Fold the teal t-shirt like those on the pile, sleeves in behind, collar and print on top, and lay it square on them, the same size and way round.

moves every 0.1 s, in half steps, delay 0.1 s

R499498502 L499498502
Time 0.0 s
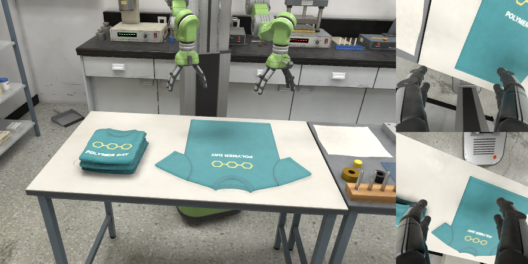C529 R488619569500600500595500531126t518426647i518574647m482574647r482426647e477575643 L578619565500600500405500469126t518574647i518426647m482426647r482574647e573571641

R498498501
R492496498
R483492493500502500500
R472486488502506501500
R460480481502508501500
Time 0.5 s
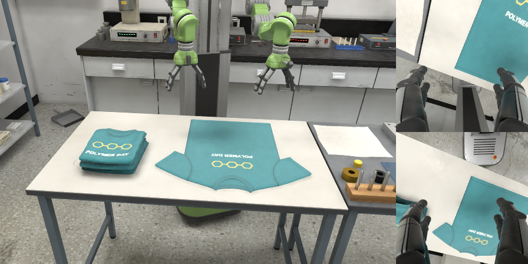C529 R486619568500600500595500530126t518426647i518574647m482574647r482426647e477575642 L578619565500600500405500469126t518574647i518426647m482426647r482574647e573571641

R449476474502508501500
R440470469504508501500
R432468467504510501500
R428466466504512501500e488460453
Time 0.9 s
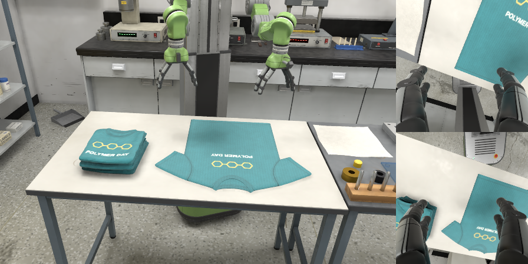C529 R476614563500600503597499525126t518426647i518574647m482574647r482426647e476571635 L578619565500600500405500469126t518574647i518426647m482426647r482574647e573571641

R426466466504512501500e484456452
R428466466503512503500
R428466466503510503500
R429464464503510503500
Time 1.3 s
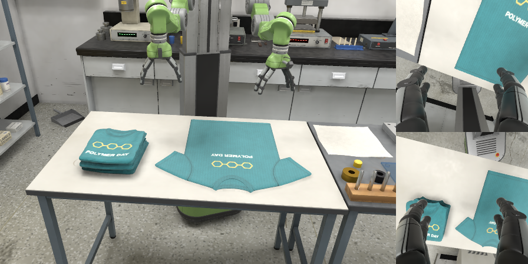C529 R460607555500600506599499516126t518426647i518574647m482574647r482426647e473563625 L578619565500600500405500469126t518574647i518426647m482426647r482574647e573571641

R429466464504512501500 L501500502
R429466464504512501500
R431466465501510502500
R428466466501510502500
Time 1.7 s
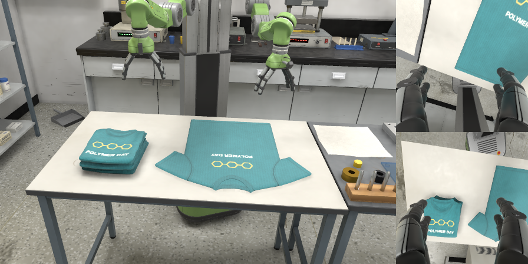C529 R445601547501600510600498508126t518426647i518574647m482574647r482426647e467556613 L578619565500600500405500469126t518574647i518426647m482426647r482574647e573571641

R428466466503512503500e463456446
R432466467503512503500e462452448
R438468469501510502500
R447472475501508502500
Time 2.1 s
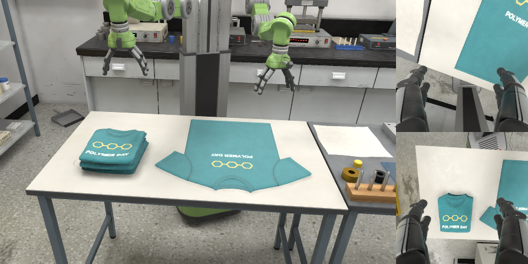C529 R430594540501599513600499500126t518426647i518574647m482574647r482426647e459546602 L578619565500600500405500469126t518574647i518426647m482426647r482574647e573571641

R458478480499506502500
R473484486499504502500
R483488493
R492492498500502500500
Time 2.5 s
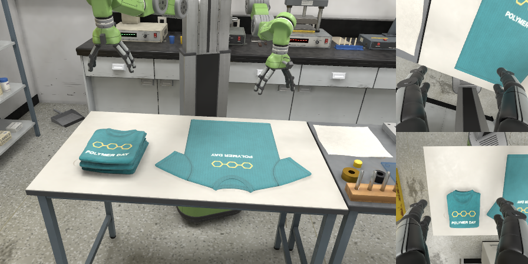C529 R421590535501599514600500495126t518426647i518574647m482574647r482426647e453541595 L578619565500600500405500469126t518574647i518426647m482426647r482574647e573571641

hold
hold
hold
hold
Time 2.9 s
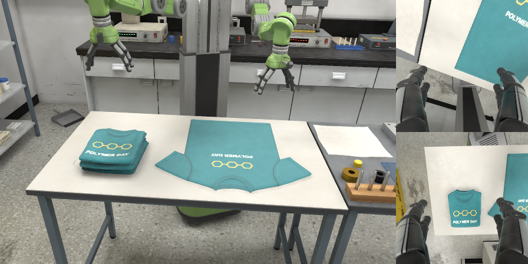C529 R419589534501599514600499495126t518426647i518574647m482574647r482426647e452540594 L578619565500600500405500469126t518574647i518426647m482426647r482574647e573571641

hold
R503496505
hold
R503496505
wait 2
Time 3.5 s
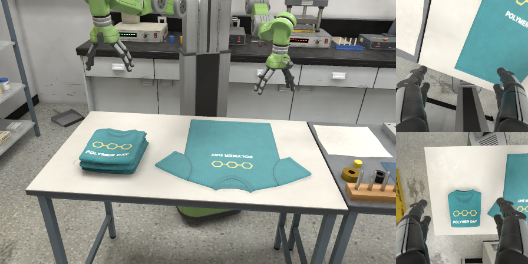C529 R420589535501599514600500495126t518426647i518574647m482574647r482426647e452540595 L578619565500600500405500469126t518574647i518426647m482426647r482574647e573571641

hold
B502498504
B508493515
R501498502 B516487530
B524481545
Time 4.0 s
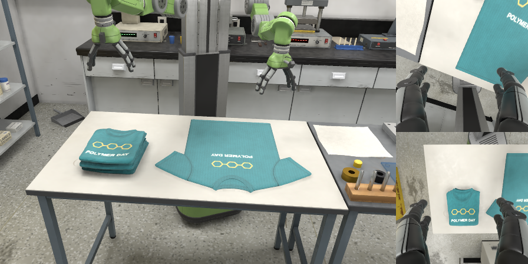C529 R423588531501599514600499497126t518426647i518574647m482574647r482426647e452540592 L580619565500600500406500467126t518574647i518426647m482426647r482574647e573571640

B531475557
B537471567
B541469573
B542469575
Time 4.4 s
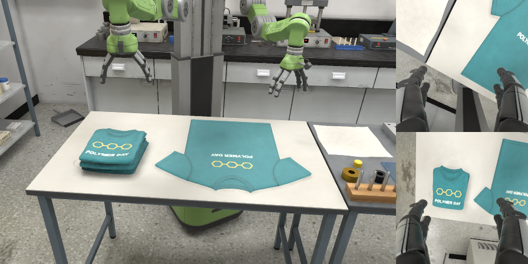C529 R444589499499599514599499515126t518426647i518574647m482574647r482426647e462540568 L593619561500600500413500451126t518574647i518426647m482426647r482574647e573571635

B542469575
B539470571
B534473564
B529478554
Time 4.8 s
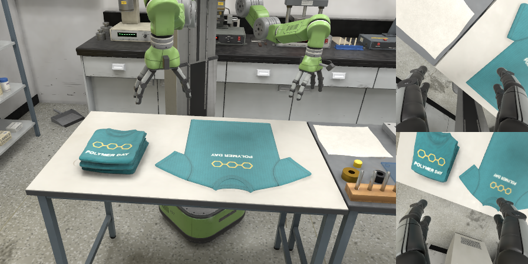C529 R478589467495599514594500535126t518426647i518574647m482574647r482426647e481540539 L611619559500600500425500434126t518574647i518426647m482426647r482574647e575571627

B522483540
B513489525
hold
R495494509498500499500
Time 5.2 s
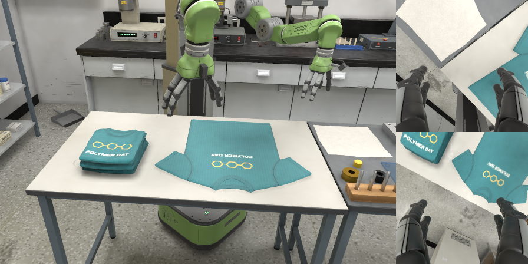C529 R497589455494599513589500545126t518426647i518574647m482574647r482426647e494540524 L620620559500600500432500426126t518574647i518426647m482426647r482574647e577571624

hold
hold
hold
hold
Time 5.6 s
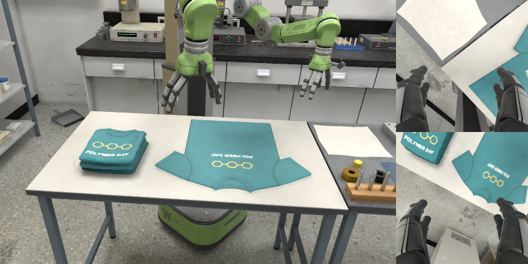C529 R495588457494599512590500544126t518426647i518574647m482574647r482426647e494540524 L619619561500600500432500427126t518574647i518426647m482426647r482574647e577571624

hold
hold
hold
hold
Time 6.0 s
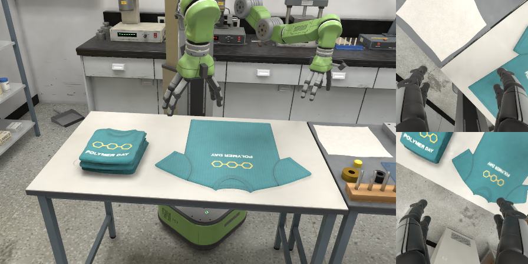C529 R496589455494599513590500544126t518426647i518574647m482574647r482426647e495540524 L619619560500600500432500427126t518574647i518426647m482426647r482574647e577571623

hold
R503498503 L497496503500498500500
R508498502t500501500 L496496501500494500500t500499500i500501500m500501500r500499500
R515502504498502499500t500505502i500493503m500493503r500507503 L491498504500490500500t500495502i500507503m500507503r500493503
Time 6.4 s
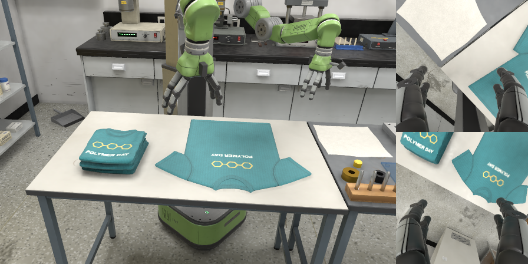C529 R496589456494599513590500544126t518426647i518574647m482574647r482426647e495540524 L619619560500600500433500426126t518574647i518426647m482426647r482574647e577571624

R520506510498504499500t500502500i500498500m500498500r500502500 L484498506500484500500t500498500i500502500m500502500r500498500
R525510513498506499500t500505501i500493502m500493502r500507502 L477498510500478500500t500495502i500508503m500508503r500492503
R529514514498508499500t500515503i500478504m500478504r500522504 L472500513500474500500t500485504i500523505m500523505r500477505
R536518514496508499500t500502499i500499498m500499498r500501498 L470504513500470500500t500498499i500501499m500501499r500499499
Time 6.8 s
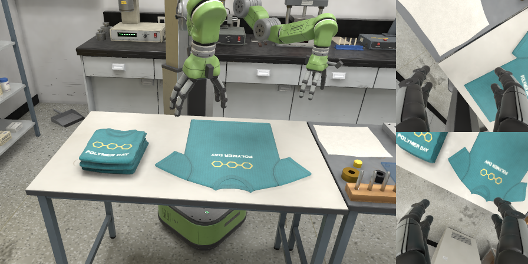C529 R501590457495599512591500541119t518432648i518567649m482567649r482433649e496542525 L615619561500600500443500418119t518569648i518433649m482433649r482567649e575572625

R540522513496508499500t500503500i500495500m500495500r500505500e515516512 L468506512500466500500t500498500i500503500m500503500r500497500
R542524513496508499500t500515501i500478501m500478501r500522501 L466506512500464500500t500486501i500521501m500521501r500479501
R540524513496508499500t500500499i500502498m500502498r500498498 L466508512499466502500t500501498i500496497m500496497r500504497
R540524515496510499500t500501499i500500499m500500499r500500499 L466508512499466502500t500503497i500491496m500491496r500509496
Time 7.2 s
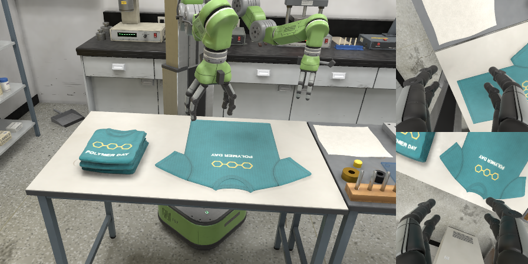C529 R509596459496599509593501536087t518446650i518549651m482549651r482451651e499546528 L608620563500600500465500406089t518556650i518450651m482450651r482550651e572575629

R538526514497510497500t500507498i500492498m500492498r500508498 L466510512500466500500t500500498i500494498m500494498r500506498
R536528514497508497500t500500499i500505498m500505498r500495498 L468510512500466500500t500481500i500523500m500523500r500477500
R536528514496508499500t500506499i500495499m500495499r500505499 L468512512500466500500t500498499i500500498m500500498r500500498
R536528514498508499500t500495499i500509498m500509498r500491498 L468512512500464500500t500502499i500495498m500495498r500505498
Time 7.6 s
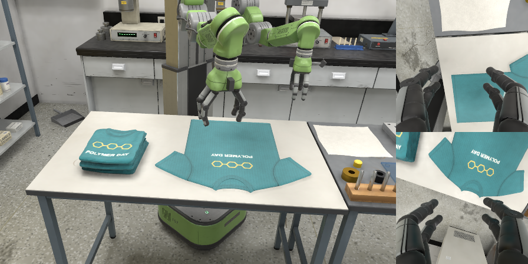C529 R517602461497600507595500530090t518445648i518552648m482552648r482448648e502552530 L601622565500600500489500401081t518550648i518452649m482452649r482548649e568578632

R536530514498508499500t500499499i500503498m500503498r500497498 L468514512500464500500t500506499i500492498m500492498r500508498
R534530511496508499500 L468516512499466502500
R534532513496508499500t500502499i500499499m500499499r500501499 L468516510499466502500t500498499
R534530513497510497500t500502500 L468516510500466500500t500496500i500501500m500501500r500499500
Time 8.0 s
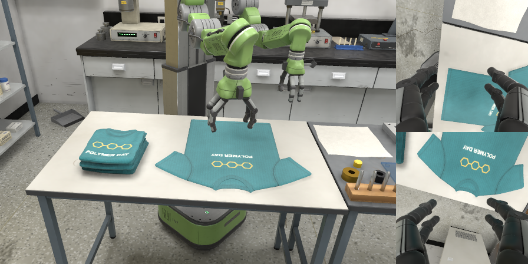C529 R525608463498600506597501524094t518445647i518555646m482555646r482445646e504558532 L595625567500600500514500401095t518556647i518445647m482445647r482555647e565581636

R534532513497510497500t500504500i500497500m500497500r500503500 L468516510500466500500t500489500i500511500m500511500r500489500
R532532513496508499500t500504501i500494501m500494501r500506501 L470516511500466500500t500497501i500504500m500504500r500496500
R530534512496508499500t500512500i500482500m500482500r500518500 L470518511500466500500t500498500i500505500m500505500r500495500
R530534512496508499500t500502500i500497500m500497500r500503500 L470518511499466502500t500486499i500522498m500522498r500478498
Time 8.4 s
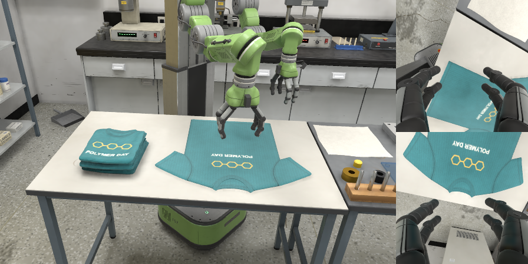C529 R532615465499600504598501518084t518450647i518550647m482550647r482450647e507563534 L588629569501600500539500408082t518549647i518451647m482451647r482549647e563584639

R530534512496508499500t500500499i500499500m500499500r500501500 L470518513499464502500t500500499i500503500m500503500r500497500
R530534512494508498500t500498500 L470518511500464500500t500501500
R528536512494510498500t500502500i500499500m500499500r500501500 L470520511500466500500t500502500i500495500m500495500r500505500
R528536512496508499500t500503500i500495500m500495500r500505500 L470520511500466500500t500499500i500498499m500498499r500502499
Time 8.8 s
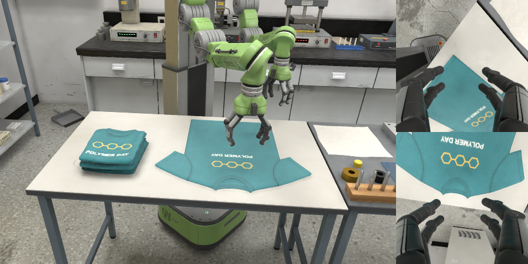C529 R538623466499600501599500511077t518452647i518546647m482546647r482454647e509568536 L582633570501600500561500421073t518546647i518456647m482456647r482544647e561586643

R526536511498508499500t500511499i500482498m500482498r500518498 L470520511499466502500t500499500i500501500m500501500r500499500
R526536511499508498500t500502500i500499500m500499500r500501500 L471522509499466502500t500497500i500504500m500504500r500496500
R526540511499506498500t500505500i500497500m500497500r500503500 L471524509500466500500t500492499i500511499m500511499r500489499
R524540511498506499500t500499501i500506501m500506501r500494501 L473526509500468500500t500497500i500504500m500504500r500496500
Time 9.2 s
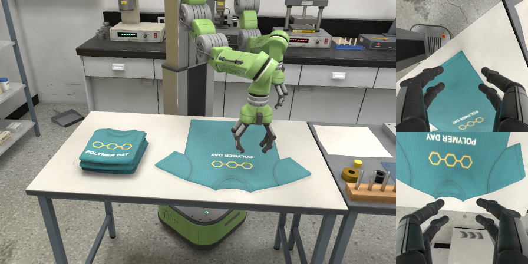C529 R544631468500600500600500505062t518459646i518537646m482537646r482463646e510572538 L576638572500600500579500438068t518542647i518459647m482459647r482541647e559589646

R524542511498506499500t500501500i500502500m500502500r500498500 L472530511500468500500t500491500i500512499m500512499r500488499
R524544511498506499500 L472534511500466500500t500501500i500497500m500497500r500503500
R522544510500508500500t500502500i500499500m500499500r500501500 L473534509498466499500t500501500i500497500m500497500r500503500
R522546512500508500500t500504499i500493499m500493499r500507499 L473536509498468501500
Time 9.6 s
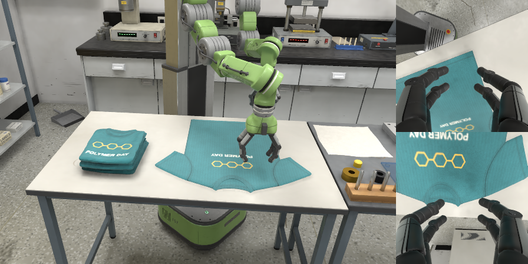C529 R549641470500600500600500501064t518460647i518540647m482540647r482460647e513574538 L570644574501600501591500459056t518537646i518465646m482465646r482535646e558591649

R520546510499506498500t500502500i500498500m500498500r500502500 L473538507499468502500t500499500i500499500m500499500r500501500
R518546509498506499500t500505499i500494499m500494499r500506499 L475538508500468500500
R518542509498506499500t500500501i500500501m500500501r500500501 L477534508498472499500t500499500
R514534508t500500501i500501500m500501500r500499500 L481528507498476501500t500496500i500506500m500506500r500494500
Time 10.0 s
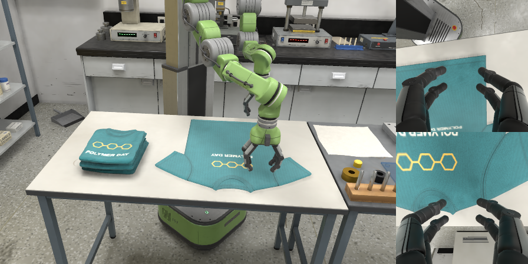C529 R553651471499600500600501496054t518464646i518535646m482535646r482465646e515575537 L565652575501600501598499481059t518537646i518462646m482462646r482538646e558592651

R509526506501502498500 L486522507499482502500t500500501i500501500m500501500r500499500
R507516506501502498500i500501500m500501500 L490514506500488500500
R503510505498502499500 L495508505500492500500t500501500
hold
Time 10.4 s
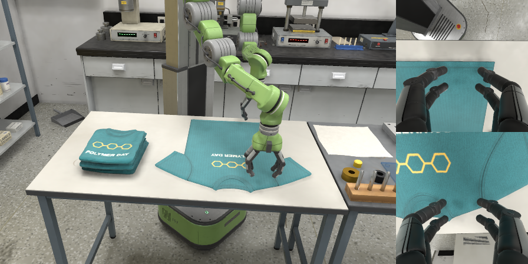C529 R555656472500600500600500494057t518463647i518536646m482536646r482464646e517575536 L562657576500600500600500493057t518537647i518464646m482464646r482536646e558593653

hold
R499498502500500500500
hold
hold
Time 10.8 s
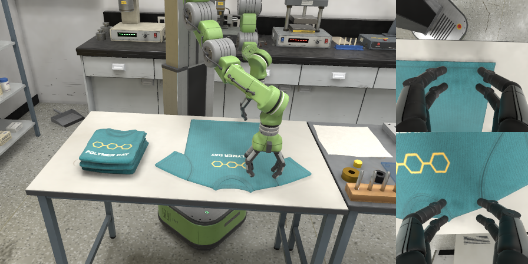C529 R555657472500600500600500494057t518463647i518537647m482536647r482463646e517576537 L562657576500600500600500494057t518536647i518464646m482464646r482536646e558593653

hold
hold
R499500502 L499500502
R499502502 L499502504
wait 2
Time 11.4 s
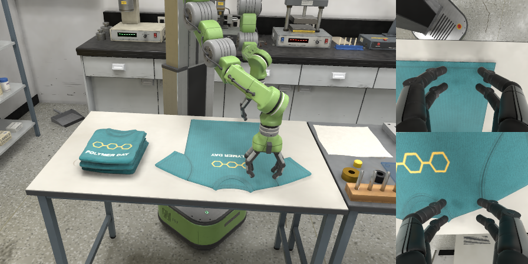C529 R555657472500600500600500494057t518463647i518537647m482536647r482463646e517575536 L562657576500600500600500494057t518536647i518464646m482464646r482536646e558593653

hold
R499500502 L499502502
R499504502 L499506502
R499508502 L498510499
R499512502 L498514499
R499514502 L500516500
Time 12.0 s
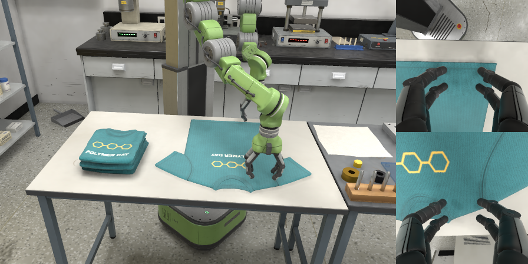C529 R555659472500600500600500494057t518463647i518537647m482536647r482463646e517575536 L562659576500600500600500494057t518536647i518464646m482464646r482536646e558593653

R499516502 L500518500498500499500
R499516502 L500516500
R499514502 L500516500
R499514502 L500516500
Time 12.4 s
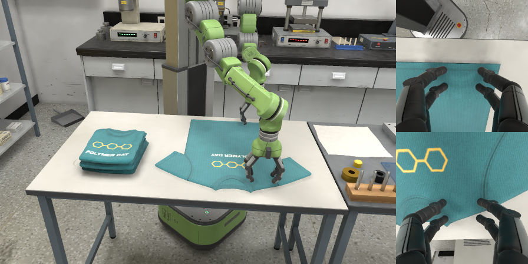C529 R555662472500600500600500494057t518463647i518536647m482536647r482463646e518575535 L562662575500600500600500494057t518536647i518464646m482464646r482536646e558593652

R501514502 L498516499
R501510502 L498512499
R499504502 L499508502
R497504503 Li500499501
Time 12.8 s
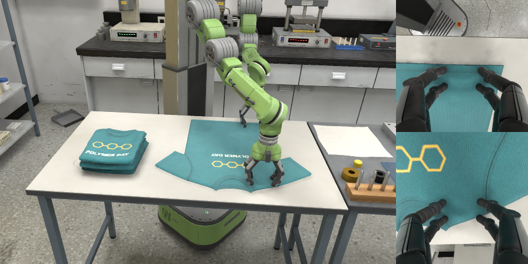C529 R556665472500600500600500494056t518463647i518536647m482536647r482463646e519574533 L562665575500600499600500494056t518536647i518464646m482464646r482536646e558594652

Rt500500499 Lm500499501r500500501
R499504502
Rr500500501
Ri500501500
Rt500502500i500498500m500498500r500503500 Lt500498500i500501500m500502500r500498500
Rt500509499i500487498m500487498r500513498 Lt500493499i500510499m500511499r500489499
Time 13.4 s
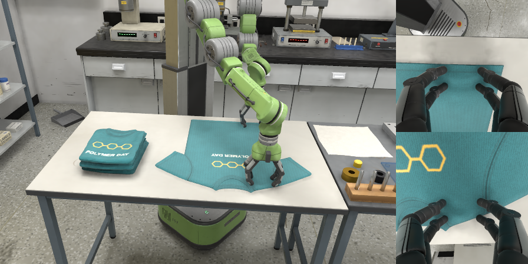C529 R556665472500600500600500494057t518463646i518536646m482536647r482463646e519574533 L562665575500600499600500494056t518536647i518464646m482464647r482536647e558594651

Rt500518497i500474494m500474494r500526494 Lt500485497i500521496m500521495r500479495
Rt500523494i500468490m500468490r500532490 Lt500482496i500526494m500526493r500474493
Rt500515497i500481495m500481495r500519495 Li500516496m500515496r500485496
Rt500506500i500494500m500495500r500506500 Lt500495500i500505500m500505500r500495500
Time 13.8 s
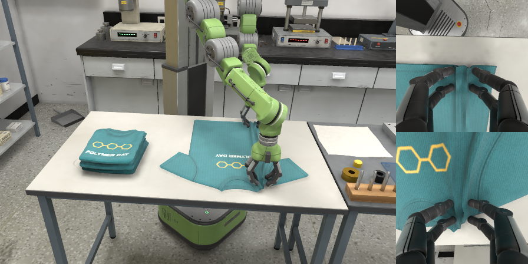C529 R555666472500600500600500494016t518481643i518513641m482513641r482486641e519574533 L562666575500600499600500494024t518522644i518482643m482482643r482518643e558594651

Rt500500502i500503504m500501503r500499503 Lt500499502i500498503m500498503r500502503
Rt500499502i500504504m500502503r500498503 Lt500501502i500496503m500497503r500503503
Ri500503503m500503503r500497503 Lt500502502m500497502r500503502
Rt500495502i500507502m500507502r500493502 Lt500505502i500494502m500494502r500506502
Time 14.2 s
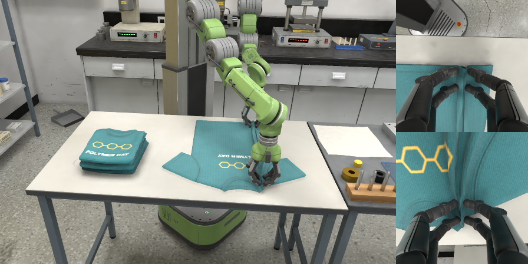C529 R555666472500600500600500494009t518485644i518510643m482510643r482489643e519574533 L562666575500600499600500494014t518517644i518486644m482486644r482514644e558594652

Rt500488502i500514502m500514502r500486502 Lt500511502i500487502m500488502r500512502
Rt500484502i500519502m500519502r500482502 Lt500514502i500483502m500484502r500516502
Rt500486502i500517502r500484502 Lt500513502i500485502m500485502r500515502
Rt500489501i500514501m500510501r500487501 Lt500510501i500487501m500487501r500512501
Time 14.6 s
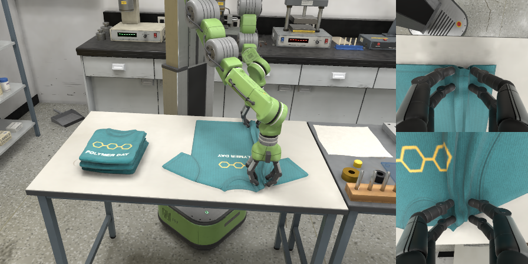C529 R556665471500600500600500494031t518475646i518522645m482523646r482477645e519574533 L562665575500600499600500494032t518525646i518477645m482477645r482524646e558594651

Rt500492501i500510501m500506501r500490501 Lt500507501i500490502m500490501r500509501
Rt500495500i500507501m500503500r500492501 Lr500507501
Rt500501500i500500501m500499500r500500501 Lt500499500i500499501m500499501r500501501
Rt500507499i500491499m500489498r500510499 Lt500489498i500515497m500515497r500485497
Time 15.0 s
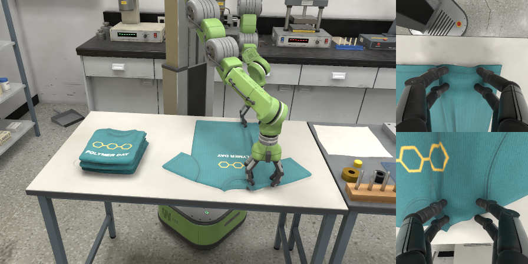C529 R556665471500600500600500494054t518465647i518534646m482533647r482465646e519574533 L562665575500600499600500494051t518534647i518467646m482466646r482533646e558594651

Rt500521494i500471491m500470490r500530491 Lt500476493i500533489m500533489r500467489
Rt500533487i500455479m500456478r500545479 Lt500467487i500544480m500544480r500456479
Rt500527489i500464483m500465483r500536483 Lt500478492i500528488m500528488r500472487
Rt500511498i500487497m500485496r500516495 Lt500492499i500508499m500511498r500489498
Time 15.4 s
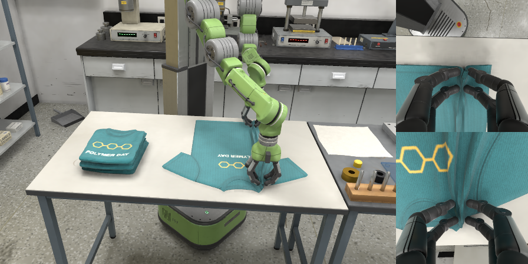C529 R555666472500600500600500494004t518486641i518507638m482507638r482491639e519574533 L562666575500600500600500494002t518512641i518494638m482491639r482508639e558594652

Rt500507500i500493500m500489498r500511498 Lt500496500i500504501m500506500r500493500
Rt500502501i500500502m500496500r500505500 Lt500500501i500498502m500500501r500499501
Rt500492503i500512505m500510504r500492503 Lt500509503i500487505m500489504r500510504
Rt500485504i500521506m500520505r500483504 Lt500515503i500480505m500482504r500518504
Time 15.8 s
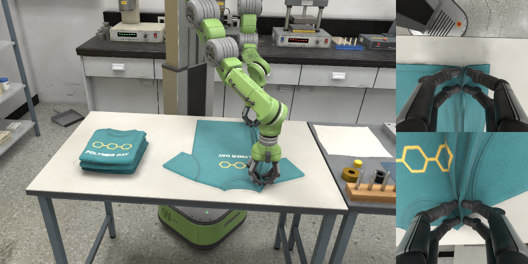C529 R555666472500600500600500494002t518488643i518506641m482507642r482490642e519574533 L562666575500600499600500494004t518512643i518493641m482491642r482509642e558594652

Rt500484504i500521505m500521505r500481504 Lt500515503i500481504m500481504r500519504
Rt500486502m500514502r500483502 Lt500513503i500483503m500484503r500516503
Rt500490501i500510501m500505500r500488501 Lt500509502i500487502m500488502r500512502
Rr500492501 Li500490502r500509501
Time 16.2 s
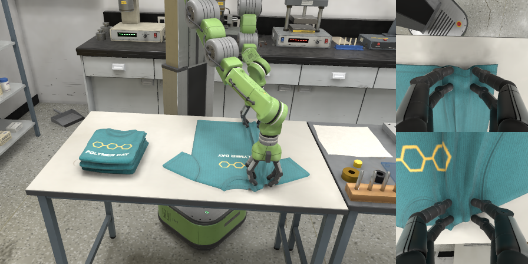C529 R556665471500600500600500494037t518472647i518526646m482527647r482473646e519574533 L562665575500600499600500494037t518528646i518475646m482473646r482526646e558594652

Rt500501500i500501501m500498500r500500501 Lt500499500i500498501m500500501r500501500
Rt500507498i500490498m500491498r500509498 Lt500488497i500515497m500516496r500483496
Rt500521494i500471490m500472490r500529491 Lt500474491i500534487m500535487r500464486
Rt500532487i500456478m500458478r500544479 Lt500465484i500547474m500547474r500452474
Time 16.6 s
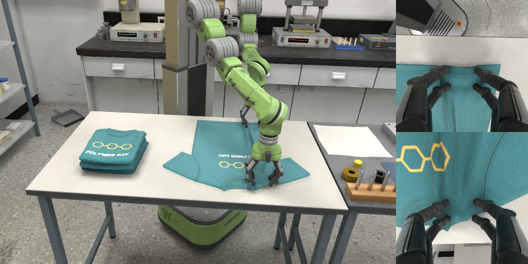C529 R556665471500600500600500494040t518471646i518527646m482526646r482471646e519574533 L562665575500600499600500494039t518528646i518473646m482473646r482527646e558594651

Rt500527488i500464481m500465481r500537481 Lt500477490i500531484m500531484r500469484
Rt500514495i500483493m500481492r500520492 Lt500488497i500515495m500517494r500482494
Rt500511497i500486495m500485495r500517494 Lt500490497i500512496m500515495r500485495
Rt500502500i500499501m500497500r500505499 Lt500499501i500501501m500503500r500497500
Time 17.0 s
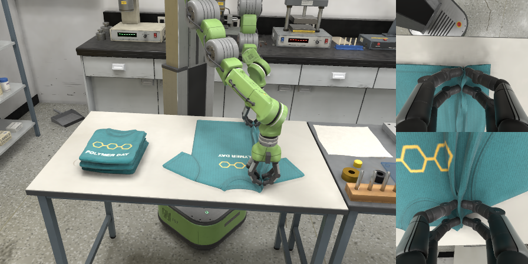C529 R555666471500600500600500494001t518488642i518505640m482507640r482490641e519574533 L562666575500600500600500494001t518511642i518493640m482491641r482508641e558594652

Rt500492503i500513505m500512504r500491503 Lt500510503i500488504m500490503r500511503
Rt500488503i500519505m500517505r500486504 Lt500513503i500483505m500485504r500516504
Rt500488503i500519504m500518504r500485504 Lt500514503i500482504m500484504r500517504
Rt500490503m500509502 Lt500511503i500486503m500487503r500514503
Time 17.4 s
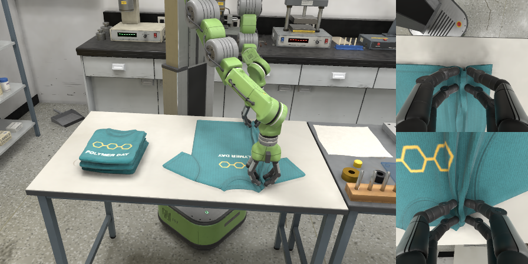C529 R555666472500600500600500494017t518482645i518515645m482516645r482484645e519574533 L562665575500600499600500494016t518517645i518485644m482484644r482516644e558594652

Rt500493502i500508502r500493502 Lt500508502i500489503m500490502r500510502
Rr500495501 Li500492502r500507501
Rt500501500i500500501m500498500r500501500 Lt500499500i500499501m500500501r500499500
Rt500513496i500484495m500484495r500516495 Lt500485496i500518495m500520494r500479494
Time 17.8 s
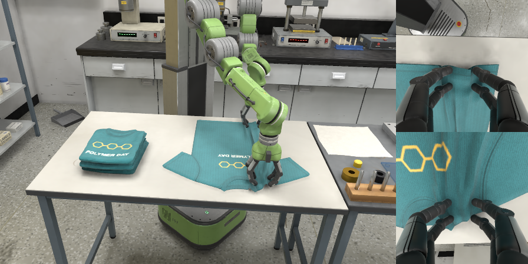C529 R556665471500600500600500494037t518473647i518526647m482525647r482475647e519574533 L562665575500600499600500494037t518528647i518474646m482473647r482528647e558594651

Rt500524491i500469487m500469487r500531487 Lt500472489i500536484m500538483r500461483
Rt500528488i500463481m500464481r500537481 Lt500466482i500545472m500546471r500454472
Rt500515494i500480491m500480491r500521491 Lt500480491i500527485m500528485r500473485
Rt500506499i500491498m500489497r500512497 Lt500487495i500517493m500520491r500481491
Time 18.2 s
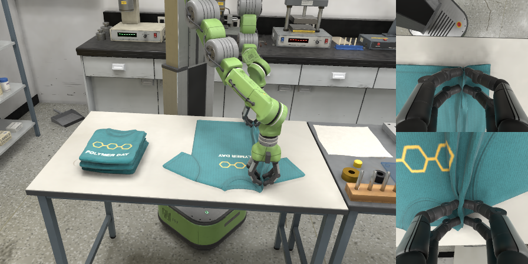C529 R555666472500600500600500494001t518490642i518507640m482508641r482491641e519574533 L562666575500600500600500494000t518510641i518494640m482492641r482508641e558594652

Rt500502500i500496500m500493499r500506499 Lt500493499i500509498m500511497r500489497
Rt500501501i500498501m500496500r500504500 Lt500497500i500503500m500506499r500494499
Rt500501501i500499501m500497500r500503500 Lt500498500i500502500m500504499r500495499
Rt500497502i500504502m500502501r500497501 Lt500503501i500496502m500498501r500501501
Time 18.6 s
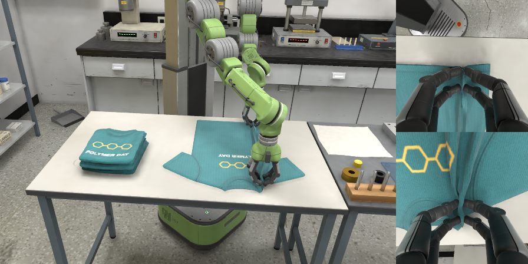C529 R555666472500600500600500494003t518489644i518508643m482509644r482491644e519574533 L562666575500600499600500494001t518510644i518493642m482492643r482509643e558594652

Rt500492502i500509503m500508502r500491502 Lt500508503i500490504m500491503r500508503
Rt500491502i500511503m500510502r500489502 Lt500509503i500488504m500489503r500511503
Rt500491502i500510502m500509502r500490502 Lt500509503i500488503m500489503r500511503
Rt500493502i500508502m500505501r500492502 Lt500508502i500490502m500491502r500509502
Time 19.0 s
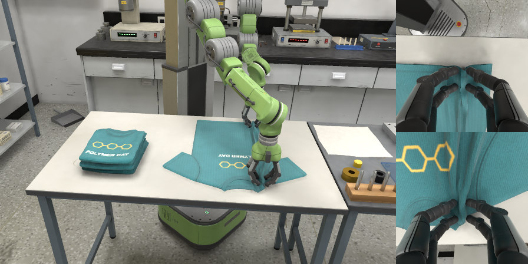C529 R556665471500600500600500494017t518483646i518516646m482517646r482483645e519574533 L562665575500600499600500494015t518516646i518485645m482484645r482516646e558594652

Ri500507501m500502500 Lt500507502i500491502m500493502
Ri500505501r500496501 Lt500506501i500493502m500494501r500505501
Rt500503499i500496499m500494498r500504499 Lt500498499i500502500m500503499r500496499
Rt500513495i500481493m500481493r500518493 Lt500487496i500517495m500517494r500482494
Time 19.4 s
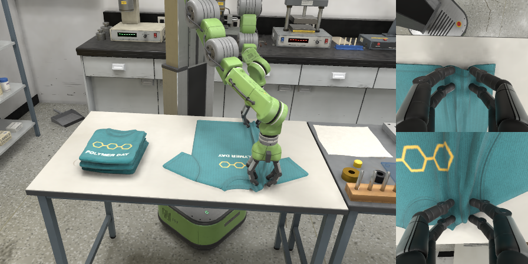C529 R556665471500600500600500494027t518479647i518522646m482520646r482479646e519574533 L562665575500600499600500494026t518521647i518479646m482479646r482522647e558594651

Rt500522491i500468486m500470486r500531486 Lt500477491i500530486m500531486r500469486
Rt500522490i500469484m500471484r500530484 Lt500474487i500535479m500536479r500464479
Rt500512495i500482492m500481491r500519491 Lt500484492i500522488m500523488r500477488
Rt500507498i500489496m500488496r500512496 Lt500491497i500513495m500515494r500485494
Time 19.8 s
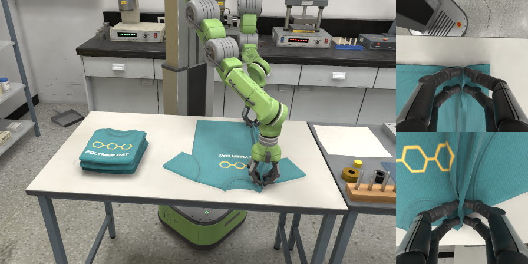C529 R555666472500600500600500494001t518490643i518508642m482508642r482491642e519574533 L562666575500600500600500494000t518509643i518493642m482492642r482508642e558594652

Rt500503500i500494499m500493499r500507499 Lt500495499i500507498m500508498r500492498
Rt500502500i500496499m500495499r500505499 Lt500496499i500505499m500506498r500494498
Rt500501500i500498500m500497499r500503499 Lt500499500i500502500m500503499r500497499
Rt500503500i500497500m500496499r500505499 Lt500504502i500495503m500496502r500503502
Rt500505499i500494498m500493498r500508498 Lt500499500i500502500m500503500r500497500
Lt500494498i500509496m500510496r500490496
Rt500503499i500495498m500494498r500506498 Li500510496m500511496r500489496
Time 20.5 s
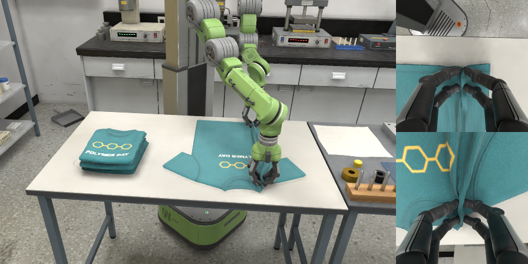C529 R555665472500600500600500494002t518490645i518508644m482509645r482490645e519574533 L562665575500600499600500494003t518510644i518491644m482491644r482509644e558594652

Rt500504499m500493498r500506498 Lt500492497i500512495m500513495r500487494
Rt500508497i500488496m500487495r500512495 Lt500486493i500520490m500521489r500479489
Rt500512494i500483492m500482491r500518491 Lt500482490i500526485m500527484r500473484
Rt500521489i500471483m500471482r500530483 Lt500474483i500536474m500537473r500463473
Rt500526485i500465476m500465475r500536476 Lt500472482i500538472m500539471r500461471
Rt500530481i500461470m500460469r500541470 Lt500471482i500538471m500540470r500460470
Rt500531479i500460468m500459467r500541468 Lt500472482r500460469
Rr500541468 Li500538471
Rm500458467
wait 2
R499498502 L501500502
R499494502 L501496502
R501484502 L501488502
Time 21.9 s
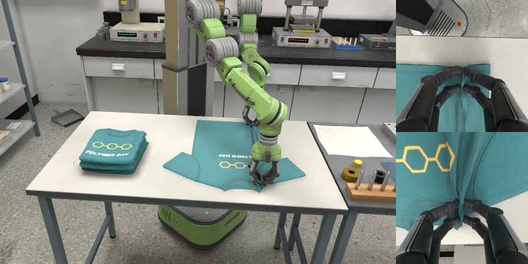C529 R555665472500600500600500494000t518491645i518507644m482507644r482492644e519574533 L562665575500600499600500494000t518508644i518494643m482492644r482508644e558594652

R503474503 L501476502
R503468503 L503468503
R503464503 L505464503
R505462503 L506464502
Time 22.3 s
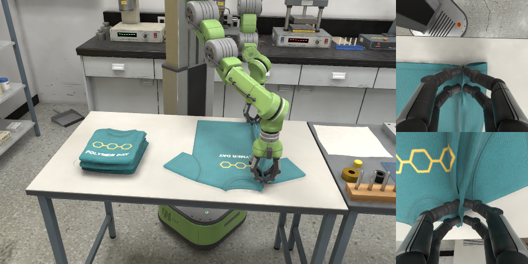C529 R556661471500600500600500494000t518491645i518507644m482507644r482492644e518575535 L562661575500600499600500494000t518508644i518494643m482492644r482508644e558593652

R508462502 L508464500
R508464500 L508466502
R510464501 L508466500
R510464503 L508466500
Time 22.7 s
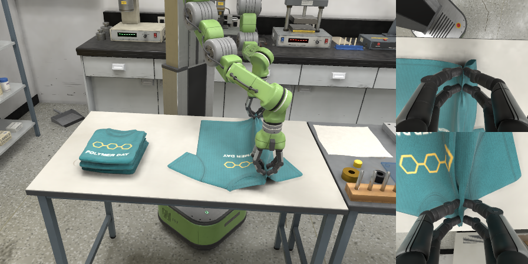C529 R558654471500600500600500494000t518491645i518507644m482507644r482492644e518574536 L564654575500600499600500494000t518508644i518494643m482492644r482508644e558593652

R510464503 L510464503
R508466500 L510468503
R508472502 L510474503
R508480502 L508482502r500459469
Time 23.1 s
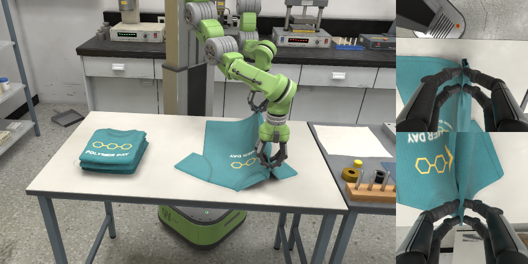C529 R560647471500600499600500494000t518491645i518507644m482507644r482492644e518573536 L566647575500600499600500494000t518508644i518494643m482492644r482508644e558592652

R503488503 L504488501
R501492502
L499496502
hold
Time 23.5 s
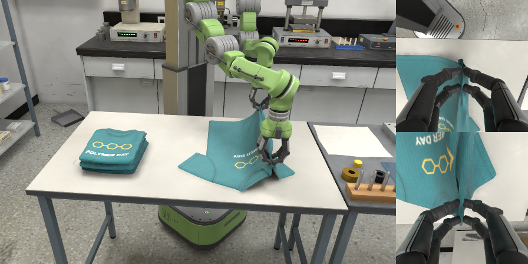C529 R561644471500600500600500494000t518491645i518507644m482507644r482492644e519573536 L567644574500600499600500494000t518508644i518494643m482492644r482508644e558591651

hold
L499500502
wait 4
R503496503 L503496503
R508494502 L508494502
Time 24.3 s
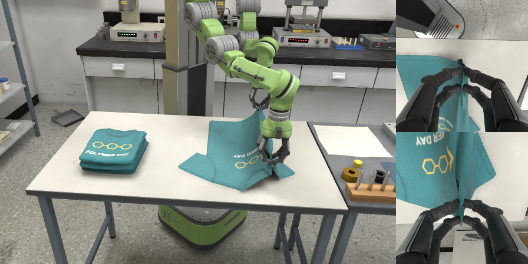C529 R561644471500600500600500494000t518491645i518507644m482507644r482492644e519572536 L567644574500600500600500494000t518508644i518494643m482492644r482508644e558591651

R514488502 L516490502498500499500
R523482500499500498500 L522484502496500499500
R533476501497500497500 L532478503497500497500
R539472502497500497500 L539472502497500497500
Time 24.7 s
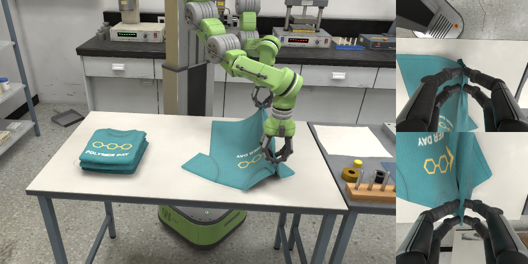C529 R564642471501600499600499494000t518491645i518507644m482507644r482492644e521571535 L570642574500600498600500494000t518508644i518494643m482492644r482508644e558591651

R543466501497500497500 L545468502497500497500
R546462500497500497500 L548464500495500497500
R546460500497500497500 L546462500495500497500
R546458500497500497500 L546462500495500497500
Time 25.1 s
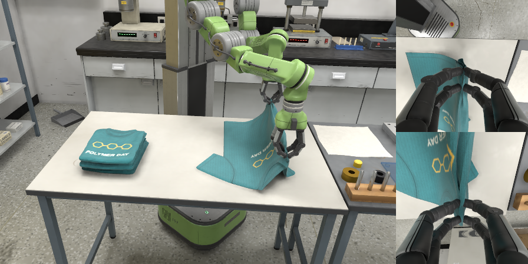C529 R573636471502600497600497494000t518491645i518507644m482507644r482492644e525568534 L579636574502600495600498494000t518508644i518494643m482492644r482508644e559590650

R544458499497500497500 L543460501495500497500
R541458501497500497500 L541458501495500497500
R537456500497500495500 L537458502495500497500
R535456501497500495500 L537458502495500497500
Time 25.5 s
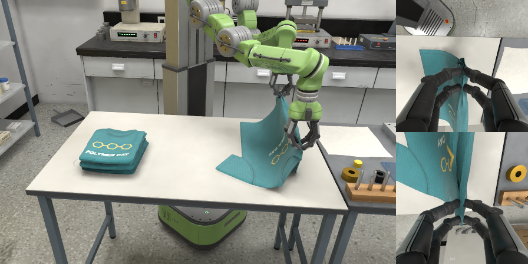C529 R582627470504600495600495494000t518491645i518507644m482507644r482492644e530564533 L589627573504600491600496494000t518508644i518494643m482492644r482508644e560589648

R535454499497500497500 L535456501495500495500
R533454501497500497500 L533456501
R531452500497500497500 L531456500497500497500
R529454501497500497500 L529454500495500497500
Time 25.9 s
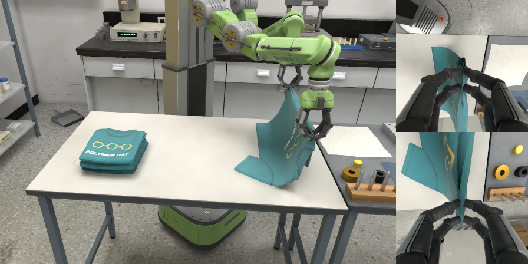C529 R590618469507599492600493494000t518491645i518507644m482507644r482492644e534559532 L596619573506599488600493494000t518508644i518494643m482492644r482508644e561586645

R527452501497500497500 L527452501493500496500
R522452502497500497500 L524452502493500496500
R522448502497500495500 L522452504493500496500
R520448501 L522450504492500498500e508476494
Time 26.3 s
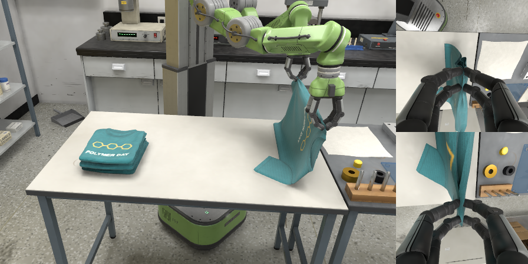C529 R596609469509599490599491494000t518491645i518507644m482507644r482492644e537555531 L602609573508598483599491494000t518508644i518494643m482492644r482508644e563583643

R520448501499500498500 L522448502492500498500e508470494
R521446499497500497500 L522448502493500496500e507470496
R518446501 L520448501491500495500e507470496
R518444501497500495500 L518446503491500495500e507468496
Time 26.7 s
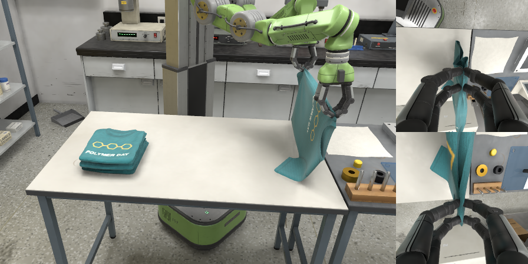C529 R600598469511599489599488494000t518491645i518507644m482507645r482492644e540550530 L607599573510597478599488494000t518508644i518494643m482492644r482508644e565578642

R516444502 L516444502490500497500e507468496
R514442502497500497500e512460495 L515444504492500498500e507466496
R514440502499500498500 L514442504492500498500e507462498
R514440502499500496500 L514442504491500495500e507464498
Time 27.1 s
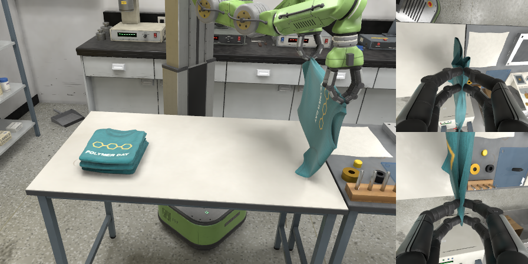C529 R604587468513598487599486494000t518491645i518507644m482507645r482492644e542543529 L611587572512595472599486495000t518508644i518494643m482492644r482508644e566571642

R510444501497500495500 L512444503491500495500
R508448502 L508448502493500496500
R504456501 L506456502494500498500
R502464501499500498500i500459468 L504466501496500499500
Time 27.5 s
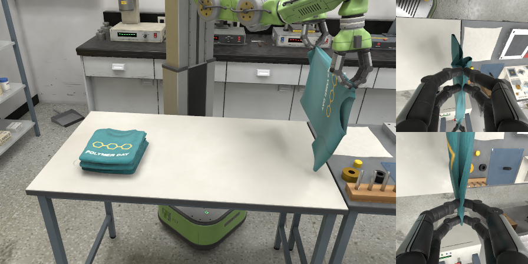C529 R607576468516598485598483495000t518491645i518507644m482507645r482492644e544537529 L614576572514593467599484496000t518508644i518494643m482492644r482508644e567565641

R499476502 L501476502496500499500
R499484502 L499484502
Lt500472482
hold
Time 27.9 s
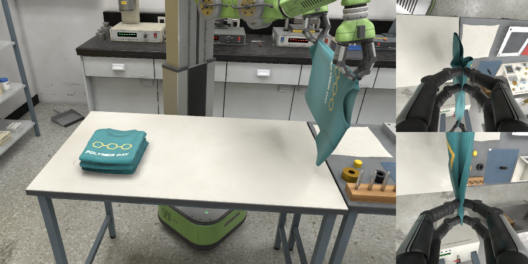C529 R608570468517597485598482495000t518491645i518507644m482507645r482492644e545534528 L615571572514592465599483496000t518508644i518494643m482492644r482508644e568562641

hold
hold
hold
R495498503
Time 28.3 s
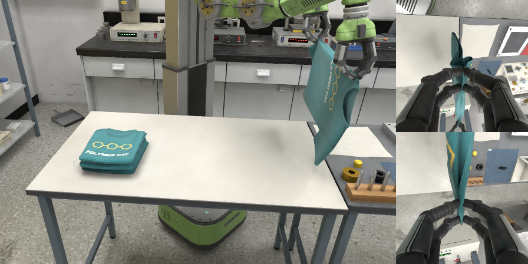C529 R608570468517597485598483495000t518491645i518507644m482507645r482492644e545533528 L615570572514592465599483496000t518508644i518494643m482492644r482508644e568562640

hold
hold
R498498501
hold
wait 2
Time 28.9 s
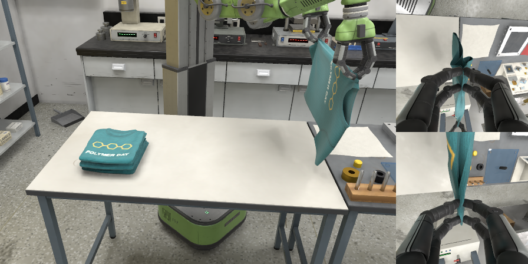C529 R608570468517597485598483495000t518491645i518507644m482507645r482492644e544534528 L615570572514592465599483496000t518508644i518494643m482492644r482508644e568562640

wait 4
R497502503 L497502503
R495506503 L495506503502500501500
R491512502502500501500 L491512502504500501500
R487518503503500503500 L489518503506500502500
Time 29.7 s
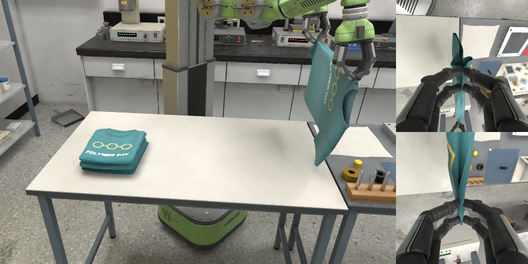C529 R607571468517597485598483495000t518491645i518507644m482507645r482492644e544534528 L614571572514593465599483496000t518508644i518494643m482492644r482508644e568562641

R483528502505500503500 L485528502508500502500
R481534503505500503500 L481534501510500503500
R477538502506500502500 L477538502512500503500m500540469
R474540503506500502500 L472540503512500501500t500472481
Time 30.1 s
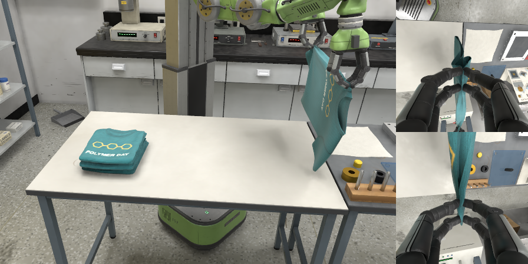C529 R604577468514598489599485494000t518491645i518507644m482507645r482492644e543537528 L611578572513595471599485495000t518508644i518494643m482492644r482508644e566563641

R472540503 L470540502510500501500i500537471
R470538502502498501500 L470540502508498500500
R468538504502498501500 L468538502506500500500
R465536505502500501500 L466538503506500500500
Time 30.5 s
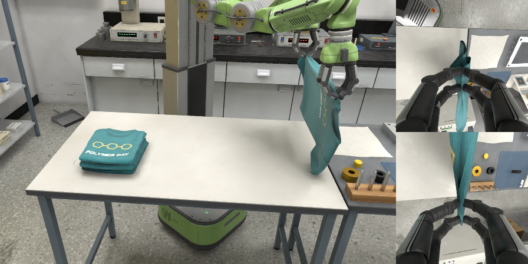C529 R599586468514599491599486495000t518491645i518507644m482507645r482492644e539543528 L605586573513597478599486495000t518506643i518495643m482492644r482508644e564566643

R464536505502500501500 L465538505506500500500e488510513
R464536503502500499500 L464538505506500500500t500474483r500459468
R464536503504500499500 L464536503506500500500
R464536505 L465536501506500500500t500475484
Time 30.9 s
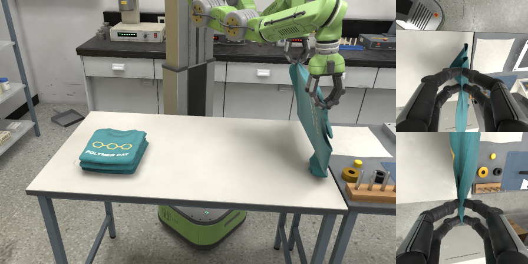C529 R591594469514599493599486494000t518491645i518507644m482507645r482492644e534550530 L598594574513598483599486494000t518505642i518494643m482492644r482508644e561569646

R464534503502500501500 L462536502506500502500
R462534504502500501500 L462534504506498500500
R462532504502500501500 L462534504506498500500i500539470
R460534504502500501500 L460534504506500500500t500475483
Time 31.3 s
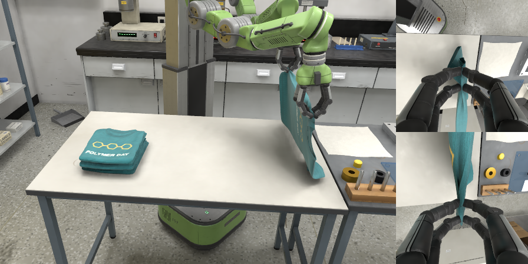C529 R584602469514599495599486494000t518491645i518507644m482507645r482492644e529556532 L591602574514598488599485495000t518505643i518494643m482492644r482508644e560572648

R462534504502500501500 L460532504506500502500m500541469
R460534504504500501500 L462534504506500502500i500539469
R462532504 L462534502506500502500
R462534504502500499500 L460534502506500500500
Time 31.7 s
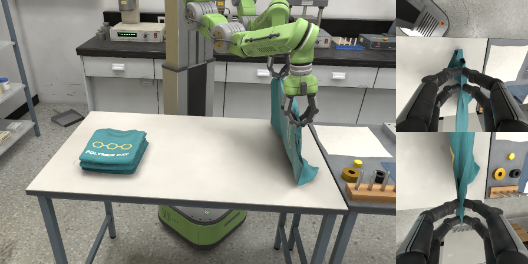C529 R576609470514599497599486494000t518491645i518507644m482507645r482492644e524561534 L582609574514599493599486494000t518505643i518494644m482492644r482508644e559574649

R462534504502500499500 L460534504506500500500
R462534504 L462532504506500500500
R462532504 L462534504
R462534504 L464534505502500499500
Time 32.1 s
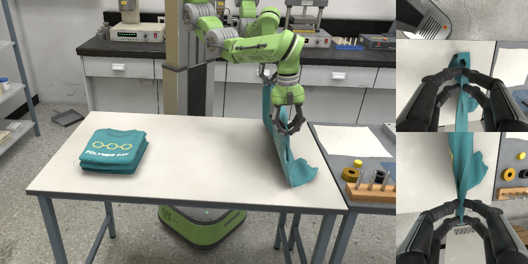C529 R568616470514599498599486494000t518491645i518507644m482507645r482492644e519566536 L575617575515599498599485493000t518505643i518494644m482492644r482508644e558577650

R462534504501500498500 L461536506r500459468
R464534505 L462536504501498498500t500474483
R464536505501500498500 L464536503
R464536505501500498500 L464534503499500498500
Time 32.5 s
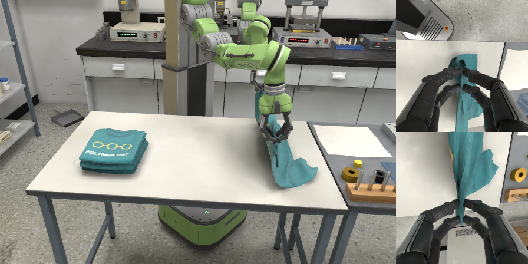C529 R560624471515599499599485494000t518491645i518507644m482507645r482492644e514571538 L567624575517599499598483493000t518505643i518495644m482492644r482508644e558580651

R464534505 L464534505499500498500
R464534505499500498500 L464534505
R464534503 L463538507501500498500
R462536504499500498500 L464536505499500498500
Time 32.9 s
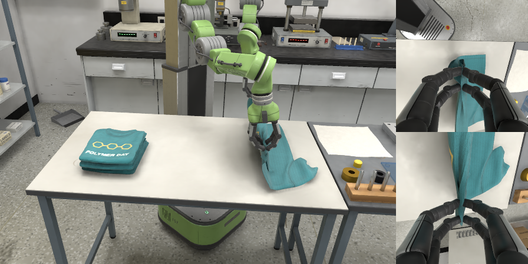C529 R553632471517599499598483494000t518491645i518507644m482507645r482492644e510575541 L559632576519598499598481493000t518505643i518495644m482492644r482508644e558583652

R462532504 L464534505
R462532504501500498500 L462534504498498499500
R462534504501500498500 L462534504499500498500
R462534504501500496500 L462532504499500498500
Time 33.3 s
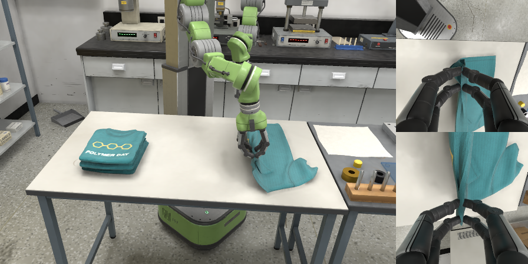C529 R545639472518598499598482494000t518491645i518507644m482507645r482492644e505578544 L551639576521598498598479494000t518505643i518495644m482492644r482507644e558585652

R462532504499500498500 L462532504499500498500
R462530504499500498500 L460530504m500542468
R459528506 L459530506499500498500t500474482
R459526506499500498500 L459528506
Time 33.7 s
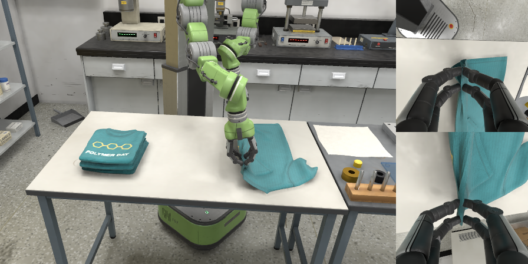C529 R537646472520598499598480494000t518491645i518507644m482507645r482492644e502581546 L543646576523597498597477494000t518505643i518495644m482492644r482507644e557587650

R457526505 L459528506501500498500
R457526505499500498500 L457526505
R457526505 L457524505498500499500
R457526505501500498500 L457524505498500499500
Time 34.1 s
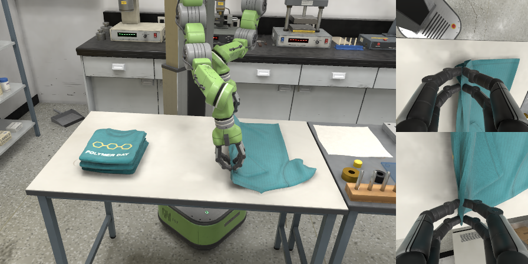C529 R528652473522598498597478494000t518491645i518507644m482507645r482492644e498583549 L535652577525597498596475493000t519505643i518495644m482492644r482507644e555588647

R457524505 L457526507
R455522505499500498500 L455522505500500500500
R457520505 L458520503501500498500
R460518504 L462520504
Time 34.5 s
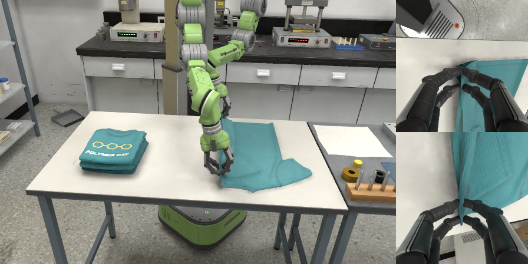C529 R519657474523597498597476494000t518491645i518507644m482508645r482492644e495584550 L526658578527596498596473493000t519505643i518495644m482492644r482507644e552589643

R466514503r500541468 L468516504
R476510504 L476512506
R484506504501502498500 L482506504498500499500
R489504503 L489504503m500542467
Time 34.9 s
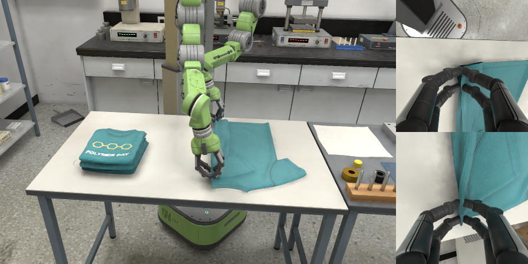C529 R513660474524597498597476494000t518491645i518507644m482508645r482492644e493585551 L519661578527596498596472493000t519505643i518495644m482492645r482507644e549589640

R493500502500500500500
R498498501
hold
hold
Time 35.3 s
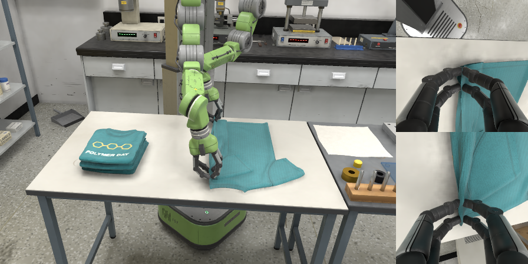C529 R512661474524597499597476494000t518491645i518507644m482508645r482492644e492585550 L518661578528596498596472493000t519505643i518495644m482492645r482507644e548589640

hold
hold
R501498502
hold
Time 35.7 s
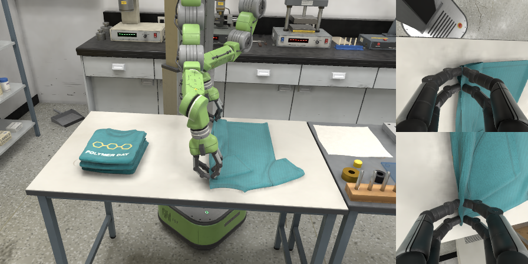C529 R512661474524597499597476494000t518491645i518507644m482508645r482492644e492585550 L518661578528596498596472493000t519505643i518495644m482492645r482507644e548589640

R501498502
hold
hold
hold
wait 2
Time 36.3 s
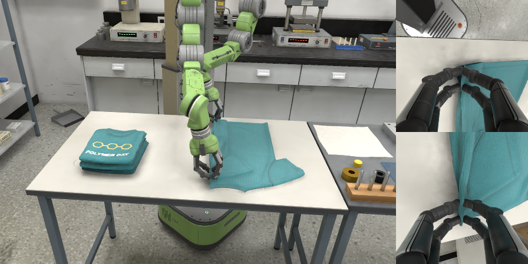C529 R512661474524597499597476494000t518491645i518507644m482508645r482492644e493585550 L518661578528596498596472493000t519505643i518495644m482492645r482507644e548589640

hold
hold
hold
hold
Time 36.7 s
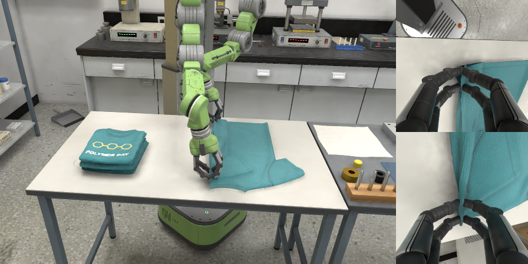C529 R512661474524597499597476494000t518491645i518507644m482508645r482492644e493585550 L518661578528596498596472493000t519505643i518495644m482492645r482507644e548589640

hold
hold
hold
hold
hold
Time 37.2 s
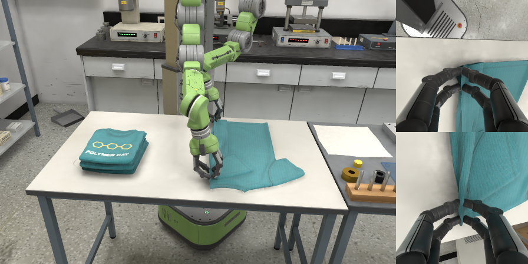C529 R512661474524597499597476494000t518491645i518507644m482508645r482492644e493585550 L518661578528596498596472493000t519505643i518494644m482492645r482507644e548589640

hold
L501500502499498502500
L499498502
hold
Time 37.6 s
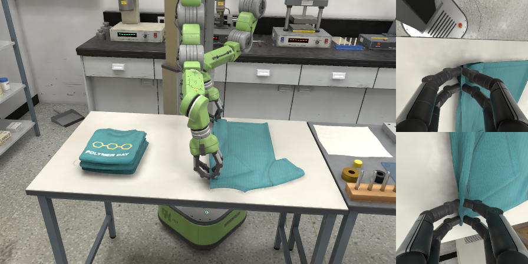C529 R512661474524597499597476494000t518491645i518507644m482508645r482492644e493585550 L519661578527596498596472494000t519505643i518495644m482492645r482507644e548589640

hold
hold
hold
hold
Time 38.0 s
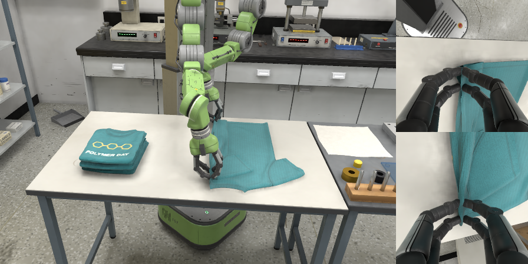C529 R512661474524597499597476494000t518491645i518507644m482508645r482492644e493585550 L518661578527596498596472494000t519505643i518495644m482492645r482507644e548589640

hold
hold
hold
hold
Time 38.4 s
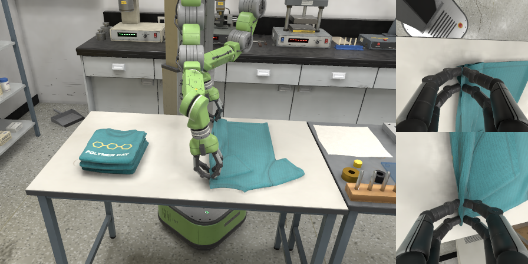C529 R512661474524597499597476494000t518491645i518507644m482508645r482492644e493585550 L518661578527596498596473494000t518505643i518495644m482492645r482507644e548589640

hold
hold
hold
hold
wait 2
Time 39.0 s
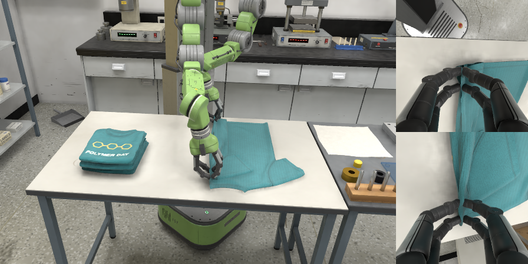C529 R512661474524597499597476494000t518491645i518507644m482508645r482492644e493585550 L519661578527596498596473494000t519506643i518495643m482491645r482507644e548589640

R498500501t500528482i500462472m500461471r500539472 L495502503t500475484i500536472m500540470r500462471
R495500503499500502500t500525484i500465476m500464475r500535476 L495504503t500478487i500533476m500537474r500465475
R493500502t500519490i500473484m500472483r500528484 L495502503t500484492i500525484m500529482r500473484
R493500502499500502500t500505497i500492496m500491495r500509496 L495502505t500498500i500506497m500510496r500492497
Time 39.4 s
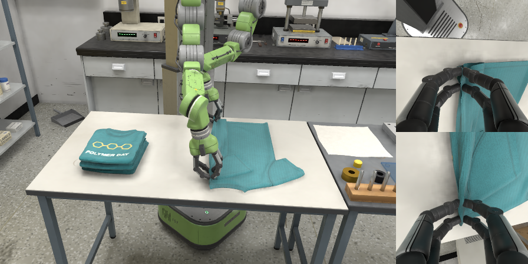C529 R511661474524597499597476494000t518491645i518507644m482508645r482492644e493585550 L518662578527596498596473494000t518505643i518495644m482491645r482507644e548589640

R493500502499500502500t500494501i500506502m500506501r500495502 L493500504499500502500t500509503i500492502m500495501r500507502
R491498504499500504500t500494502i500508502m500507502r500493502 L489498503501500504500t500510503i500491502m500494501r500508502
R489496503501500504500t500491502i500512502m500511502r500489502 L487498503500500506500t500512502i500487502m500489501r500512502
R487496503501500504500t500496501i500507501m500506501r500494501 L489498503t500505501i500494501m500494501r500506501
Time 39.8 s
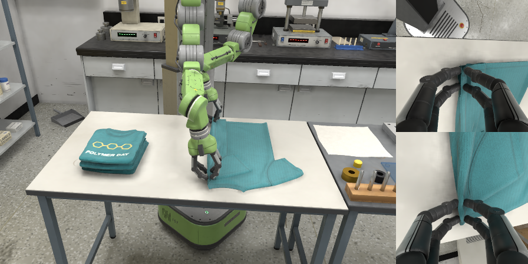C529 R510661474522598498597478494008t518487646i518511646m482512646r482488646e492585551 L516662578526597498596474494008t518513646i518489645m482488646r482511645e547589639

R487496503499500504500t500495500i500506500m500506500r500494500 L489498503500500506500t500505500i500494500m500494500r500506500
R489498503499500504500t500498500i500502500m500502500r500498500 L489498503500500506500t500502500i500497500m500497500r500503500
R489498503501500504500t500496500i500504500m500504500r500496500 L489498503500500506500t500504500i500495500m500496500r500505500
R489496503501500504500i500502500m500502500 L489498503500500506500i500497500r500503500
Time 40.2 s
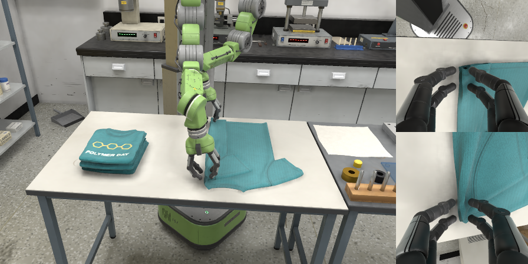C529 R507661474519598498598481494023t518480647i518520646m482520647r482480647e492585551 L514661578522598498597478494024t518520646i518480646m482480646r482519646e547589639

R489496503t500495500i500505500m500505500r500495500 L489496503498500506500t500504500i500496500m500495500r500505500
R491496504499500504500t500498500i500502500m500502500r500498500 L489494503498500506500m500497500r500503500
R493486504500500506500t500495500i500505500m500506500r500495500 L493486504500500508500t500505500i500495500m500495500r500505500
R495474503500500508500t500498500i500502500m500502500r500498500 L495476503502500509500t500502500i500497500m500497500r500502500
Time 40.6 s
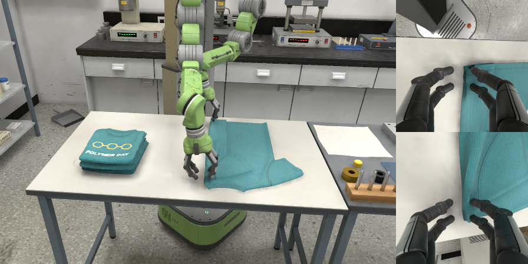C529 R505661474516599499598483494031t518476647i518524646m482524647r482476647e492585551 L511661579518598498598482494032t518524647i518476647m482476647r482524646e548589640

R498468501500500508500t500494500i500506500m500506500r500494500 L498470501502500509500t500505500i500495500m500495500r500505500
R497468503500500508500t500498500i500502500m500502500r500498500 L498468501499500510500t500502500i500497500m500497500r500503500
R498466501502500509500t500494500i500506500m500506500r500494500 L497470503499500510500t500505500i500494500m500494500r500506500
R497468503502500509500t500498500i500502500m500502500r500498500 L498470501500500508500t500502500i500497500m500498500r500503500
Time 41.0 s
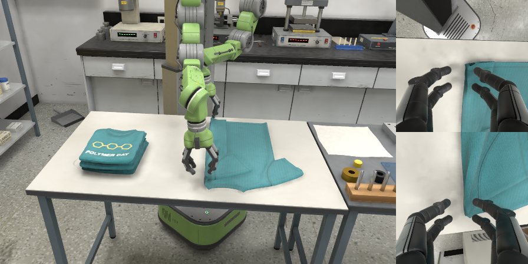C529 R504655474511599499599489494041t518471647i518528647m482528647r482472647e493584552 L510655579511599499599489494042t518529647i518471647m482471647r482529647e550589641

R501470502t500496500i500505500m500505500r500495500 L501474502501500504500t500504500i500496500m500496500r500504500
R509472506t500499500i500502500m500502500r500498500e504488501 L506474502501500504500
R518456509501500504500t500494500i500507500m500507500r500493500 L514466504t500505500i500495500m500495500r500505500
R529438514500500506500t500498500i500502500m500502500r500498500 L522452502501500504500t500502500i500498500m500497500r500502500
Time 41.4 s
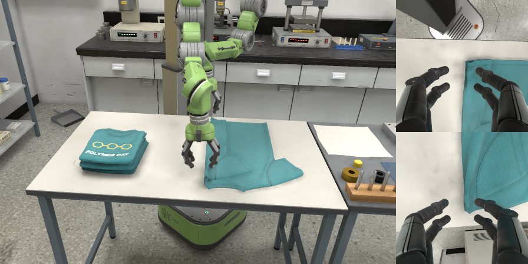C529 R504649475507600499600493494049t518467647i518532647m482532647r482468647e493582552 L510650579506600499600494494050t518533647i518467647m482467647r482533647e551589643

R543422518500500508500t500494500i500507500m500507500r500493500 L532438503500500506500t500507500i500493500m500493500r500507500
R554418523502500509500t500498500i500502500m500502500r500498500 L541430501500500506500t500502500i500497500m500497500r500503500
R564424525t500493500i500507500m500507500r500493500 L548432500501500504500t500507500i500493500m500493500r500507500
R569434529501500502500t500498500i500502500m500502500r500498500 L550436499501500504500t500502500i500497500m500498500r500503500
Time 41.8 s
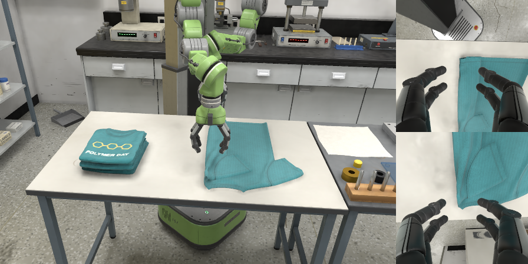C529 R512635478501600499600499493060t518462647i518538647m482538647r482462647e496579554 L516638579502600499600498493061t518539647i518462647m482462647r482538647e554587645

R575440530t500493500i500507500m500507500r500493500 L554442500t500507500i500493500m500493500r500507500
R580444532t500498500i500503500m500503500r500497500 L560444500t500502500i500497500m500497500r500503500
R586448535t500493500i500508500m500508500r500492500 L565448499t500507500i500493500m500493500r500507500
R592452537t500497500i500503500m500503500r500497500 L569450498t500502500i500497500m500497500r500503500
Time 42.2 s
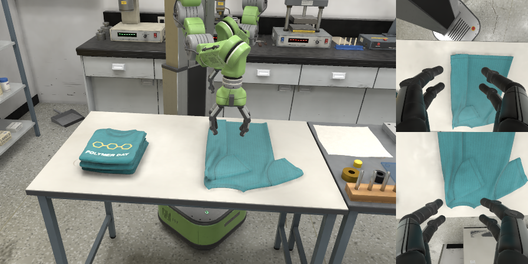C529 R527622483500600499600500493071t518456647i518543647m482543647r482457647e501575554 L528625578499600499600501493072t518544647i518456647m482456647r482544647e556583648

R597458541t500493500i500507500m500507500r500493500 L575454499t500507500i500493500m500493500r500507500
R601464542t500497500i500503500m500503500r500497500 L577460498t500502500i500497500m500497500r500503500e506460510
R593474538t500495500i500506500m500506500r500494500 L573468499t500506500i500495500m500494500r500506500e504460507
R578484533t500498500i500503500m500503500r500497500 L563476498t500502500i500498500m500498500r500502500e503464505
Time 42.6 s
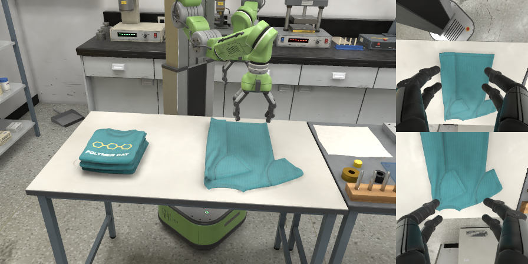C529 R547613491500600499600500493083t518450647i518550647m482550647r482450647e508572554 L543615577499600499600501494084t518550647i518450647m482450647r482550647e557576650

R555492525t500497500i500504500m500504500r500496500 L544484499t500503500i500496500m500497500r500503500
R535496516m500502499r500498499 L525490500t500502500
R514496508 L510496501i500498500
R503498503
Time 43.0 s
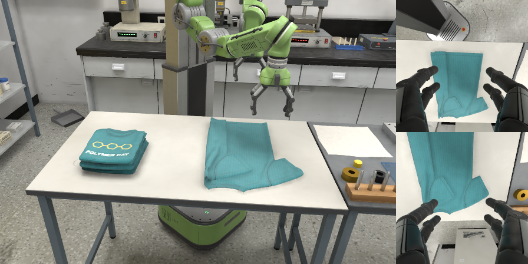C529 R560611496500600500600500493091t518447647i518554647m482554647r482447647e513570553 L553612576499600500600501493091t518553647i518446647m482447647r482553647e558571650

L499500502
hold
Ri500499499m500499500 Lt500499500i500501500
R504502501500498500500 L504502501
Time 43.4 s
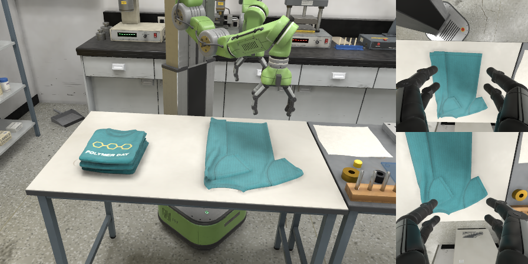C529 R561611496500600500600500493091t518446647i518554647m482554646r482446646e514570553 L553612576500600500600500493092t518554647i518446647m482447647r482554647e558571650

R510508501500496500500t500503499i500498500m500497500r500503500 L508508500t500497500i500502500m500502500r500498500
R519516499500492500500t500504500i500495501m500495501r500506501 L515518498t500496500i500505500m500505500r500495500
R526524495500488500500t500511500i500484501m500484501r500516501 L521526497t500487500i500518500m500518500r500481500
R535534493500484500500t500503500i500496500m500496500r500504500 L530538496t500497500i500503500m500503500r500497500
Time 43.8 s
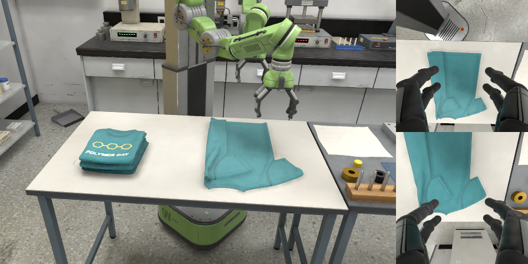C529 R564614495500600500600500498084t518450647i518550647m482550647r482450647e515571552 L556614576500600500600500493084t518550647i518450647m482450647r482550647e558572650

R542544491498480499500i500498500m500498500r500502500 L536546495i500503500m500502500r500498500
R544550491498478499500t500499500i500501500m500501500r500500499 L537552493t500502500i500500499m500500499r500501500
R541550492499478498500t500504500i500496500m500496500r500504500 L535554495t500496500i500504500m500504500r500496500
R537552493499478498500t500504500r500505500 L530556496t500491500i500505500m500505500
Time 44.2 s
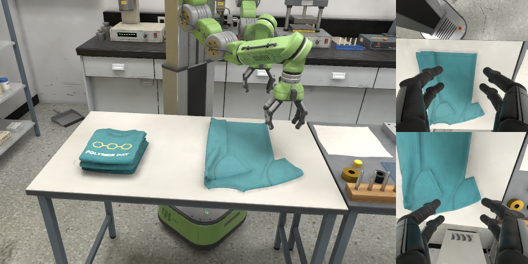C529 R573624493499600500599501512075t518453647i518545647m482545647r482456647e520572549 L563624574499600500600501493074t518547647i518457647m482457647r482544647e558577650

R533554494499478498500t500506500i500496500m500496500r500505500 L526556497t500494500i500505500m500505500r500495500
R528556495499478498500i500495500m500495500r500505500 L522556496t500495500i500505500m500505500r500495500
R524558496499478498500t500507500i500495500m500495500r500505500 L518556496t500493500i500505500m500505500r500493500
R520560495498482499500i500495500m500495500r500505500 L517558498t500495500i500505500m500505500
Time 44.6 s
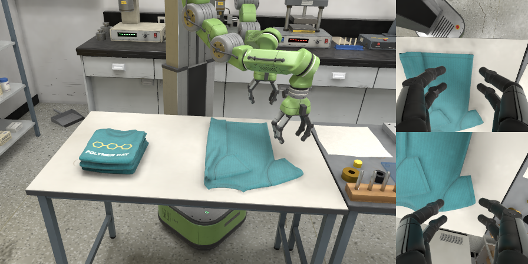C529 R580635491500600500596500527063t518460647i518539647m482539647r482462647e525573546 L569636573500600500600500493060t518539647i518462647m482462647r482538647e558581649

R518560496498484499500t500507500i500495500m500495500r500505500 L513560499t500494500i500507500m500507500r500493500
R515562498499486498500i500495500m500495500r500505500 L511560499t500495500i500505500
R511560497499486498500t500505500i500495500m500494500r500505500 L508558500t500494500i500505500m500505500r500494500
R507552498499488498500t500505500i500494500m500494500r500505500 L506550502t500494500i500505500m500506500r500494500
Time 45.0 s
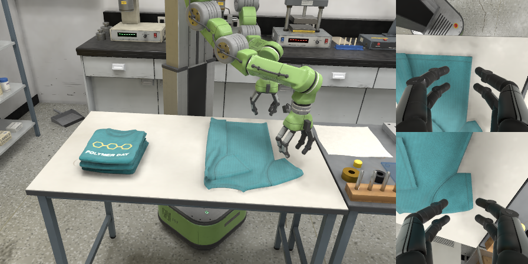C529 R583649490500600500592500538050t518467647i518533647m482533647r482468647e528573544 L571649572500600500600500493046t518531647i518469647m482469647r482531647e559584648

R504542499498490499500t500506500i500494500m500494500r500505500 L504540501t500494500i500505500m500506500r500494500
R502530501498494499500t500505500i500494500m500495500r500505500 L501528502t500495500i500505500m500506500r500495500
R500516500499496498500t500510497i500485496m500485496r500515496 L499516502t500494498i500508498m500508498r500492498
R498506501t500502500i500498500m500498500r500502500 L497508503t500487496i500517495m500517495r500482494
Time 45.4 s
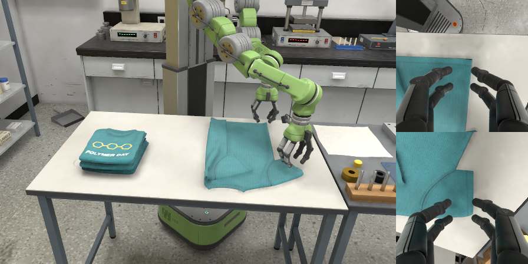C529 R585657490500600500590500544035t518474647i518526647m482526647r482474647e531572541 L572657572500600500600500494033t518524647i518475647m482476647r482524647e559586648

Rm500502500 Lt500501500i500501500m500499500r500501500
R499498502500500500500i500505501 Lm500495502r500506502
hold
Rt500499500 Lr500503501
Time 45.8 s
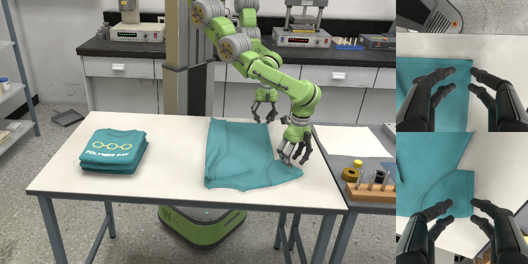C529 R584657490500600500590500544032t518476647i518524647m482525646r482476647e531572541 L572658572500600500600500493027t518522646i518479646m482479646r482521646e559587648

R499500502 L499500502
R498506501 L499506502m500499500
R497512503 L498514501
R497516503 L498518501
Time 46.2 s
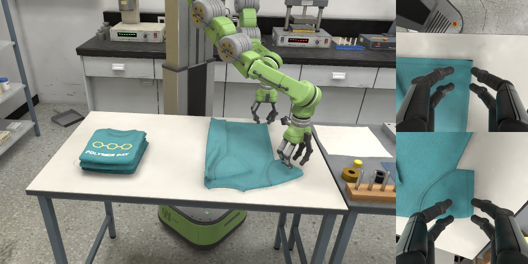C529 R584659490500600500590500544034t518475647i518525646m482525646r482475647e531572541 L572659572500600500600500494030t518523646i518477646m482477647r482523647e559587648

R498516501 L498516501
R498516501 L497516503
R498516501 L497516503
R499512502 L499514504
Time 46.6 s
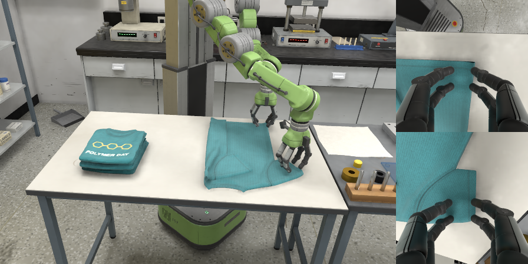C529 R584663490500600500590500544034t518475647i518525646m482525646r482475647e532571540 L572663572500600500600500493030t518524646i518477646m482477647r482523647e559587647

R499508502 L499510502
R499506504 L499506502
R499504502 L499506502
R498506501 L499506502
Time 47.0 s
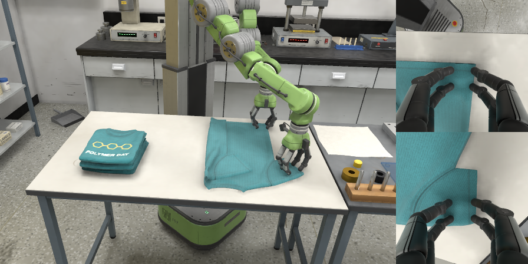C529 R584664490500600500590500544034t518475647i518525646m482525646r482475647e533570539 L572665572500600500600500493030t518523646i518477646m482477647r482523647e559588647

R497506503 L499508502
hold
Li500499501
Li500498501
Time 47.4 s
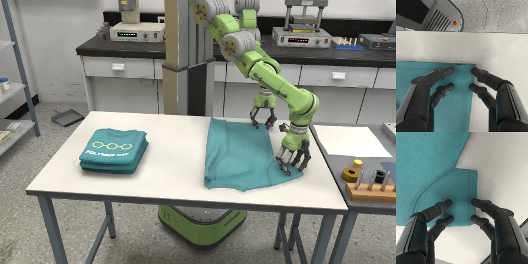C529 R584665490500600500590500544033t518475647i518525646m482525646r482475647e534570538 L572665572500600499600500493030t518524646i518478646m482477646r482523647e559588647

R498504501t500501500i500499501m500499501r500501500 Lt500498500i500500501m500501500r500499500
Rt500505499i500494499m500494499r500507498 Lt500494499i500507499m500508498r500491498
Rt500510497i500486496m500486496r500515496 Lt500489496i500516495m500517495r500483494
Rt500512496i500483494m500483494r500517494 Lt500486495i500520493m500520493r500480492
Rt500508498i500489497m500489497r500511497 L499504502t500492498i500511497m500511497r500489497
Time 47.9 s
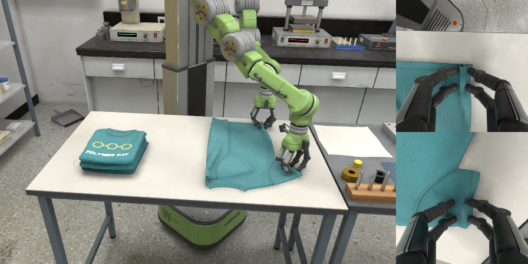C529 R584666490500600500590500544017t518482645i518515644m482516644r482485644e534570538 L572666572500600500600500494010t518515644i518488643m482488643r482511643e559588647

Rt500503500i500498500m500498500r500503500 L498500501t500498501i500501501m500502500r500498501
R496498501t500499501i500502502m500501502r500499502 L495500503t500501501i500498502m500501501r500499501
Rt500497501i500505502m500504502r500496502 Lt500502501i500496502m500499501r500502501
R496498501t500496502i500506503m500505503r500494503 L495502503t500504502i500494503m500495502r500505502
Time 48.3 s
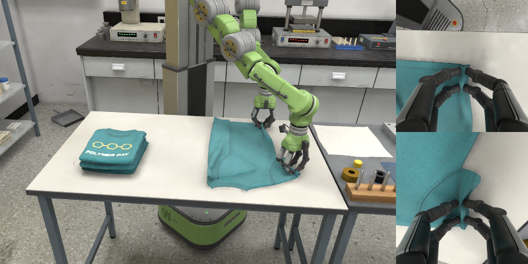C529 R584666489500600500590500544007t518487644i518510643m482511644r482490643e534570538 L571666572500600499600500493004t518512644i518492643m482490644r482509643e559588647

R496498501t500495503i500507503m500507503r500492503 L495502503t500505502i500492503m500493503r500508503
R496500501t500498502i500504502m500504502r500495502 Lt500503503i500494503m500495503r500505503
R496502501t500501500i500497500m500497500r500503500 L497504503t500499500i500501500m500502500r500497500
R496502501t500509496i500485494m500485494r500516494 L495506503t500493497i500511496m500511496r500488495
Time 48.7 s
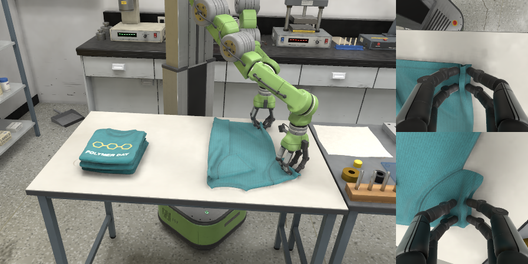C529 R584665489500600500590500544015t518484646i518516646m482516646r482484646e533570538 L571665572500600499600500493012t518515646i518487645m482487646r482514646e559588647

R496502501t500518492i500473487m500473487r500527487 L495506503t500485494i500521491m500521491r500478490
R496500499t500524488i500468480m500467480r500533480 L495504503t500483492i500524487m500525487r500475486
R496498499i500471482m500468480r500531480 Lt500481491i500526485m500527484r500472484
R496498501t500524486i500467477m500465476r500535476 L495502505t500478488i500530481m500531480r500467480
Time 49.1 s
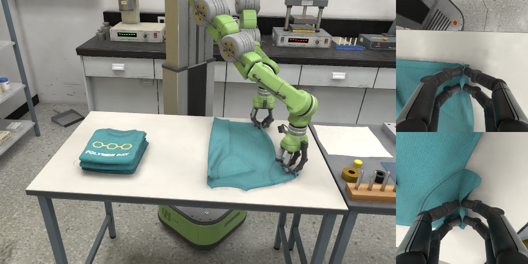C529 R583666489500600500590500544000t518490643i518507642m482508643r482492643e533570538 L570666572500600499600500494000t518510644i518494643m482492644r482509644e559588647

R496498501t500526484i500464474m500462473r500538473 Lt500476485i500533477m500534476r500464476
R496500501t500527483i500463473m500461472r500538472 L495502503t500473484i500536474m500537474r500462473
R496500501i500463472m500461471r500539471 L495502503t500472482i500538471m500539471r500460470
R496498501i500462472 L495502503m500540470
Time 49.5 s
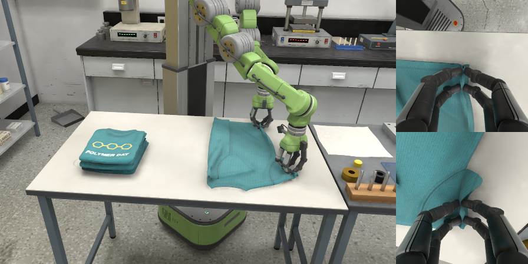C529 R582666488500600500590500544000t518491643i518507643m482508643r482493643e532571538 L570666572500600499600500493000t518509644i518494643m482492643r482508644e559588648

R496498501m500460471 L495502503t500471481r500459469
R496500501 L495502503
hold
Rt500528482m500460470
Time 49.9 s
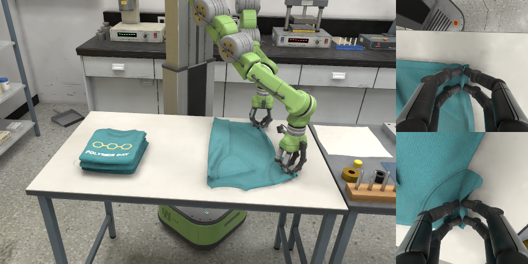C529 R582666488500600500590500544000t518491644i518506643m482508643r482492643e532571538 L569666572500600499600500493000t518509644i518494643m482492643r482508644e559588648

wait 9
R498494501
R498490501500502500500 L498500501
R496482501500504500500 L497496503
R496472501500506500500 L499492504
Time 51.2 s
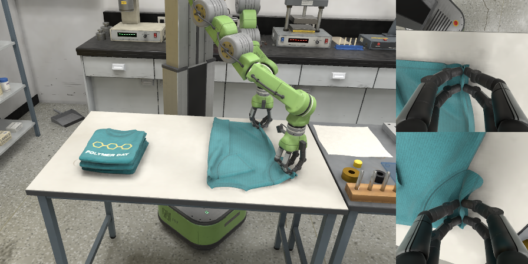C529 R582665488500600500590500544000t518491644i518506643m482508643r482492643e532571539 L569666572500600500600500493000t518509644i518494643m482492643r482508644e559588648

R491462504500508500500 L499486502
R489454503500510500500 L498482501
R482452504500512500500 L497482503
R479452503500512500500 L497482503
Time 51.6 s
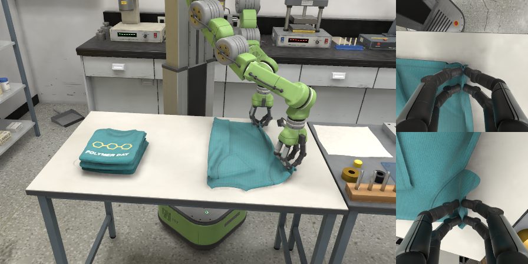C529 R580658488500600500592500539000t518491644i518506643m482508643r482492643e528574542 L569663572500600499600500494000t518509644i518494643m482492643r482508644e558588648

R477458502500512500500 L498484501
R475462501499514502500 L496486501
R470466502500518500500 L495486503501500498500
R466468503501520498500 L493486504501500496500
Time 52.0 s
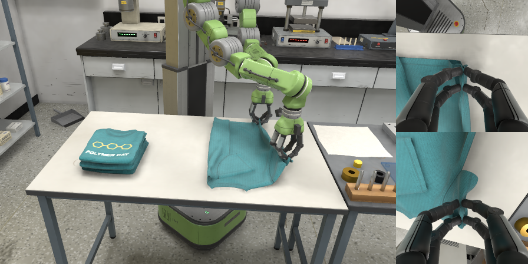C529 R576649488501600499595500530000t518491644i518506643m482508643r482492643e523577545 L568660573500600499600500493000t518509644i518494643m482492643r482508644e558587649

R460470504502524499500 L489488503499500496500
R453472504502526499500e469502514 L483488502499500496500
R447476504501526496500 L481488503500500494500
R445480504501524496500 L479490503500500494500
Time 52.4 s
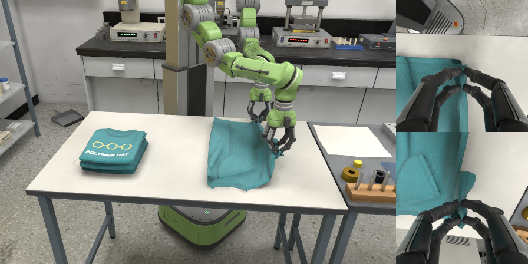C529 R568643489502600500599498514000t518491644i518506643m482508643r482492643e517579549 L566657573503600499600497494000t518509644i518494643m482492643r482508644e558587650

R445484504501524498500 L479492503499500496500
R447490504501526498500 L481496503499500496500
R449498505501524496500 L481498503500500494500
R451504504501522496500 L482500504500500492500
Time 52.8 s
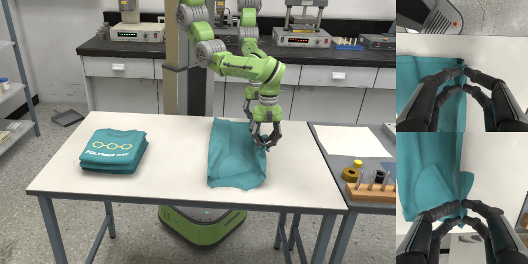C529 R556640490505600499600495496000t518491644i518506643m482508643r482493643e509581553 L562656573507600499600493494000t518509644i518494643m482492643r482508644e558587651

R453510504503522497500 L482502504500500492500
R453516504503522497500 L482504504500500494500
R455520505501522496500 L483506502500500494500
R458522503501522496500 L483506502498500491500
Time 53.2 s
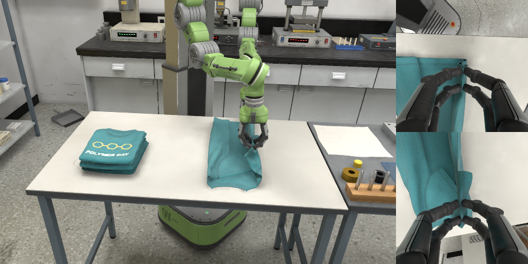C529 R547642490508600500598492480000t518491644i518506643m482508643r482493643e504584557 L558656573512599499599488494000t518509644i518494643m482492643r482508644e558587651

R462524504501520496500 L482506504498500491500
R465524505501520496500 L484506504500500492500
R469526506501518496500 L489508503500500494500
R472526503501516496500 L489508501500500494500
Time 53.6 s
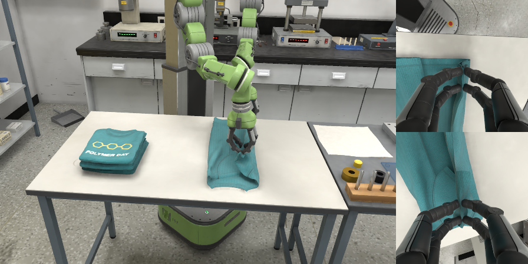C529 R539647491511599499593489466000t518491644i518506643m482508643r482493643e499586561 L555658574518598498598482494000t518509644i518494643m482493643r482509644e557587650

R476530504501514496500 L491508502500500494500
R479532503501514496500 L491508502499500496500
R480534505501514498500 L491510504499500496500
R484532504501512498500 L493510504499500496500
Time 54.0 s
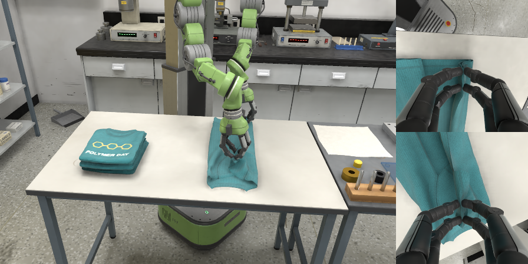C529 R533653491514599499589487456000t517491644i518506643m482508644r482493643e497588563 L553660574522597498597478494000t518509644i518494643m482493643r482509644e557588649

R488528505501510498500 L495508503499502496500
R493520502501508498500 L497506503
R495514503 L498504501499500498500
R498508501500504500500
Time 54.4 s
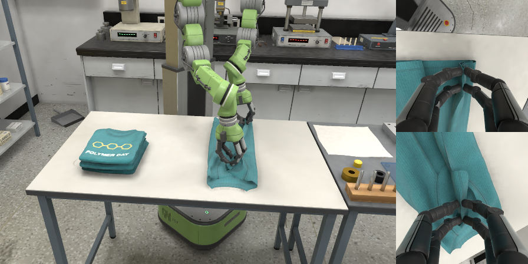C529 R531660491515599499585486449000t517491644i518506643m482508644r482493643e496589564 L552662574525597498597475493000t518509644i518494643m482493643r482509644e557588648

L499500502
L499500504
R499498504
hold
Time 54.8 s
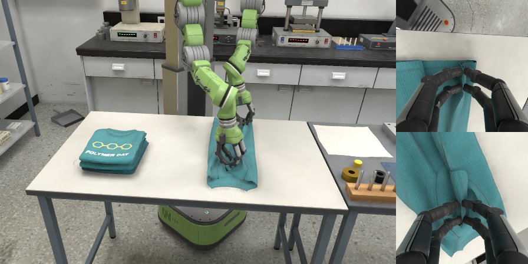C529 R531661491515599499584486447000t517491644i518506643m482508644r482493643e496589564 L552662574526597497596474494000t518509644i518494643m482493643r482509644e557588648

hold
hold
hold
hold
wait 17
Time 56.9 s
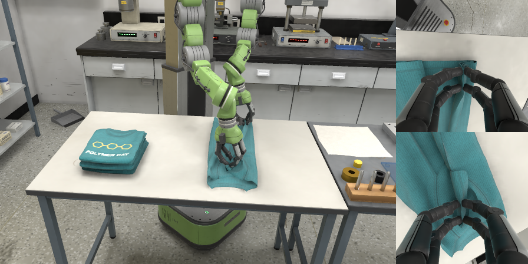C529 R531661491515599499584486447000t517491644i518506643m482508644r482493643e496589564 L552662574526597497596474494000t518509644i518494643m482493643r482509644e557588648

hold
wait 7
L499500502501500502500t500472482m500539471r500459469
R499500502499500502500t501526484i500465474m500463473r500537473 L499500502501500504500t500474484i500535475m500536475r500462473
R499500502501500504500t501523487i500468479m500467478r500533478 L499500502501500504500t500479488i500529482m500530482r500468480
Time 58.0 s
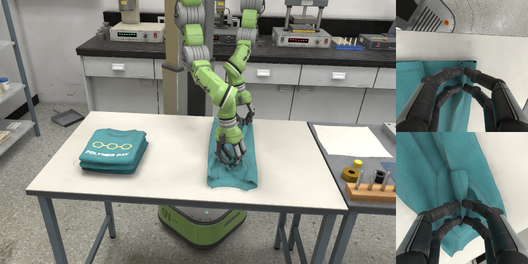C529 R531661491515599499584486447000t517491644i518506643m482508644r482493643e496589564 L552662574525597498597475494000t518509644i518494643m482493643r482509644e557588648

Rt501521488i500470481m500469480r500531480 L497500503500500506500t500481490i500526485m500527484r500471483
R499498502499500502500t501516492i500478488m500476487r500524487 L497500503500500506500t500486494i500519491m500520490r500478489
R497500503499500504500t501503499i500496499m500494498r500505498 L499498502498500506500t500498499i500503499m500504498r500494497
Rt501494502i500509503m500507502r500492502 L499498502498500506500t500506502i500490503m500492503r500507502
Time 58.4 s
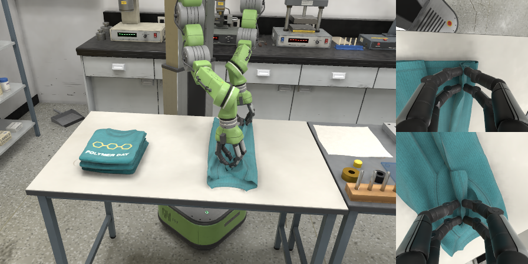C529 R531661491513599499584488447000t518490644i518507643m482508644r482493644e497589564 L552662574521598498598479493000t518510645i518494643m482493644r482509645e557588648

R499500504501500504500t501492503i500511504m500510503r500490503 L497500503500500506500t500506502i500489503m500491503
R499500504501500504500t500489503i500515503m500514503r500486503 L497500503500500506500t500511502i500485503m500486503r500512502
R497498503501500504500t500496501i500507501m500506501r500493501 L498498501500500508500t500504501i500494501m500493501r500506501
R495498503501500504500t500496500i500506500m500506500r500494500 L498498501500500508500t500506500i500494500m500493500r500507500
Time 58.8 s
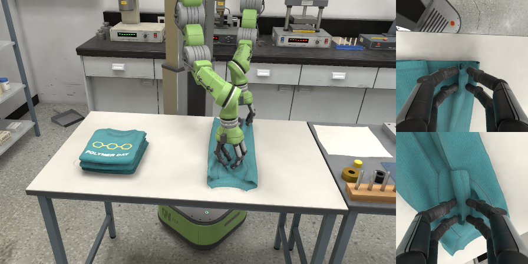C529 R530661491510599499585491447019t519482647i518517647m482517647r482483646e497589563 L551662574517599498598483493018t518517647i518483647m482484647r482516647e557588649

R495498503498500506500t500499500i500501500m500502500r500499500 L495498503500500508500t500501500i500498500m500498500r500502500
R497498503498500506500t500495500i500505500m500505500r500495500 L495498503500500508500t500505500i500495500m500495500r500505500
R495498503501500504500t500498500i500502500m500502500r500498500 L497498503500500508500t500502500i500498500m500498500r500502500
R497498503501500504500t500494500i500506500m500506500r500494500 L498498501500500508500t500506500i500494500m500495500r500506500
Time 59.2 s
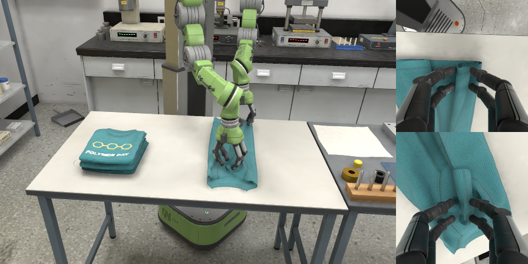C529 R529661492506600499585494447028t519478647i518522647m482522647r482478647e497589563 L550662574511599499599489493028t518522647i518478647m482478647r482522647e557588650

R497498503499500504500m500504500r500496500 L498498501500500508500
L498498501
R498498501499500502500 L499500502501500502500
hold
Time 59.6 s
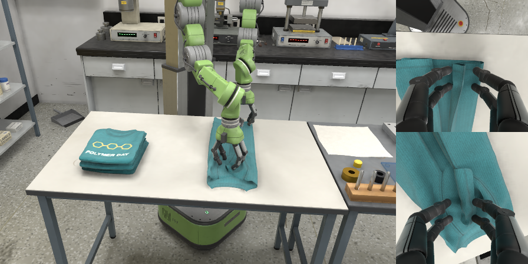C529 R529661492504600499585496447039t519472647i518528647m482527647r482473647e498589563 L550662574506600499600494493039t518528647i518473647m482473647r482528647e558588650

L499500502
hold
R498500506 L496500501499500502500
R498500508501500504500 L494502500498500506500
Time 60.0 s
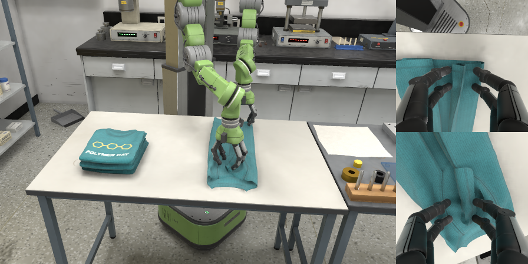C529 R528661492503600499585497447040t519472647i518528647m482527647r482472647e498589563 L550662574505600499600495493040t518528647i518472647m482473647r482528647e558588650

R496500507 L494504500500500506500
R494500507501500504500 L493504502500500506500
R489500510499498502500 L487502501
R487500511499496502500 L482500504499500502500
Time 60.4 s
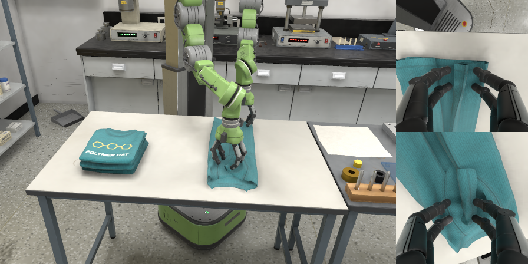C529 R527662493501600500585500448040t519472647i518528647m482527647r482472647e498589563 L548663573501600500600499493040t518528647i518472647m482473647r482528647e557588649

R483500510 L481498503
R483498510500498500500 L481498503
R482498512500496500500 L481498501
R483500510500496500500 L481500503
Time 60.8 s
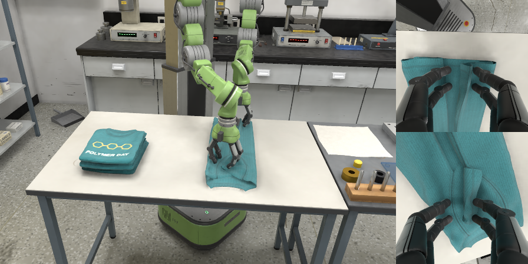C529 R524662495500600500586500449040t519472647i518528647m482528647r482472647e496589566 L544663574500600499600500493040t518528647i518472647m482473647r482528647e557588649

R483500510500496500500 L481500503
R482500512500496500500 L479498503
R482498512 L479498501
R483498510500496500500 L481500501
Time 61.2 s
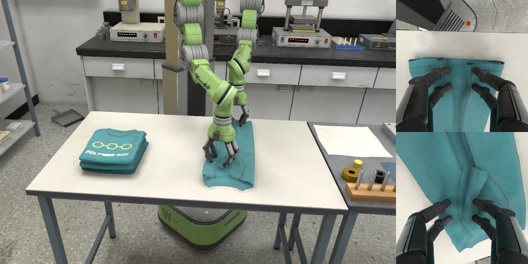C529 R521662497501600500588500452040t519472647i518528647m482528647r482473647e495589568 L540663574500600499600500493040t518528647i518472647m482473647r482528647e557588648

R483500510 L481500503
R485500510499496502500 L481498503
R485498510 L481498503
R483498510500496500500 L481500503
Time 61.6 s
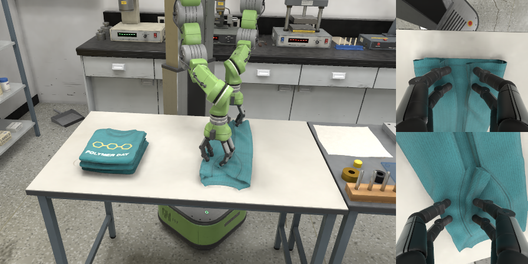C529 R517662498500600500589500455040t519472647i518528647m482528647r482473647e494589571 L536663574500600499600500493040t518528647i518472647m482473647r482528647e557589647

R482500512500496500500 L481500503
R483500510 L481500503
R490500508500498500500 L487500503
hold
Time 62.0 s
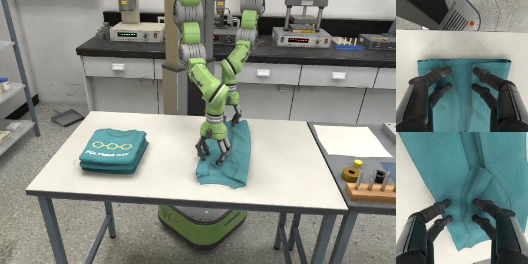C529 R514662500500600500590500456040t519472647i518528647m482528647r482473647e493590573 L532663574500600499600499493040t518528647i518472647m482473647r482528647e556589647

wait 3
L499498502
R499498502t500499500i500501500m500501500r500499500 Lt500501500i500499500m500498500r500501500
R499492502 L499492502
R499484502t500498500i500501500m500502500r500498500 L499484502t500502500i500498500m500498500r500502500
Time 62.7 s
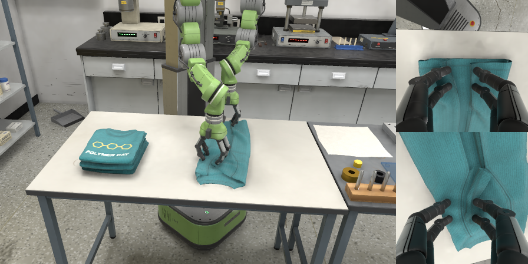C529 R514662500500600500590500457040t519472647i518528647m482528647r482472647e493590574 L532663574500600499600500493040t518528647i518472647m482472647r482528647e556589646

R499468502500498500500t500497500i500503500m500504500r500496500 L501470502t500503500i500497500m500497500r500503500
R501454502500496500500t500498500i500502500m500502500r500498500 L501456502t500502500i500498500m500498500r500502500
R503442503500494500500t500494500i500507500m500507500r500493500 L504440501t500506500i500494500m500494500r500506500e501482502
R503432503500492500500t500498500i500502500m500502500r500498500 L504432501t500502500i500498500m500498500r500502500
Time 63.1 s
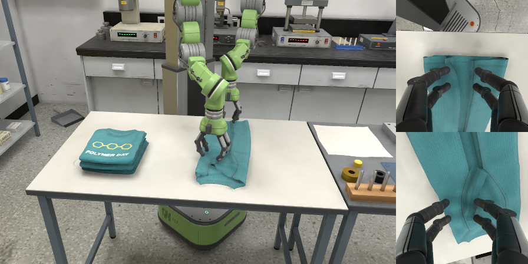C529 R514656500500600500591500458045t519469647i518531647m482531647r482469647e493589574 L532657574500600499600500493045t518531647i518470647m482469647r482531647e556588647

R504428501500488500500t500494500i500506500m500506500r500494500 L505428503t500506500i500493500m500493500r500506500
R506428502500484500500t500498500i500502500m500502500r500498500 L506426502t500502500i500498500m500498500r500502500
R510428503500482500500t500493500i500507500m500507500r500493500 L508426500t500507500i500493500m500493500r500507500
R512428503501480502500t500498500i500502500m500502500r500498500 L511428499t500502500i500498500m500498500r500502500
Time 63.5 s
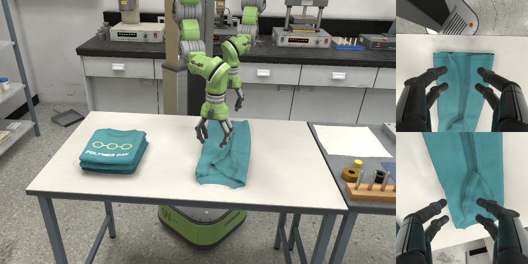C529 R515642500501600499594499466056t519464647i518536647m482536647r482464647e493586574 L533642574500600499600500493056t518536647i518464647m482464647r482536647e556584648

R512428503501480502500t500494500i500507500m500507500r500493500 L513428499t500506500i500493500m500493500r500507500
R514426504500482500500t500498500i500503500m500503500r500497500 L515428498t500502500i500497500m500497500r500503500
R515428504500482500500t500493500i500507500m500508500r500492500 L519428499t500507500i500492500m500493500r500508500
R517430505502482501500t500498500i500503500m500503500r500497500 L519430499t500502500i500497500m500497500r500503500
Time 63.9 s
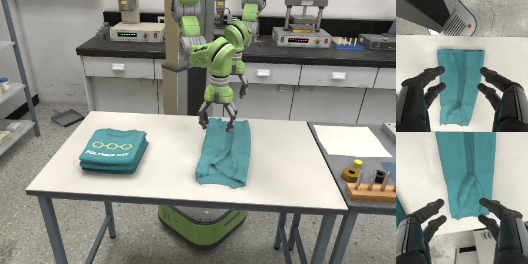C529 R517627500500600499598500479067t519458647i518541647m482541647r482459647e493581572 L536627573500600499600500493067t518542647i518459647m482459647r482541647e556579647

R515438504502484501500t500493500i500507500m500507500r500493500 L517438498t500507500i500493500m500493500r500507500
R513450506500486500500t500497500i500503500m500503500r500497500e504462493 L517450498t500503500i500497500m500496500r500503500
R510464503500490500500t500493500i500508500m500507500r500493500 L513466499t500507500i500493500m500492500r500507500
R505478503500494500500 L506478500
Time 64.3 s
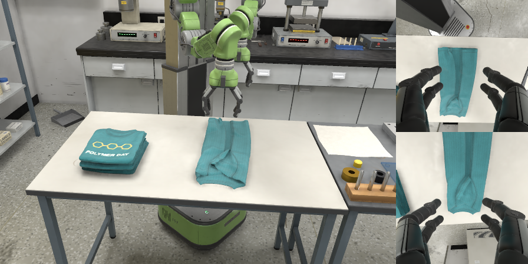C529 R520614501500600499600500491079t519452647i518547647m482547647r482453647e495574570 L540614572500600499600500493079t518548647i518453647m482453647r482547647e556573645

R501490502 L504490501
Rm500502499
hold
hold
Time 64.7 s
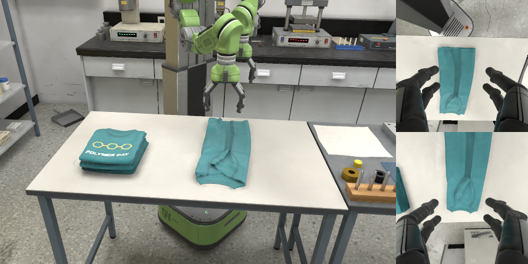C529 R521611501500600499600500493089t519448647i518553647m482552647r482448647e495572570 L541612572500600499600500493088t518552647i518448647m482447647r482552647e556572645

hold
B501500495
B503501485
B505503474
B506504464
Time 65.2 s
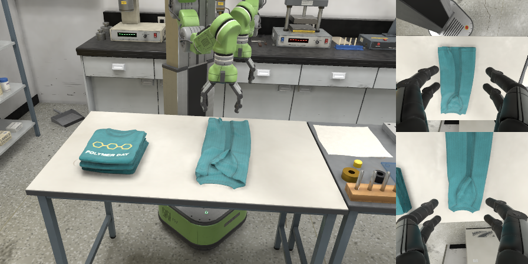C529 R518611500500600499600500491089t519448647i518553647m482553646r482448647e494572570 L540612571500600499600500491088t518553647i518448647m482447647r482552647e557572643

B508505454
B510505445
R501498502 L499498502 B512506437
B513507430
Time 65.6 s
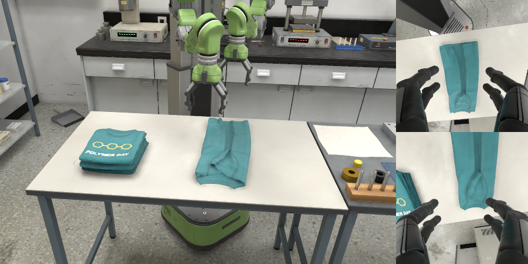C529 R504611500500600499597500477089t519448647i518553647m482553646r482448647e490572571 L535612567500600499597500477088t518553647i518448647m482447647r482552647e562572636

B514507425
B514507421
B515507418
B515508416
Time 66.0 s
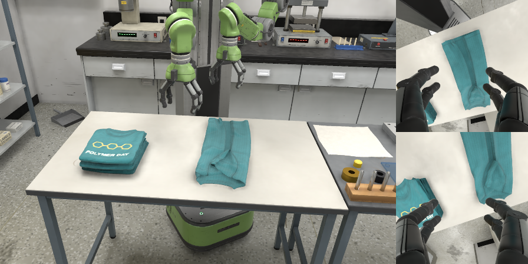C529 R482611502500600499590500456089t519448647i518553647m482553646r482448647e484572575 L527612560500600499590500456088t518553647i518448647m482447647r482552647e568571623

B515508417
B514508419
B514507422
B514507426
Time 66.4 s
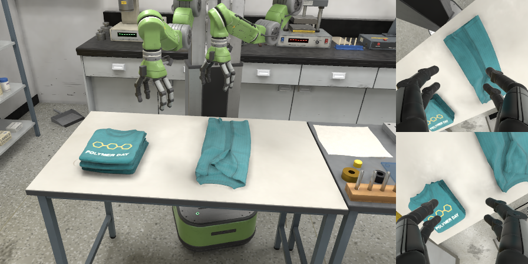C529 R459611510500600500577500436089t519448647i518553647m482553646r482448647e479572580 L517612556500600499577500436088t518553647i518448647m482447647r482552647e572571607

B513506432
B511506440
B509505448
B507504458
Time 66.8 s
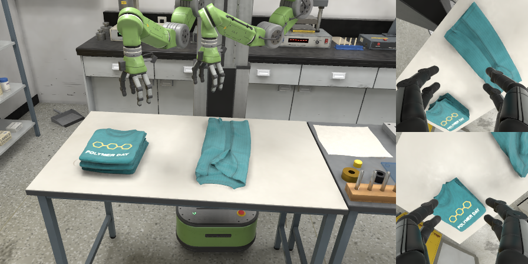C529 R443611520500600500563500423089t519448647i518553647m482553646r482448647e475572586 L508612554500600500563500423089t518553647i518448647m482447647r482552647e571571594

B506503468
B504502479
B502501489
hold
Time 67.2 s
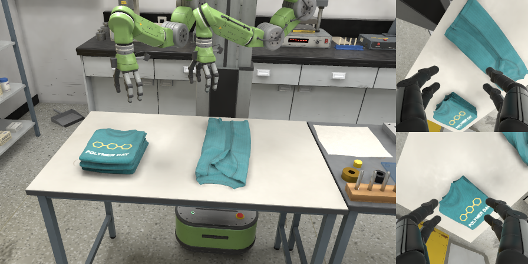C529 R436611525500600500556500417089t519448647i518553647m482553646r482448647e474572589 L504612554500600499556500417089t518553647i518448647m482447647r482552647e570571587

hold
R506496502500498500500 L508498502
R515496500500494500500t500501499i500499499m500499500 L515496500500502500500t500499499m500501499r500500499
R525498499500488500500 L525500499500504500500
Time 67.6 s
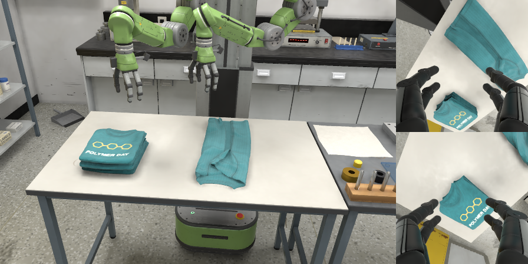C529 R436611525500600500557500418089t519448647i518553647m482553646r482448647e474572589 L504611554500600499556500417088t518552647i518448647m482447647r482552647e571571587

R535502499500484500500t500502500i500499500m500498501r500502500 L536504497500506500500t500498500i500502500r500499500
R548508498498478499500t500503500i500497500m500495500r500504500 L549508496499510502500t500497500i500503500m500504500r500496500
R556510499498472499500t500508500i500488500m500487500r500512500 L557508495499510502500t500491501i500512500m500512501r500488501
R564512501501466498500t499500500i500497500m500498500r500502500 L565512497500512500500t500501500i500500499m500502500r500499500
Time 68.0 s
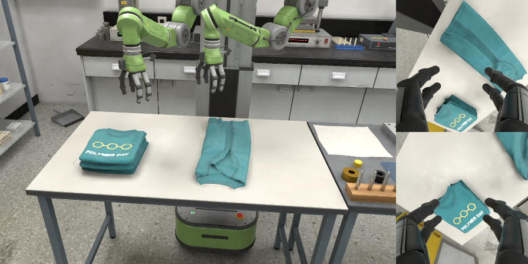C529 R444612524500600499568499426083t519451647i518550647m482549647r482451647e476572591 L512612553499600500551500414083t518549647i518450647m482450646r482549647e576572589

R562510500501466498500t500509500i500485499m500486499r500514499 L563512498500512500500t500492499i500512499m500513499r500487499
R541508501499478498500t500497500i500504500m500505500r500496500 L542508499500508500500t500503500i500496500m500496500r500504500
Li500496500r500505500
R508502502500496500500t500497500i500507500m500507500r500494500e500508500 L506502500499502498500t500503500i500495500m500494500r500506500
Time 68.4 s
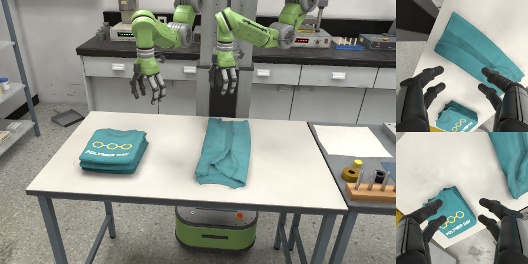C529 R454614524501600499580499441072t518454647i518543647m482543647r482457647e478574594 L523614552498600500546501411074t518546647i518456647m482456647r482544647e584572595

R526506503500484500500r500498500 L525508499498506499500
R551512503501470498500t500501500i500499500 L548512498500510500500
R564512509499464498500t500505500i500492500m500493500r500507500 L558514501499512502500t500494500i500509500m500509500r500492500
R565514511499464498500t500503500i500497500m500497500r500502500 L558516501499514502500t500497500i500503500m500503500r500497500
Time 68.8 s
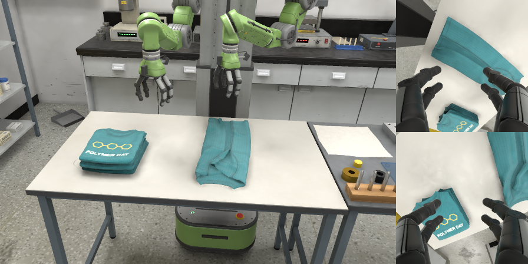C529 R461616525501600499588499453077t518453647i518547646m482547647r482453647e479575596 L529616551498600500541501409078t518547647i518453647m482453647r482547647e588572598

R563516513499464498500t500506500i500492500m500491500r500508500 L553516502500514500500t500494500i500508500m500508500r500492500
R559516512501462498500t500512499i500485498m500484498r500515498 L547516502500514500500t500491499i500511499m500511499r500489499
R557516513501462498500t500502500i500497500m500497500r500503500 L541518503500514500500t500499500i500499500m500499500r500501500
R554516515499464498500i500504500m500504500r500496500 L536518504498514499500t500502500i500497500m500497500r500503500
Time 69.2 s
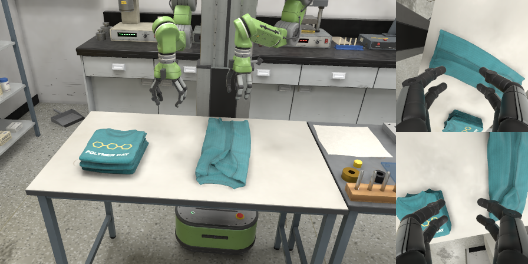C529 R474619527502600500598498478054t518464646i518534646m482534646r482465646e480577601 L540620552496600500531501405058t518538646i518464646m482464646r482537646e593572606

R552518516499464498500 L532518504498512499500
R551518518499464498500t500499500i500502500m500502500r500498500 L529518506500512500500t500499500i500501500m500501500r500499500
R553518520499464498500t500501500 L525518507500512500500i500501500m500501500
R551518524498464499500t500503500i500498500m500498500r500503500 L520516510500510500500t500497500i500503500m500503500r500497500
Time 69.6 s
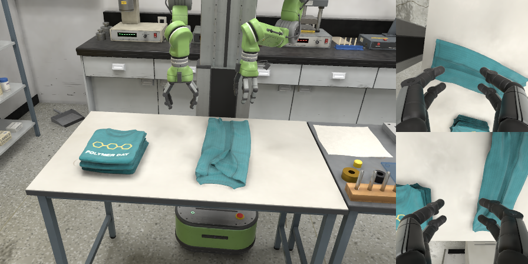C529 R485623530503600499600497504064t518459647i518540646m482540646r482460647e479578605 L546623552496600500522501403065t518540646i518460647m482460646r482540647e595571612

R549518528500462500500t500507499i500490499m500490499r500510499 L516518510500510500500t500496500i500507500m500507500r500493500
R546518531500462500500t500502500i500498500m500498500r500502500 L514518510498510499500t500488498i500518497m500518497r500482497
R544518535499462498500t500506499i500492499m500492499r500508499 L511520511498508499500t500497500i500505500m500505500r500495500
R543520539499462498500t500500501i500500501m500500501r500500501 L510520515500508500500t500489499i500513498m500513498r500487498
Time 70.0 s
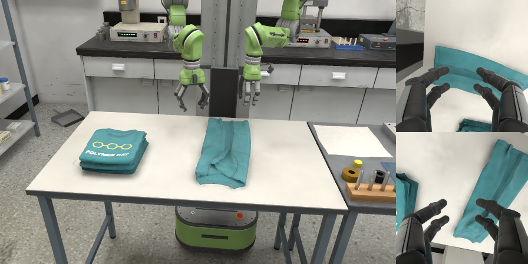C529 R495627536502600500595498531054t518464646i518535646m482534646r482465646e477579609 L550627554496600500515501401044t518532646i518471645m482472645r482529645e596571616

R540520542498464499500t500504500i500494500m500494500r500507500 L510520515500510500500t500502501i500494501m500494501r500506501
R540522544498464499500t500501501i500500501m500500501r500500501 L508520515498510499500t500501501i500495501m500495501r500505501
R538522545500462500500t500506499i500493499m500493499r500507499 L508520517498510499500t500504501
R536522545501462498500t500502500i500500501m500500501r500500499 L506522518500508500500t500499500i500500501m500499500r500500501
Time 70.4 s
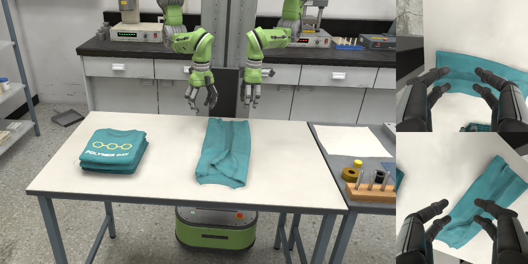C529 R504631544503600499583498555047t518468647i518531646m482531646r482469647e473580614 L552632557496600500508500400047t518532647i518469646m482469646r482531646e599571619

R532522544501462498500r500499500 L506524518500508500500i500501500m500501500r500499500
R530522543499464498500t500500501i500500501m500500501r500500501 L504524516500510500500t500497500i500503500m500503500r500497500
R526526542498464499500t500501500i500499500m500499500r500500501 L504524518500510500500t500496500i500506499m500506500r500494499
R524528542498464499500 L504526518500508500500t500490498i500515496m500514497r500485496
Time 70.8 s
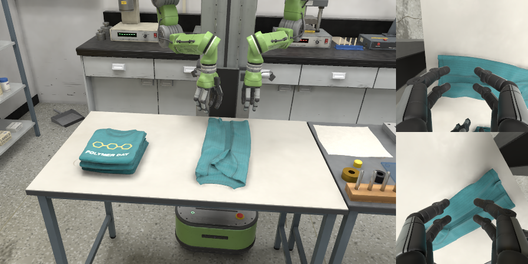C529 R511636554503600499565498576043t518470647i518530647m482530647r482470647e467580617 L553637561497600500502500400043t518529647i518470647m482470646r482530647e602571621

R522528541501464498500t500502500i500499500m500499500r500501500 L501528519t500497499i500504499m500503499r500496499
R522528541501466498500t500501500 L501530521500502500500i500499501m500500501r500501501
R520530541500468500500t500505499i500492498m500492498r500508498 L500532525500502500500t500504501i500494502m500494502r500506502
R518534542498468499500t500502500i500498500m500498500r500503500 L499532529t500502501m500497501r500503501
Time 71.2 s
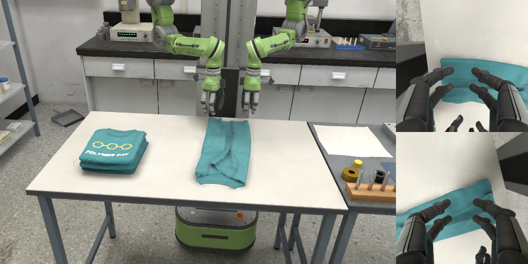C529 R516642562503600500544499590040t518472647i518528647m482528647r482471647e461580618 L553643565497600500499500400033t518525646i518476646m482476646r482524646e605571622

R513536543499466498500t500505499i500493498m500493498r500507498 L496534530499502502500
R511536544501466498500t500500501i500500501m500500501r500500501 L494536529t500501500i500500501
R509534542500470500500i500501500m500501500r500498500 L494534529500502500500t500497499i500506499m500506499r500494499
R506532539500472500500r500498501 L494532529500502500500t500498500i500501500m500501500r500499500
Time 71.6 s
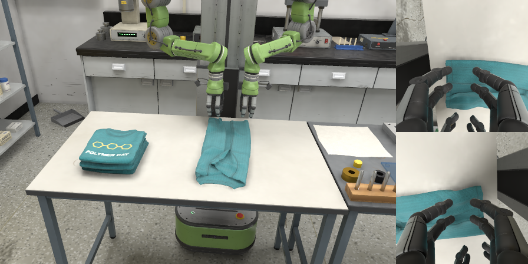C529 R519650571503600500521500598032t518475647i518523646m482523646r482477646e455581616 L552650571496600500497500400037t518527646i518474647m482474646r482526646e612572620

R506526533501478498500i500501500r500499500 L496526524t500495499i500507498m500507498r500493498
R504520524501482498500 L495520517t500500501i500498501m500498501r500502501
R502514515500488500500 L496514514i500498501m500498501r500503501
R499508510500492500500 L498508508
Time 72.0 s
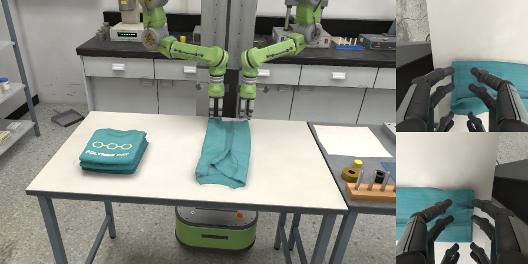C529 R520655577503600500506500600034t518474647i518525646m482525646r482475646e451581613 L551655576497600500497500400031t518524646i518477646m482477646r482522646e617572614

L499502504500502500500
R499500502 Le505528505
L500500500
hold
Le504528507
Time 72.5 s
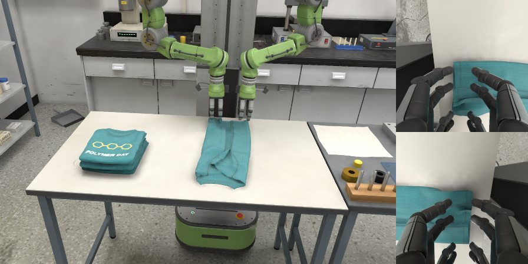C529 R520656578503600500504500600034t518474647i518525646m482525646r482475646e450581613 L551656577496600500496499400033t518525647i518475647m482475647r482525647e618573612

hold
R498502499 L498500499
Le503532505
R498502499 L499502498
hold
L500500500
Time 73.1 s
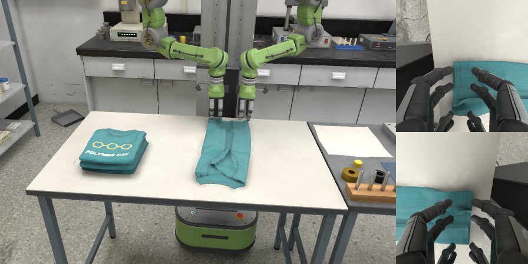C529 R520656578503600500504500600034t518474647i518525646m482525646r482475646e450581613 L551656577496600500496500400033t518525647i518475647m482475647r482525647e618573612

R499504498 L500504500
R499510498 L499508498
R501514498 L497514495
R501516498 L497516495
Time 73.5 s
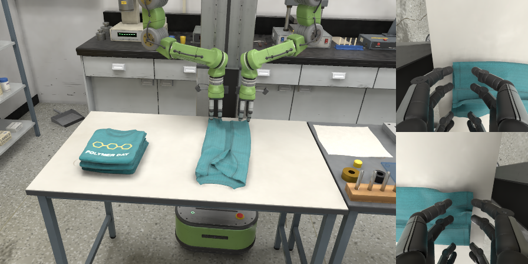C529 R520657578503600500504500600034t518474647i518525646m482525646r482475646e451581613 L551657576497600500496500400033t518525647i518475647m482475647r482525647e618573613

R499518496e502500501 L497520495e491516504
R499520496e504502501 L498520493e491518504
R501518498e502500501 L496518493e491518504
R501516498e502498499 L497516495e493514502
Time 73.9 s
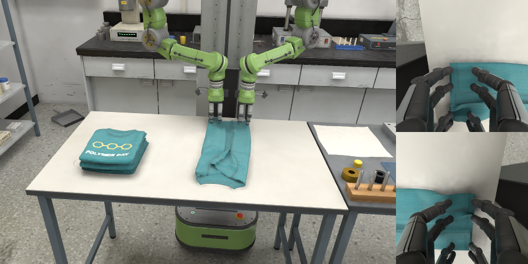C529 R520661577503600500504500600034t518474647i518525646m482525646r482475646e452582613 L551661575496600500496500400034t518525647i518475647m482475647r482525647e616576613

R498512499 L499512498
R501510498 L500510500
R500510500 L500510500
R500510500 L500510500
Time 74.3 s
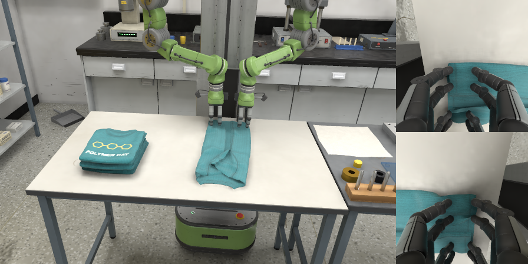C529 R520664577503600500504500600034t518474647i518525646m482525646r482475646e452582613 L550664575496600500496500400033t518525647i518475647m482475647r482525647e615578613

R498512499t500501499 L500510500i500499500
Ri500501501m500501501 L500512500i500498500m500499500
R498510499e498510501 Lt500499500i500501500m500501500r500498500e501504496
Rt500507499i500492499m500492499r500509498 Lt500498500m500502500
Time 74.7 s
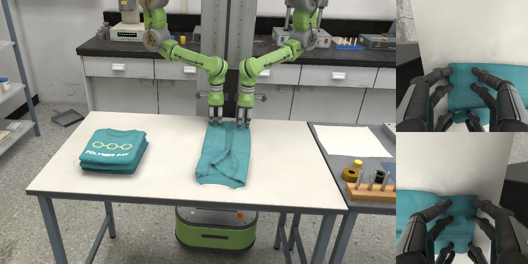C529 R520665577503600500504500600033t518475646i518525646m482525646r482475646e453582613 L550665575496600500496499400033t518525647i518476646m482475646r482525647e615578613

Rt500514496i500481494m500482494r500519494 Lt500494498i500508499m500509498r500491498
Rt500520493i500473489m500473489r500527489 Lt500489497i500514497m500515496r500485496
Rt500514495i500481493m500481493r500520493 Lt500486495i500519493m500520493r500480492
Rt500505499i500493499m500494499r500507498 Lt500486495i500518493m500518493r500481492
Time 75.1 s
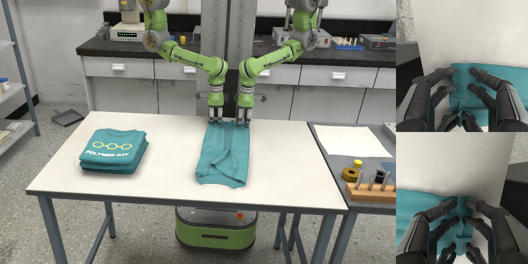C529 R520665577503600500504500600005t518488643i518509641m482509641r482491641e453583613 L550665575496600499496499400020t518519645i518483644m482483644r482517645e615579613

Rt500501502i500499502m500498502r500503501 Lt500494499i500508498m500509498r500491498
Rt500499502i500501502m500500502r500500501 Lt500499502i500500502m500502501r500498501
Ri500502502m500501502r500499502 Lt500500502i500498503m500501501r500499501
Rt500497501i500504502m500504501r500497501 Lt500502501i500496502m500498501r500502501
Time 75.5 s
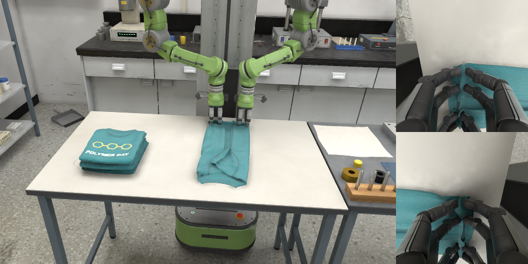C529 R520665577503600499504500600003t518489644i518509643m482509643r482491643e452583613 L550665574496600499496499400003t518512643i518492642m482491643r482510643e615579613

R498506499t500493502i500508503m500508502r500493502 Lt500506502i500492503m500493502r500506502
Rt500491503i500510504m500510503r500490503 Lt500508503i500490503m500490503r500509503
Ri500510503m500509503r500491503 Lt500508503i500490503m500491503r500508502
Rt500492502i500510503m500508502r500492502 Lt500508503i500490503m500491503r500508502
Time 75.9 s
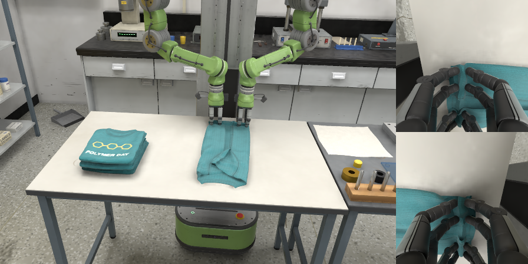C529 R520665577503600499504501600011t518485645i518513644m482515645r482485645e453583613 L550665575496600499496499400012t518514645i518487644m482486645r482515645e615578613

Rt500495502m500505502r500496502 L502508499i500493503m500494503r500505502
Rr500496501 Lm500495502
Rt500502500i500497500m500497500r500504499 Lt500502501i500498501m500499501r500500501
Rt500508498i500489497m500489497r500512496 Lt500496499i500505499m500506498r500493498
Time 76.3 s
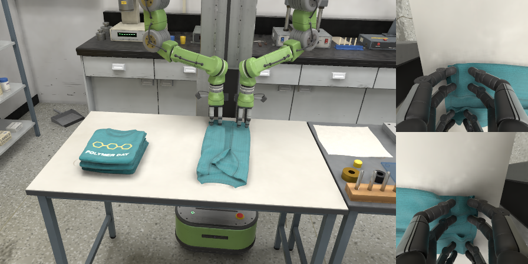C529 R520665577503600499504501600020t518481646i518518646m482518646r482481646e453583613 L550665574496600499496499400021t518519646i518482646m482482646r482520647e614578613

Rt500513495i500481493m500481492r500520492 Lt500490497i500513496m500513495r500486495
Rt500518492i500475488m500475487r500526487 Lt500484494i500522491m500523490r500477490
Rt500511496i500484493m500484493r500516493 Lt500484493i500522489m500523489r500478489
R498504499t500505499i500492497m500490497r500510497 Lt500490497i500514494m500515494r500486494
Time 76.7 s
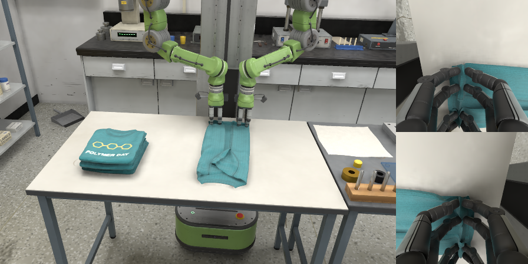C529 R520665577503600499504500600001t518490643i518507642m482509643r482492643e453583613 L550665574496600499496499400003t518510644i518491643m482491643r482509643e614579613

R498504499m500491497r500508497 Lt500493498i500510496m500511496r500489496
Rt500504499i500493498m500492497r500508497 Lr500490496
Rt500502500i500496499m500495499r500505499 L502506501t500495498i500509497m500509497r500491497
Rt500507497i500489495m500488495r500512495 Lt500489495i500516492m500517492r500483492
Rt500510496i500486493m500485493r500515493 Lt500487495i500519491m500519491r500481491
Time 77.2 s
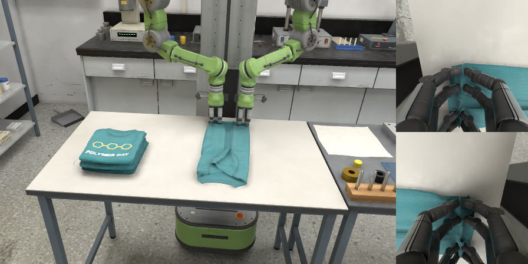C529 R520665577503600499504500600001t518491644i518508644m482509644r482492644e453583613 L550665574496600499496499400002t518509644i518491644m482491644r482509644e614579613

R499506498t500517491i500475486m500474485r500525485 Lt500479488i500530481m500531481r500470481
Rt500520489i500472483m500470482r500529482 L502506499t501476486i500534478m500534477r500466478
Rt500526484i500463474m500462473r500537473 Lt501472482i500538472m500538472r500462472
Rt500528482i500462471m500461470r500539470 Li500539471m500539471r500461471
Ri500461471m500460470 Lt500472482
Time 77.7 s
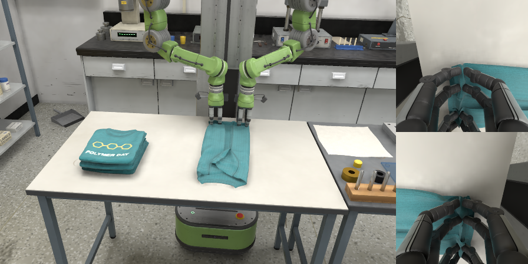C529 R520665577503600499504500600000t518491644i518507643m482508644r482493644e453583613 L550665574496600499496499400001t518508644i518492643m482492643r482508643e614579613

R499506498r500539470
hold
hold
hold
L501506498
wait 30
R499502498 L502502499
R497496497 L502496499
R498484493 L501484496
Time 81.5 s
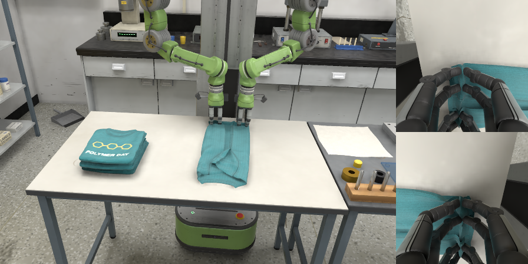C529 R520665576503600499504500600000t518492644i518507643m482508644r482493644e453583613 L550665574496600500496499400000t518508644i518492643m482492643r482508643e614579613

R498472491 L500472494
R499462489t500529481i500461470 L498462491
R499458487 L501456490
R498456485 L499454487
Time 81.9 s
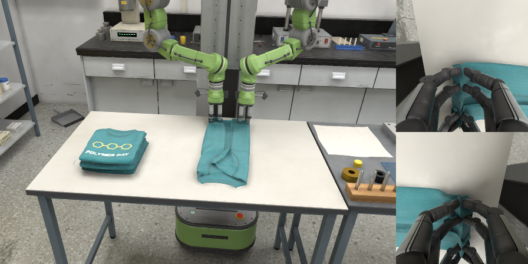C529 R519660575503600500504500600000t518492644i518507643m482508644r482493644e453582614 L550660573496600500496500400000t518508644i518492643m482492643r482508643e614577615

R498456483 L500456485
R499456479500502500500 L499456481
R498458477 L499456479
R499458475 L498458477
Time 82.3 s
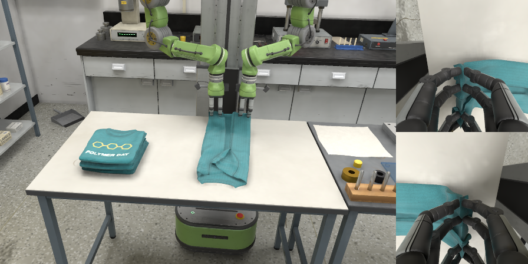C529 R519650571504600500504500600000t518492644i518507643m482508644r482493644e454581616 L550650570496600500496500400000t518508644i518492643m482492643r482508643e612576618

R499458473 L497460472500502500500
R497460472 L498462470
R498462470500502500500 L498464468
R497468472 L498468470
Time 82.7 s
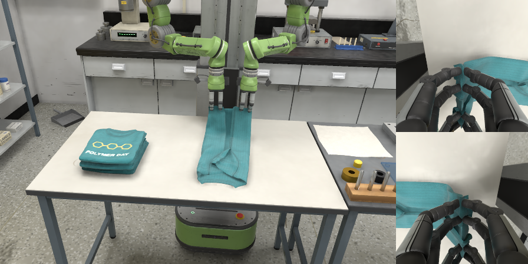C529 R519642566504600500505500600000t518492644i518507643m482508644r482493644e458579616 L550642564496600500495500400000t518508644i518492643m482492643r482508643e606575619

R498474477 L497474472
R498482483 L497482481
R499490489499500502500 L499490487
R500496494 L500496494
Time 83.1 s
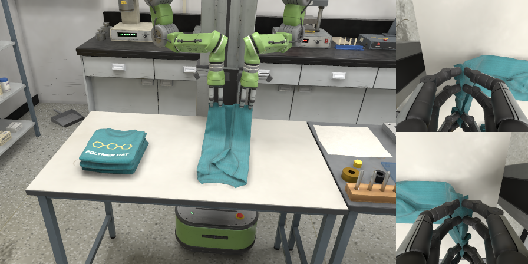C529 R518636561504600500505500600000t518492644i518507643m482508644r482493644e462579616 L549636559496600500495500400000t518508644i518492643m482492643r482508643e601576618

hold
hold
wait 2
L500498500
R499496502 L499496502
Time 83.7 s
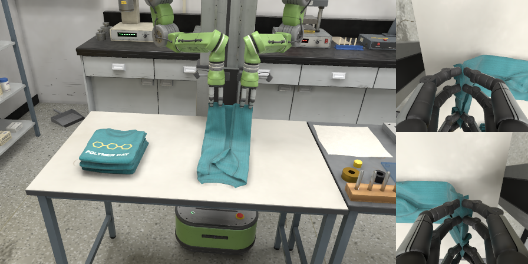C529 R518635560503600499505500600000t518492644i518507643m482508644r482493644e463579615 L549636558496600500495500400000t518508644i518492643m482492643r482508643e600576618

L499496502
hold
hold
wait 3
R499496496 L501496496500502500500
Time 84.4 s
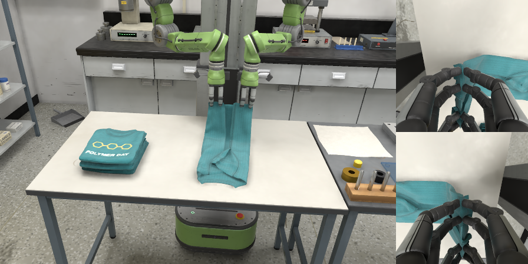C529 R518635560503600499505500600000t518492644i518507643m482508644r482493644e462578615 L549635558496600500495500400000t518508644i518492643m482492643r482508643e600576618

R500490492500502500500 L500492492
R500484485e512510495 L498484485e484514491
R497478479 L498476477e477518486
R498470470500502500500 L497468466500502500500e470516480
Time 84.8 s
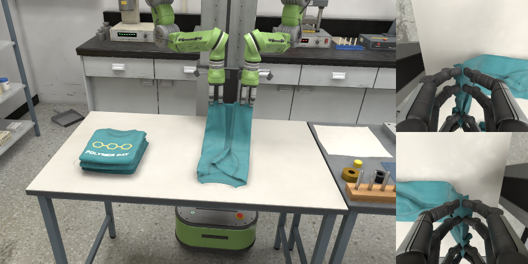C529 R518633558504600499506500600000t518492644i518507643m482508644r482493644e464579615 L549633556496600500494500400000t518508644i518492643m482492643r482508643e599577617

R497464464 L496464460e464510472
R495466455500502500500e531498477 L496466453501502498500e462506465
R495468451 L496468447501504498500
R496474447499504502500 L495474443
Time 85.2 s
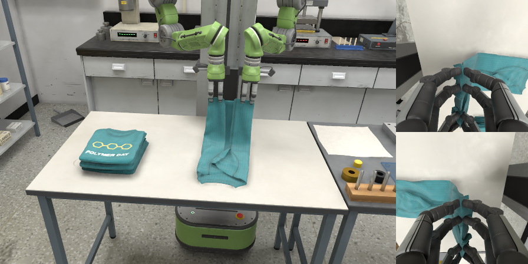C529 R517626550504600499508500600000t518492644i518507643m482508644r482493644e469578611 L548625547496600500492500400000t518508644i518492643m482492643r482508643e592579612

R494480445 L493480440500502500500
R495486443500504500500 L493486440498504499500
R493490442500504500500 L494492438498504499500
R493494440500506500500 L492494436498504499500
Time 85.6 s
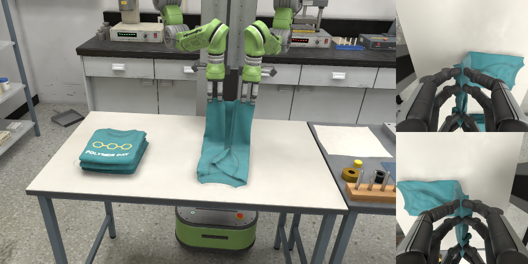C529 R516622538504600500510500599000t518492644i518507643m482508644r482493644e476577604 L547622535497600500489500401000t518508644i518492643m482492643r482508643e584579602

R492494438 L492494436500504500500
R491496440500504500500 L492496436500506500500
R491498442499506502500 L492498436
R493502442502506501500 L491502440502504501500
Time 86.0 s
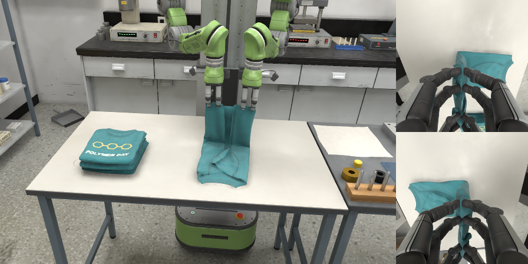C529 R514621525504600501513499599000t518492644i518507643m482508644r482493644e481577594 L545621521497600501486501401000t518508644i518492643m482492643r482508643e578579590

R492508444504502499500 L491506442504504501500
R492516446506502500500e515488446 L491514442506504500500e479488440
R492522446506502502500 L490522444506502500500
R493524450506502500500 L492524446504502499500
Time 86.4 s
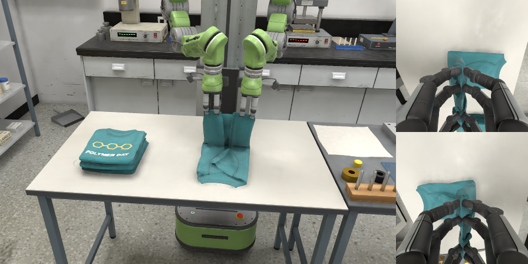C529 R513624513503600505516494599000t518492644i518507643m482508644r482493644e485575583 L543624508497600506484505401000t518508644i518492643m482492643r482508643e573577577

R493526457504502499500 L494528453504502501500
R495524465502502499500 L493524463504502501500
R495520474502502501500 L495520472
R496514484502502501500 L496512482500500500500
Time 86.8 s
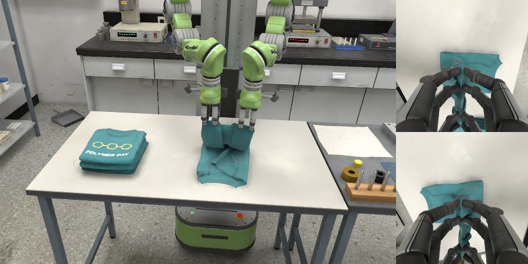C529 R511629504504599509517490598000t518492644i518507643m482508644r482493644e487575573 L541629499497599510482509402000t518508644i518492643m482492643r482508643e569576566

R498508491 L498508491500500500500t500472481
Rm500460469
hold
hold
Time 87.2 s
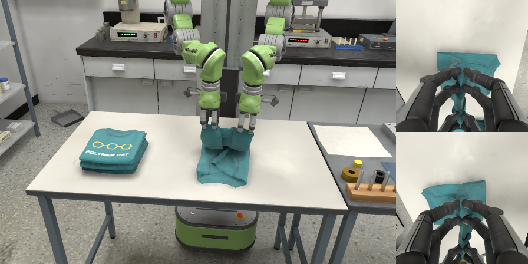C529 R511631502503599510518489598000t518492644i518507643m482508644r482493644e487575570 L541631496497599511482510402000t518508644i518492643m482492643r482508643e568576563

R499498502
hold
R499498502
hold
R499498504
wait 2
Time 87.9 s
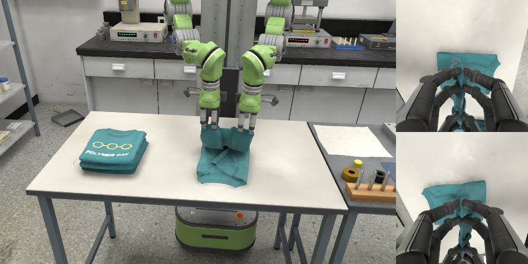C529 R511631502504599510518490598000t518492644i518507643m482508644r482493644e487575570 L541631496497599510482510402000t518508644i518492643m482492643r482508643e568576563

hold
R499498498 L501498498
R498502493 L500500494
R498508485502500499500 L498508485502500501500
R498516477 L496516478
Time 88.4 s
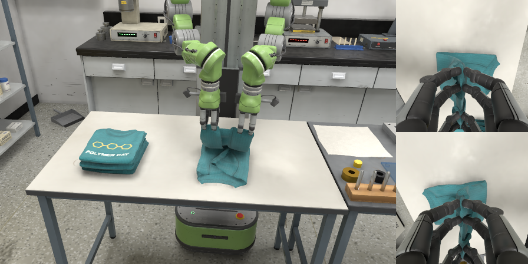C529 R510631501504599510518489598000t518492644i518507643m482508644r482493644e487575569 L541631495497599511482510402000t518508644i518492643m482492643r482508643e568576562

R496522470502500501500 L495522472504500501500
R495528465502498501500 L494528467
R493530465504498499500 L494530467502498501500
R494532467 L494532469502498499500
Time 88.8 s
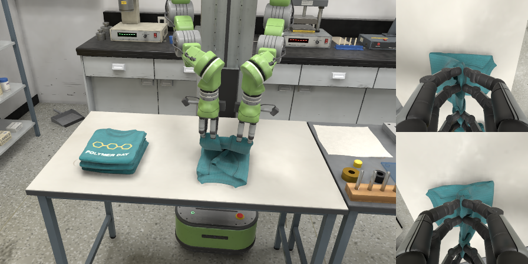C529 R510637494504599513517486598000t518492644i518507643m482508644r482493644e488574563 L540637489497599513482513402000t518508644i518492643m482492643r482508643e566576555

R493532471502500501500 L496532470502498499500
R495532474 L497532472502500501500
R495534474501500498500 L497534474
R496536476501500498500 L496536476500500500500
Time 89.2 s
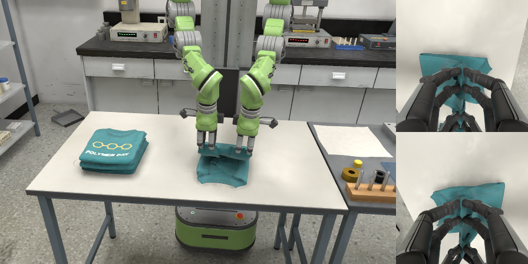C529 R508644488504599516516484597000t518492644i518507643m482508644r482493644e489573554 L539644482497599516483516403000t518508644i518492643m482492643r482508643e564574547

R496538478500500500500 L496538478
R495538480500500500500 L495538480500498500500
R496534482500500500500 L498534485
R497528487 L499528487
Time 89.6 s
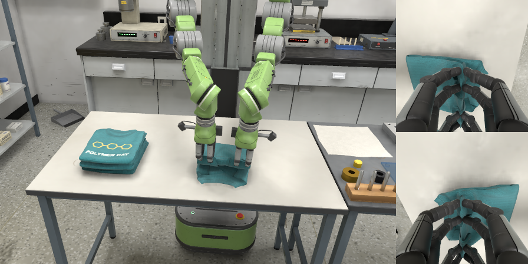C529 R507652483504598517516482597000t518492644i518507643m482508644r482493644e490571547 L538653478497598518484517403000t518508644i518492643m482492643r482508643e562572539

R498520493 L498520493
R499512498 L499510498
L500502500
hold
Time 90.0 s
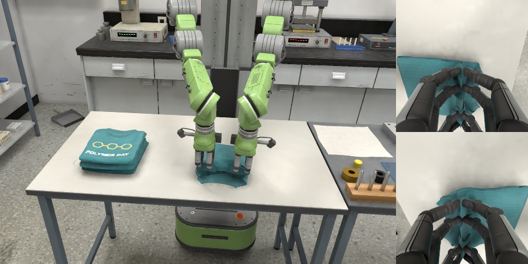C529 R507657481504598517516483597000t518492644i518507643m482508644r482493644e490570543 L537657476497598517484517403000t518508644i518492643m482492643r482508643e561570536

hold
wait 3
R499500502 L501500502
hold
R499500504
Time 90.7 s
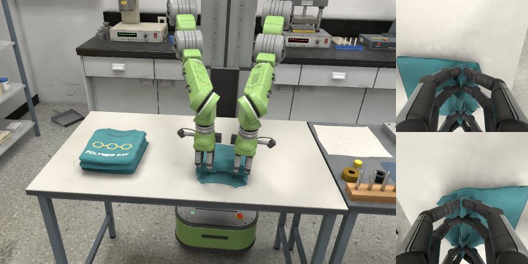C529 R507657481504599517516483597000t518492644i518507643m482508644r482493644e490570543 L537657476497599517484516403000t518508644i518492643m482492643r482508643e561570535

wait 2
L499498504
Rt500527483i500463473m500462472r500538473 Lt500472482
R499500502t500526484i500464474m500463473r500537474 L499500502
R499500502498500501500t500521488i500470481m500469480r500531481 L500500500498500501500t500477486i500533478m500534478r500467478
R500500500496500501500t500515492i500477488m500476487r500523487 L502500501496500501500t500481490i500527484m500528484r500473484
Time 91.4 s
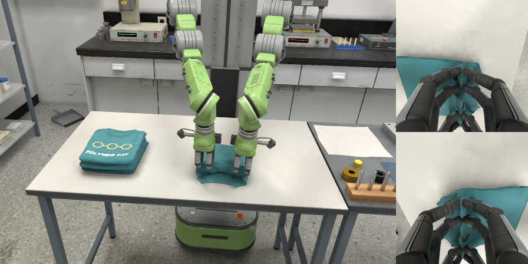C529 R507657481504599517516483597000t518492644i518507643m482508644r482493644e490570542 L537657475497599517484516403000t518508644i518492644m482492643r482508643e561570535

Rt500514494i500480490m500479489r500520489 L501500502t500483491i500525486m500525486r500476486
R501500502496500499500t500506498i500490496m500489495r500510496 L499500502496500499500t500492497i500513494m500513494r500487494
R499502502496500499500t500495501i500506501m500504501r500495501 L499502502496500501500t500505501i500496501m500496501r500504501
R499502502496500501500t500491502i500511502m500509502r500490502 L501502502496500501500t500509503i500491503m500491503r500510503
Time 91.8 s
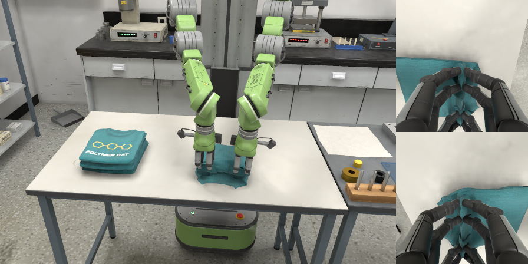C529 R507658480504599514516486598001t518491645i518507644m482509645r482492645e490571544 L537658475497599514484513402001t518509644i518492644m482491644r482509644e561571537

R500500500496500501500t500490502i500512502m500511502r500489502 L502500501496500501500t501511503i500488503m500488503r500512503
R500500500496500501500t500492501i500510501m500510501r500490501 L500498500496500499500i500490502m500490502r500510502
R498498499494500498500i500505501r500494501 L500498500496500499500t500504500m500494500
R498498499494500498500t500496500i500504500m500504500r500495500 L498498499494500500500t500504500i500496500m500496500r500504500
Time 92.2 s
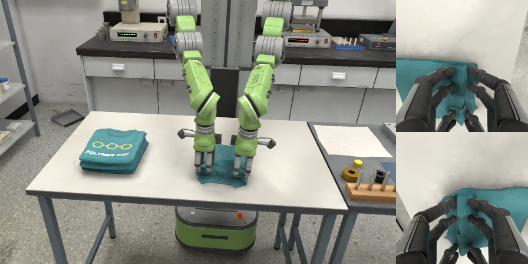C529 R507658480504599511516489598024t518480647i518520646m482520646r482481646e490572545 L537658475497599511484511402023t519520647i518480647m482480647r482520647e561573538

R500498500494500500500t500496500i500505500m500505500r500495500 L498498499494500500500i500496500
R500500500496500501500t500496500 L500498500494500500500t500504500i500496500m500496500r500504500
R500500500496500501500t500496500i500505500m500505500r500495500 L500500500t500503500i500496500
R499498498496500501500t500496500i500504500 L500500500496500501500t500504500i500496500m500495500r500504500
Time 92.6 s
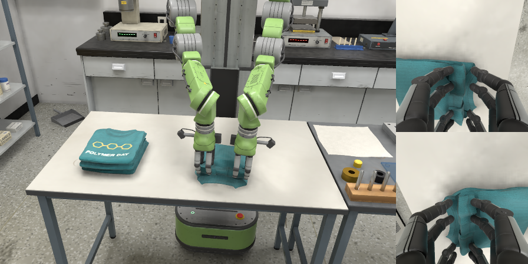C529 R507658479504600507516492598033t518475647i518525646m482525646r482475646e490574548 L537658474497600507484507402032t519524647i518476647m482476647r482524647e562574540

R498498499494500500500t500495500i500505500m500505500r500495500 L501498498494500500500i500496500
R498498499 L501498498t500504500i500495500m500495500r500505500
R499498502496500499500 L500498500496500499500
R500498500
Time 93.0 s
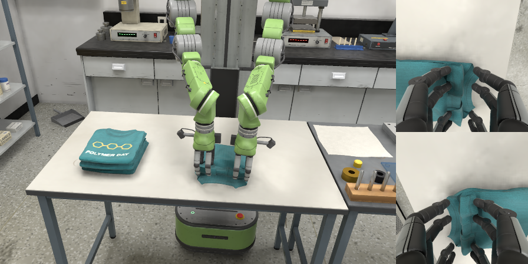C529 R507658478504600504516495599043t518470647i518530646m482530647r482470646e489575549 L537658473496600504484504401042t519529647i518471647m482471647r482529647e562575542

hold
hold
hold
R501498498498500501500 L499500498
R499500496 L499500496498500501500
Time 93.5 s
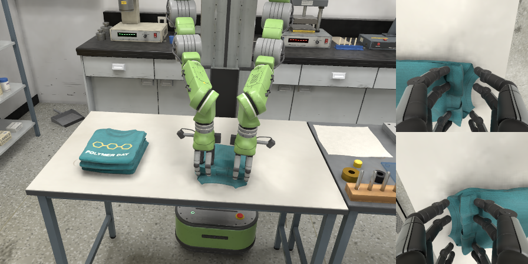C529 R507658478504600503516496599044t518469647i518530646m482530647r482470646e489575550 L537658473497600504484503401044t519530647i518469647m482469647r482531647e562575542

R498500493496500501500 L500498494496500501500
R498500493 L499500496
R498498493496500499500 L498500493496500499500
R498500493 L500500494
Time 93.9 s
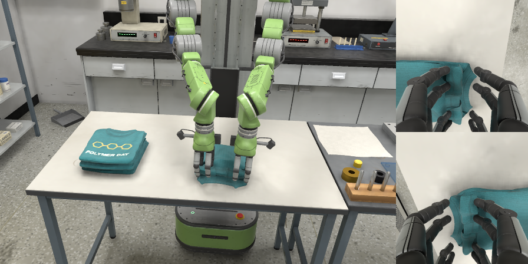C529 R506658476503600501516498599044t518469647i518530646m482530647r482470646e489575549 L537658471496600502484501401044t519530647i518469647m482469647r482531647e562575541

R499504496 L500502494498500501500
R501506498 L499504496
R501506498 L501508498
R501506498 L500508500
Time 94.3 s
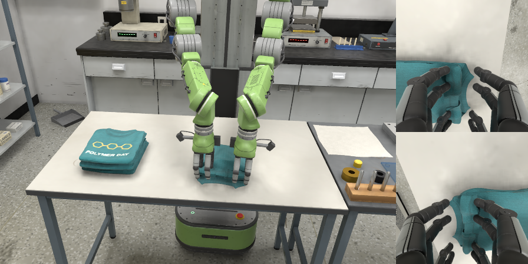C529 R506659475504600500516499599044t518469647i518530646m482530647r482470646e489574548 L537659469496600500484500401045t519530647i518469647m482469647r482531647e562575540

R500508500 L501506498
R499506498 L499506498
R499506498 L500508500
R498506499 L501506498
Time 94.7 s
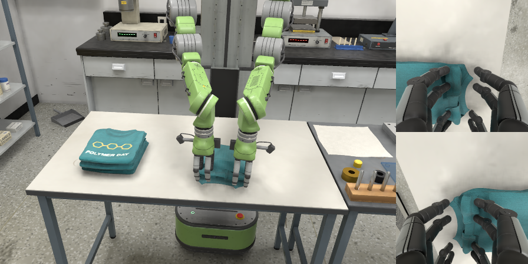C529 R506661474504600500516499599045t518469647i518530646m482530647r482470646e490574546 L536661469496600501484500401045t519530647i518469647m482469647r482531647e561574539

R500504500 Li500501499
Ri500500501 Lm500501499
hold
hold
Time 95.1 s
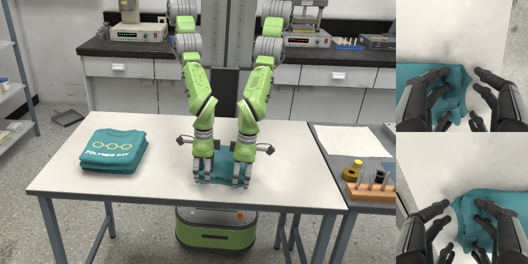C529 R506662473504600500516499599045t518469647i518531647m482530646r482470646e490573545 L537662468496600500484500401044t519530647i518470646m482470646r482531647e561573537

L499500502
R499496502m500501500r500499500 L499496502t500501499i500499500
R499490502 L499490502
R499478504t500498500i500503499m500503500r500498500 L501478504t500503500i500497501m500498501r500502500
R501464504 L500466506t500502500
R502452509t500496500i500505500m500504500r500496500 L502450509t500504500i500496500m500495500r500504499
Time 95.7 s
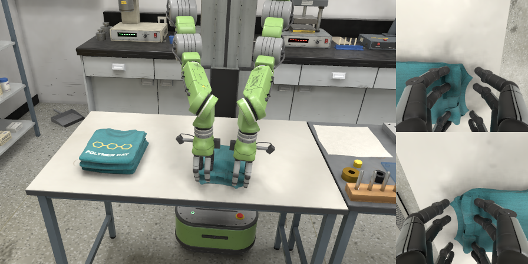C529 R506660474504600500516499599046t518469647i518531647m482531646r482469646e489574546 L536660468496600500484500401047t519531646i518469646m482469646r482531647e561574539

R503442513i500503500 L501440513i500497500
R501438519t500495500i500504500m500504500r500495500 L503436519t500504500i500496500m500495500r500505500
R503436526 L504436524t500503500i500497500
R505436535t500495500i500504500m500505500r500495500 L505438535t500504500i500495500m500496500r500505500
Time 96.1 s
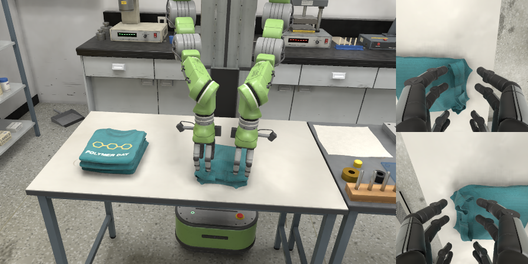C529 R506649476504600499516500599055t518465647i518536647m482535646r482465646e489575551 L537649470496600500484499401055t519535647i518465647m482464647r482535646e563575544

R508438546t500497500 L508438548m500497500
R510446556t500496500i500505500m500505500r500495500 L509446558t500505500i500495500m500495500r500504500
R510458563m500503500 L510458563i500497500r500503500
R510474565 L510474565t500502500m500498500
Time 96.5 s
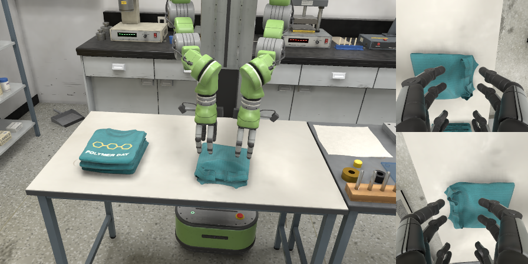C529 R508636484504600499516500599064t518460647i518540647m482540646r482460646e488576560 L538636479496600499484499401064t519540647i518460647m482460647r482540647e565577553

R508490564i500501500 L508490564
R507500566 L507500566
R509502567 L509502567
R508500564 L508500564
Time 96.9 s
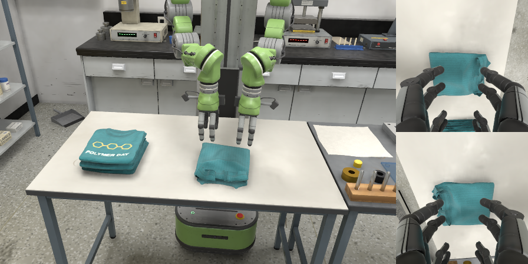C529 R510633498504600499516500599068t518458647i518542646m482542646r482458646e487579572 L540633492496600499484499401068t519542646i518458647m482458647r482542647e569580565

R507500558 L505500557
R505500545 L505500545
R503500528 L504500530
R502500515 L502500515
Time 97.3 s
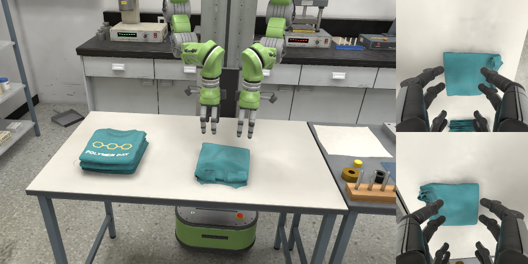C529 R511633509504600499516500599068t518458647i518542646m482542646r482458646e485581582 L542633504496600500484499401068t519542646i518458647m482458647r482542647e572582575

hold
L499500502
hold
hold
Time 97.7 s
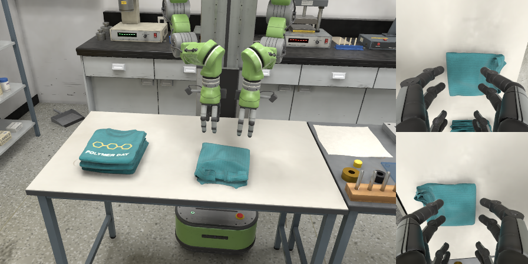C529 R512633511504600500516499599068t518458647i518542646m482542646r482458646e484581583 L542633505496600500484500401068t519542646i518458647m482458647r482542647e572582576

R500498500 L500498500
R500498492r500501500 L500498494
R499500481 L498500483
R497500472t500501500i500499500m500499500 L497502472t500499500i500501500m500501500r500499500
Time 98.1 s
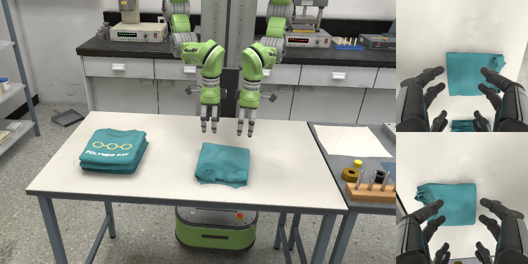C529 R512633510504600500516499599068t518458647i518542646m482542646r482458646e485581582 L542633505496600500484500401068t519542646i518458647m482458647r482542647e572582576

R497500464498500499500 L495502464
R497502458499500498500 L494502459499500502500
R495506455t500504500i500493500m500493500r500507500 L495504457t500495500i500507500m500507500r500493500
R496506453t500502500i500498500m500498500r500502500 L495506457t500498500i500502500m500502500r500498500
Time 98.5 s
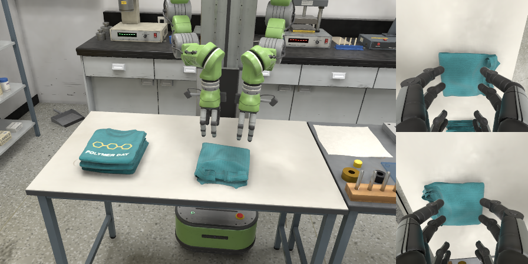C529 R511634503504600500516499599066t518459647i518541646m482541646r482459646e486580576 L541634498496600501484500401066t519541647i518459647m482459647r482541647e570581569

R497508456t500506499i500493499m500493499r500507499 L497508458498500501500t500495499i500508499m500508499r500492499
R496508460499500498500t500501500i500501500m500501500r500499500 L496508460t499500500i500499500m500499500r500501500
R496510462t500499500 L495510464499500504500t500501500
R495512464t500499501i500502501m500502501r500498501 L495512465t500501500i500498500m500498500r500502500
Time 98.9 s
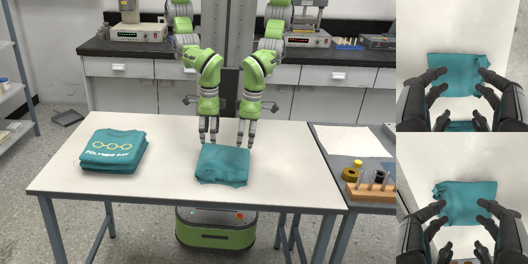C529 R510636493505600500516499599056t518464646i518536646m482536646r482464646e487578567 L540636488495600500484500401056t518537646i518465646m482465646r482535646e568580561

R496512468499500498500 L496514468
R496514470t500501500i500499500m500499500r500501500 L496514470i500501500m500501500r500499500
R497518472 L497518474t500499500
R499522475 L496522476498500501500t500500501
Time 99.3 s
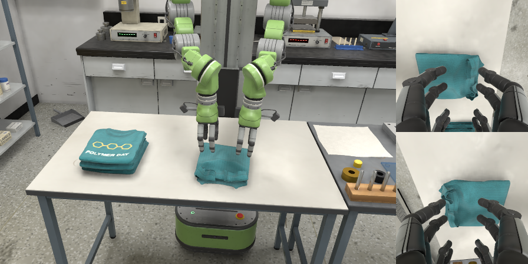C529 R509639485507600500516499599059t518462647i518538647m482538647r482462647e488577561 L539639481493600501484500401059t518538646i518463646m482463646r482537646e566579554

R497528479i500499500r500501500 L497528479t500499500
R496532482t500501500m500499500 L496532482
R497530487i500499500r500501500 L497530487t500499500
R498526491 L498524491
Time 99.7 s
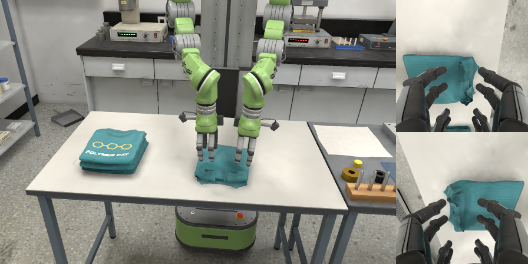C529 R509645480507600500516499599058t518463647i518537647m482537647r482463647e488576556 L538645476493600501484499401058t518537646i518463647m482463647r482537646e565578550

R499518496 L499516496
R499510498 L499510498
hold
hold
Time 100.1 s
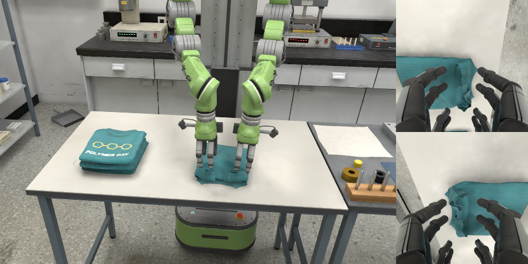C529 R509649478507600500516499599057t518464647i518537647m482537647r482463647e489576554 L538649474493600500484499401057t518537647i518463647m482463647r482537646e565578548

hold
R501508502 L499508502
R504516501499500498500 L498518501499500502500
R504522501 L496524501
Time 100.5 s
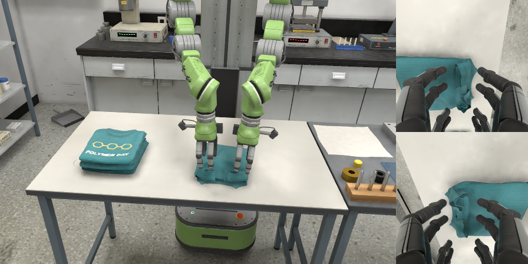C529 R509651478507600500516499599057t518464647i518537647m482537647r482463647e489576553 L538651474493600500484499401057t518537647i518463647m482463647r482537646e565578548

R504520499 L496522501
R504520499 L494520500499500502500
R504518501501500498500t500501500i500499500m500499500r500501500 L496522501t500499500i500501500m500501500r500499500
R503516503 L498518501t500495499i500507499m500507499r500493499
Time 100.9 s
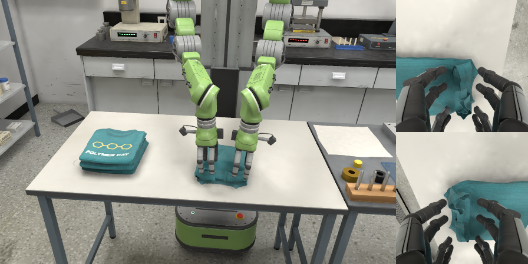C529 R510655478508600500516499599057t518464647i518537647m482537647r482463647e489577552 L536656474492600500484499401057t518537647i518463647m482463647r482537646e564578547

R502512501 L499514502t500499500i500502500m500502500r500498500
R499512502i500499500m500499500r500501500 L499512502
R499510502t500503500i500497500m500497500r500503500 L501512502t500500501i500500501m500500501r500500501
Rt500507499i500491499m500491499r500509499 Lt500495499i500507499m500507499r500493499
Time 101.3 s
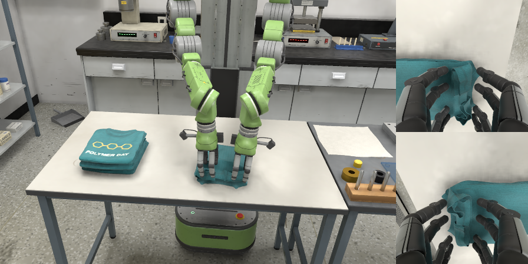C529 R510658478509600500516499599055t518465647i518536647m482536647r482464647e489577551 L536659474491600500484499401053t518535647i518466646m482466647r482534646e564578545

Rt500518496i500475494m500475494r500525494 L500500500t500498500i500501500m500501500r500499500
R499498502t500525492i500465487m500465487r500535487
Rt500496501i500505501m500505501r500495501 Lt500499500i500501500m500501500r500499500
L499498502t500494499i500510498m500510498r500490498
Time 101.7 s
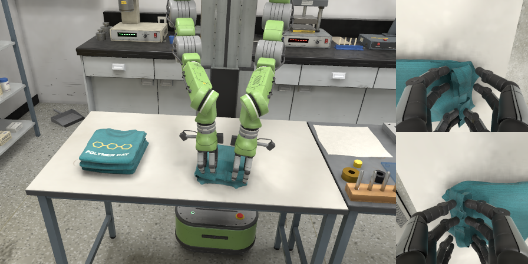C529 R510659477509600500516499599006t518486641i518508639m482508639r482492639e489577551 L536660473491600500484499401048t518532647i518468646m482468647r482532646e564578545

R499498502 Lt500497500i500504500m500504500r500496500
Lt500500501i500498501m500498501r500502501
Ri500503501m500503501r500497501 Lt500502501
hold
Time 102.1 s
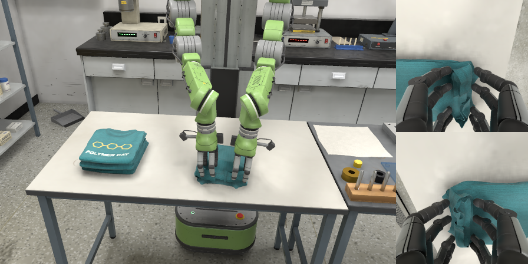C529 R510659477509600500516499599044t518470646i518530646m482529646r482470646e489577551 L536660473491600500484499401042t518530647i518471647m482471647r482529646e564578545

Lm500499500
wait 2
R499500502t500501500i500499500m500499500r500501500 Lt500497499i500503499m500503499r500497499
R499502502t500500501 L502500501t500494498i500509498m500509498r500491498
R499504502t500504500i500493499m500493499r500507499 L502504499t500497499i500504499m500504499r500496499
R499504502t500510497i500484496m500484496r500516496 Lt500492499i500511498m500511498r500489498
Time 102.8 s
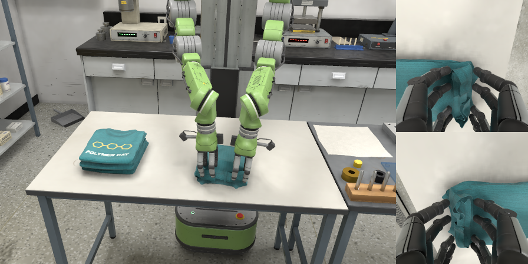C529 R510659477509600500516499599044t518470647i518530647m482530647r482470647e489577551 L536660473491600500484499401038t518527646i518473646m482473646r482527646e564578545

R500500500t500520493i500472490m500472490r500528490 L500500500500500500500t500500501i500501501m500501501r500499501
Rt500524491i500468486m500468486r500532486 Lt500493498i500512497m500512497r500488497
R500496500t500515496i500481493m500481493r500519493 L500496500t500485495i500522492m500522492r500479492
Rt500507499i500492499m500491498r500509498 L500496500t500480492i500527488m500527488r500473488
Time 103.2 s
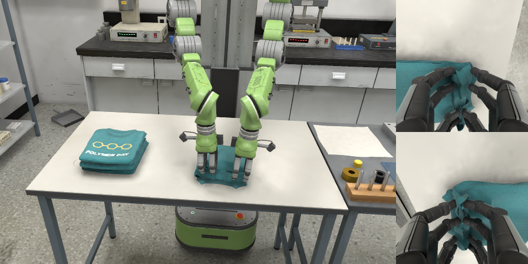C529 R510660477509600500516499599003t518487642i518506639m482508640r482492640e489576550 L536661473491600500484499401026t518522645i518480645m482480645r482520645e564577544

R500496500t500503500i500497500m500496500r500504500 L500496500t500485495i500519492m500519492r500481492
R500496500t500498502i500506503m500505503r500496503 L500498500t500493499i500509498m500510497r500489497
R498496499t500494503i500512505m500511504r500489504 L500496500t500496500i500505499m500506499r500493499
R498496499t500496503i500509505m500509504r500491504 Lm500507498
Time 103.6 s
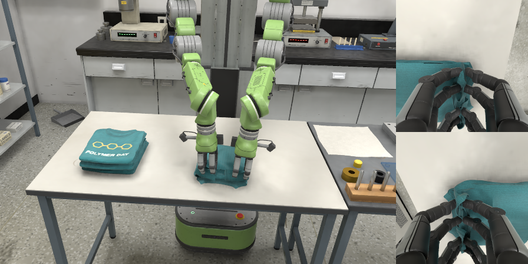C529 R510659477509600500516499599005t518487644i518508642m482509643r482491643e489576550 L536660472491600500484499401002t518511643i518493642m482492642r482508642e563577544

R500496500 L500496500t500497499i500504499m500505499r500495499
Rt500502501i500499501m500499501r500501501 Lt500496499i500505499m500506498r500494498
R499496502t500506498i500492497m500493498r500508498 L500496500t500492498i500510497m500511496r500489496
R500494500t500515493i500478490m500479491r500522491 L501494502t500489496i500514494m500515493r500485493
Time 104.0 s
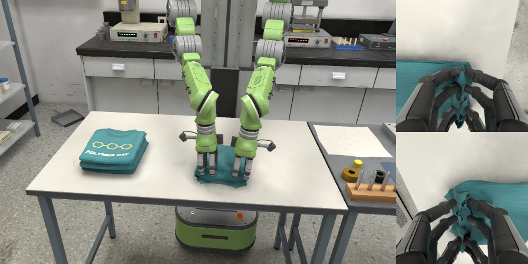C529 R510659476509600500516499599017t518483647i518517647m482517647r482483647e489576550 L536660472491600500484499401003t518512644i518493643m482492643r482508643e563577543

R500494500t500523488i500468482m500468482r500532482 Lt500482492i500523488m500524487r500476487
Rt500523488i500469481m500470482r500530482 L500494500t500480489i500526484m500528484r500472484
R499496502t500524486i500468479m500468479r500531479 Lt500477488i500530481m500531481r500469481
R499494502t500527483i500464474m500465475r500535475 L500494500t500474484i500534476m500535475r500465475
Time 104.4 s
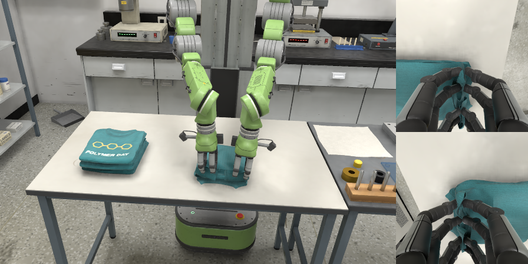C529 R510658476509600500516499599001t518490644i518508643m482507643r482493643e489576549 L536659471491600500484499401001t518511645i518493643m482492644r482508644e563577543

R500494500t500529481i500461471m500462472r500537472 L499494502t500471481i500538472m500539471r500461471
R499496502r500538471 Lt500471481i500538471m500539470r500460470
R499496502t500529481m500463472 L499494502
Ri500460470 Li500538471m500540470
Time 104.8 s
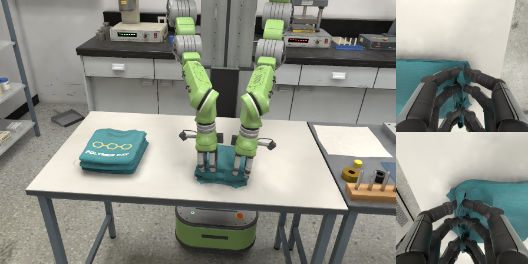C529 R510658476509600500516499599001t518490644i518508643m482505643r482493643e489575549 L536658471491600500484499401000t518510644i518494643m482493643r482508644e563577543

R500496500r500539470 L500496500
Rt500530481
Rr500540469
hold
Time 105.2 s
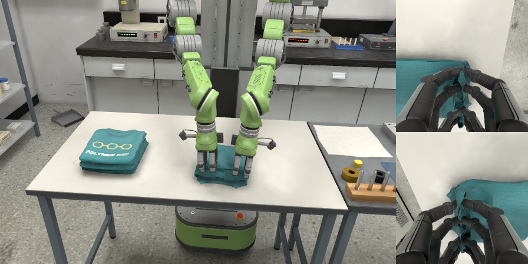C529 R510657475509600500516499599001t518490644i518507643m482504642r482492644e489575549 L536658471491600500484499401000t518510645i518494643m482493644r482508644e563576543

Lt500470480
hold
Rr500541468
Rr500541467 Li500537472
L501498502
Rm500470477r500539468
Rr500538470
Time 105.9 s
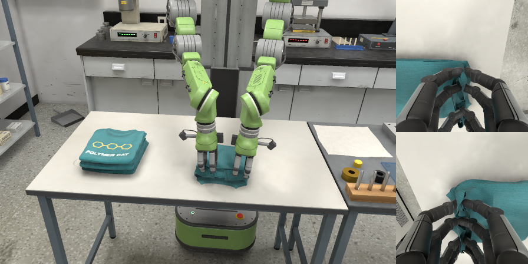C529 R510657475509600500516499599001t518491644i518508643m482500640r482494644e489575549 L536658471491600500484499401000t518510645i518495642m482493644r482508644e563576543

hold
Rr500539469
hold
Rr500540468
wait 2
R499494504 L499494502
R499490504 L501490504
R498482506 L500482506
R500472508 L502472507
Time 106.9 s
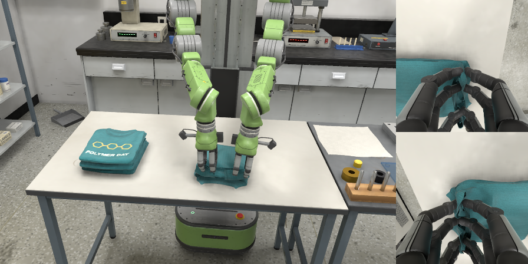C529 R510657476509600500516499599001t518491644i518508643m482500640r482493645e489575550 L536657471491600500484499401000t518510645i518495642m482493644r482508644e563577543

R499462512499500502500 L502460509501500498500
R498456516 L503454513
R495452517 L504452516501500498500
R495452519501500502500 L504452518501500498500
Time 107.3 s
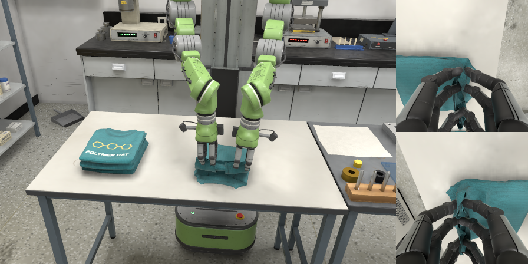C529 R510649477508600499516499599001t518491644i518507643m482500640r482493645e489576553 L537650473492600500484499401000t518510645i518495642m482493644r482508644e564577546

R496454522 L503454519
R498458524 L504456522501500498500
R499460527 L505458526
R500460531 L506458531
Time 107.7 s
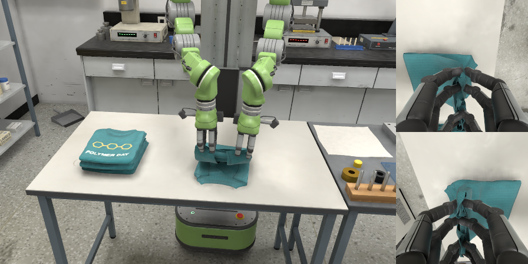C529 R509640482507600499516500599001t518491644i518507643m482500640r482493645e488576558 L538641476493600500484499401000t518510645i518495642m482493644r482508644e565578550

R501460535 L507460535
R502462540501500502500 L506460539501500498500
R503464542 L506464541
R505466543 L507466543
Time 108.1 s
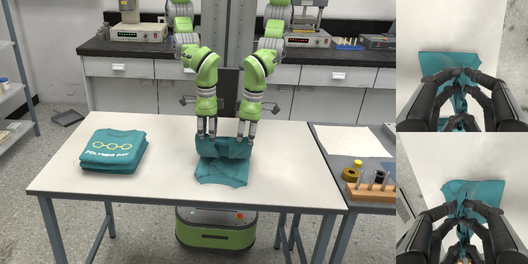C529 R509632488507600499516500599001t518491644i518507643m482500640r482493645e487577564 L539632483493600499484498401000t518510645i518495642m482493644r482508644e567578557

R504472538 L506472541502500499500
R503478534 L505478535
R503484526 L504484524
R502490517 L504490518
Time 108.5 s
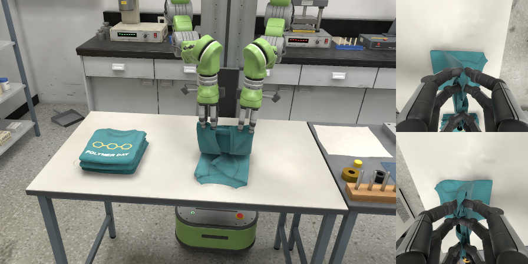C529 R510626496506600499516500599001t518491644i518507643m482500640r482493645e487577570 L540626491494600500484499401000t518510645i518495642m482493644r482508644e568578563

R502496509
R499498504499500502500 L501498504
L501500502501500498500
hold
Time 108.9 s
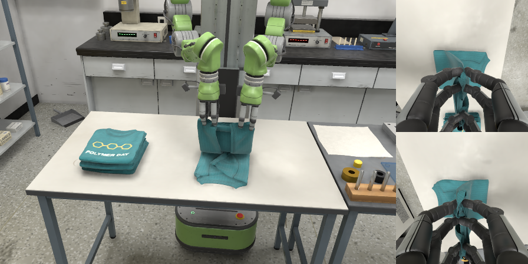C529 R510625498506600500516499599001t518491644i518507643m482500640r482493645e487577572 L541625493494600500484499401000t518510645i518495642m482493644r482508644e569578565

R499500504 L499498502
hold
hold
hold
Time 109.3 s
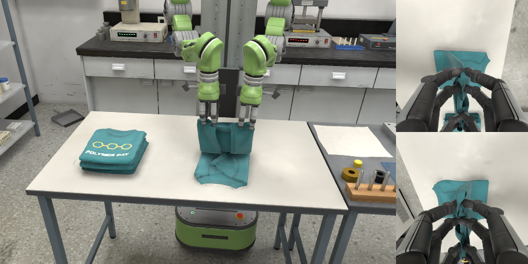C529 R510625499505600499516500599001t518491644i518507643m482500640r482493645e486577572 L541625493495600500484500401000t518510645i518495642m482493644r482508644e569578564

hold
R501500498 L501502498
R499504496502500501500 L501504496
R497508489504500499500 L499508489502500501500
R496514482504500499500 L498514483504502499500
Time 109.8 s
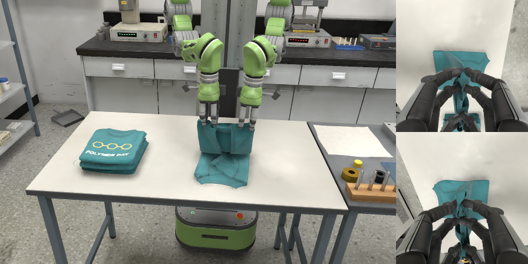C529 R510626498505600501516499599001t518491644i518507643m482500640r482493645e487576571 L541626492495600500484500401000t518510645i518495642m482493644r482508644e569578564

R496520476504500499500 L496520476506502500500
R495526472506500500500 L495526472508500500500
R494528467508500500500 L496530468508500500500
R494530467508500500500 L496530470506500500500
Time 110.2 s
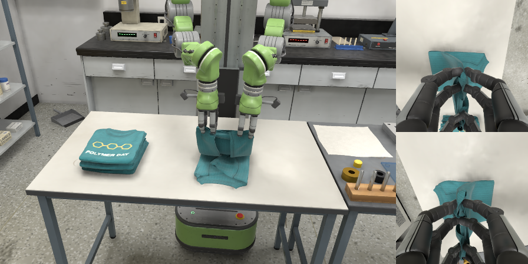C529 R509630492506600505516494599001t518491644i518507643m482500640r482493645e487576565 L540631487495600506483505402000t518510645i518495642m482493644r482508644e567577557

R494532469506500500500 L496532470506500500500
R495534474506500500500 L497534472506500500500
R496534476506500500500 L497534474506500500500
R496536476506500500500m500469476 L496534476504500499500
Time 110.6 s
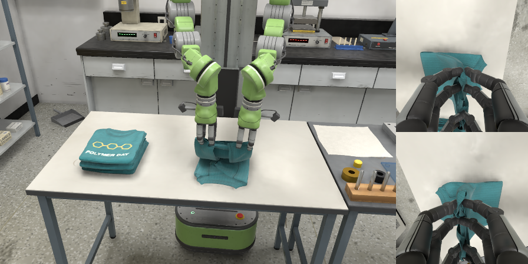C529 R508638486506599512516488598001t518491644i518508643m482500640r482493645e488574555 L539638480495599512483511402000t518510645i518495642m482493644r482508644e565575548

R496536478502500501500 L496536476
R496538478498500501500 L497538479
R497540481 L496540482496500499500
R496540482496500501500 L496540482
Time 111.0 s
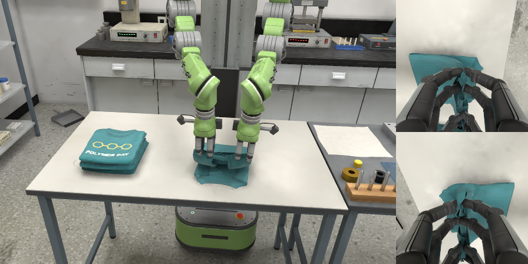C529 R507646480505599514516486598001t518491644i518508643m482500640r482493645e489572548 L538646475496599514483513402000t518510645i518495642m482493644r482508644e563572541

R498538485496500501500 L496540484496500499500
R497538487496500501500 L497538487496500499500
R497532489496500501500 L499532489496500499500
R498526493 L500526494496500501500
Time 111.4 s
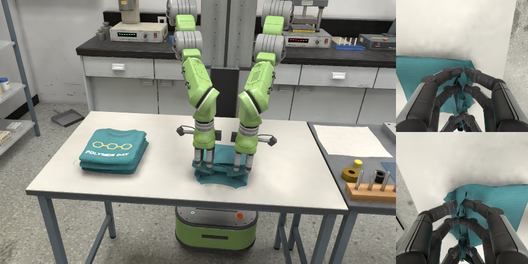C529 R507654477505599512516488598001t518491644i518508643m482500640r482493645e490571543 L537654472497599513483512402000t518510645i518495642m482493644r482508644e561571536

R499516498498500501500 L501516498
R500510500498500501500 L500510500498500499500
L500502500
hold
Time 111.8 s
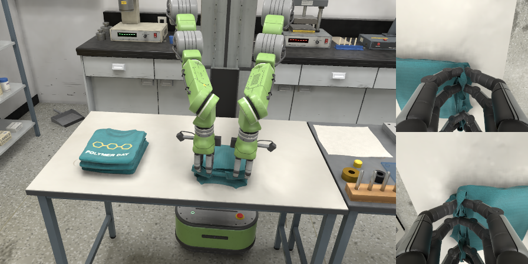C529 R507658475504599511516489598001t518491644i518508643m482500640r482493645e490570541 L537658470497599511483510402000t518510645i518495642m482493644r482508644e560569533

hold
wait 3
L503498505
hold
hold
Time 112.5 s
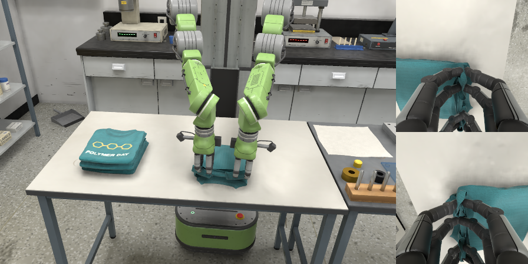C529 R507658475504599510516489598001t518491644i518508643m482500640r482493645e490570541 L537658470497599511483510402000t518510645i518495642m482493644r482508644e560570533

hold
R497498503498500499500t500527483i500463474m500472480r500537472 L501498502498500499500t500472482i500535474m500538472r500462472
R497500503496500501500t500526485i500465476m500474482r500535474 L501498502496500499500t500473483i500534476m500536474r500463474
R499500504t500520490i500472484m500482489r500527482 L501498504496500501500t500479489i500526485m500528483r500471483
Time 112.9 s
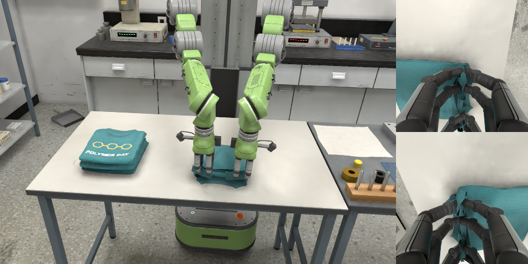C529 R507658475504599509516490598001t518491644i518508643m482500640r482493645e490570541 L537658470497599510483509402000t518510645i518495642m482493644r482508644e560570534

R501500504498500501500t500505498i500492497m500500501r500508495 L501500504496500501500t500494497i500506498m500509496r500491496
R499498502496500499500t500495502i500506502m500514506r500494501 Lt500504501i500492503m500493502r500506502
R499500504496500499500t500494502i500508503m500515506r500493501 L499500502496500499500t500506502i500489504m500491503r500509503
R499500504496500501500t500491501i500512502m500515504r500491501 L499500502496500499500t500509502i500486504m500487503r500512503
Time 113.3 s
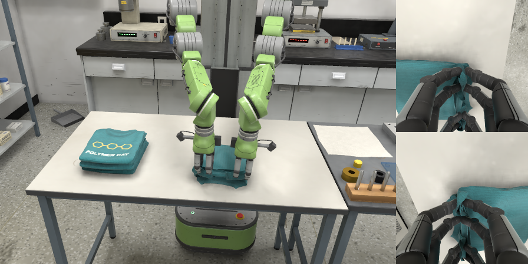C529 R507658475504600507516492598007t518488646i518511645m482507644r482490645e490572543 L537658470497600508484507402006t518513645i518490644m482490645r482510645e561572536

R501500502496500501500t500496500i500506501m500507501r500495501 L499500504496500501500t500505501i500492502m500493501r500507501
R501500502496500501500t500495500i500506500m500507501r500493501 L501498504496500501500t500505500i500494500m500494500r500506500
R500502506494500500500t500498500i500502500m500504500r500496500 L502500507494500498500t500501500i500499500m500499500r500502500
R500502506494500500500t500495500i500505500m500507500r500493500 L501500504494500498500t500504500i500496500m500495500r500505500
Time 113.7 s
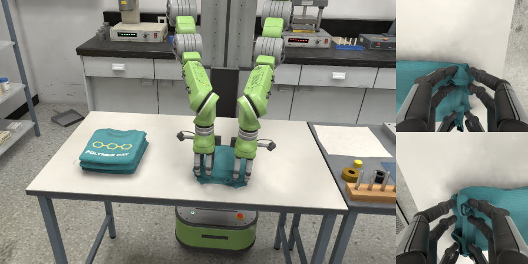C529 R507659475503600504516495599023t518480646i518520647m482519646r482481647e490573545 L537659470497600505484504401025t518520647i518480647m482480647r482520647e561574538

R499500504493500502500t500498500i500502500m500503500r500497500 L499502504494500498500t500502500i500498500m500498500r500502500
R499500502493500502500t500494500i500506500m500506500r500494500 L499500504494500500500t500506500i500494500m500494500r500506500
R499502504494500500500t500497500i500503500m500503500r500497500 L501502504494500500500t500502500i500498500m500498500r500501500
R501502504494500500500t500494500i500507500m500507500r500494500 L501502504494500498500t500506500i500494500m500494500r500506500
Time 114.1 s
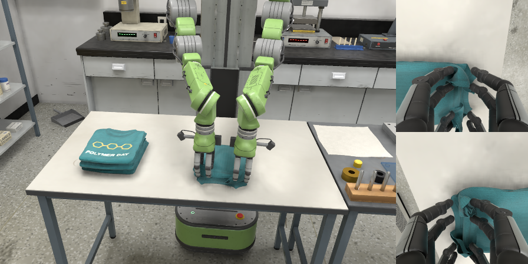C529 R507659476502600499516500599033t518475647i518524647m482524646r482475647e490576549 L537659471497600500484500401033t518525647i518476647m482476647r482525647e562576541

R501500504493500502500i500505500 L499500504492500498500m500495500
R499500504493500502500 L499500504492500500500
R499500502494500500500 L499500502492500500500
R499502502494500500500 L500500500494500500500
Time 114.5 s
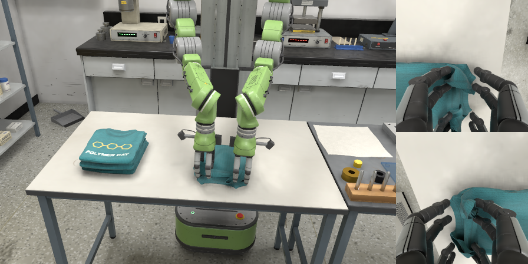C529 R506660476501600495516505599043t518471647i518530647m482529646r482471647e489578552 L537660471498600495484495401042t518530647i518471647m482471647r482529647e562578545

R500500500494500500500 L500502500494500500500
hold
R499500502498500499500
hold
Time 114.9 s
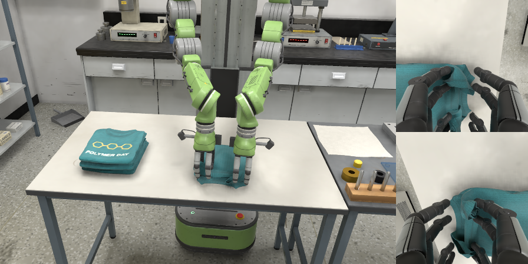C529 R506660476501600492516508598043t518470647i518530647m482530646r482471647e489579554 L537660470498600492484491402043t518530647i518471647m482470647r482530647e563579547

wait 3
L499496502
R500496500 L500496500
R501494498 L501494498498500499500
R499490496498500499500 L499492496
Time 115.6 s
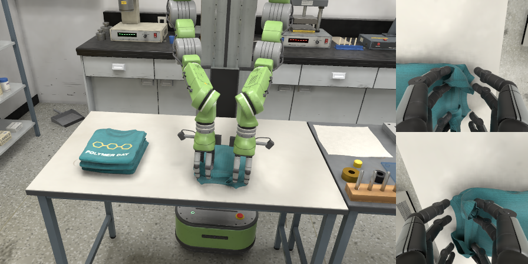C529 R506660475501600491516508598043t518470647i518530647m482530646r482471647e489579554 L537660470498600492484491402043t518530647i518471647m482470647r482530647e563579547

R498490493 L497488495
R498488493498500499500 L498488493
R499490489 L499490489498500501500
R497492489498500501500i500499500r500501500 L499492487t500499500m500501500r500499500
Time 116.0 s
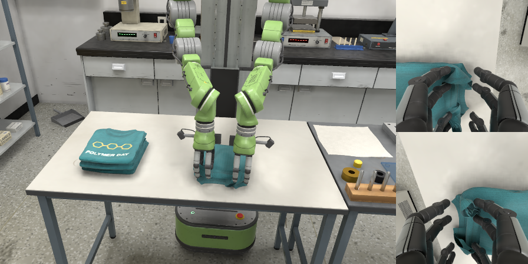C529 R506658474502600490516509598043t518470647i518530647m482530646r482471647e489579554 L537658469498600491484491402043t518530647i518471647m482470647r482530647e562579546

R497496487496500501500t500504499i500494499m500495499r500506499 L497494487496500501500
R497498487496500501500t500501500i500499500m500499500r500501500 L498498485i500501500
R498500485496500499500t500503499i500495499m500495499r500505499 L498500485496500499500
R496500482496500501500t500499500i500501500m500501500r500498500 L498500485494500498500t500499500m500501500r500499500
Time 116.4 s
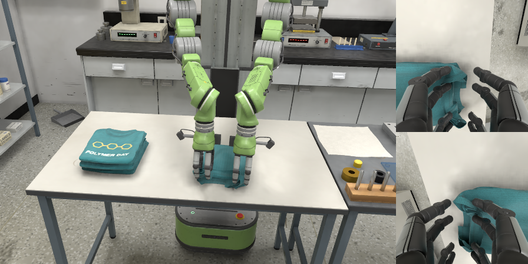C529 R506657471501599488516511598038t518473646i518527646m482527646r482474646e489578552 L536657465497599489484489402042t518529647i518471647m482471647r482529647e562578544

R496500484496500501500m500501500 L498500485494500500500
R498500485496500501500t500499501m500501501r500498501 L497502487496500501500
R499502489496500499500 L497500487
R499502487496500499500t500501500i500500501 L497502489496500499500t500499500i500501500m500501500r500499500
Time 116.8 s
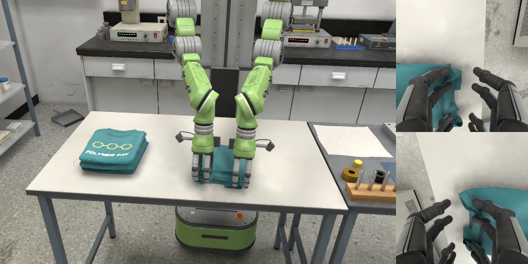C529 R505658467501599486516514598039t518472646i518527646m482528646r482472646e489577549 L536658462498599486484485402040t518528647i518471647m482472647r482528647e561576542

R496506491t500503499i500494499m500495499r500506499 L499506489
R496508491498500501500t500501500i500499500m500499500r500501500 L498508491498500501500i500502500m500501500
R498508491496500501500 L498508491498500501500
R500512494 L500512494
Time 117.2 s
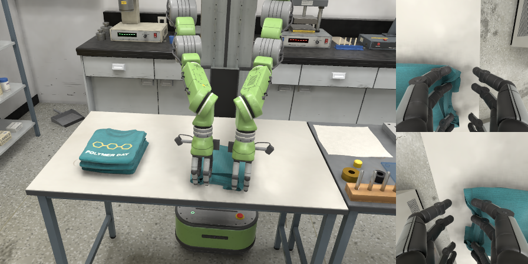C529 R504659464501599484516516597035t518474646i518525646m482525646r482475646e489575547 L535659459498599484484484403039t518527647i518472647m482473647r482527647e560575539

R499510496 L499508496
R499508498 L501508498
R498504499 L501504498498500499500i500501499
R500502500
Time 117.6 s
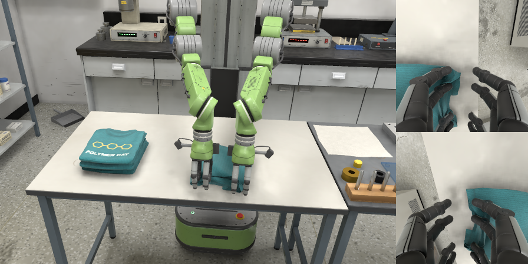C529 R504662462501599483516517597037t518473647i518527646m482526646r482474647e490574545 L535662457497599483484483403038t518527647i518473647m482473647r482527647e560573537

L499500502
hold
L499498502
hold
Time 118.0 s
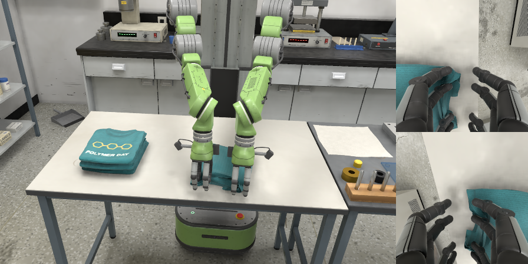C529 R504662462501599483516517597037t518473647i518527646m482526646r482474647e490574544 L535662457498599483484483403038t518527647i518473646m482473647r482527647e559573536

Lm500501500
R499494504 L501494502
R499486504t500499500i500502500m500502500r500498500 L501486502t500501500i500499500m500499500r500501500
R499474502 L501474502
R499464502502500501500t500497500i500503500m500503500r500497500 L501464504502500501500t500502500i500498500m500497500r500502500
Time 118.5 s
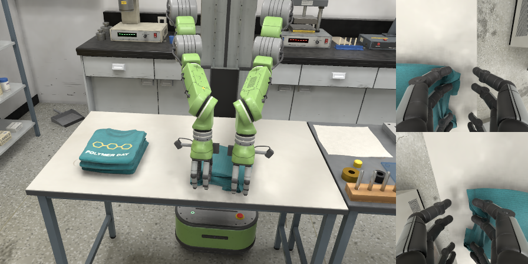C529 R504661462501599483516517597038t518473647i518528646m482527646r482473647e490574545 L535661457498598483484483403039t518528647i518473646m482473647r482528647e560573537

R501452504m500503500 L499452504504500501500t500502500i500497500m500497500r500502500
R501444504504500499500t500498500i500502500m500503500r500498500 L501446504
R500442506504500499500t500497500i500503500m500504500r500496500 L500442506504500499500t500504500i500496501m500496500r500504500
R500442508506500500500r500497500 L501442511506500500500t500502500i500498501m500498500r500502500
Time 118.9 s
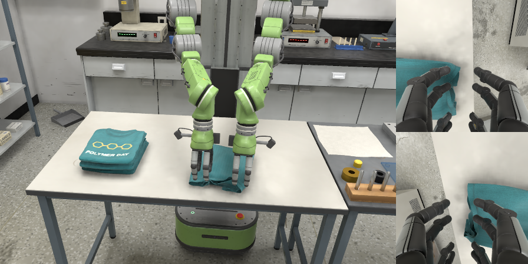C529 R504651462501599485516515598044t518470647i518530647m482530646r482470647e489574547 L535651457497599485484484403044t518530647i518470646m482470647r482530647e561574539

R502442523509500498500t500495500i500505500m500505500r500495500 L503442521508500500500t500505500i500495500m500495500r500505500
R507440537509500498500t500498500i500503500m500502500r500498500 L507442537510500501500t500502500i500498500m500498500r500502500
R508446554511500499500t500495500i500506500m500505500r500494500 L509446552510500501500t500506500i500494500m500494500r500506500
R510452563511500499500t500497500i500503500m500503500r500497500 L510452563510500501500t500502500i500498500m500498500r500502500
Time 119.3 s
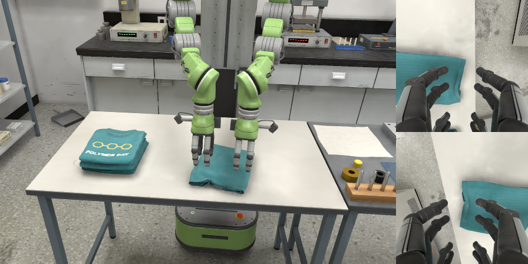C529 R505639468502599489516510598052t518466647i518534646m482534646r482466647e489574550 L536639463497599490484489402052t518534647i518466647m482466647r482534647e562574542

R511464567511500499500t500494500i500506500m500506500r500494500 L510464569510500501500t500506500i500494500m500494500r500507500
R511478567509500498500m500505500 L509476567510500501500m500495500
R510490565508500500500 L510490565508500500500
R508498562 L510498563506500500500
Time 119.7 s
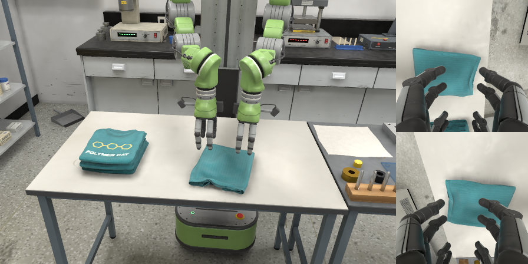C529 R507632482504600495516504599064t518460647i518540647m482540646r482460647e488576559 L538632476496600495484495401064t518540647i518460647m482460647r482540647e564577551

R510500565504500499500 L509502567
R511500567504500499500 L509500567504500499500
R511500565 L511500567504500499500
R511500561504500501500 L511500561504500499500
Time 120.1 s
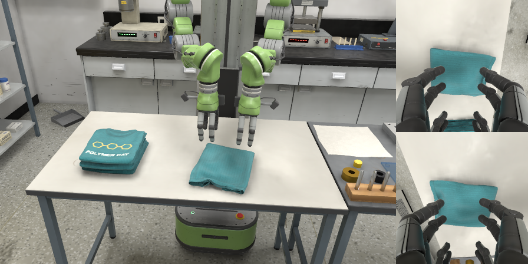C529 R509632495504600497516502599065t518459647i518541646m482541646r482460647e487579569 L540632489496600498484497401065t518541647i518459647m482459647r482541647e568581562

R507500552 L507500552
R506500541 L504500540
R505502528 L503502528
R502500517502500499500 L504500518
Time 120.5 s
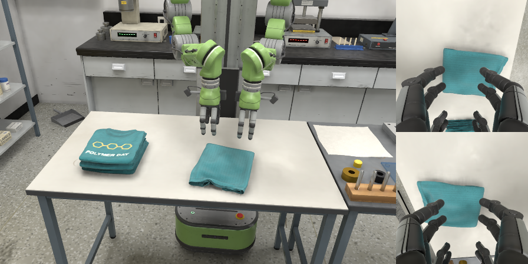C529 R511632505503600499517501599065t518459647i518541646m482541646r482460647e486581577 L542632499496600499484498401065t518541647i518459647m482459647r482541647e570582571

L502498509502500501500
L501500504
hold
hold
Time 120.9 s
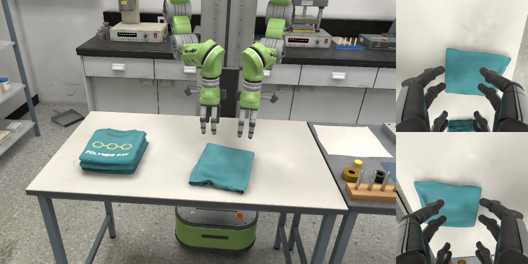C529 R511632506504600500517500599065t518459647i518541646m482541646r482460647e485582579 L542632501496600500484499401065t518541647i518459647m482459647r482541647e571583572

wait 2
R502502507i500499500m500499500 L501502504500502500500m500501500r500499500
R505506512t500502500i500497500m500497500r500502500 L504506509t500497500i500502500m500503500r500497500
R507512519498502501500t500506499i500492499m500492499r500508499 L506512516498502499500t500494499i500509499m500509499r500491499
R510516525498504501500t500502500i500498500m500498500r500502500 L509516521496504499500t500498500i500502500m500502500r500498500
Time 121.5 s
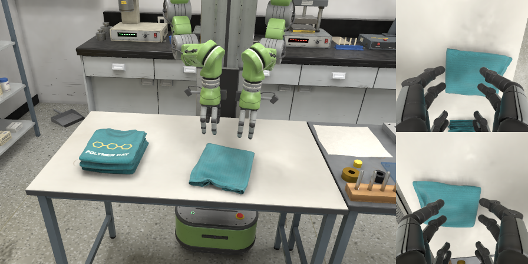C529 R512633507504600500517500599064t518460647i518540646m482540646r482460647e485582579 L542633501496600500483500401064t518540647i518460647m482460647r482540647e571583573

R511522530496504501500t500504500i500494500m500494500r500506500 L510522525496504501500t500497500i500504500m500504500r500496500
R510526532496506499500t500514498i500480496m500480496r500520496 L511528528496506501500t500489498i500514497m500515497r500485497
R511530530496506499500t500504500i500497500m500497500r500503500 L510532525496506499500t500498500i500502500m500502500r500498500
R509532527496506499500t500509499i500489498m500489498r500512498 L509532521496506499500t500496499i500506499m500506499r500494499
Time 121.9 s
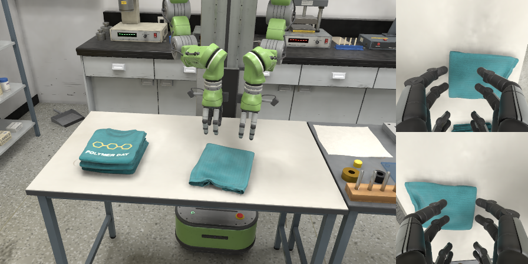C529 R514637512503600497520502598045t518468646i518530646m482530645r482470646e484584585 L544638506496600498480497402049t518533646i518468646m482469646r482532646e573585579

R508534523496504499500t500498501i500506502m500506502r500494502 L508534517494504500500t500500501i500498501m500497501r500503501
R507534520496504501500t500500501i500503502m500503502r500497501 L505534512494504500500i500501501m500500501r500499501
R506536518494504500500 L503536513494504500500t500498500i500503500m500503500r500497500
R504536516494504498500t500501500i500500501m500500501r500500501 L503536513494504500500t500492498i500513497m500514497r500486497
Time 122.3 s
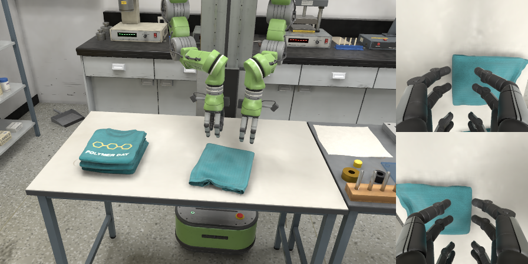C529 R516644517503600494523505597040t518471646i518528646m482528646r482473646e483587590 L546645509496600494477494403043t518530646i518471646m482471646r482529646e576587585

R503536513494504498500t500503499i500494499m500494499r500506499 L503534511494504500500t500498500i500503500m500503500r500497500
R502532509494504498500t500501500i500498500m500498500r500501500 L502530507t500493499i500509498m500509498r500491498
R502522507 L501522502496502499500t500502502i500494502m500494502r500506502
R501514504 L500512500t500502501
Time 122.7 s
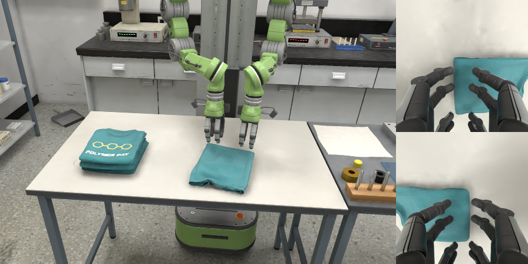C529 R516652519503599490526509596036t518473646i518525647m482526646r482475646e481589594 L546652511496600491474490404031t518525646i518478645m482479645r482521645e577589588

Ri500501500m500501500r500499500
hold
hold
hold
R499506502 L499508502
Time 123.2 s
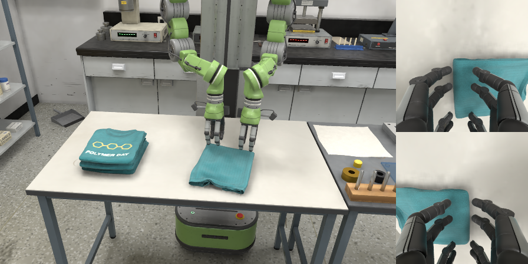C529 R517654519504599490526509596038t518473646i518527647m482527647r482473647e481589595 L546654511496599490474489404038t518527647i518473647m482473647r482526647e577589589

R499514502 L499514502
R500518500 L501518502
R502516501 L501518502
R501518502 L501518502
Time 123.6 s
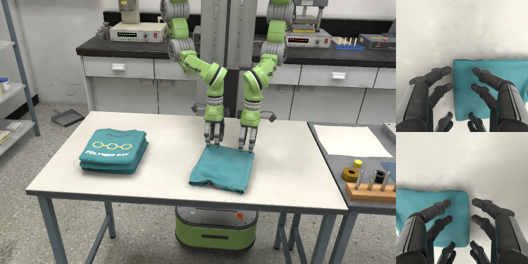C529 R516656519504599490526509596038t518473646i518527647m482527647r482473647e481590595 L547656511496599490473489404038t518527647i518473647m482473647r482527647e577590589

R501518502 L499516502
R499514502 L499514502
R499510502 L499512502
R499512502 L501510502
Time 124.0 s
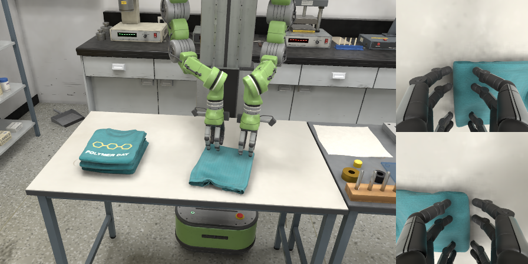C529 R517660519504599490526509596038t518473646i518527647m482527647r482473647e481590594 L547660511497599490473489404038t518527647i518473647m482473647r482527647e577590588

R501512502 L501512502
R499512502 L500512500
R499510502 L499510502
R499506502 L499506502
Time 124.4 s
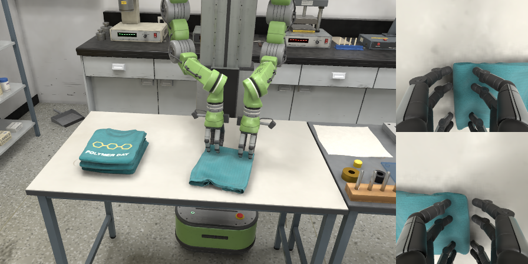C529 R517663519504599490526509596038t518473646i518527647m482527647r482473647e481590594 L547663511496599490474489404038t518527647i518473647m482473647r482527647e577590588

Lr500501500
hold
Rt500502500i500499500m500499500r500501500 Lt500499500i500502500m500502500r500499500
Rt500505499i500492498m500492498r500507499 Li500501500m500501500r500499500
Rt500510497i500484495m500484495r500515496 Lt501498500
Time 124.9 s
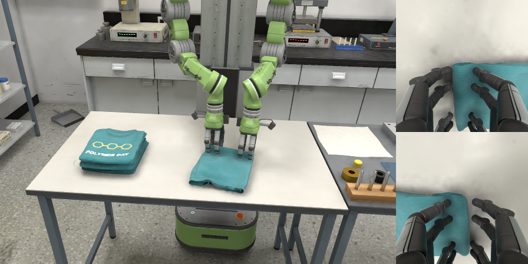C529 R517663519504599490526509596038t518473646i518527647m482527647r482473646e481590594 L547663511496599490474489404038t518527647i518473647m482474647r482526647e577591588

Rt500512496i500481494m500481494r500518494
Rt500508498i500489497m500489497r500511497 Lt500498500i500502500m500501500r500499500
Rt500503500i500498500m500498500r500503500 L501500504t500495499i500509498m500509498r500492499
R501500504t500500501i500502502m500501501r500501501 Lt500489496i500518494m500518494r500483495
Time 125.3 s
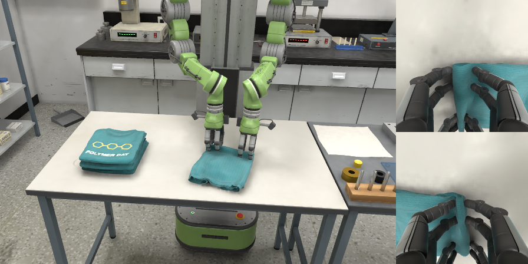C529 R517663519504599490526509596010t518484643i518510642m482512643r482486643e481591594 L547664511496599490474489404035t519525647i518474647m482475647r482525646e577591588

Rt500499501i500504502m500503502r500499501 L501500504t500482493i500526489m500527489r500474490
R501498504t500497502i500506503m500505503r500496502 L501500504t500484494i500522491m500522491r500477491
R501498504t500496502i500508502m500507502r500494502 L501500504t500492498i500509498m500511497r500488496
R501500504499500502500t500498502i500505502m500504502r500496502 L501498504t500496500i500504500m500506499r500491498
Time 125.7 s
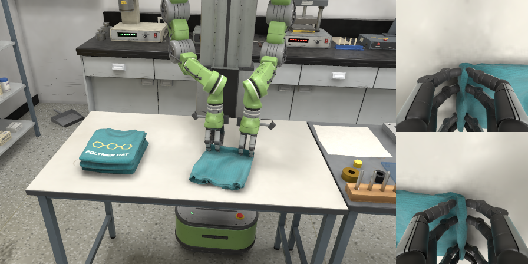C529 R517663519504599490526509596016t518482645i518515645m482516645r482484645e481591594 L547664511496599490474489404004t519513642i518492641m482491642r482512643e577591588

R501500504m500502501 L501498504t500498501i500502501m500504500r500494499
R501498504t500502500i500499500m500499500r500501501 L501500504i500501500m500503500r500495499
Rt500509497i500488496m500488496r500511497 L500500506502500501500t500499500i500500501m500502500r500496499
R501500504502500499500t500517493i500476490m500476490r500523490 Lt500497500i500502500m500504499r500495499
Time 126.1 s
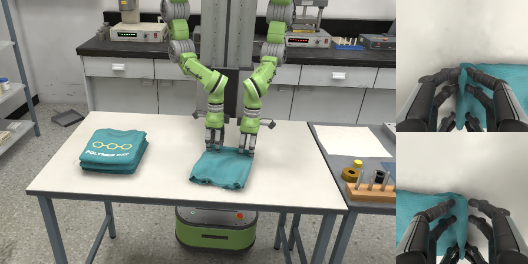C529 R517663520503599489526509596023t518480647i518520647m482520647r482481646e481590595 L547663511496599490474489404006t519513645i518491643m482489644r482513644e577591589

R500500506t500523489i500468483m500468483r500532483 L503498505
R500498506t500519491i500474486m500473485r500527485 L503498505t500495499i500506499m500507498r500492498
R500498506t500517492i500478488m500476487r500525487 Lt500490496i500513495m500515494r500484494
R500498506t500520490i500474486m500472484r500529484 L501498504502500501500t500488494i500517492m500518492r500481491
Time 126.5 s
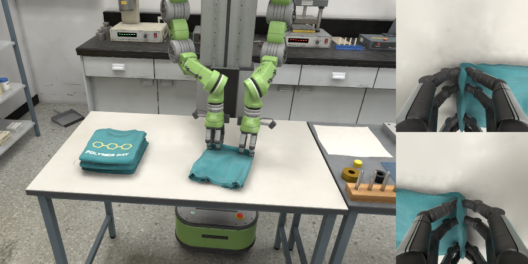C529 R517663521503599490526508596002t518489644i518507642m482509643r482490643e481590595 L547663512496599491474490404005t519512645i518491644m482489644r482513645e577591589

R500498506502500501500t500523487i500470481m500468480r500533480 L500498506t500485493i500520490m500521490r500477489
Rt501526484i500466477m500464476r500536475 Lt500482491i500523487m500525487r500474486
R501500504t501529482i500464473m500461472r500539472 L501500504t500475486i500532479m500533479r500465478
Rt500529481i500463473m500460471r500540471 L501498504502500499500t500472483i500536474m500538474r500461473
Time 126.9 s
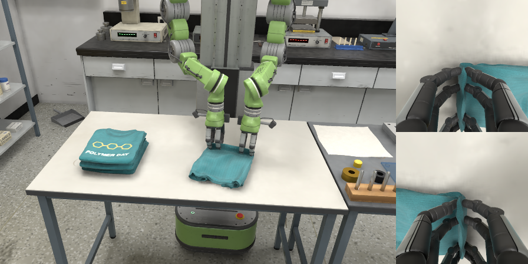C529 R517663521503600491526508596001t518489644i518507643m482509643r482491644e481590595 L547663513496600492474491404003t519511645i518492644m482491644r482511645e577590590

R501498504502500501500 L501498504t500470480i500539470m500540470r500458469
R500498506t500529481 L501498504t499470480m500540469r500457468
hold
R500500506 L501498504
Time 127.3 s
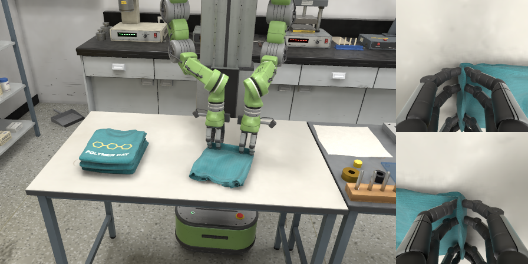C529 R518663522503600492526507596001t518490644i518506642m482509643r482491644e481590595 L547663514496600493474492404001t519510645i518492644m482492644r482511645e577590589

R501498504502500499500 Lt500470480
L501500504
hold
hold
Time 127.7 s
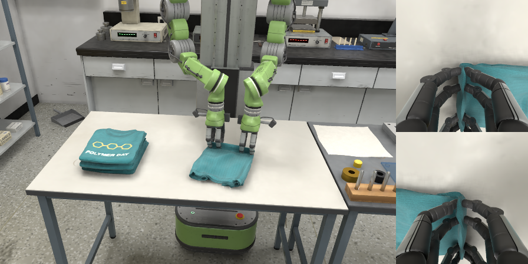C529 R518662522504600493526506596001t518490644i518506642m482509643r482491644e481590595 L548663514496600493474492404001t519510645i518492644m482492644r482511644e578590590

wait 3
L500502500
R502500501
L499500502
R499500502
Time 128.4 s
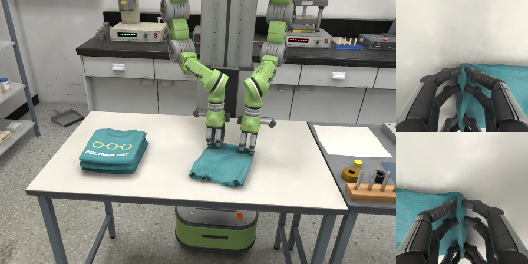C529 R518663522503600493526506596001t518490644i518506642m482509643r482491644e481590595 L548663514496600493474492404001t519510645i518492644m482492644r482511644e577590590

hold
R499500502
hold
R500496500 L500496500502500501500
R500490500 L500492500
R500482500 L499482498
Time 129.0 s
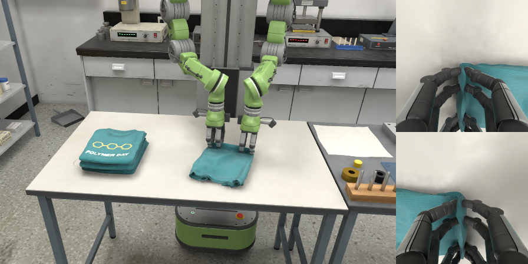C529 R518662522503600493526506596001t518490644i518506642m482509643r482491644e481590595 L548663514496600493474492404001t519510645i518492644m482492644r482511644e577590590

R499474498 L499474496
R497464495502500501500 L499462496502500501500
R498454493 L498454493502500499500
R498448491504500499500 L498448491504500499500
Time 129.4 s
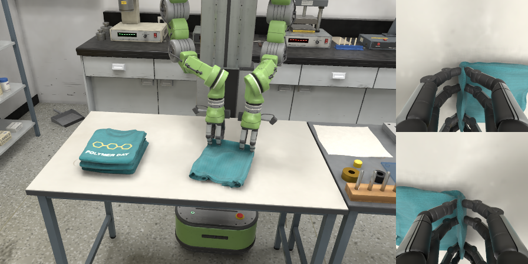C529 R517657521503600494526505596001t519490644i518506642m482509643r482491644e481590594 L547658513496600494474493404001t519510645i518492644m482492644r482511644e577590589

R498444491 L496444491
R497442489 L496442491
R497442489501498502500 L496442491502498501500
R495442486501496502500 L496442491500496500500
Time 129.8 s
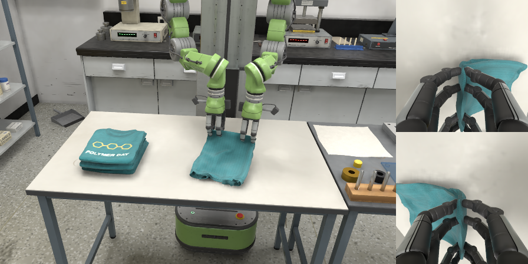C529 R517646519504600495526503596001t519490644i518506642m482509643r482491644e482587592 L547646511496600496474495404001t519510645i518492644m482492644r482511644e576588586

R496442484500496500500 L495440488500496500500
R496444484500496500500 L494442490500496500500
R495444486500496500500 L494442490500496500500
R495444486498496501500 L496442493500496500500
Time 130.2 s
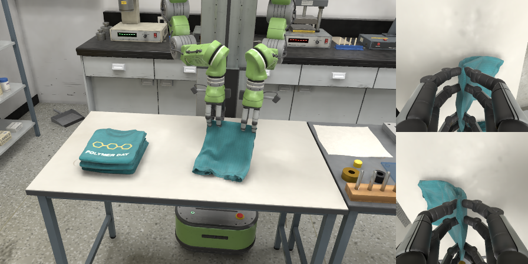C529 R516634516504600496524503597001t519490644i518506642m482509643r482491644e483585588 L546634508496600495476495403001t519510645i518492644m482492644r482511644e575585582

R493442488498496501500e506472485 L496442493500496500500
R494442492500496500500 L497444495500496500500
R495442495500496500500 L496442499498496499500
R494444498496494501500 L497442503496494499500
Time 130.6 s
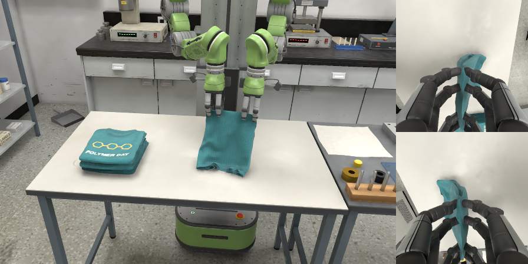C529 R515622513504600495521505598001t519490644i518506642m482509643r482491644e484579585 L545622506496600495479494402001t519510645i518492644m482492644r482511644e574581579

R493444502491492502500 L497442505492492500500
R493442504491492502500 L495442509491492502500
R494442507491494502500 L494442513491492502500
R494442509491494502500 L493444517492492500500e503472513
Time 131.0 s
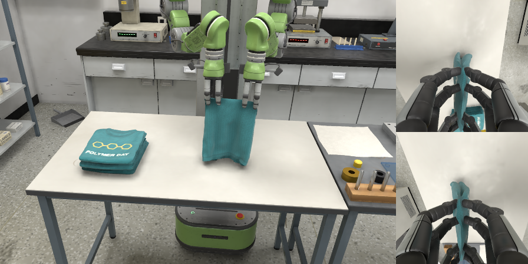C529 R514610513503599490516509598001t519490644i518506642m482509643r482491644e484575586 L544610507496599490484489402001t519510645i518492644m482492644r482511645e573577580

R493444511491492502500 L493444519492494500500e506468518
R493446512491492502500r500540470 L495448519491494502500e506468518
R493450512491494502500 L495452519493494502500e506472518
R493458511493496502500e494472515 L495460517494494500500i500540470e505476514
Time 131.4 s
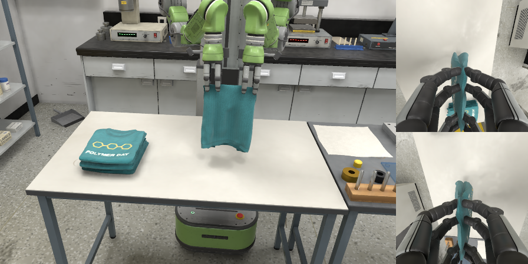C529 R512599514503599484511516598000t519490644i518506642m482508643r482490644e483571588 L543599510495598483489483402001t519510645i518492644m482492644r482511645e575571583

R495468509496496501500e494476513 L496468515
R498480508e495486509 L497480512498498499500
R498486506498498501500 L498488508498498501500
L499494504
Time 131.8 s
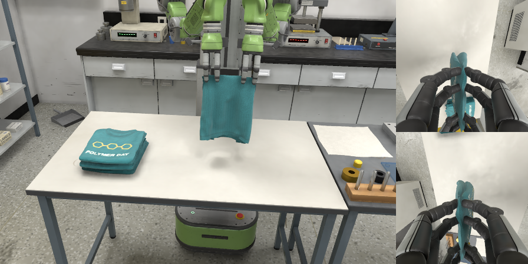C529 R511592516503598480508520598000t519490644i518506642m482508643r482490644e482567591 L542592513496598480492480402001t519510645i518492644m482492644r482511645e575568586

hold
L499498502
hold
hold
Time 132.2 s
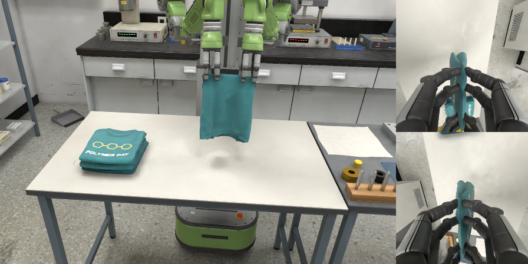C529 R511591516502598479508520598000t519490644i518506642m482508643r482490644e482566591 L542591513495598479492479403001t518510645i518492644m482492644r482511645e576568586

hold
hold
hold
hold
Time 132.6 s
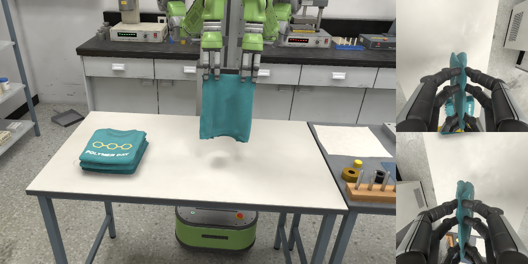C529 R511591516502598479508520598000t519490644i518506642m482508643r482490644e482566591 L542591513495598479492479403001t518510645i518492644m482492644r482511645e575568586

hold
hold
hold
hold
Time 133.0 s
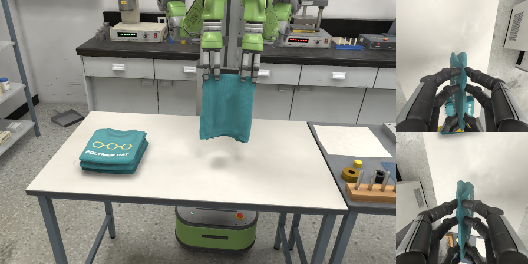C529 R511591516502598479508520598000t519490644i518506642m482508643r482490644e482566591 L542591513495598479492479403001t518510645i518492644m482492644r482511645e575568586

hold
B501494499
B503484498
B505472496
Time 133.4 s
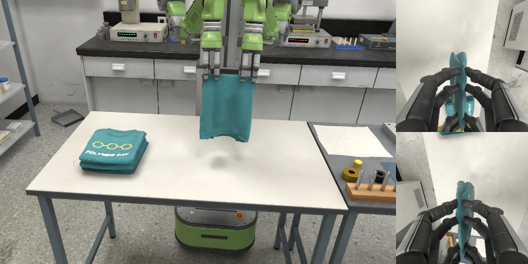C529 R510591516502598479508521598000t519490644i518506642m482508643r482490644e482566591 L541591513495598479492479403001t518510645i518492644m482492644r482511645e575568586

B506461494
B507452492
B509445491
B510441491
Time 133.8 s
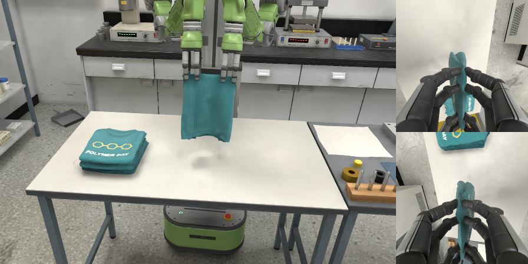C529 R491591515502598479510520597000t519490644i518506642m482508643r482490644e466566591 L521591512495598479490479403001t519510645i518492644m482492644r482511645e559568584

B510439491
B509441491
B508444491
B508450492
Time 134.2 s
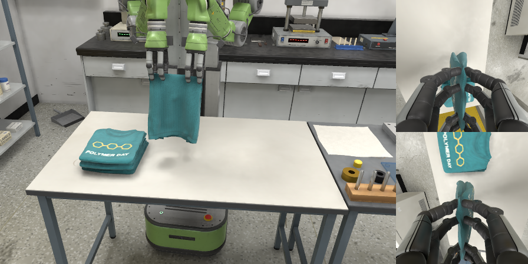C529 R462591514502598479512520597000t519490644i518506642m482508643r482490644e441566590 L493591510495598480488479403001t519510645i518492644m482492644r482511645e533568581

B507458494
B505468495
B503480497
hold
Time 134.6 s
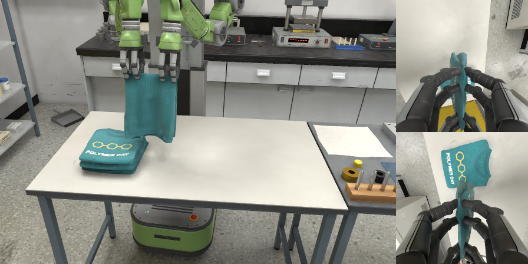C529 R443591514502598479514520597000t519490644i518506642m482508643r482490644e422566591 L474591510495598480486479403001t519510645i518492644m482492644r482511645e515568580

hold
hold
hold
hold
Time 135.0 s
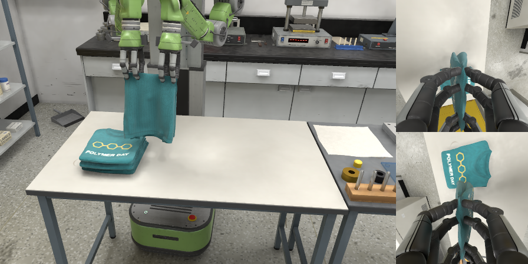C529 R445591514501598479514521597000t519490644i518506642m482508643r482490644e420566591 L475591510494598480486479403001t519510645i518492644m482492644r482511645e513568580

hold
hold
hold
hold
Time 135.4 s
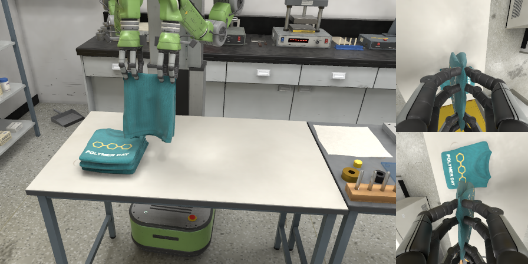C529 R443591514501598479514520597000t519490644i518506642m482508643r482490644e420566591 L474591509494598480486479403001t519510645i518492644m482492644r482511645e512568580

hold
hold
hold
hold
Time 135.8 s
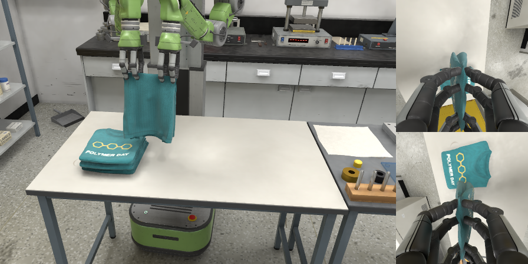C529 R444591514501598479514520597000t519490644i518506642m482508643r482490644e420566591 L474591510494598480486479403001t519510645i518492644m482492644r482511645e512568580

hold
hold
hold
hold
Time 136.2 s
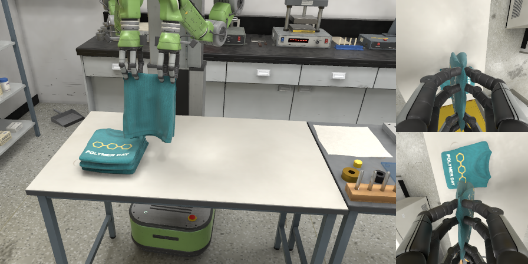C529 R443591514501598479514520597000t519490644i518506642m482508643r482490644e420566591 L474591510494598480486479403001t519510645i518492644m482492644r482511645e512568580

hold
hold
R497496505 L497496505
R494494509 L494494509
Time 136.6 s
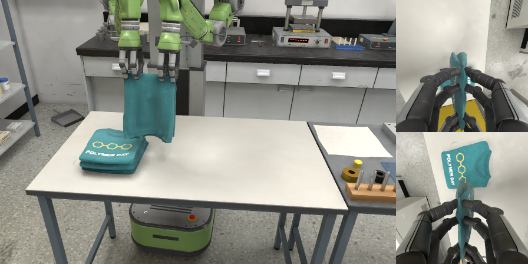C529 R444591514501598479514520597000t519490644i518506642m482508643r482490644e420566591 L474591510494598480486479403001t519510645i518492644m482492644r482511645e512568580

R490494514 L490494516
R484494521498498501500 L486494521498498501500
R478496529 L480496530
R474496534498498501500 L474496536498498501500
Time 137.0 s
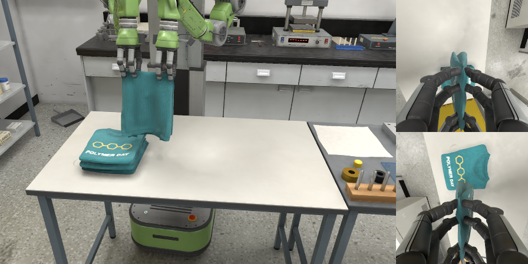C529 R441590517501598478513521597000t519490644i518506642m482508643r482490644e419566594 L472590512494597479487478403001t519510645i518492644m482492644r482511645e513567581

R469496537498498501500 L468496541496496501500
R467498539496498501500 L466496543
R466498541498498501500 L466498543498498501500
R466500541498496501500 L466498543498498501500
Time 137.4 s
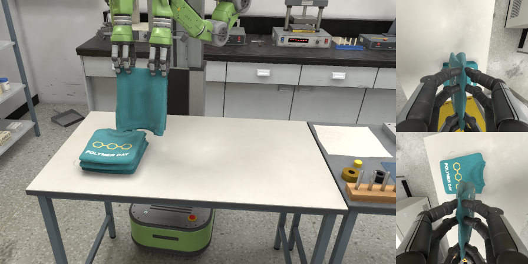C529 R434590524501597476512524596000t519490644i518506642m482508643r482490644e416567603 L465590521494597476489476404001t519510645i518493643m482492644r482511645e514568583

R464500540498496501500 L466500543498496501500
R464500540t500530481 L466498543498496501500e507492506
R464500540499498502500e499504541 L466498543
R465500538501496502500 L465500544501498502500
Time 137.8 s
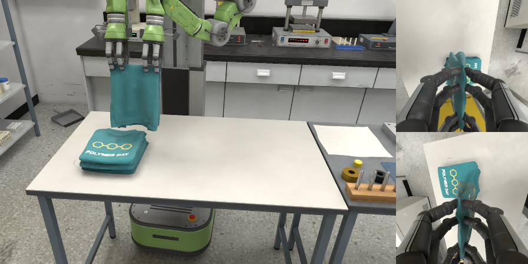C529 R427589533501597474510526596000t519490644i518506642m482508643r482490644e414567613 L458589529494596474491474404001t519510645i518493643m482492644r482511645e515568584

R463502538501496504500 L463502544503496503500
R462502540 L462502542
R462504540503498503500 L462504542501498502500
R463506538503496503500 L464504542501496504500
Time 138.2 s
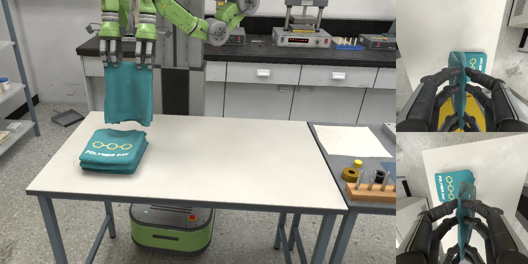C529 R419590541500597474507526596000t519490644i518506642m482508643r482490644e416568622 L450590538493597475493475403001t518510645i518493643m482492644r482511645e514568584

R466508534 L467504539
R470508533501496502500 L470506535503498503500e492494498
R473514530505498503500 L475512533506498502500e494494498
R478520527508500502500 L480520528506498502500e494498498
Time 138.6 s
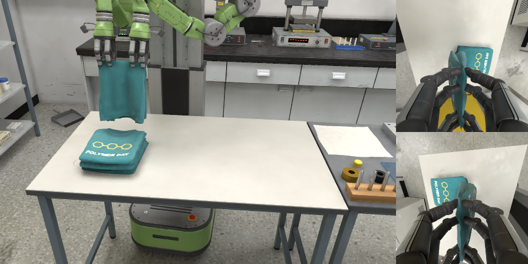C529 R412591548500597475504525597000t519490644i518506642m482508643r482490644e421569629 L443591546492597476496476403001t518510645i518493643m482492644r482511645e512568583

R484524521508500500500e517510505 L484524521506500502500e496502499
R490520514e512514501 L488522515506500502500e500500500
R494516509504500501500 L493516511506500502500
R496510507504500501500 L496508507
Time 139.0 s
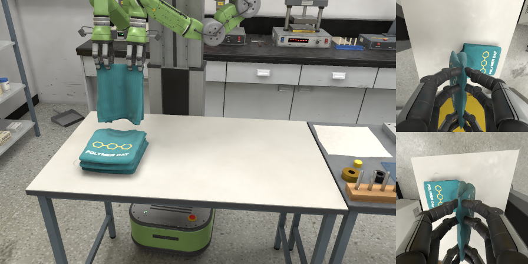C529 R409596552499598480504520598000t519490644i518506642m482508643r482490644e425571631 L440596551493598480496480402001t518510645i518493644m482492644r482511645e511567583

hold
hold
L502500501
hold
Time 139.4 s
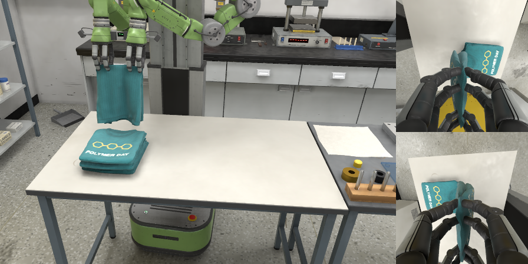C529 R409597553499598481504519598000t519490644i518506642m482508643r482490644e425571631 L439597551492598481496481402001t518510645i518493644m482492644r482511645e511568583

hold
R500500500
L502502499
hold
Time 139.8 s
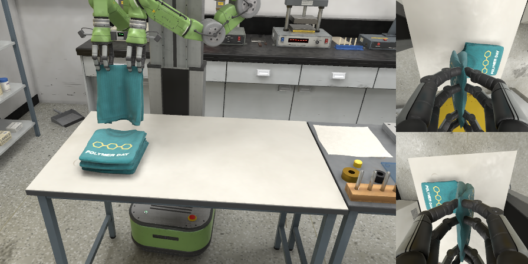C529 R408597553499598481504519598000t519490644i518506642m482508643r482490644e425571631 L439597551492598481496481402001t518510645i518493644m482492644r482511645e511568583

hold
hold
L500500500
hold
hold
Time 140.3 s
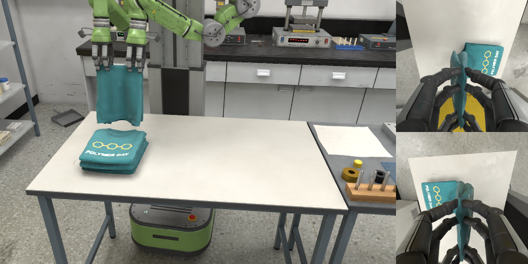C529 R408597553499598481504519598000t519490644i518506642m482508643r482490644e425571631 L439597551492598481496481402001t518510645i518493644m482492644r482511645e511568583

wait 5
R501500498 L501500498
R502502494 L502500494
R503504490 L503502488502500499500
R502504484502500501500 L502506484
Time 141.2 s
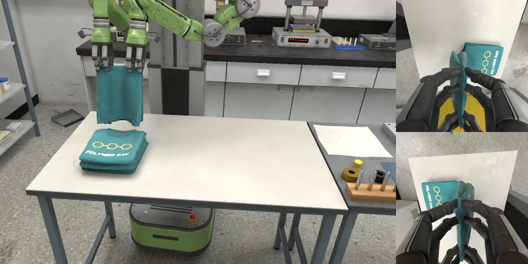C529 R409597552499598481504519598000t519490644i518506642m482508643r482490644e425571630 L439598550492598481496481402001t518510645i518493644m482492644r482511645e511568583

R502506478504500499500 L502508478504500501500
R503508472504500499500 L503508474504500501500
R502510469504500499500 L504508470504500501500
R503510468504500499500 L503510468504500499500
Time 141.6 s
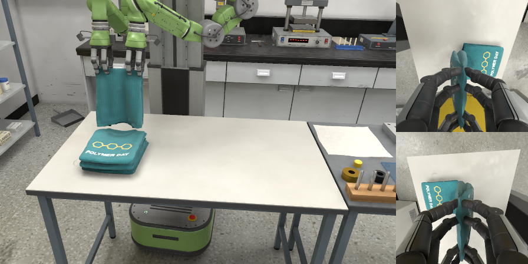C529 R409599547499599484505516599000t519490644i518506642m482508643r482490644e423572626 L440599546492598484496484401001t518510645i518492644m482492644r482511645e510569582

R503508466504498499500 L501510465504500499500
R502506463504498499500 L502508463506500500500
R499506465506500500500 L502506463506500500500
R499506465506500500500 L501504465506498500500
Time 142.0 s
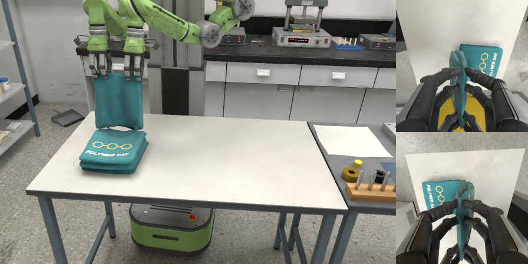C529 R409601540500599488504512599000t519490644i518506642m482508643r482490644e420572617 L440602538493599489496489401001t518510645i518492644m482492644r482511645e507569580

R499504465504500499500 L499504465504498499500
R499504465504500499500 L499504465504500499500
R499504465506500500500 L499506465506500500500
R501506465506500500500e494486459 L499508465506500500500
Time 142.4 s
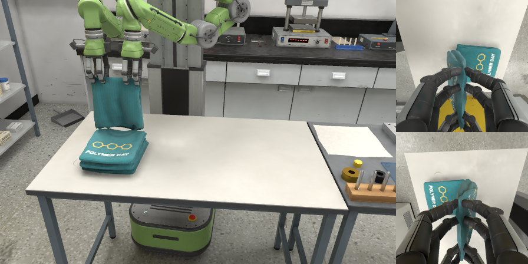C529 R409603533501600493505507600000t519490644i518506642m482508643r482490644e419571608 L439603531494600493496493400001t518510645i518492644m482492644r482511645e503568576

R501508467504500499500e495484464 L501508467506500500500
R498508468505500497500 L501508467506500500500
R498510468507500498500i500463473 L500512469506500500500
R500512469506500500500 L500512469506500500500m500540469
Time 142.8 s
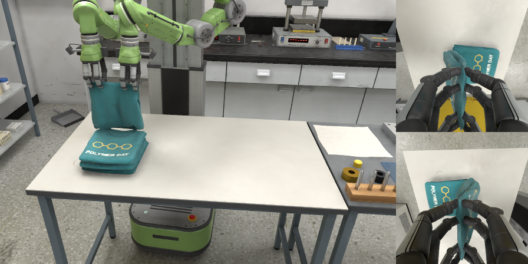C529 R408604525502600498505502600000t519490644i518506642m482508643r482490644e417568599 L439605523495600499495498400001t518510645i518492644m482492644r482511644e499567571

R500514469506498500500 L500514469506500500500
R500514469506498500500e494490459 L500516469508500500500
R500516469506500500500 L502516469508500500500
R501518471506500500500 L501516471507500498500
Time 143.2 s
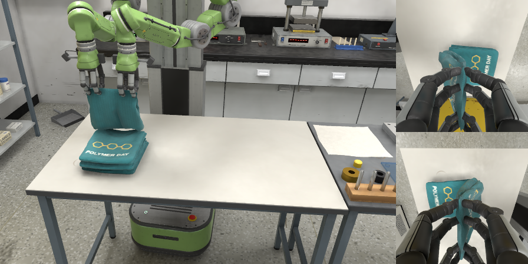C529 R408608518503600504504496600000t519490644i518506643m482508644r482490644e416567590 L439608517495600505495505400001t518510644i518492644m482492644r482510644e496566566

R501518471507500498500i500463472 L501518471507500498500
R500518471507500498500m500460470 L500520471506500500500
R499520473508500500500e496490460 L500522471508498500500
R499520473508500500500e496488462 L501520473508498500500
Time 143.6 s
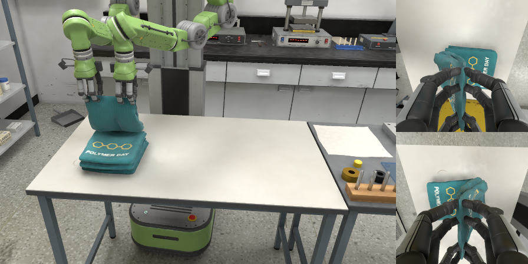C529 R408612512504599510504490599000t519490644i518506643m482509644r482491644e415566582 L438613510497599510495510401001t518509644i518492644m482492644r482510644e492566560

R501520473506500500500 L501520473506500500500
R501520473504500499500 L501520473504500499500
R500522475504500499500 L500522475504500501500
R500522475504500499500 L502522476504500501500
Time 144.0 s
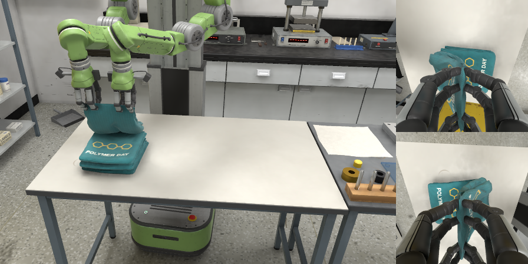C529 R407617506504599516504484599000t519490644i518506643m482509644r482491644e414565573 L438617504498599516495515401001t518509644i518492644m482492644r482510644e489566554

R500524477504500501500 L500524475506500502500
R500524475504500501500 L500524475
R502526478504498499500 L502524478504500501500r500458469
R502524478504498499500 L502526478504500499500i500540469
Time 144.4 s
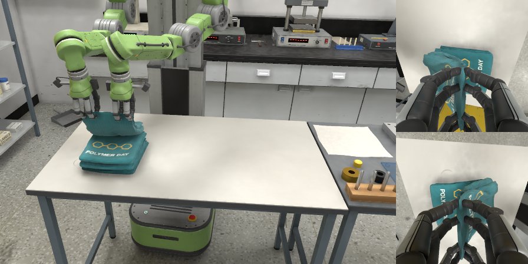C529 R407622501504598520504480598000t519490644i518506642m482509644r482491643e413566566 L438623499497598519495519402001t518509644i518492644m482492644r482510644e487566548

R501526480504500501500 L502526478506500500500
R499526479504500501500 L501526480m500541468
R499526479504500499500 L501526480504498501500
R501526482 L501526482504498501500
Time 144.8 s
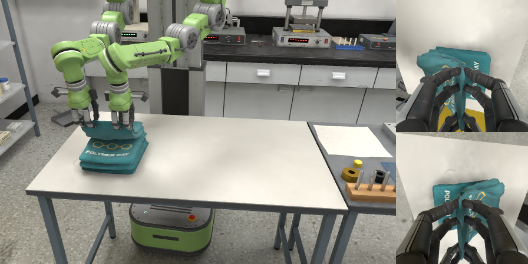C529 R407628496504597524504476597000t519490644i518506643m482509644r482491643e413567559 L438629494498597523495523403001t518509644i518492644m482491644r482510644e485565543

R500528484502500501500r500540471 L501528482
R502528484502500501500 L500528484502500501500
R502526486502500501500 L502528486502500501500
R501524488 L501524488
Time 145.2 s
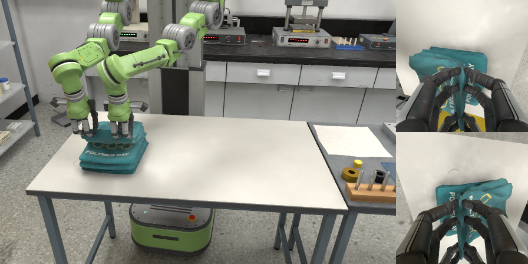C529 R407635492505596526504474596000t519490644i518506643m482509644r482491643e412568553 L437635490498596527495526404001t518509644i518492644m482491644r482510644e483564538

R501520490500500500500 L503520490
R500516492500500500500 L502514492502500501500
R501510496 L501510496
R500506500500500500500 L501504498
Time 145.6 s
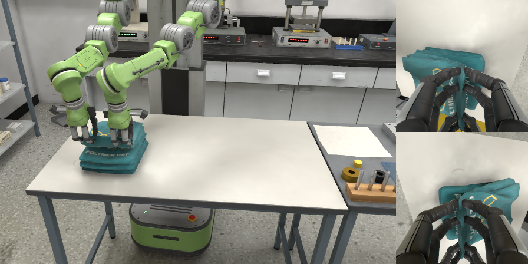C529 R407639490505596527504473596000t519490644i518506643m482509644r482491643e412568549 L437639488498596528495528404001t518509644i518492644m482491645r482510644e481563534

L504502501
R501498502
hold
L501498502
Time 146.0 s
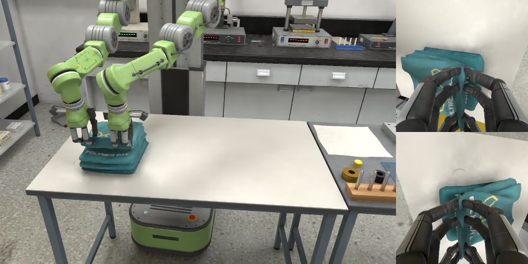C529 R407640489505596527504473596000t519490644i518506643m482509644r482491643e412568549 L437640488498596528495528404001t518509644i518492644m482491645r482510644e481563533

hold
hold
R501500502
L503496505
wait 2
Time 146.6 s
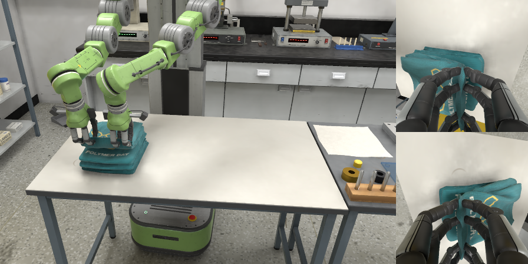C529 R407640489505596527504473596000t519490644i518506643m482509644r482491643e412569549 L437640488498596528495528404001t518509644i518492644m482491645r482510644e481563533

hold
hold
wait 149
R502500501502500501500 L502500501
R501504496 L501504496502500501500
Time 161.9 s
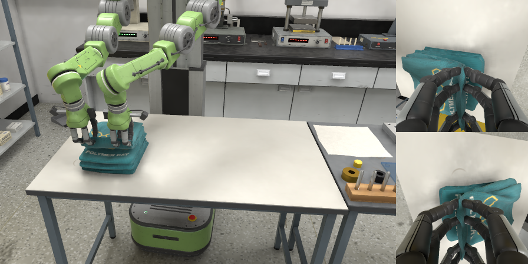C529 R407640489505596527504473596000t519490644i518506643m482509644r482491643e412568549 L437640488498596528495528404001t518509644i518492644m482491645r482510644e481563533

R500508492504500501500 L500508492504500501500
R501512490504500499500 L501512490504500499500
R501512490504500499500 L501514490504500499500
R498514491504500501500 L500514492504500501500
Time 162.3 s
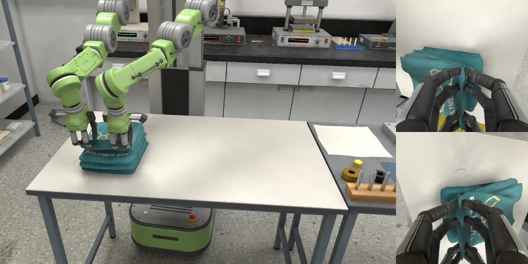C529 R407642488505595530504470595000t519490644i518506643m482509644r482491643e412567545 L437642486498595530495530405001t518509644i518492644m482491645r482510644e479560530

R500514494504500501500 L500516492504500501500
R501514496504500499500 L501514496504498501500
R502510499
R502506499 L505500503e493480486
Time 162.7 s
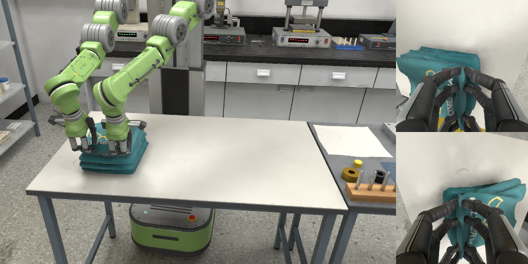C529 R406645486505594533504466594000t519490644i518506643m482509644r482491643e411565539 L436645484498594534495533406001t518509644i518492644m482491645r482509644e476553522

L505498505500500500500e498486493
hold
hold
hold
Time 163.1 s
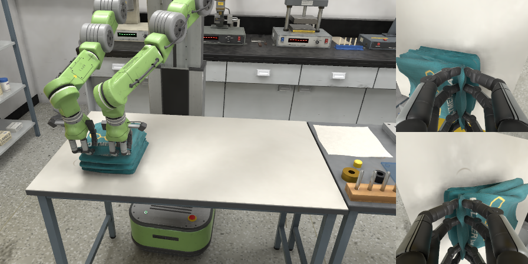C529 R406646485505594534504466594000t519490644i518506643m482509644r482491643e411565538 L437646484498594534495534406001t518509644i518492644m482491645r482509644e475551521

hold
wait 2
R501502502 L505500505
hold
R501500502502500501500
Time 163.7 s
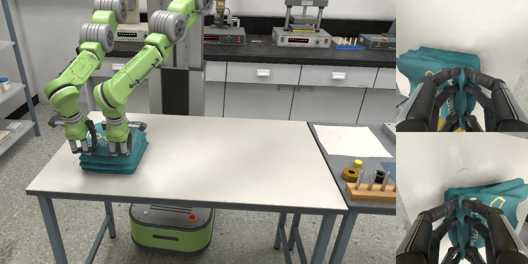C529 R406647485505594533504466594000t519490644i518506643m482509644r482491643e411565538 L437646484498594534495534406001t518509644i518492644m482491645r482509644e475551521

hold
hold
R501498504
hold
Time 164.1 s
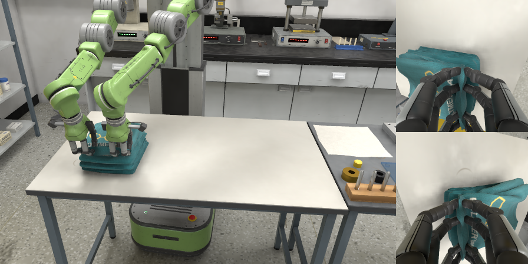C529 R406647485505594534504466594000t519490644i518506643m482509644r482491643e411564537 L437646484498594534495534406001t518509644i518492644m482491645r482509644e475551521

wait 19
Rt499528482i500464474m500461471r500538473 Lt500472482i500539471m500540470r500460471
Rt499517490i500477486m500474484r500525485 Lt500483490i500526484m500527483r500473484
Rt500498499i500502500m500498498r500501499 Lt500502499i500501498m500502497r500498498
Rt500487502i500517504m500513502r500486503 Lt500514502i500485502m500486501r500513502
Rt500486502i500519504m500515502r500484503 Lt500515503i500483503m500485502r500516503
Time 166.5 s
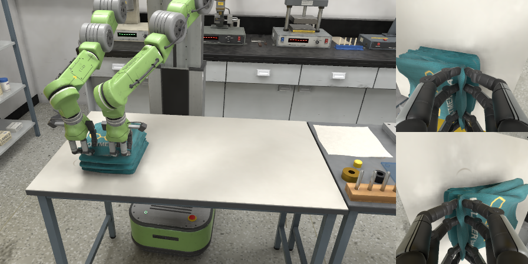C529 R406647485505594534504466594004t519488644i518508643m482511644r482489644e411564538 L437646484498594534495534406005t518512644i518491644m482489645r482511644e475551521

Rt500488502i500517503m500516502r500484502 Lt500512502i500483503m500485502r500515502
Rt500496501i500506501m500507501r500494501 Lt500504501i500494501m500494501r500506501
Rt500500501i500501500m500501500r500499500 Lt500499500m500499500r500501500
Ri500499500m500498500r500502500 Li500502500m500502500r500498500
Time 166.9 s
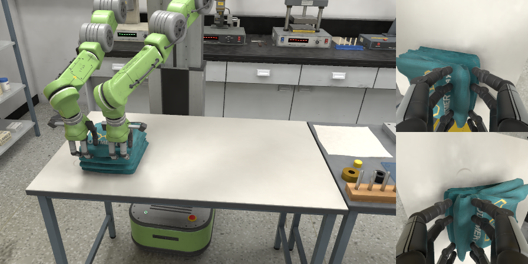C529 R406647485505594534504465594034t519475647i518525647m482526646r482474647e411564538 L437646484498594534495534406034t518525647i518475647m482475646r482526647e475551521

Rt500501500
Li500501500
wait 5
R503494505
hold
hold
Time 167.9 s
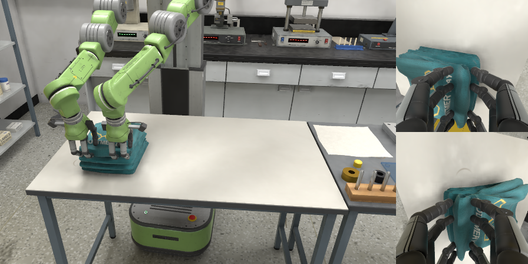C529 R406646485505594534504466594032t519476647i518524647m482524646r482476646e411564538 L437647484498594534495534406031t518524647i518476647m482476646r482524647e475551521

hold
R501496498496500501500m500501500 L504496501498500499500t500501500i500499500m500499500e508518508
R501496496494500500500t500498500i500502500m500502500r500498500 L503494497494500500500t500502500i500498500m500498500r500502500
R500494492490500499500 L503494495489500501500
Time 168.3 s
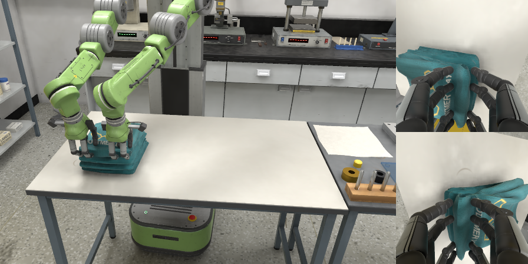C529 R406646485505594533504467594032t519476647i518524647m482524646r482476646e411565538 L437646483498594533496533406032t518524647i518476647m482476646r482524647e475552521

R501492488487500501500t500498500i500503500m500502500r500498500 L505492491487500501500t500502500i500498500m500498500r500503500
R502492484485500502500t500498500m500503500r500498500 L504492486484500500500t500503500i500497500m500497500r500503500
R502494484483500502500t500498500i500502500r500498500 L502490484483500502500
R501492482481500501500t500498500i500502500m500502500r500497500 L502494486483500502500t500502500i500498500m500497500r500502500
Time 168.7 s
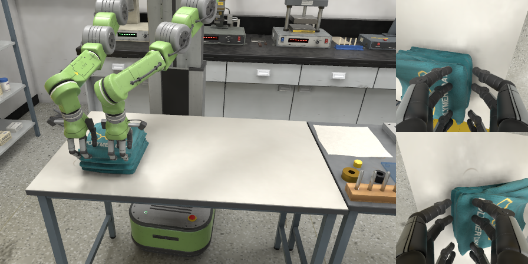C529 R406645481504597524504476597038t519473647i518527647m482527646r482473647e411567541 L437645480498597523495523403038t518527647i518473647m482473647r482527647e478561527

R500492485484500500500t500498500i500502500m500502500 L500492484483500502500t500502500i500498500r500502500
R500492485484500500500t500498500i500502500m500502500r500498500 L500492485484500500500i500498500m500498500r500502500
R501494488484500500500t500498500i500502500m500502500r500498500 L501494488484500500500t500502500i500498500
R500496492487500501500r500499500 L502496492487500501500m500499500
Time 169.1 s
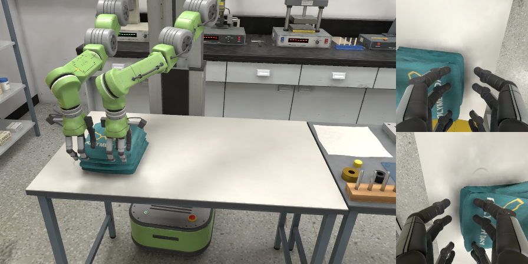C529 R406644477504599512504488599042t519470647i518529647m482529646r482471647e412570546 L437644476497599512495512401043t518530647i518471647m482471647r482529647e480566531

R501496496492500500500t500499500i500502500m500502500r500499500 L503496497492500500500i500498500m500498500r500502500
R502492499496502501500m500501500r500499500 L502492499494500500500t500501500i500499500
R502490501496502501500t500498500i500502500m500502500r500497500 L502490501t500502500i500498500m500498500r500503500
R501480502494500500500t500497500i500503500m500503500r500497500 L501480502496500501500t500503500i500497500m500497500r500503500
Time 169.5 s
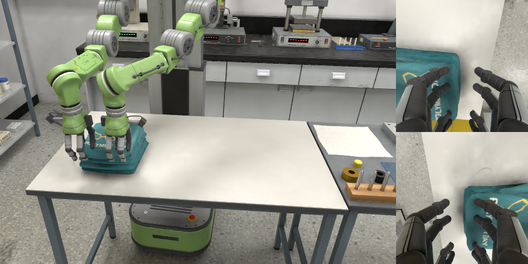C529 R406643476504600506505493600045t519469647i518531647m482531646r482469647e412572548 L437643475497600506495506400046t518531647i518469647m482469647r482531647e481568534

R500472506492500500500i500502500m500502500 L503472505492500500500
R502464509491500502500t500494500i500506500m500506500r500494500 L503464511492500500500t500506500i500494500m500494500r500506500
R503458513491500502500t500498500i500502500m500503500r500498500 L503458513492500500500t500502500i500498500m500498500r500502500
R502454517t500494500i500507500m500507500r500493500 L504454518494500500500t500506500i500493500m500493500r500507500
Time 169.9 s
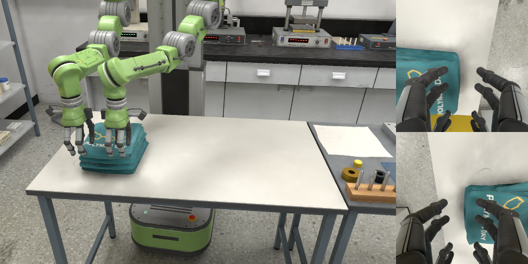C529 R406637476503600500505499600055t519464647i518535647m482535646r482465647e412574553 L437637475496600501495501400055t518536647i518465647m482465647r482536647e483571538

R500454525498500501500t500498500i500503500m500503500r500497500 L506456524t500502500i500497500m500497500r500502500e509514521
R498456531498500501500t500493500i500507500m500507500r500493500 L506456531498500499500t500507500i500493500m500493500r500507500
R499458535t500498500i500502500m500502500r500498500 L507458535498500499500t500502500i500498500m500498500r500502500
R498458537499500502500t500493500i500507500m500507500r500493500 L509460538498500499500t500507500i500493500m500493500r500507500
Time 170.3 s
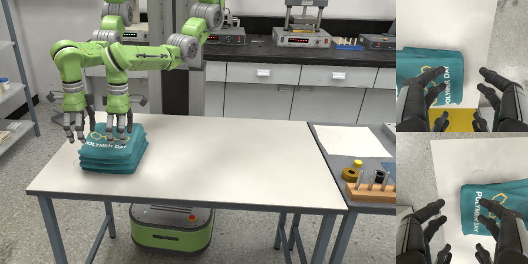C529 R405628482503600497505503600065t519459647i518541647m482541647r482459647e413575559 L438628480496600497495497400066t518541647i518459647m482459647r482541647e485574543

R497462541499500502500t500498500i500503500m500503500r500497500 L508462539t500502500i500497500m500497500r500503500
R497464541t500493500i500508500m500507500r500493500 L508464541t500507500i500492500m500493500r500508500
R498466539502500501500t500497500i500503500m500503500r500497500 L508466539t500503500i500497500m500497500r500503500
R500468539504500501500t500493500i500507500m500507500r500493500 L508468541504500499500t500507500i500493500m500493500r500507500
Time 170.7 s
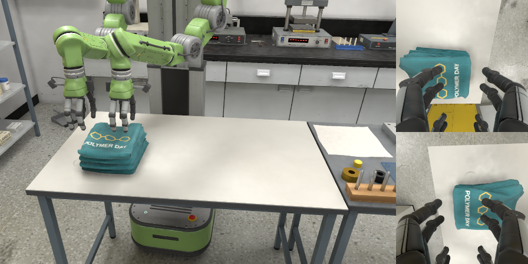C529 R405620489502600496505504600077t519453647i518547647m482546647r482454647e413574566 L439620488496600496495496400078t518547647i518453647m482454647r482547647e488575549

R499470541506500502500t500498500i500503500m500503500r500497500 L506470541t500503500i500497500m500497500r500503500
R499470543t500493500i500507500m500507500r500493500 L506472541504500499500t500507500i500493500m500492500r500507500
R499474541504500501500t500498500i500502500m500502500r500498500 L508474541t500502500i500498500m500498500r500502500
R498480537504500501500t500494500i500506500m500506500r500493500 L507478537t500506500i500494500m500493500r500507500
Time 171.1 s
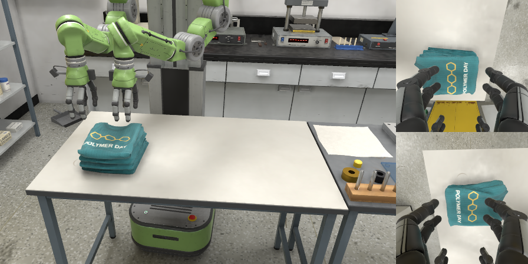C529 R404614498501600498505502600089t519447647i518553647m482552647r482448647e414572572 L440614496496600498496498400090t518553647i518447647m482447647r482553647e490575554

R500484531t500499500i500501500m500501500r500498500 L504484530502500499500t500501500i500498500m500498500r500502500
R501490521t500494500i500506500m500506500r500494500 L503490519t500506500i500493500m500494500r500506500
R501494513t500490500i500510500m500511500r500490500 L503496513t500510499i500489499m500490499r500510499
R500496506502500501500t500488500i500515500m500516500r500485500 L502498507502500501500t500513500i500485500m500485500r500515500
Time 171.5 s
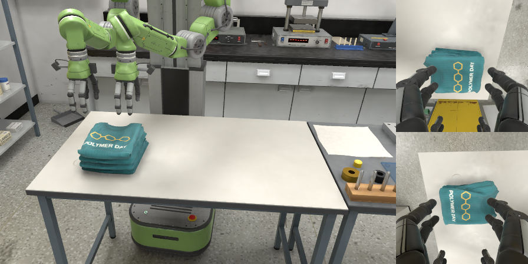C529 R404611503501600499505501600099t519442647i518557647m482557647r482442647e414570577 L441611502497600499496499400101t518558647i518442647m482442647r482558647e491574557

Rt500487499i500514499m500514499r500486499 Lt500511500i500487499m500486499r500514499
Lt500507500m500492500
Rt500495500i500504500m500503500 Lt500504500i500497500r500503500
Rr500499500
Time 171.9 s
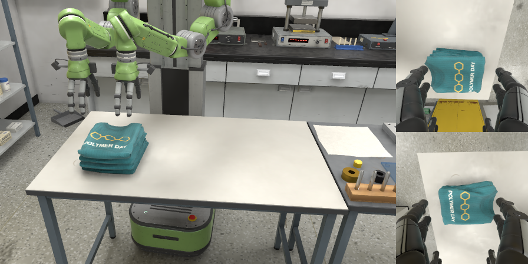C529 R404611503501600500505500600126t519427646i518573646m482573646r482427646e414570577 L441611502496600500496499400126t518572647i518427646m482426646r482574646e491574557

Lt500501500
L501498502
R502500501 L501496502
hold
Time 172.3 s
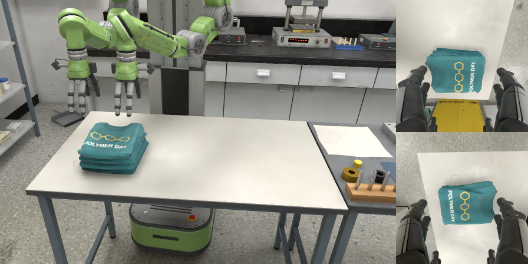C529 R404611504501600500505500600126t519426647i518574647m482574647r482426646e414570577 L441611502496600500496499400126t518574647i518426647m482426647r482574647e491574557

hold
R501498502
hold
R501496504 L505496503
R498492508499500502500 L511492507e508490508
R493484517498500501500 L521486516498500501500e518486519
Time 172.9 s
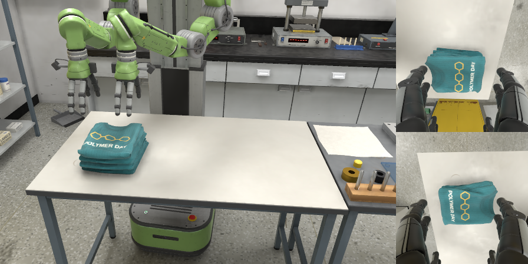C529 R404611504501600500505500600126t519426647i518574647m482574647r482426646e414570577 L441610502496600500496499400126t518574647i518426647m482426647r482574647e491574557

R491476527495500503500 L531476525496500501500e527486530
R489472534493500502500 L541472532494500500500e533486538
R486466536493500502500 L543468532494500500500e537478541
R486466536495500503500 L543468532494500500500e539474541
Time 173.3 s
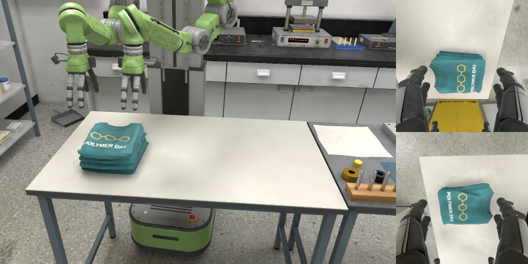C529 R402607508499600497505503600126t519426647i518574647m482574647r482426646e415568582 L447606506496600497496496400126t518574647i518426647m482426647r482574647e497571563

R487468534495500503500 L543468532494500500500e537478541
R485470531495500503500 L544468530494500500500
R483470531495500503500 L540470529496500501500
R488474528495500503500 L534474526496500501500
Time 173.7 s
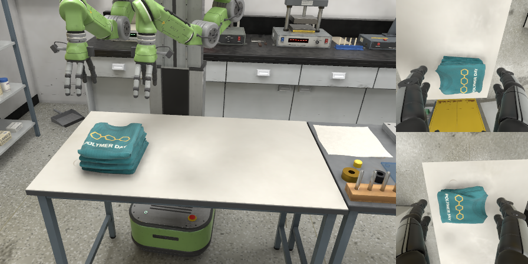C529 R398600515497600492505508600126t519426647i518574647m482574647r482426646e415566589 L456600512494599491496491400126t518574647i518426647m482426647r482574647e505567572

R492482521 L525482521
R496490514 L515490512
hold
hold
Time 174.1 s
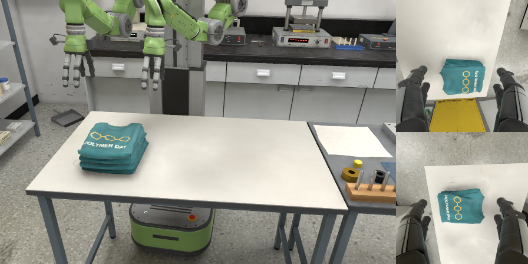C529 R396596519496599490504511599126t519426647i518574647m482574647r482426646e416565593 L461596516494599489496489401126t518574647i518426647m482426647r482574647e509566577

hold
L499498502
hold
hold
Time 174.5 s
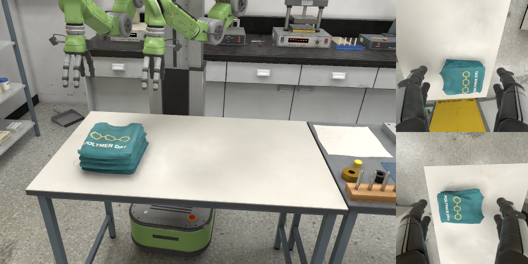C529 R396596519496599490504510599126t519426647i518574647m482574647r482426646e416565593 L461596516494599490496489401126t518574647i518426647m482426647r482574647e509565577

hold
L501500502
hold
hold
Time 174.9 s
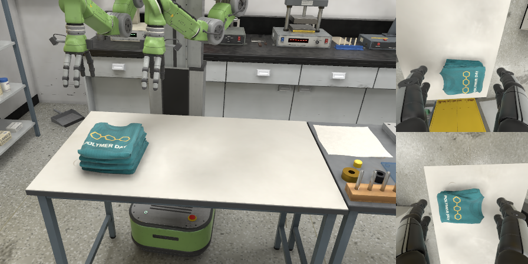C529 R396596519496599490504510599126t519426647i518574647m482574647r482426646e416565593 L461596516494599490496489401126t518574647i518426647m482426647r482574647e509565577

hold
hold
hold
hold
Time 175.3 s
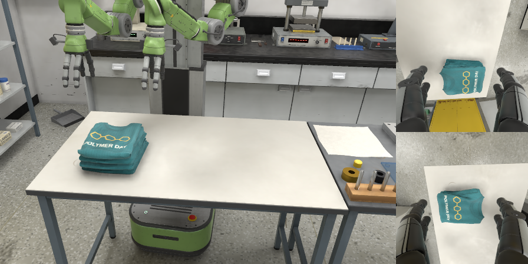C529 R396596519496599490504510599126t519426647i518574647m482574647r482426646e416565593 L461596516494599490496489401126t518574647i518426647m482426647r482574647e509565577

hold
hold
hold
hold
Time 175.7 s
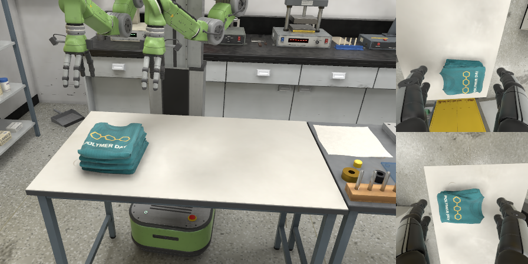C529 R396596519496599490504510599126t519426647i518574647m482574647r482426646e416565593 L461596516494599490496489401126t518574647i518426647m482426647r482574647e509565577

done
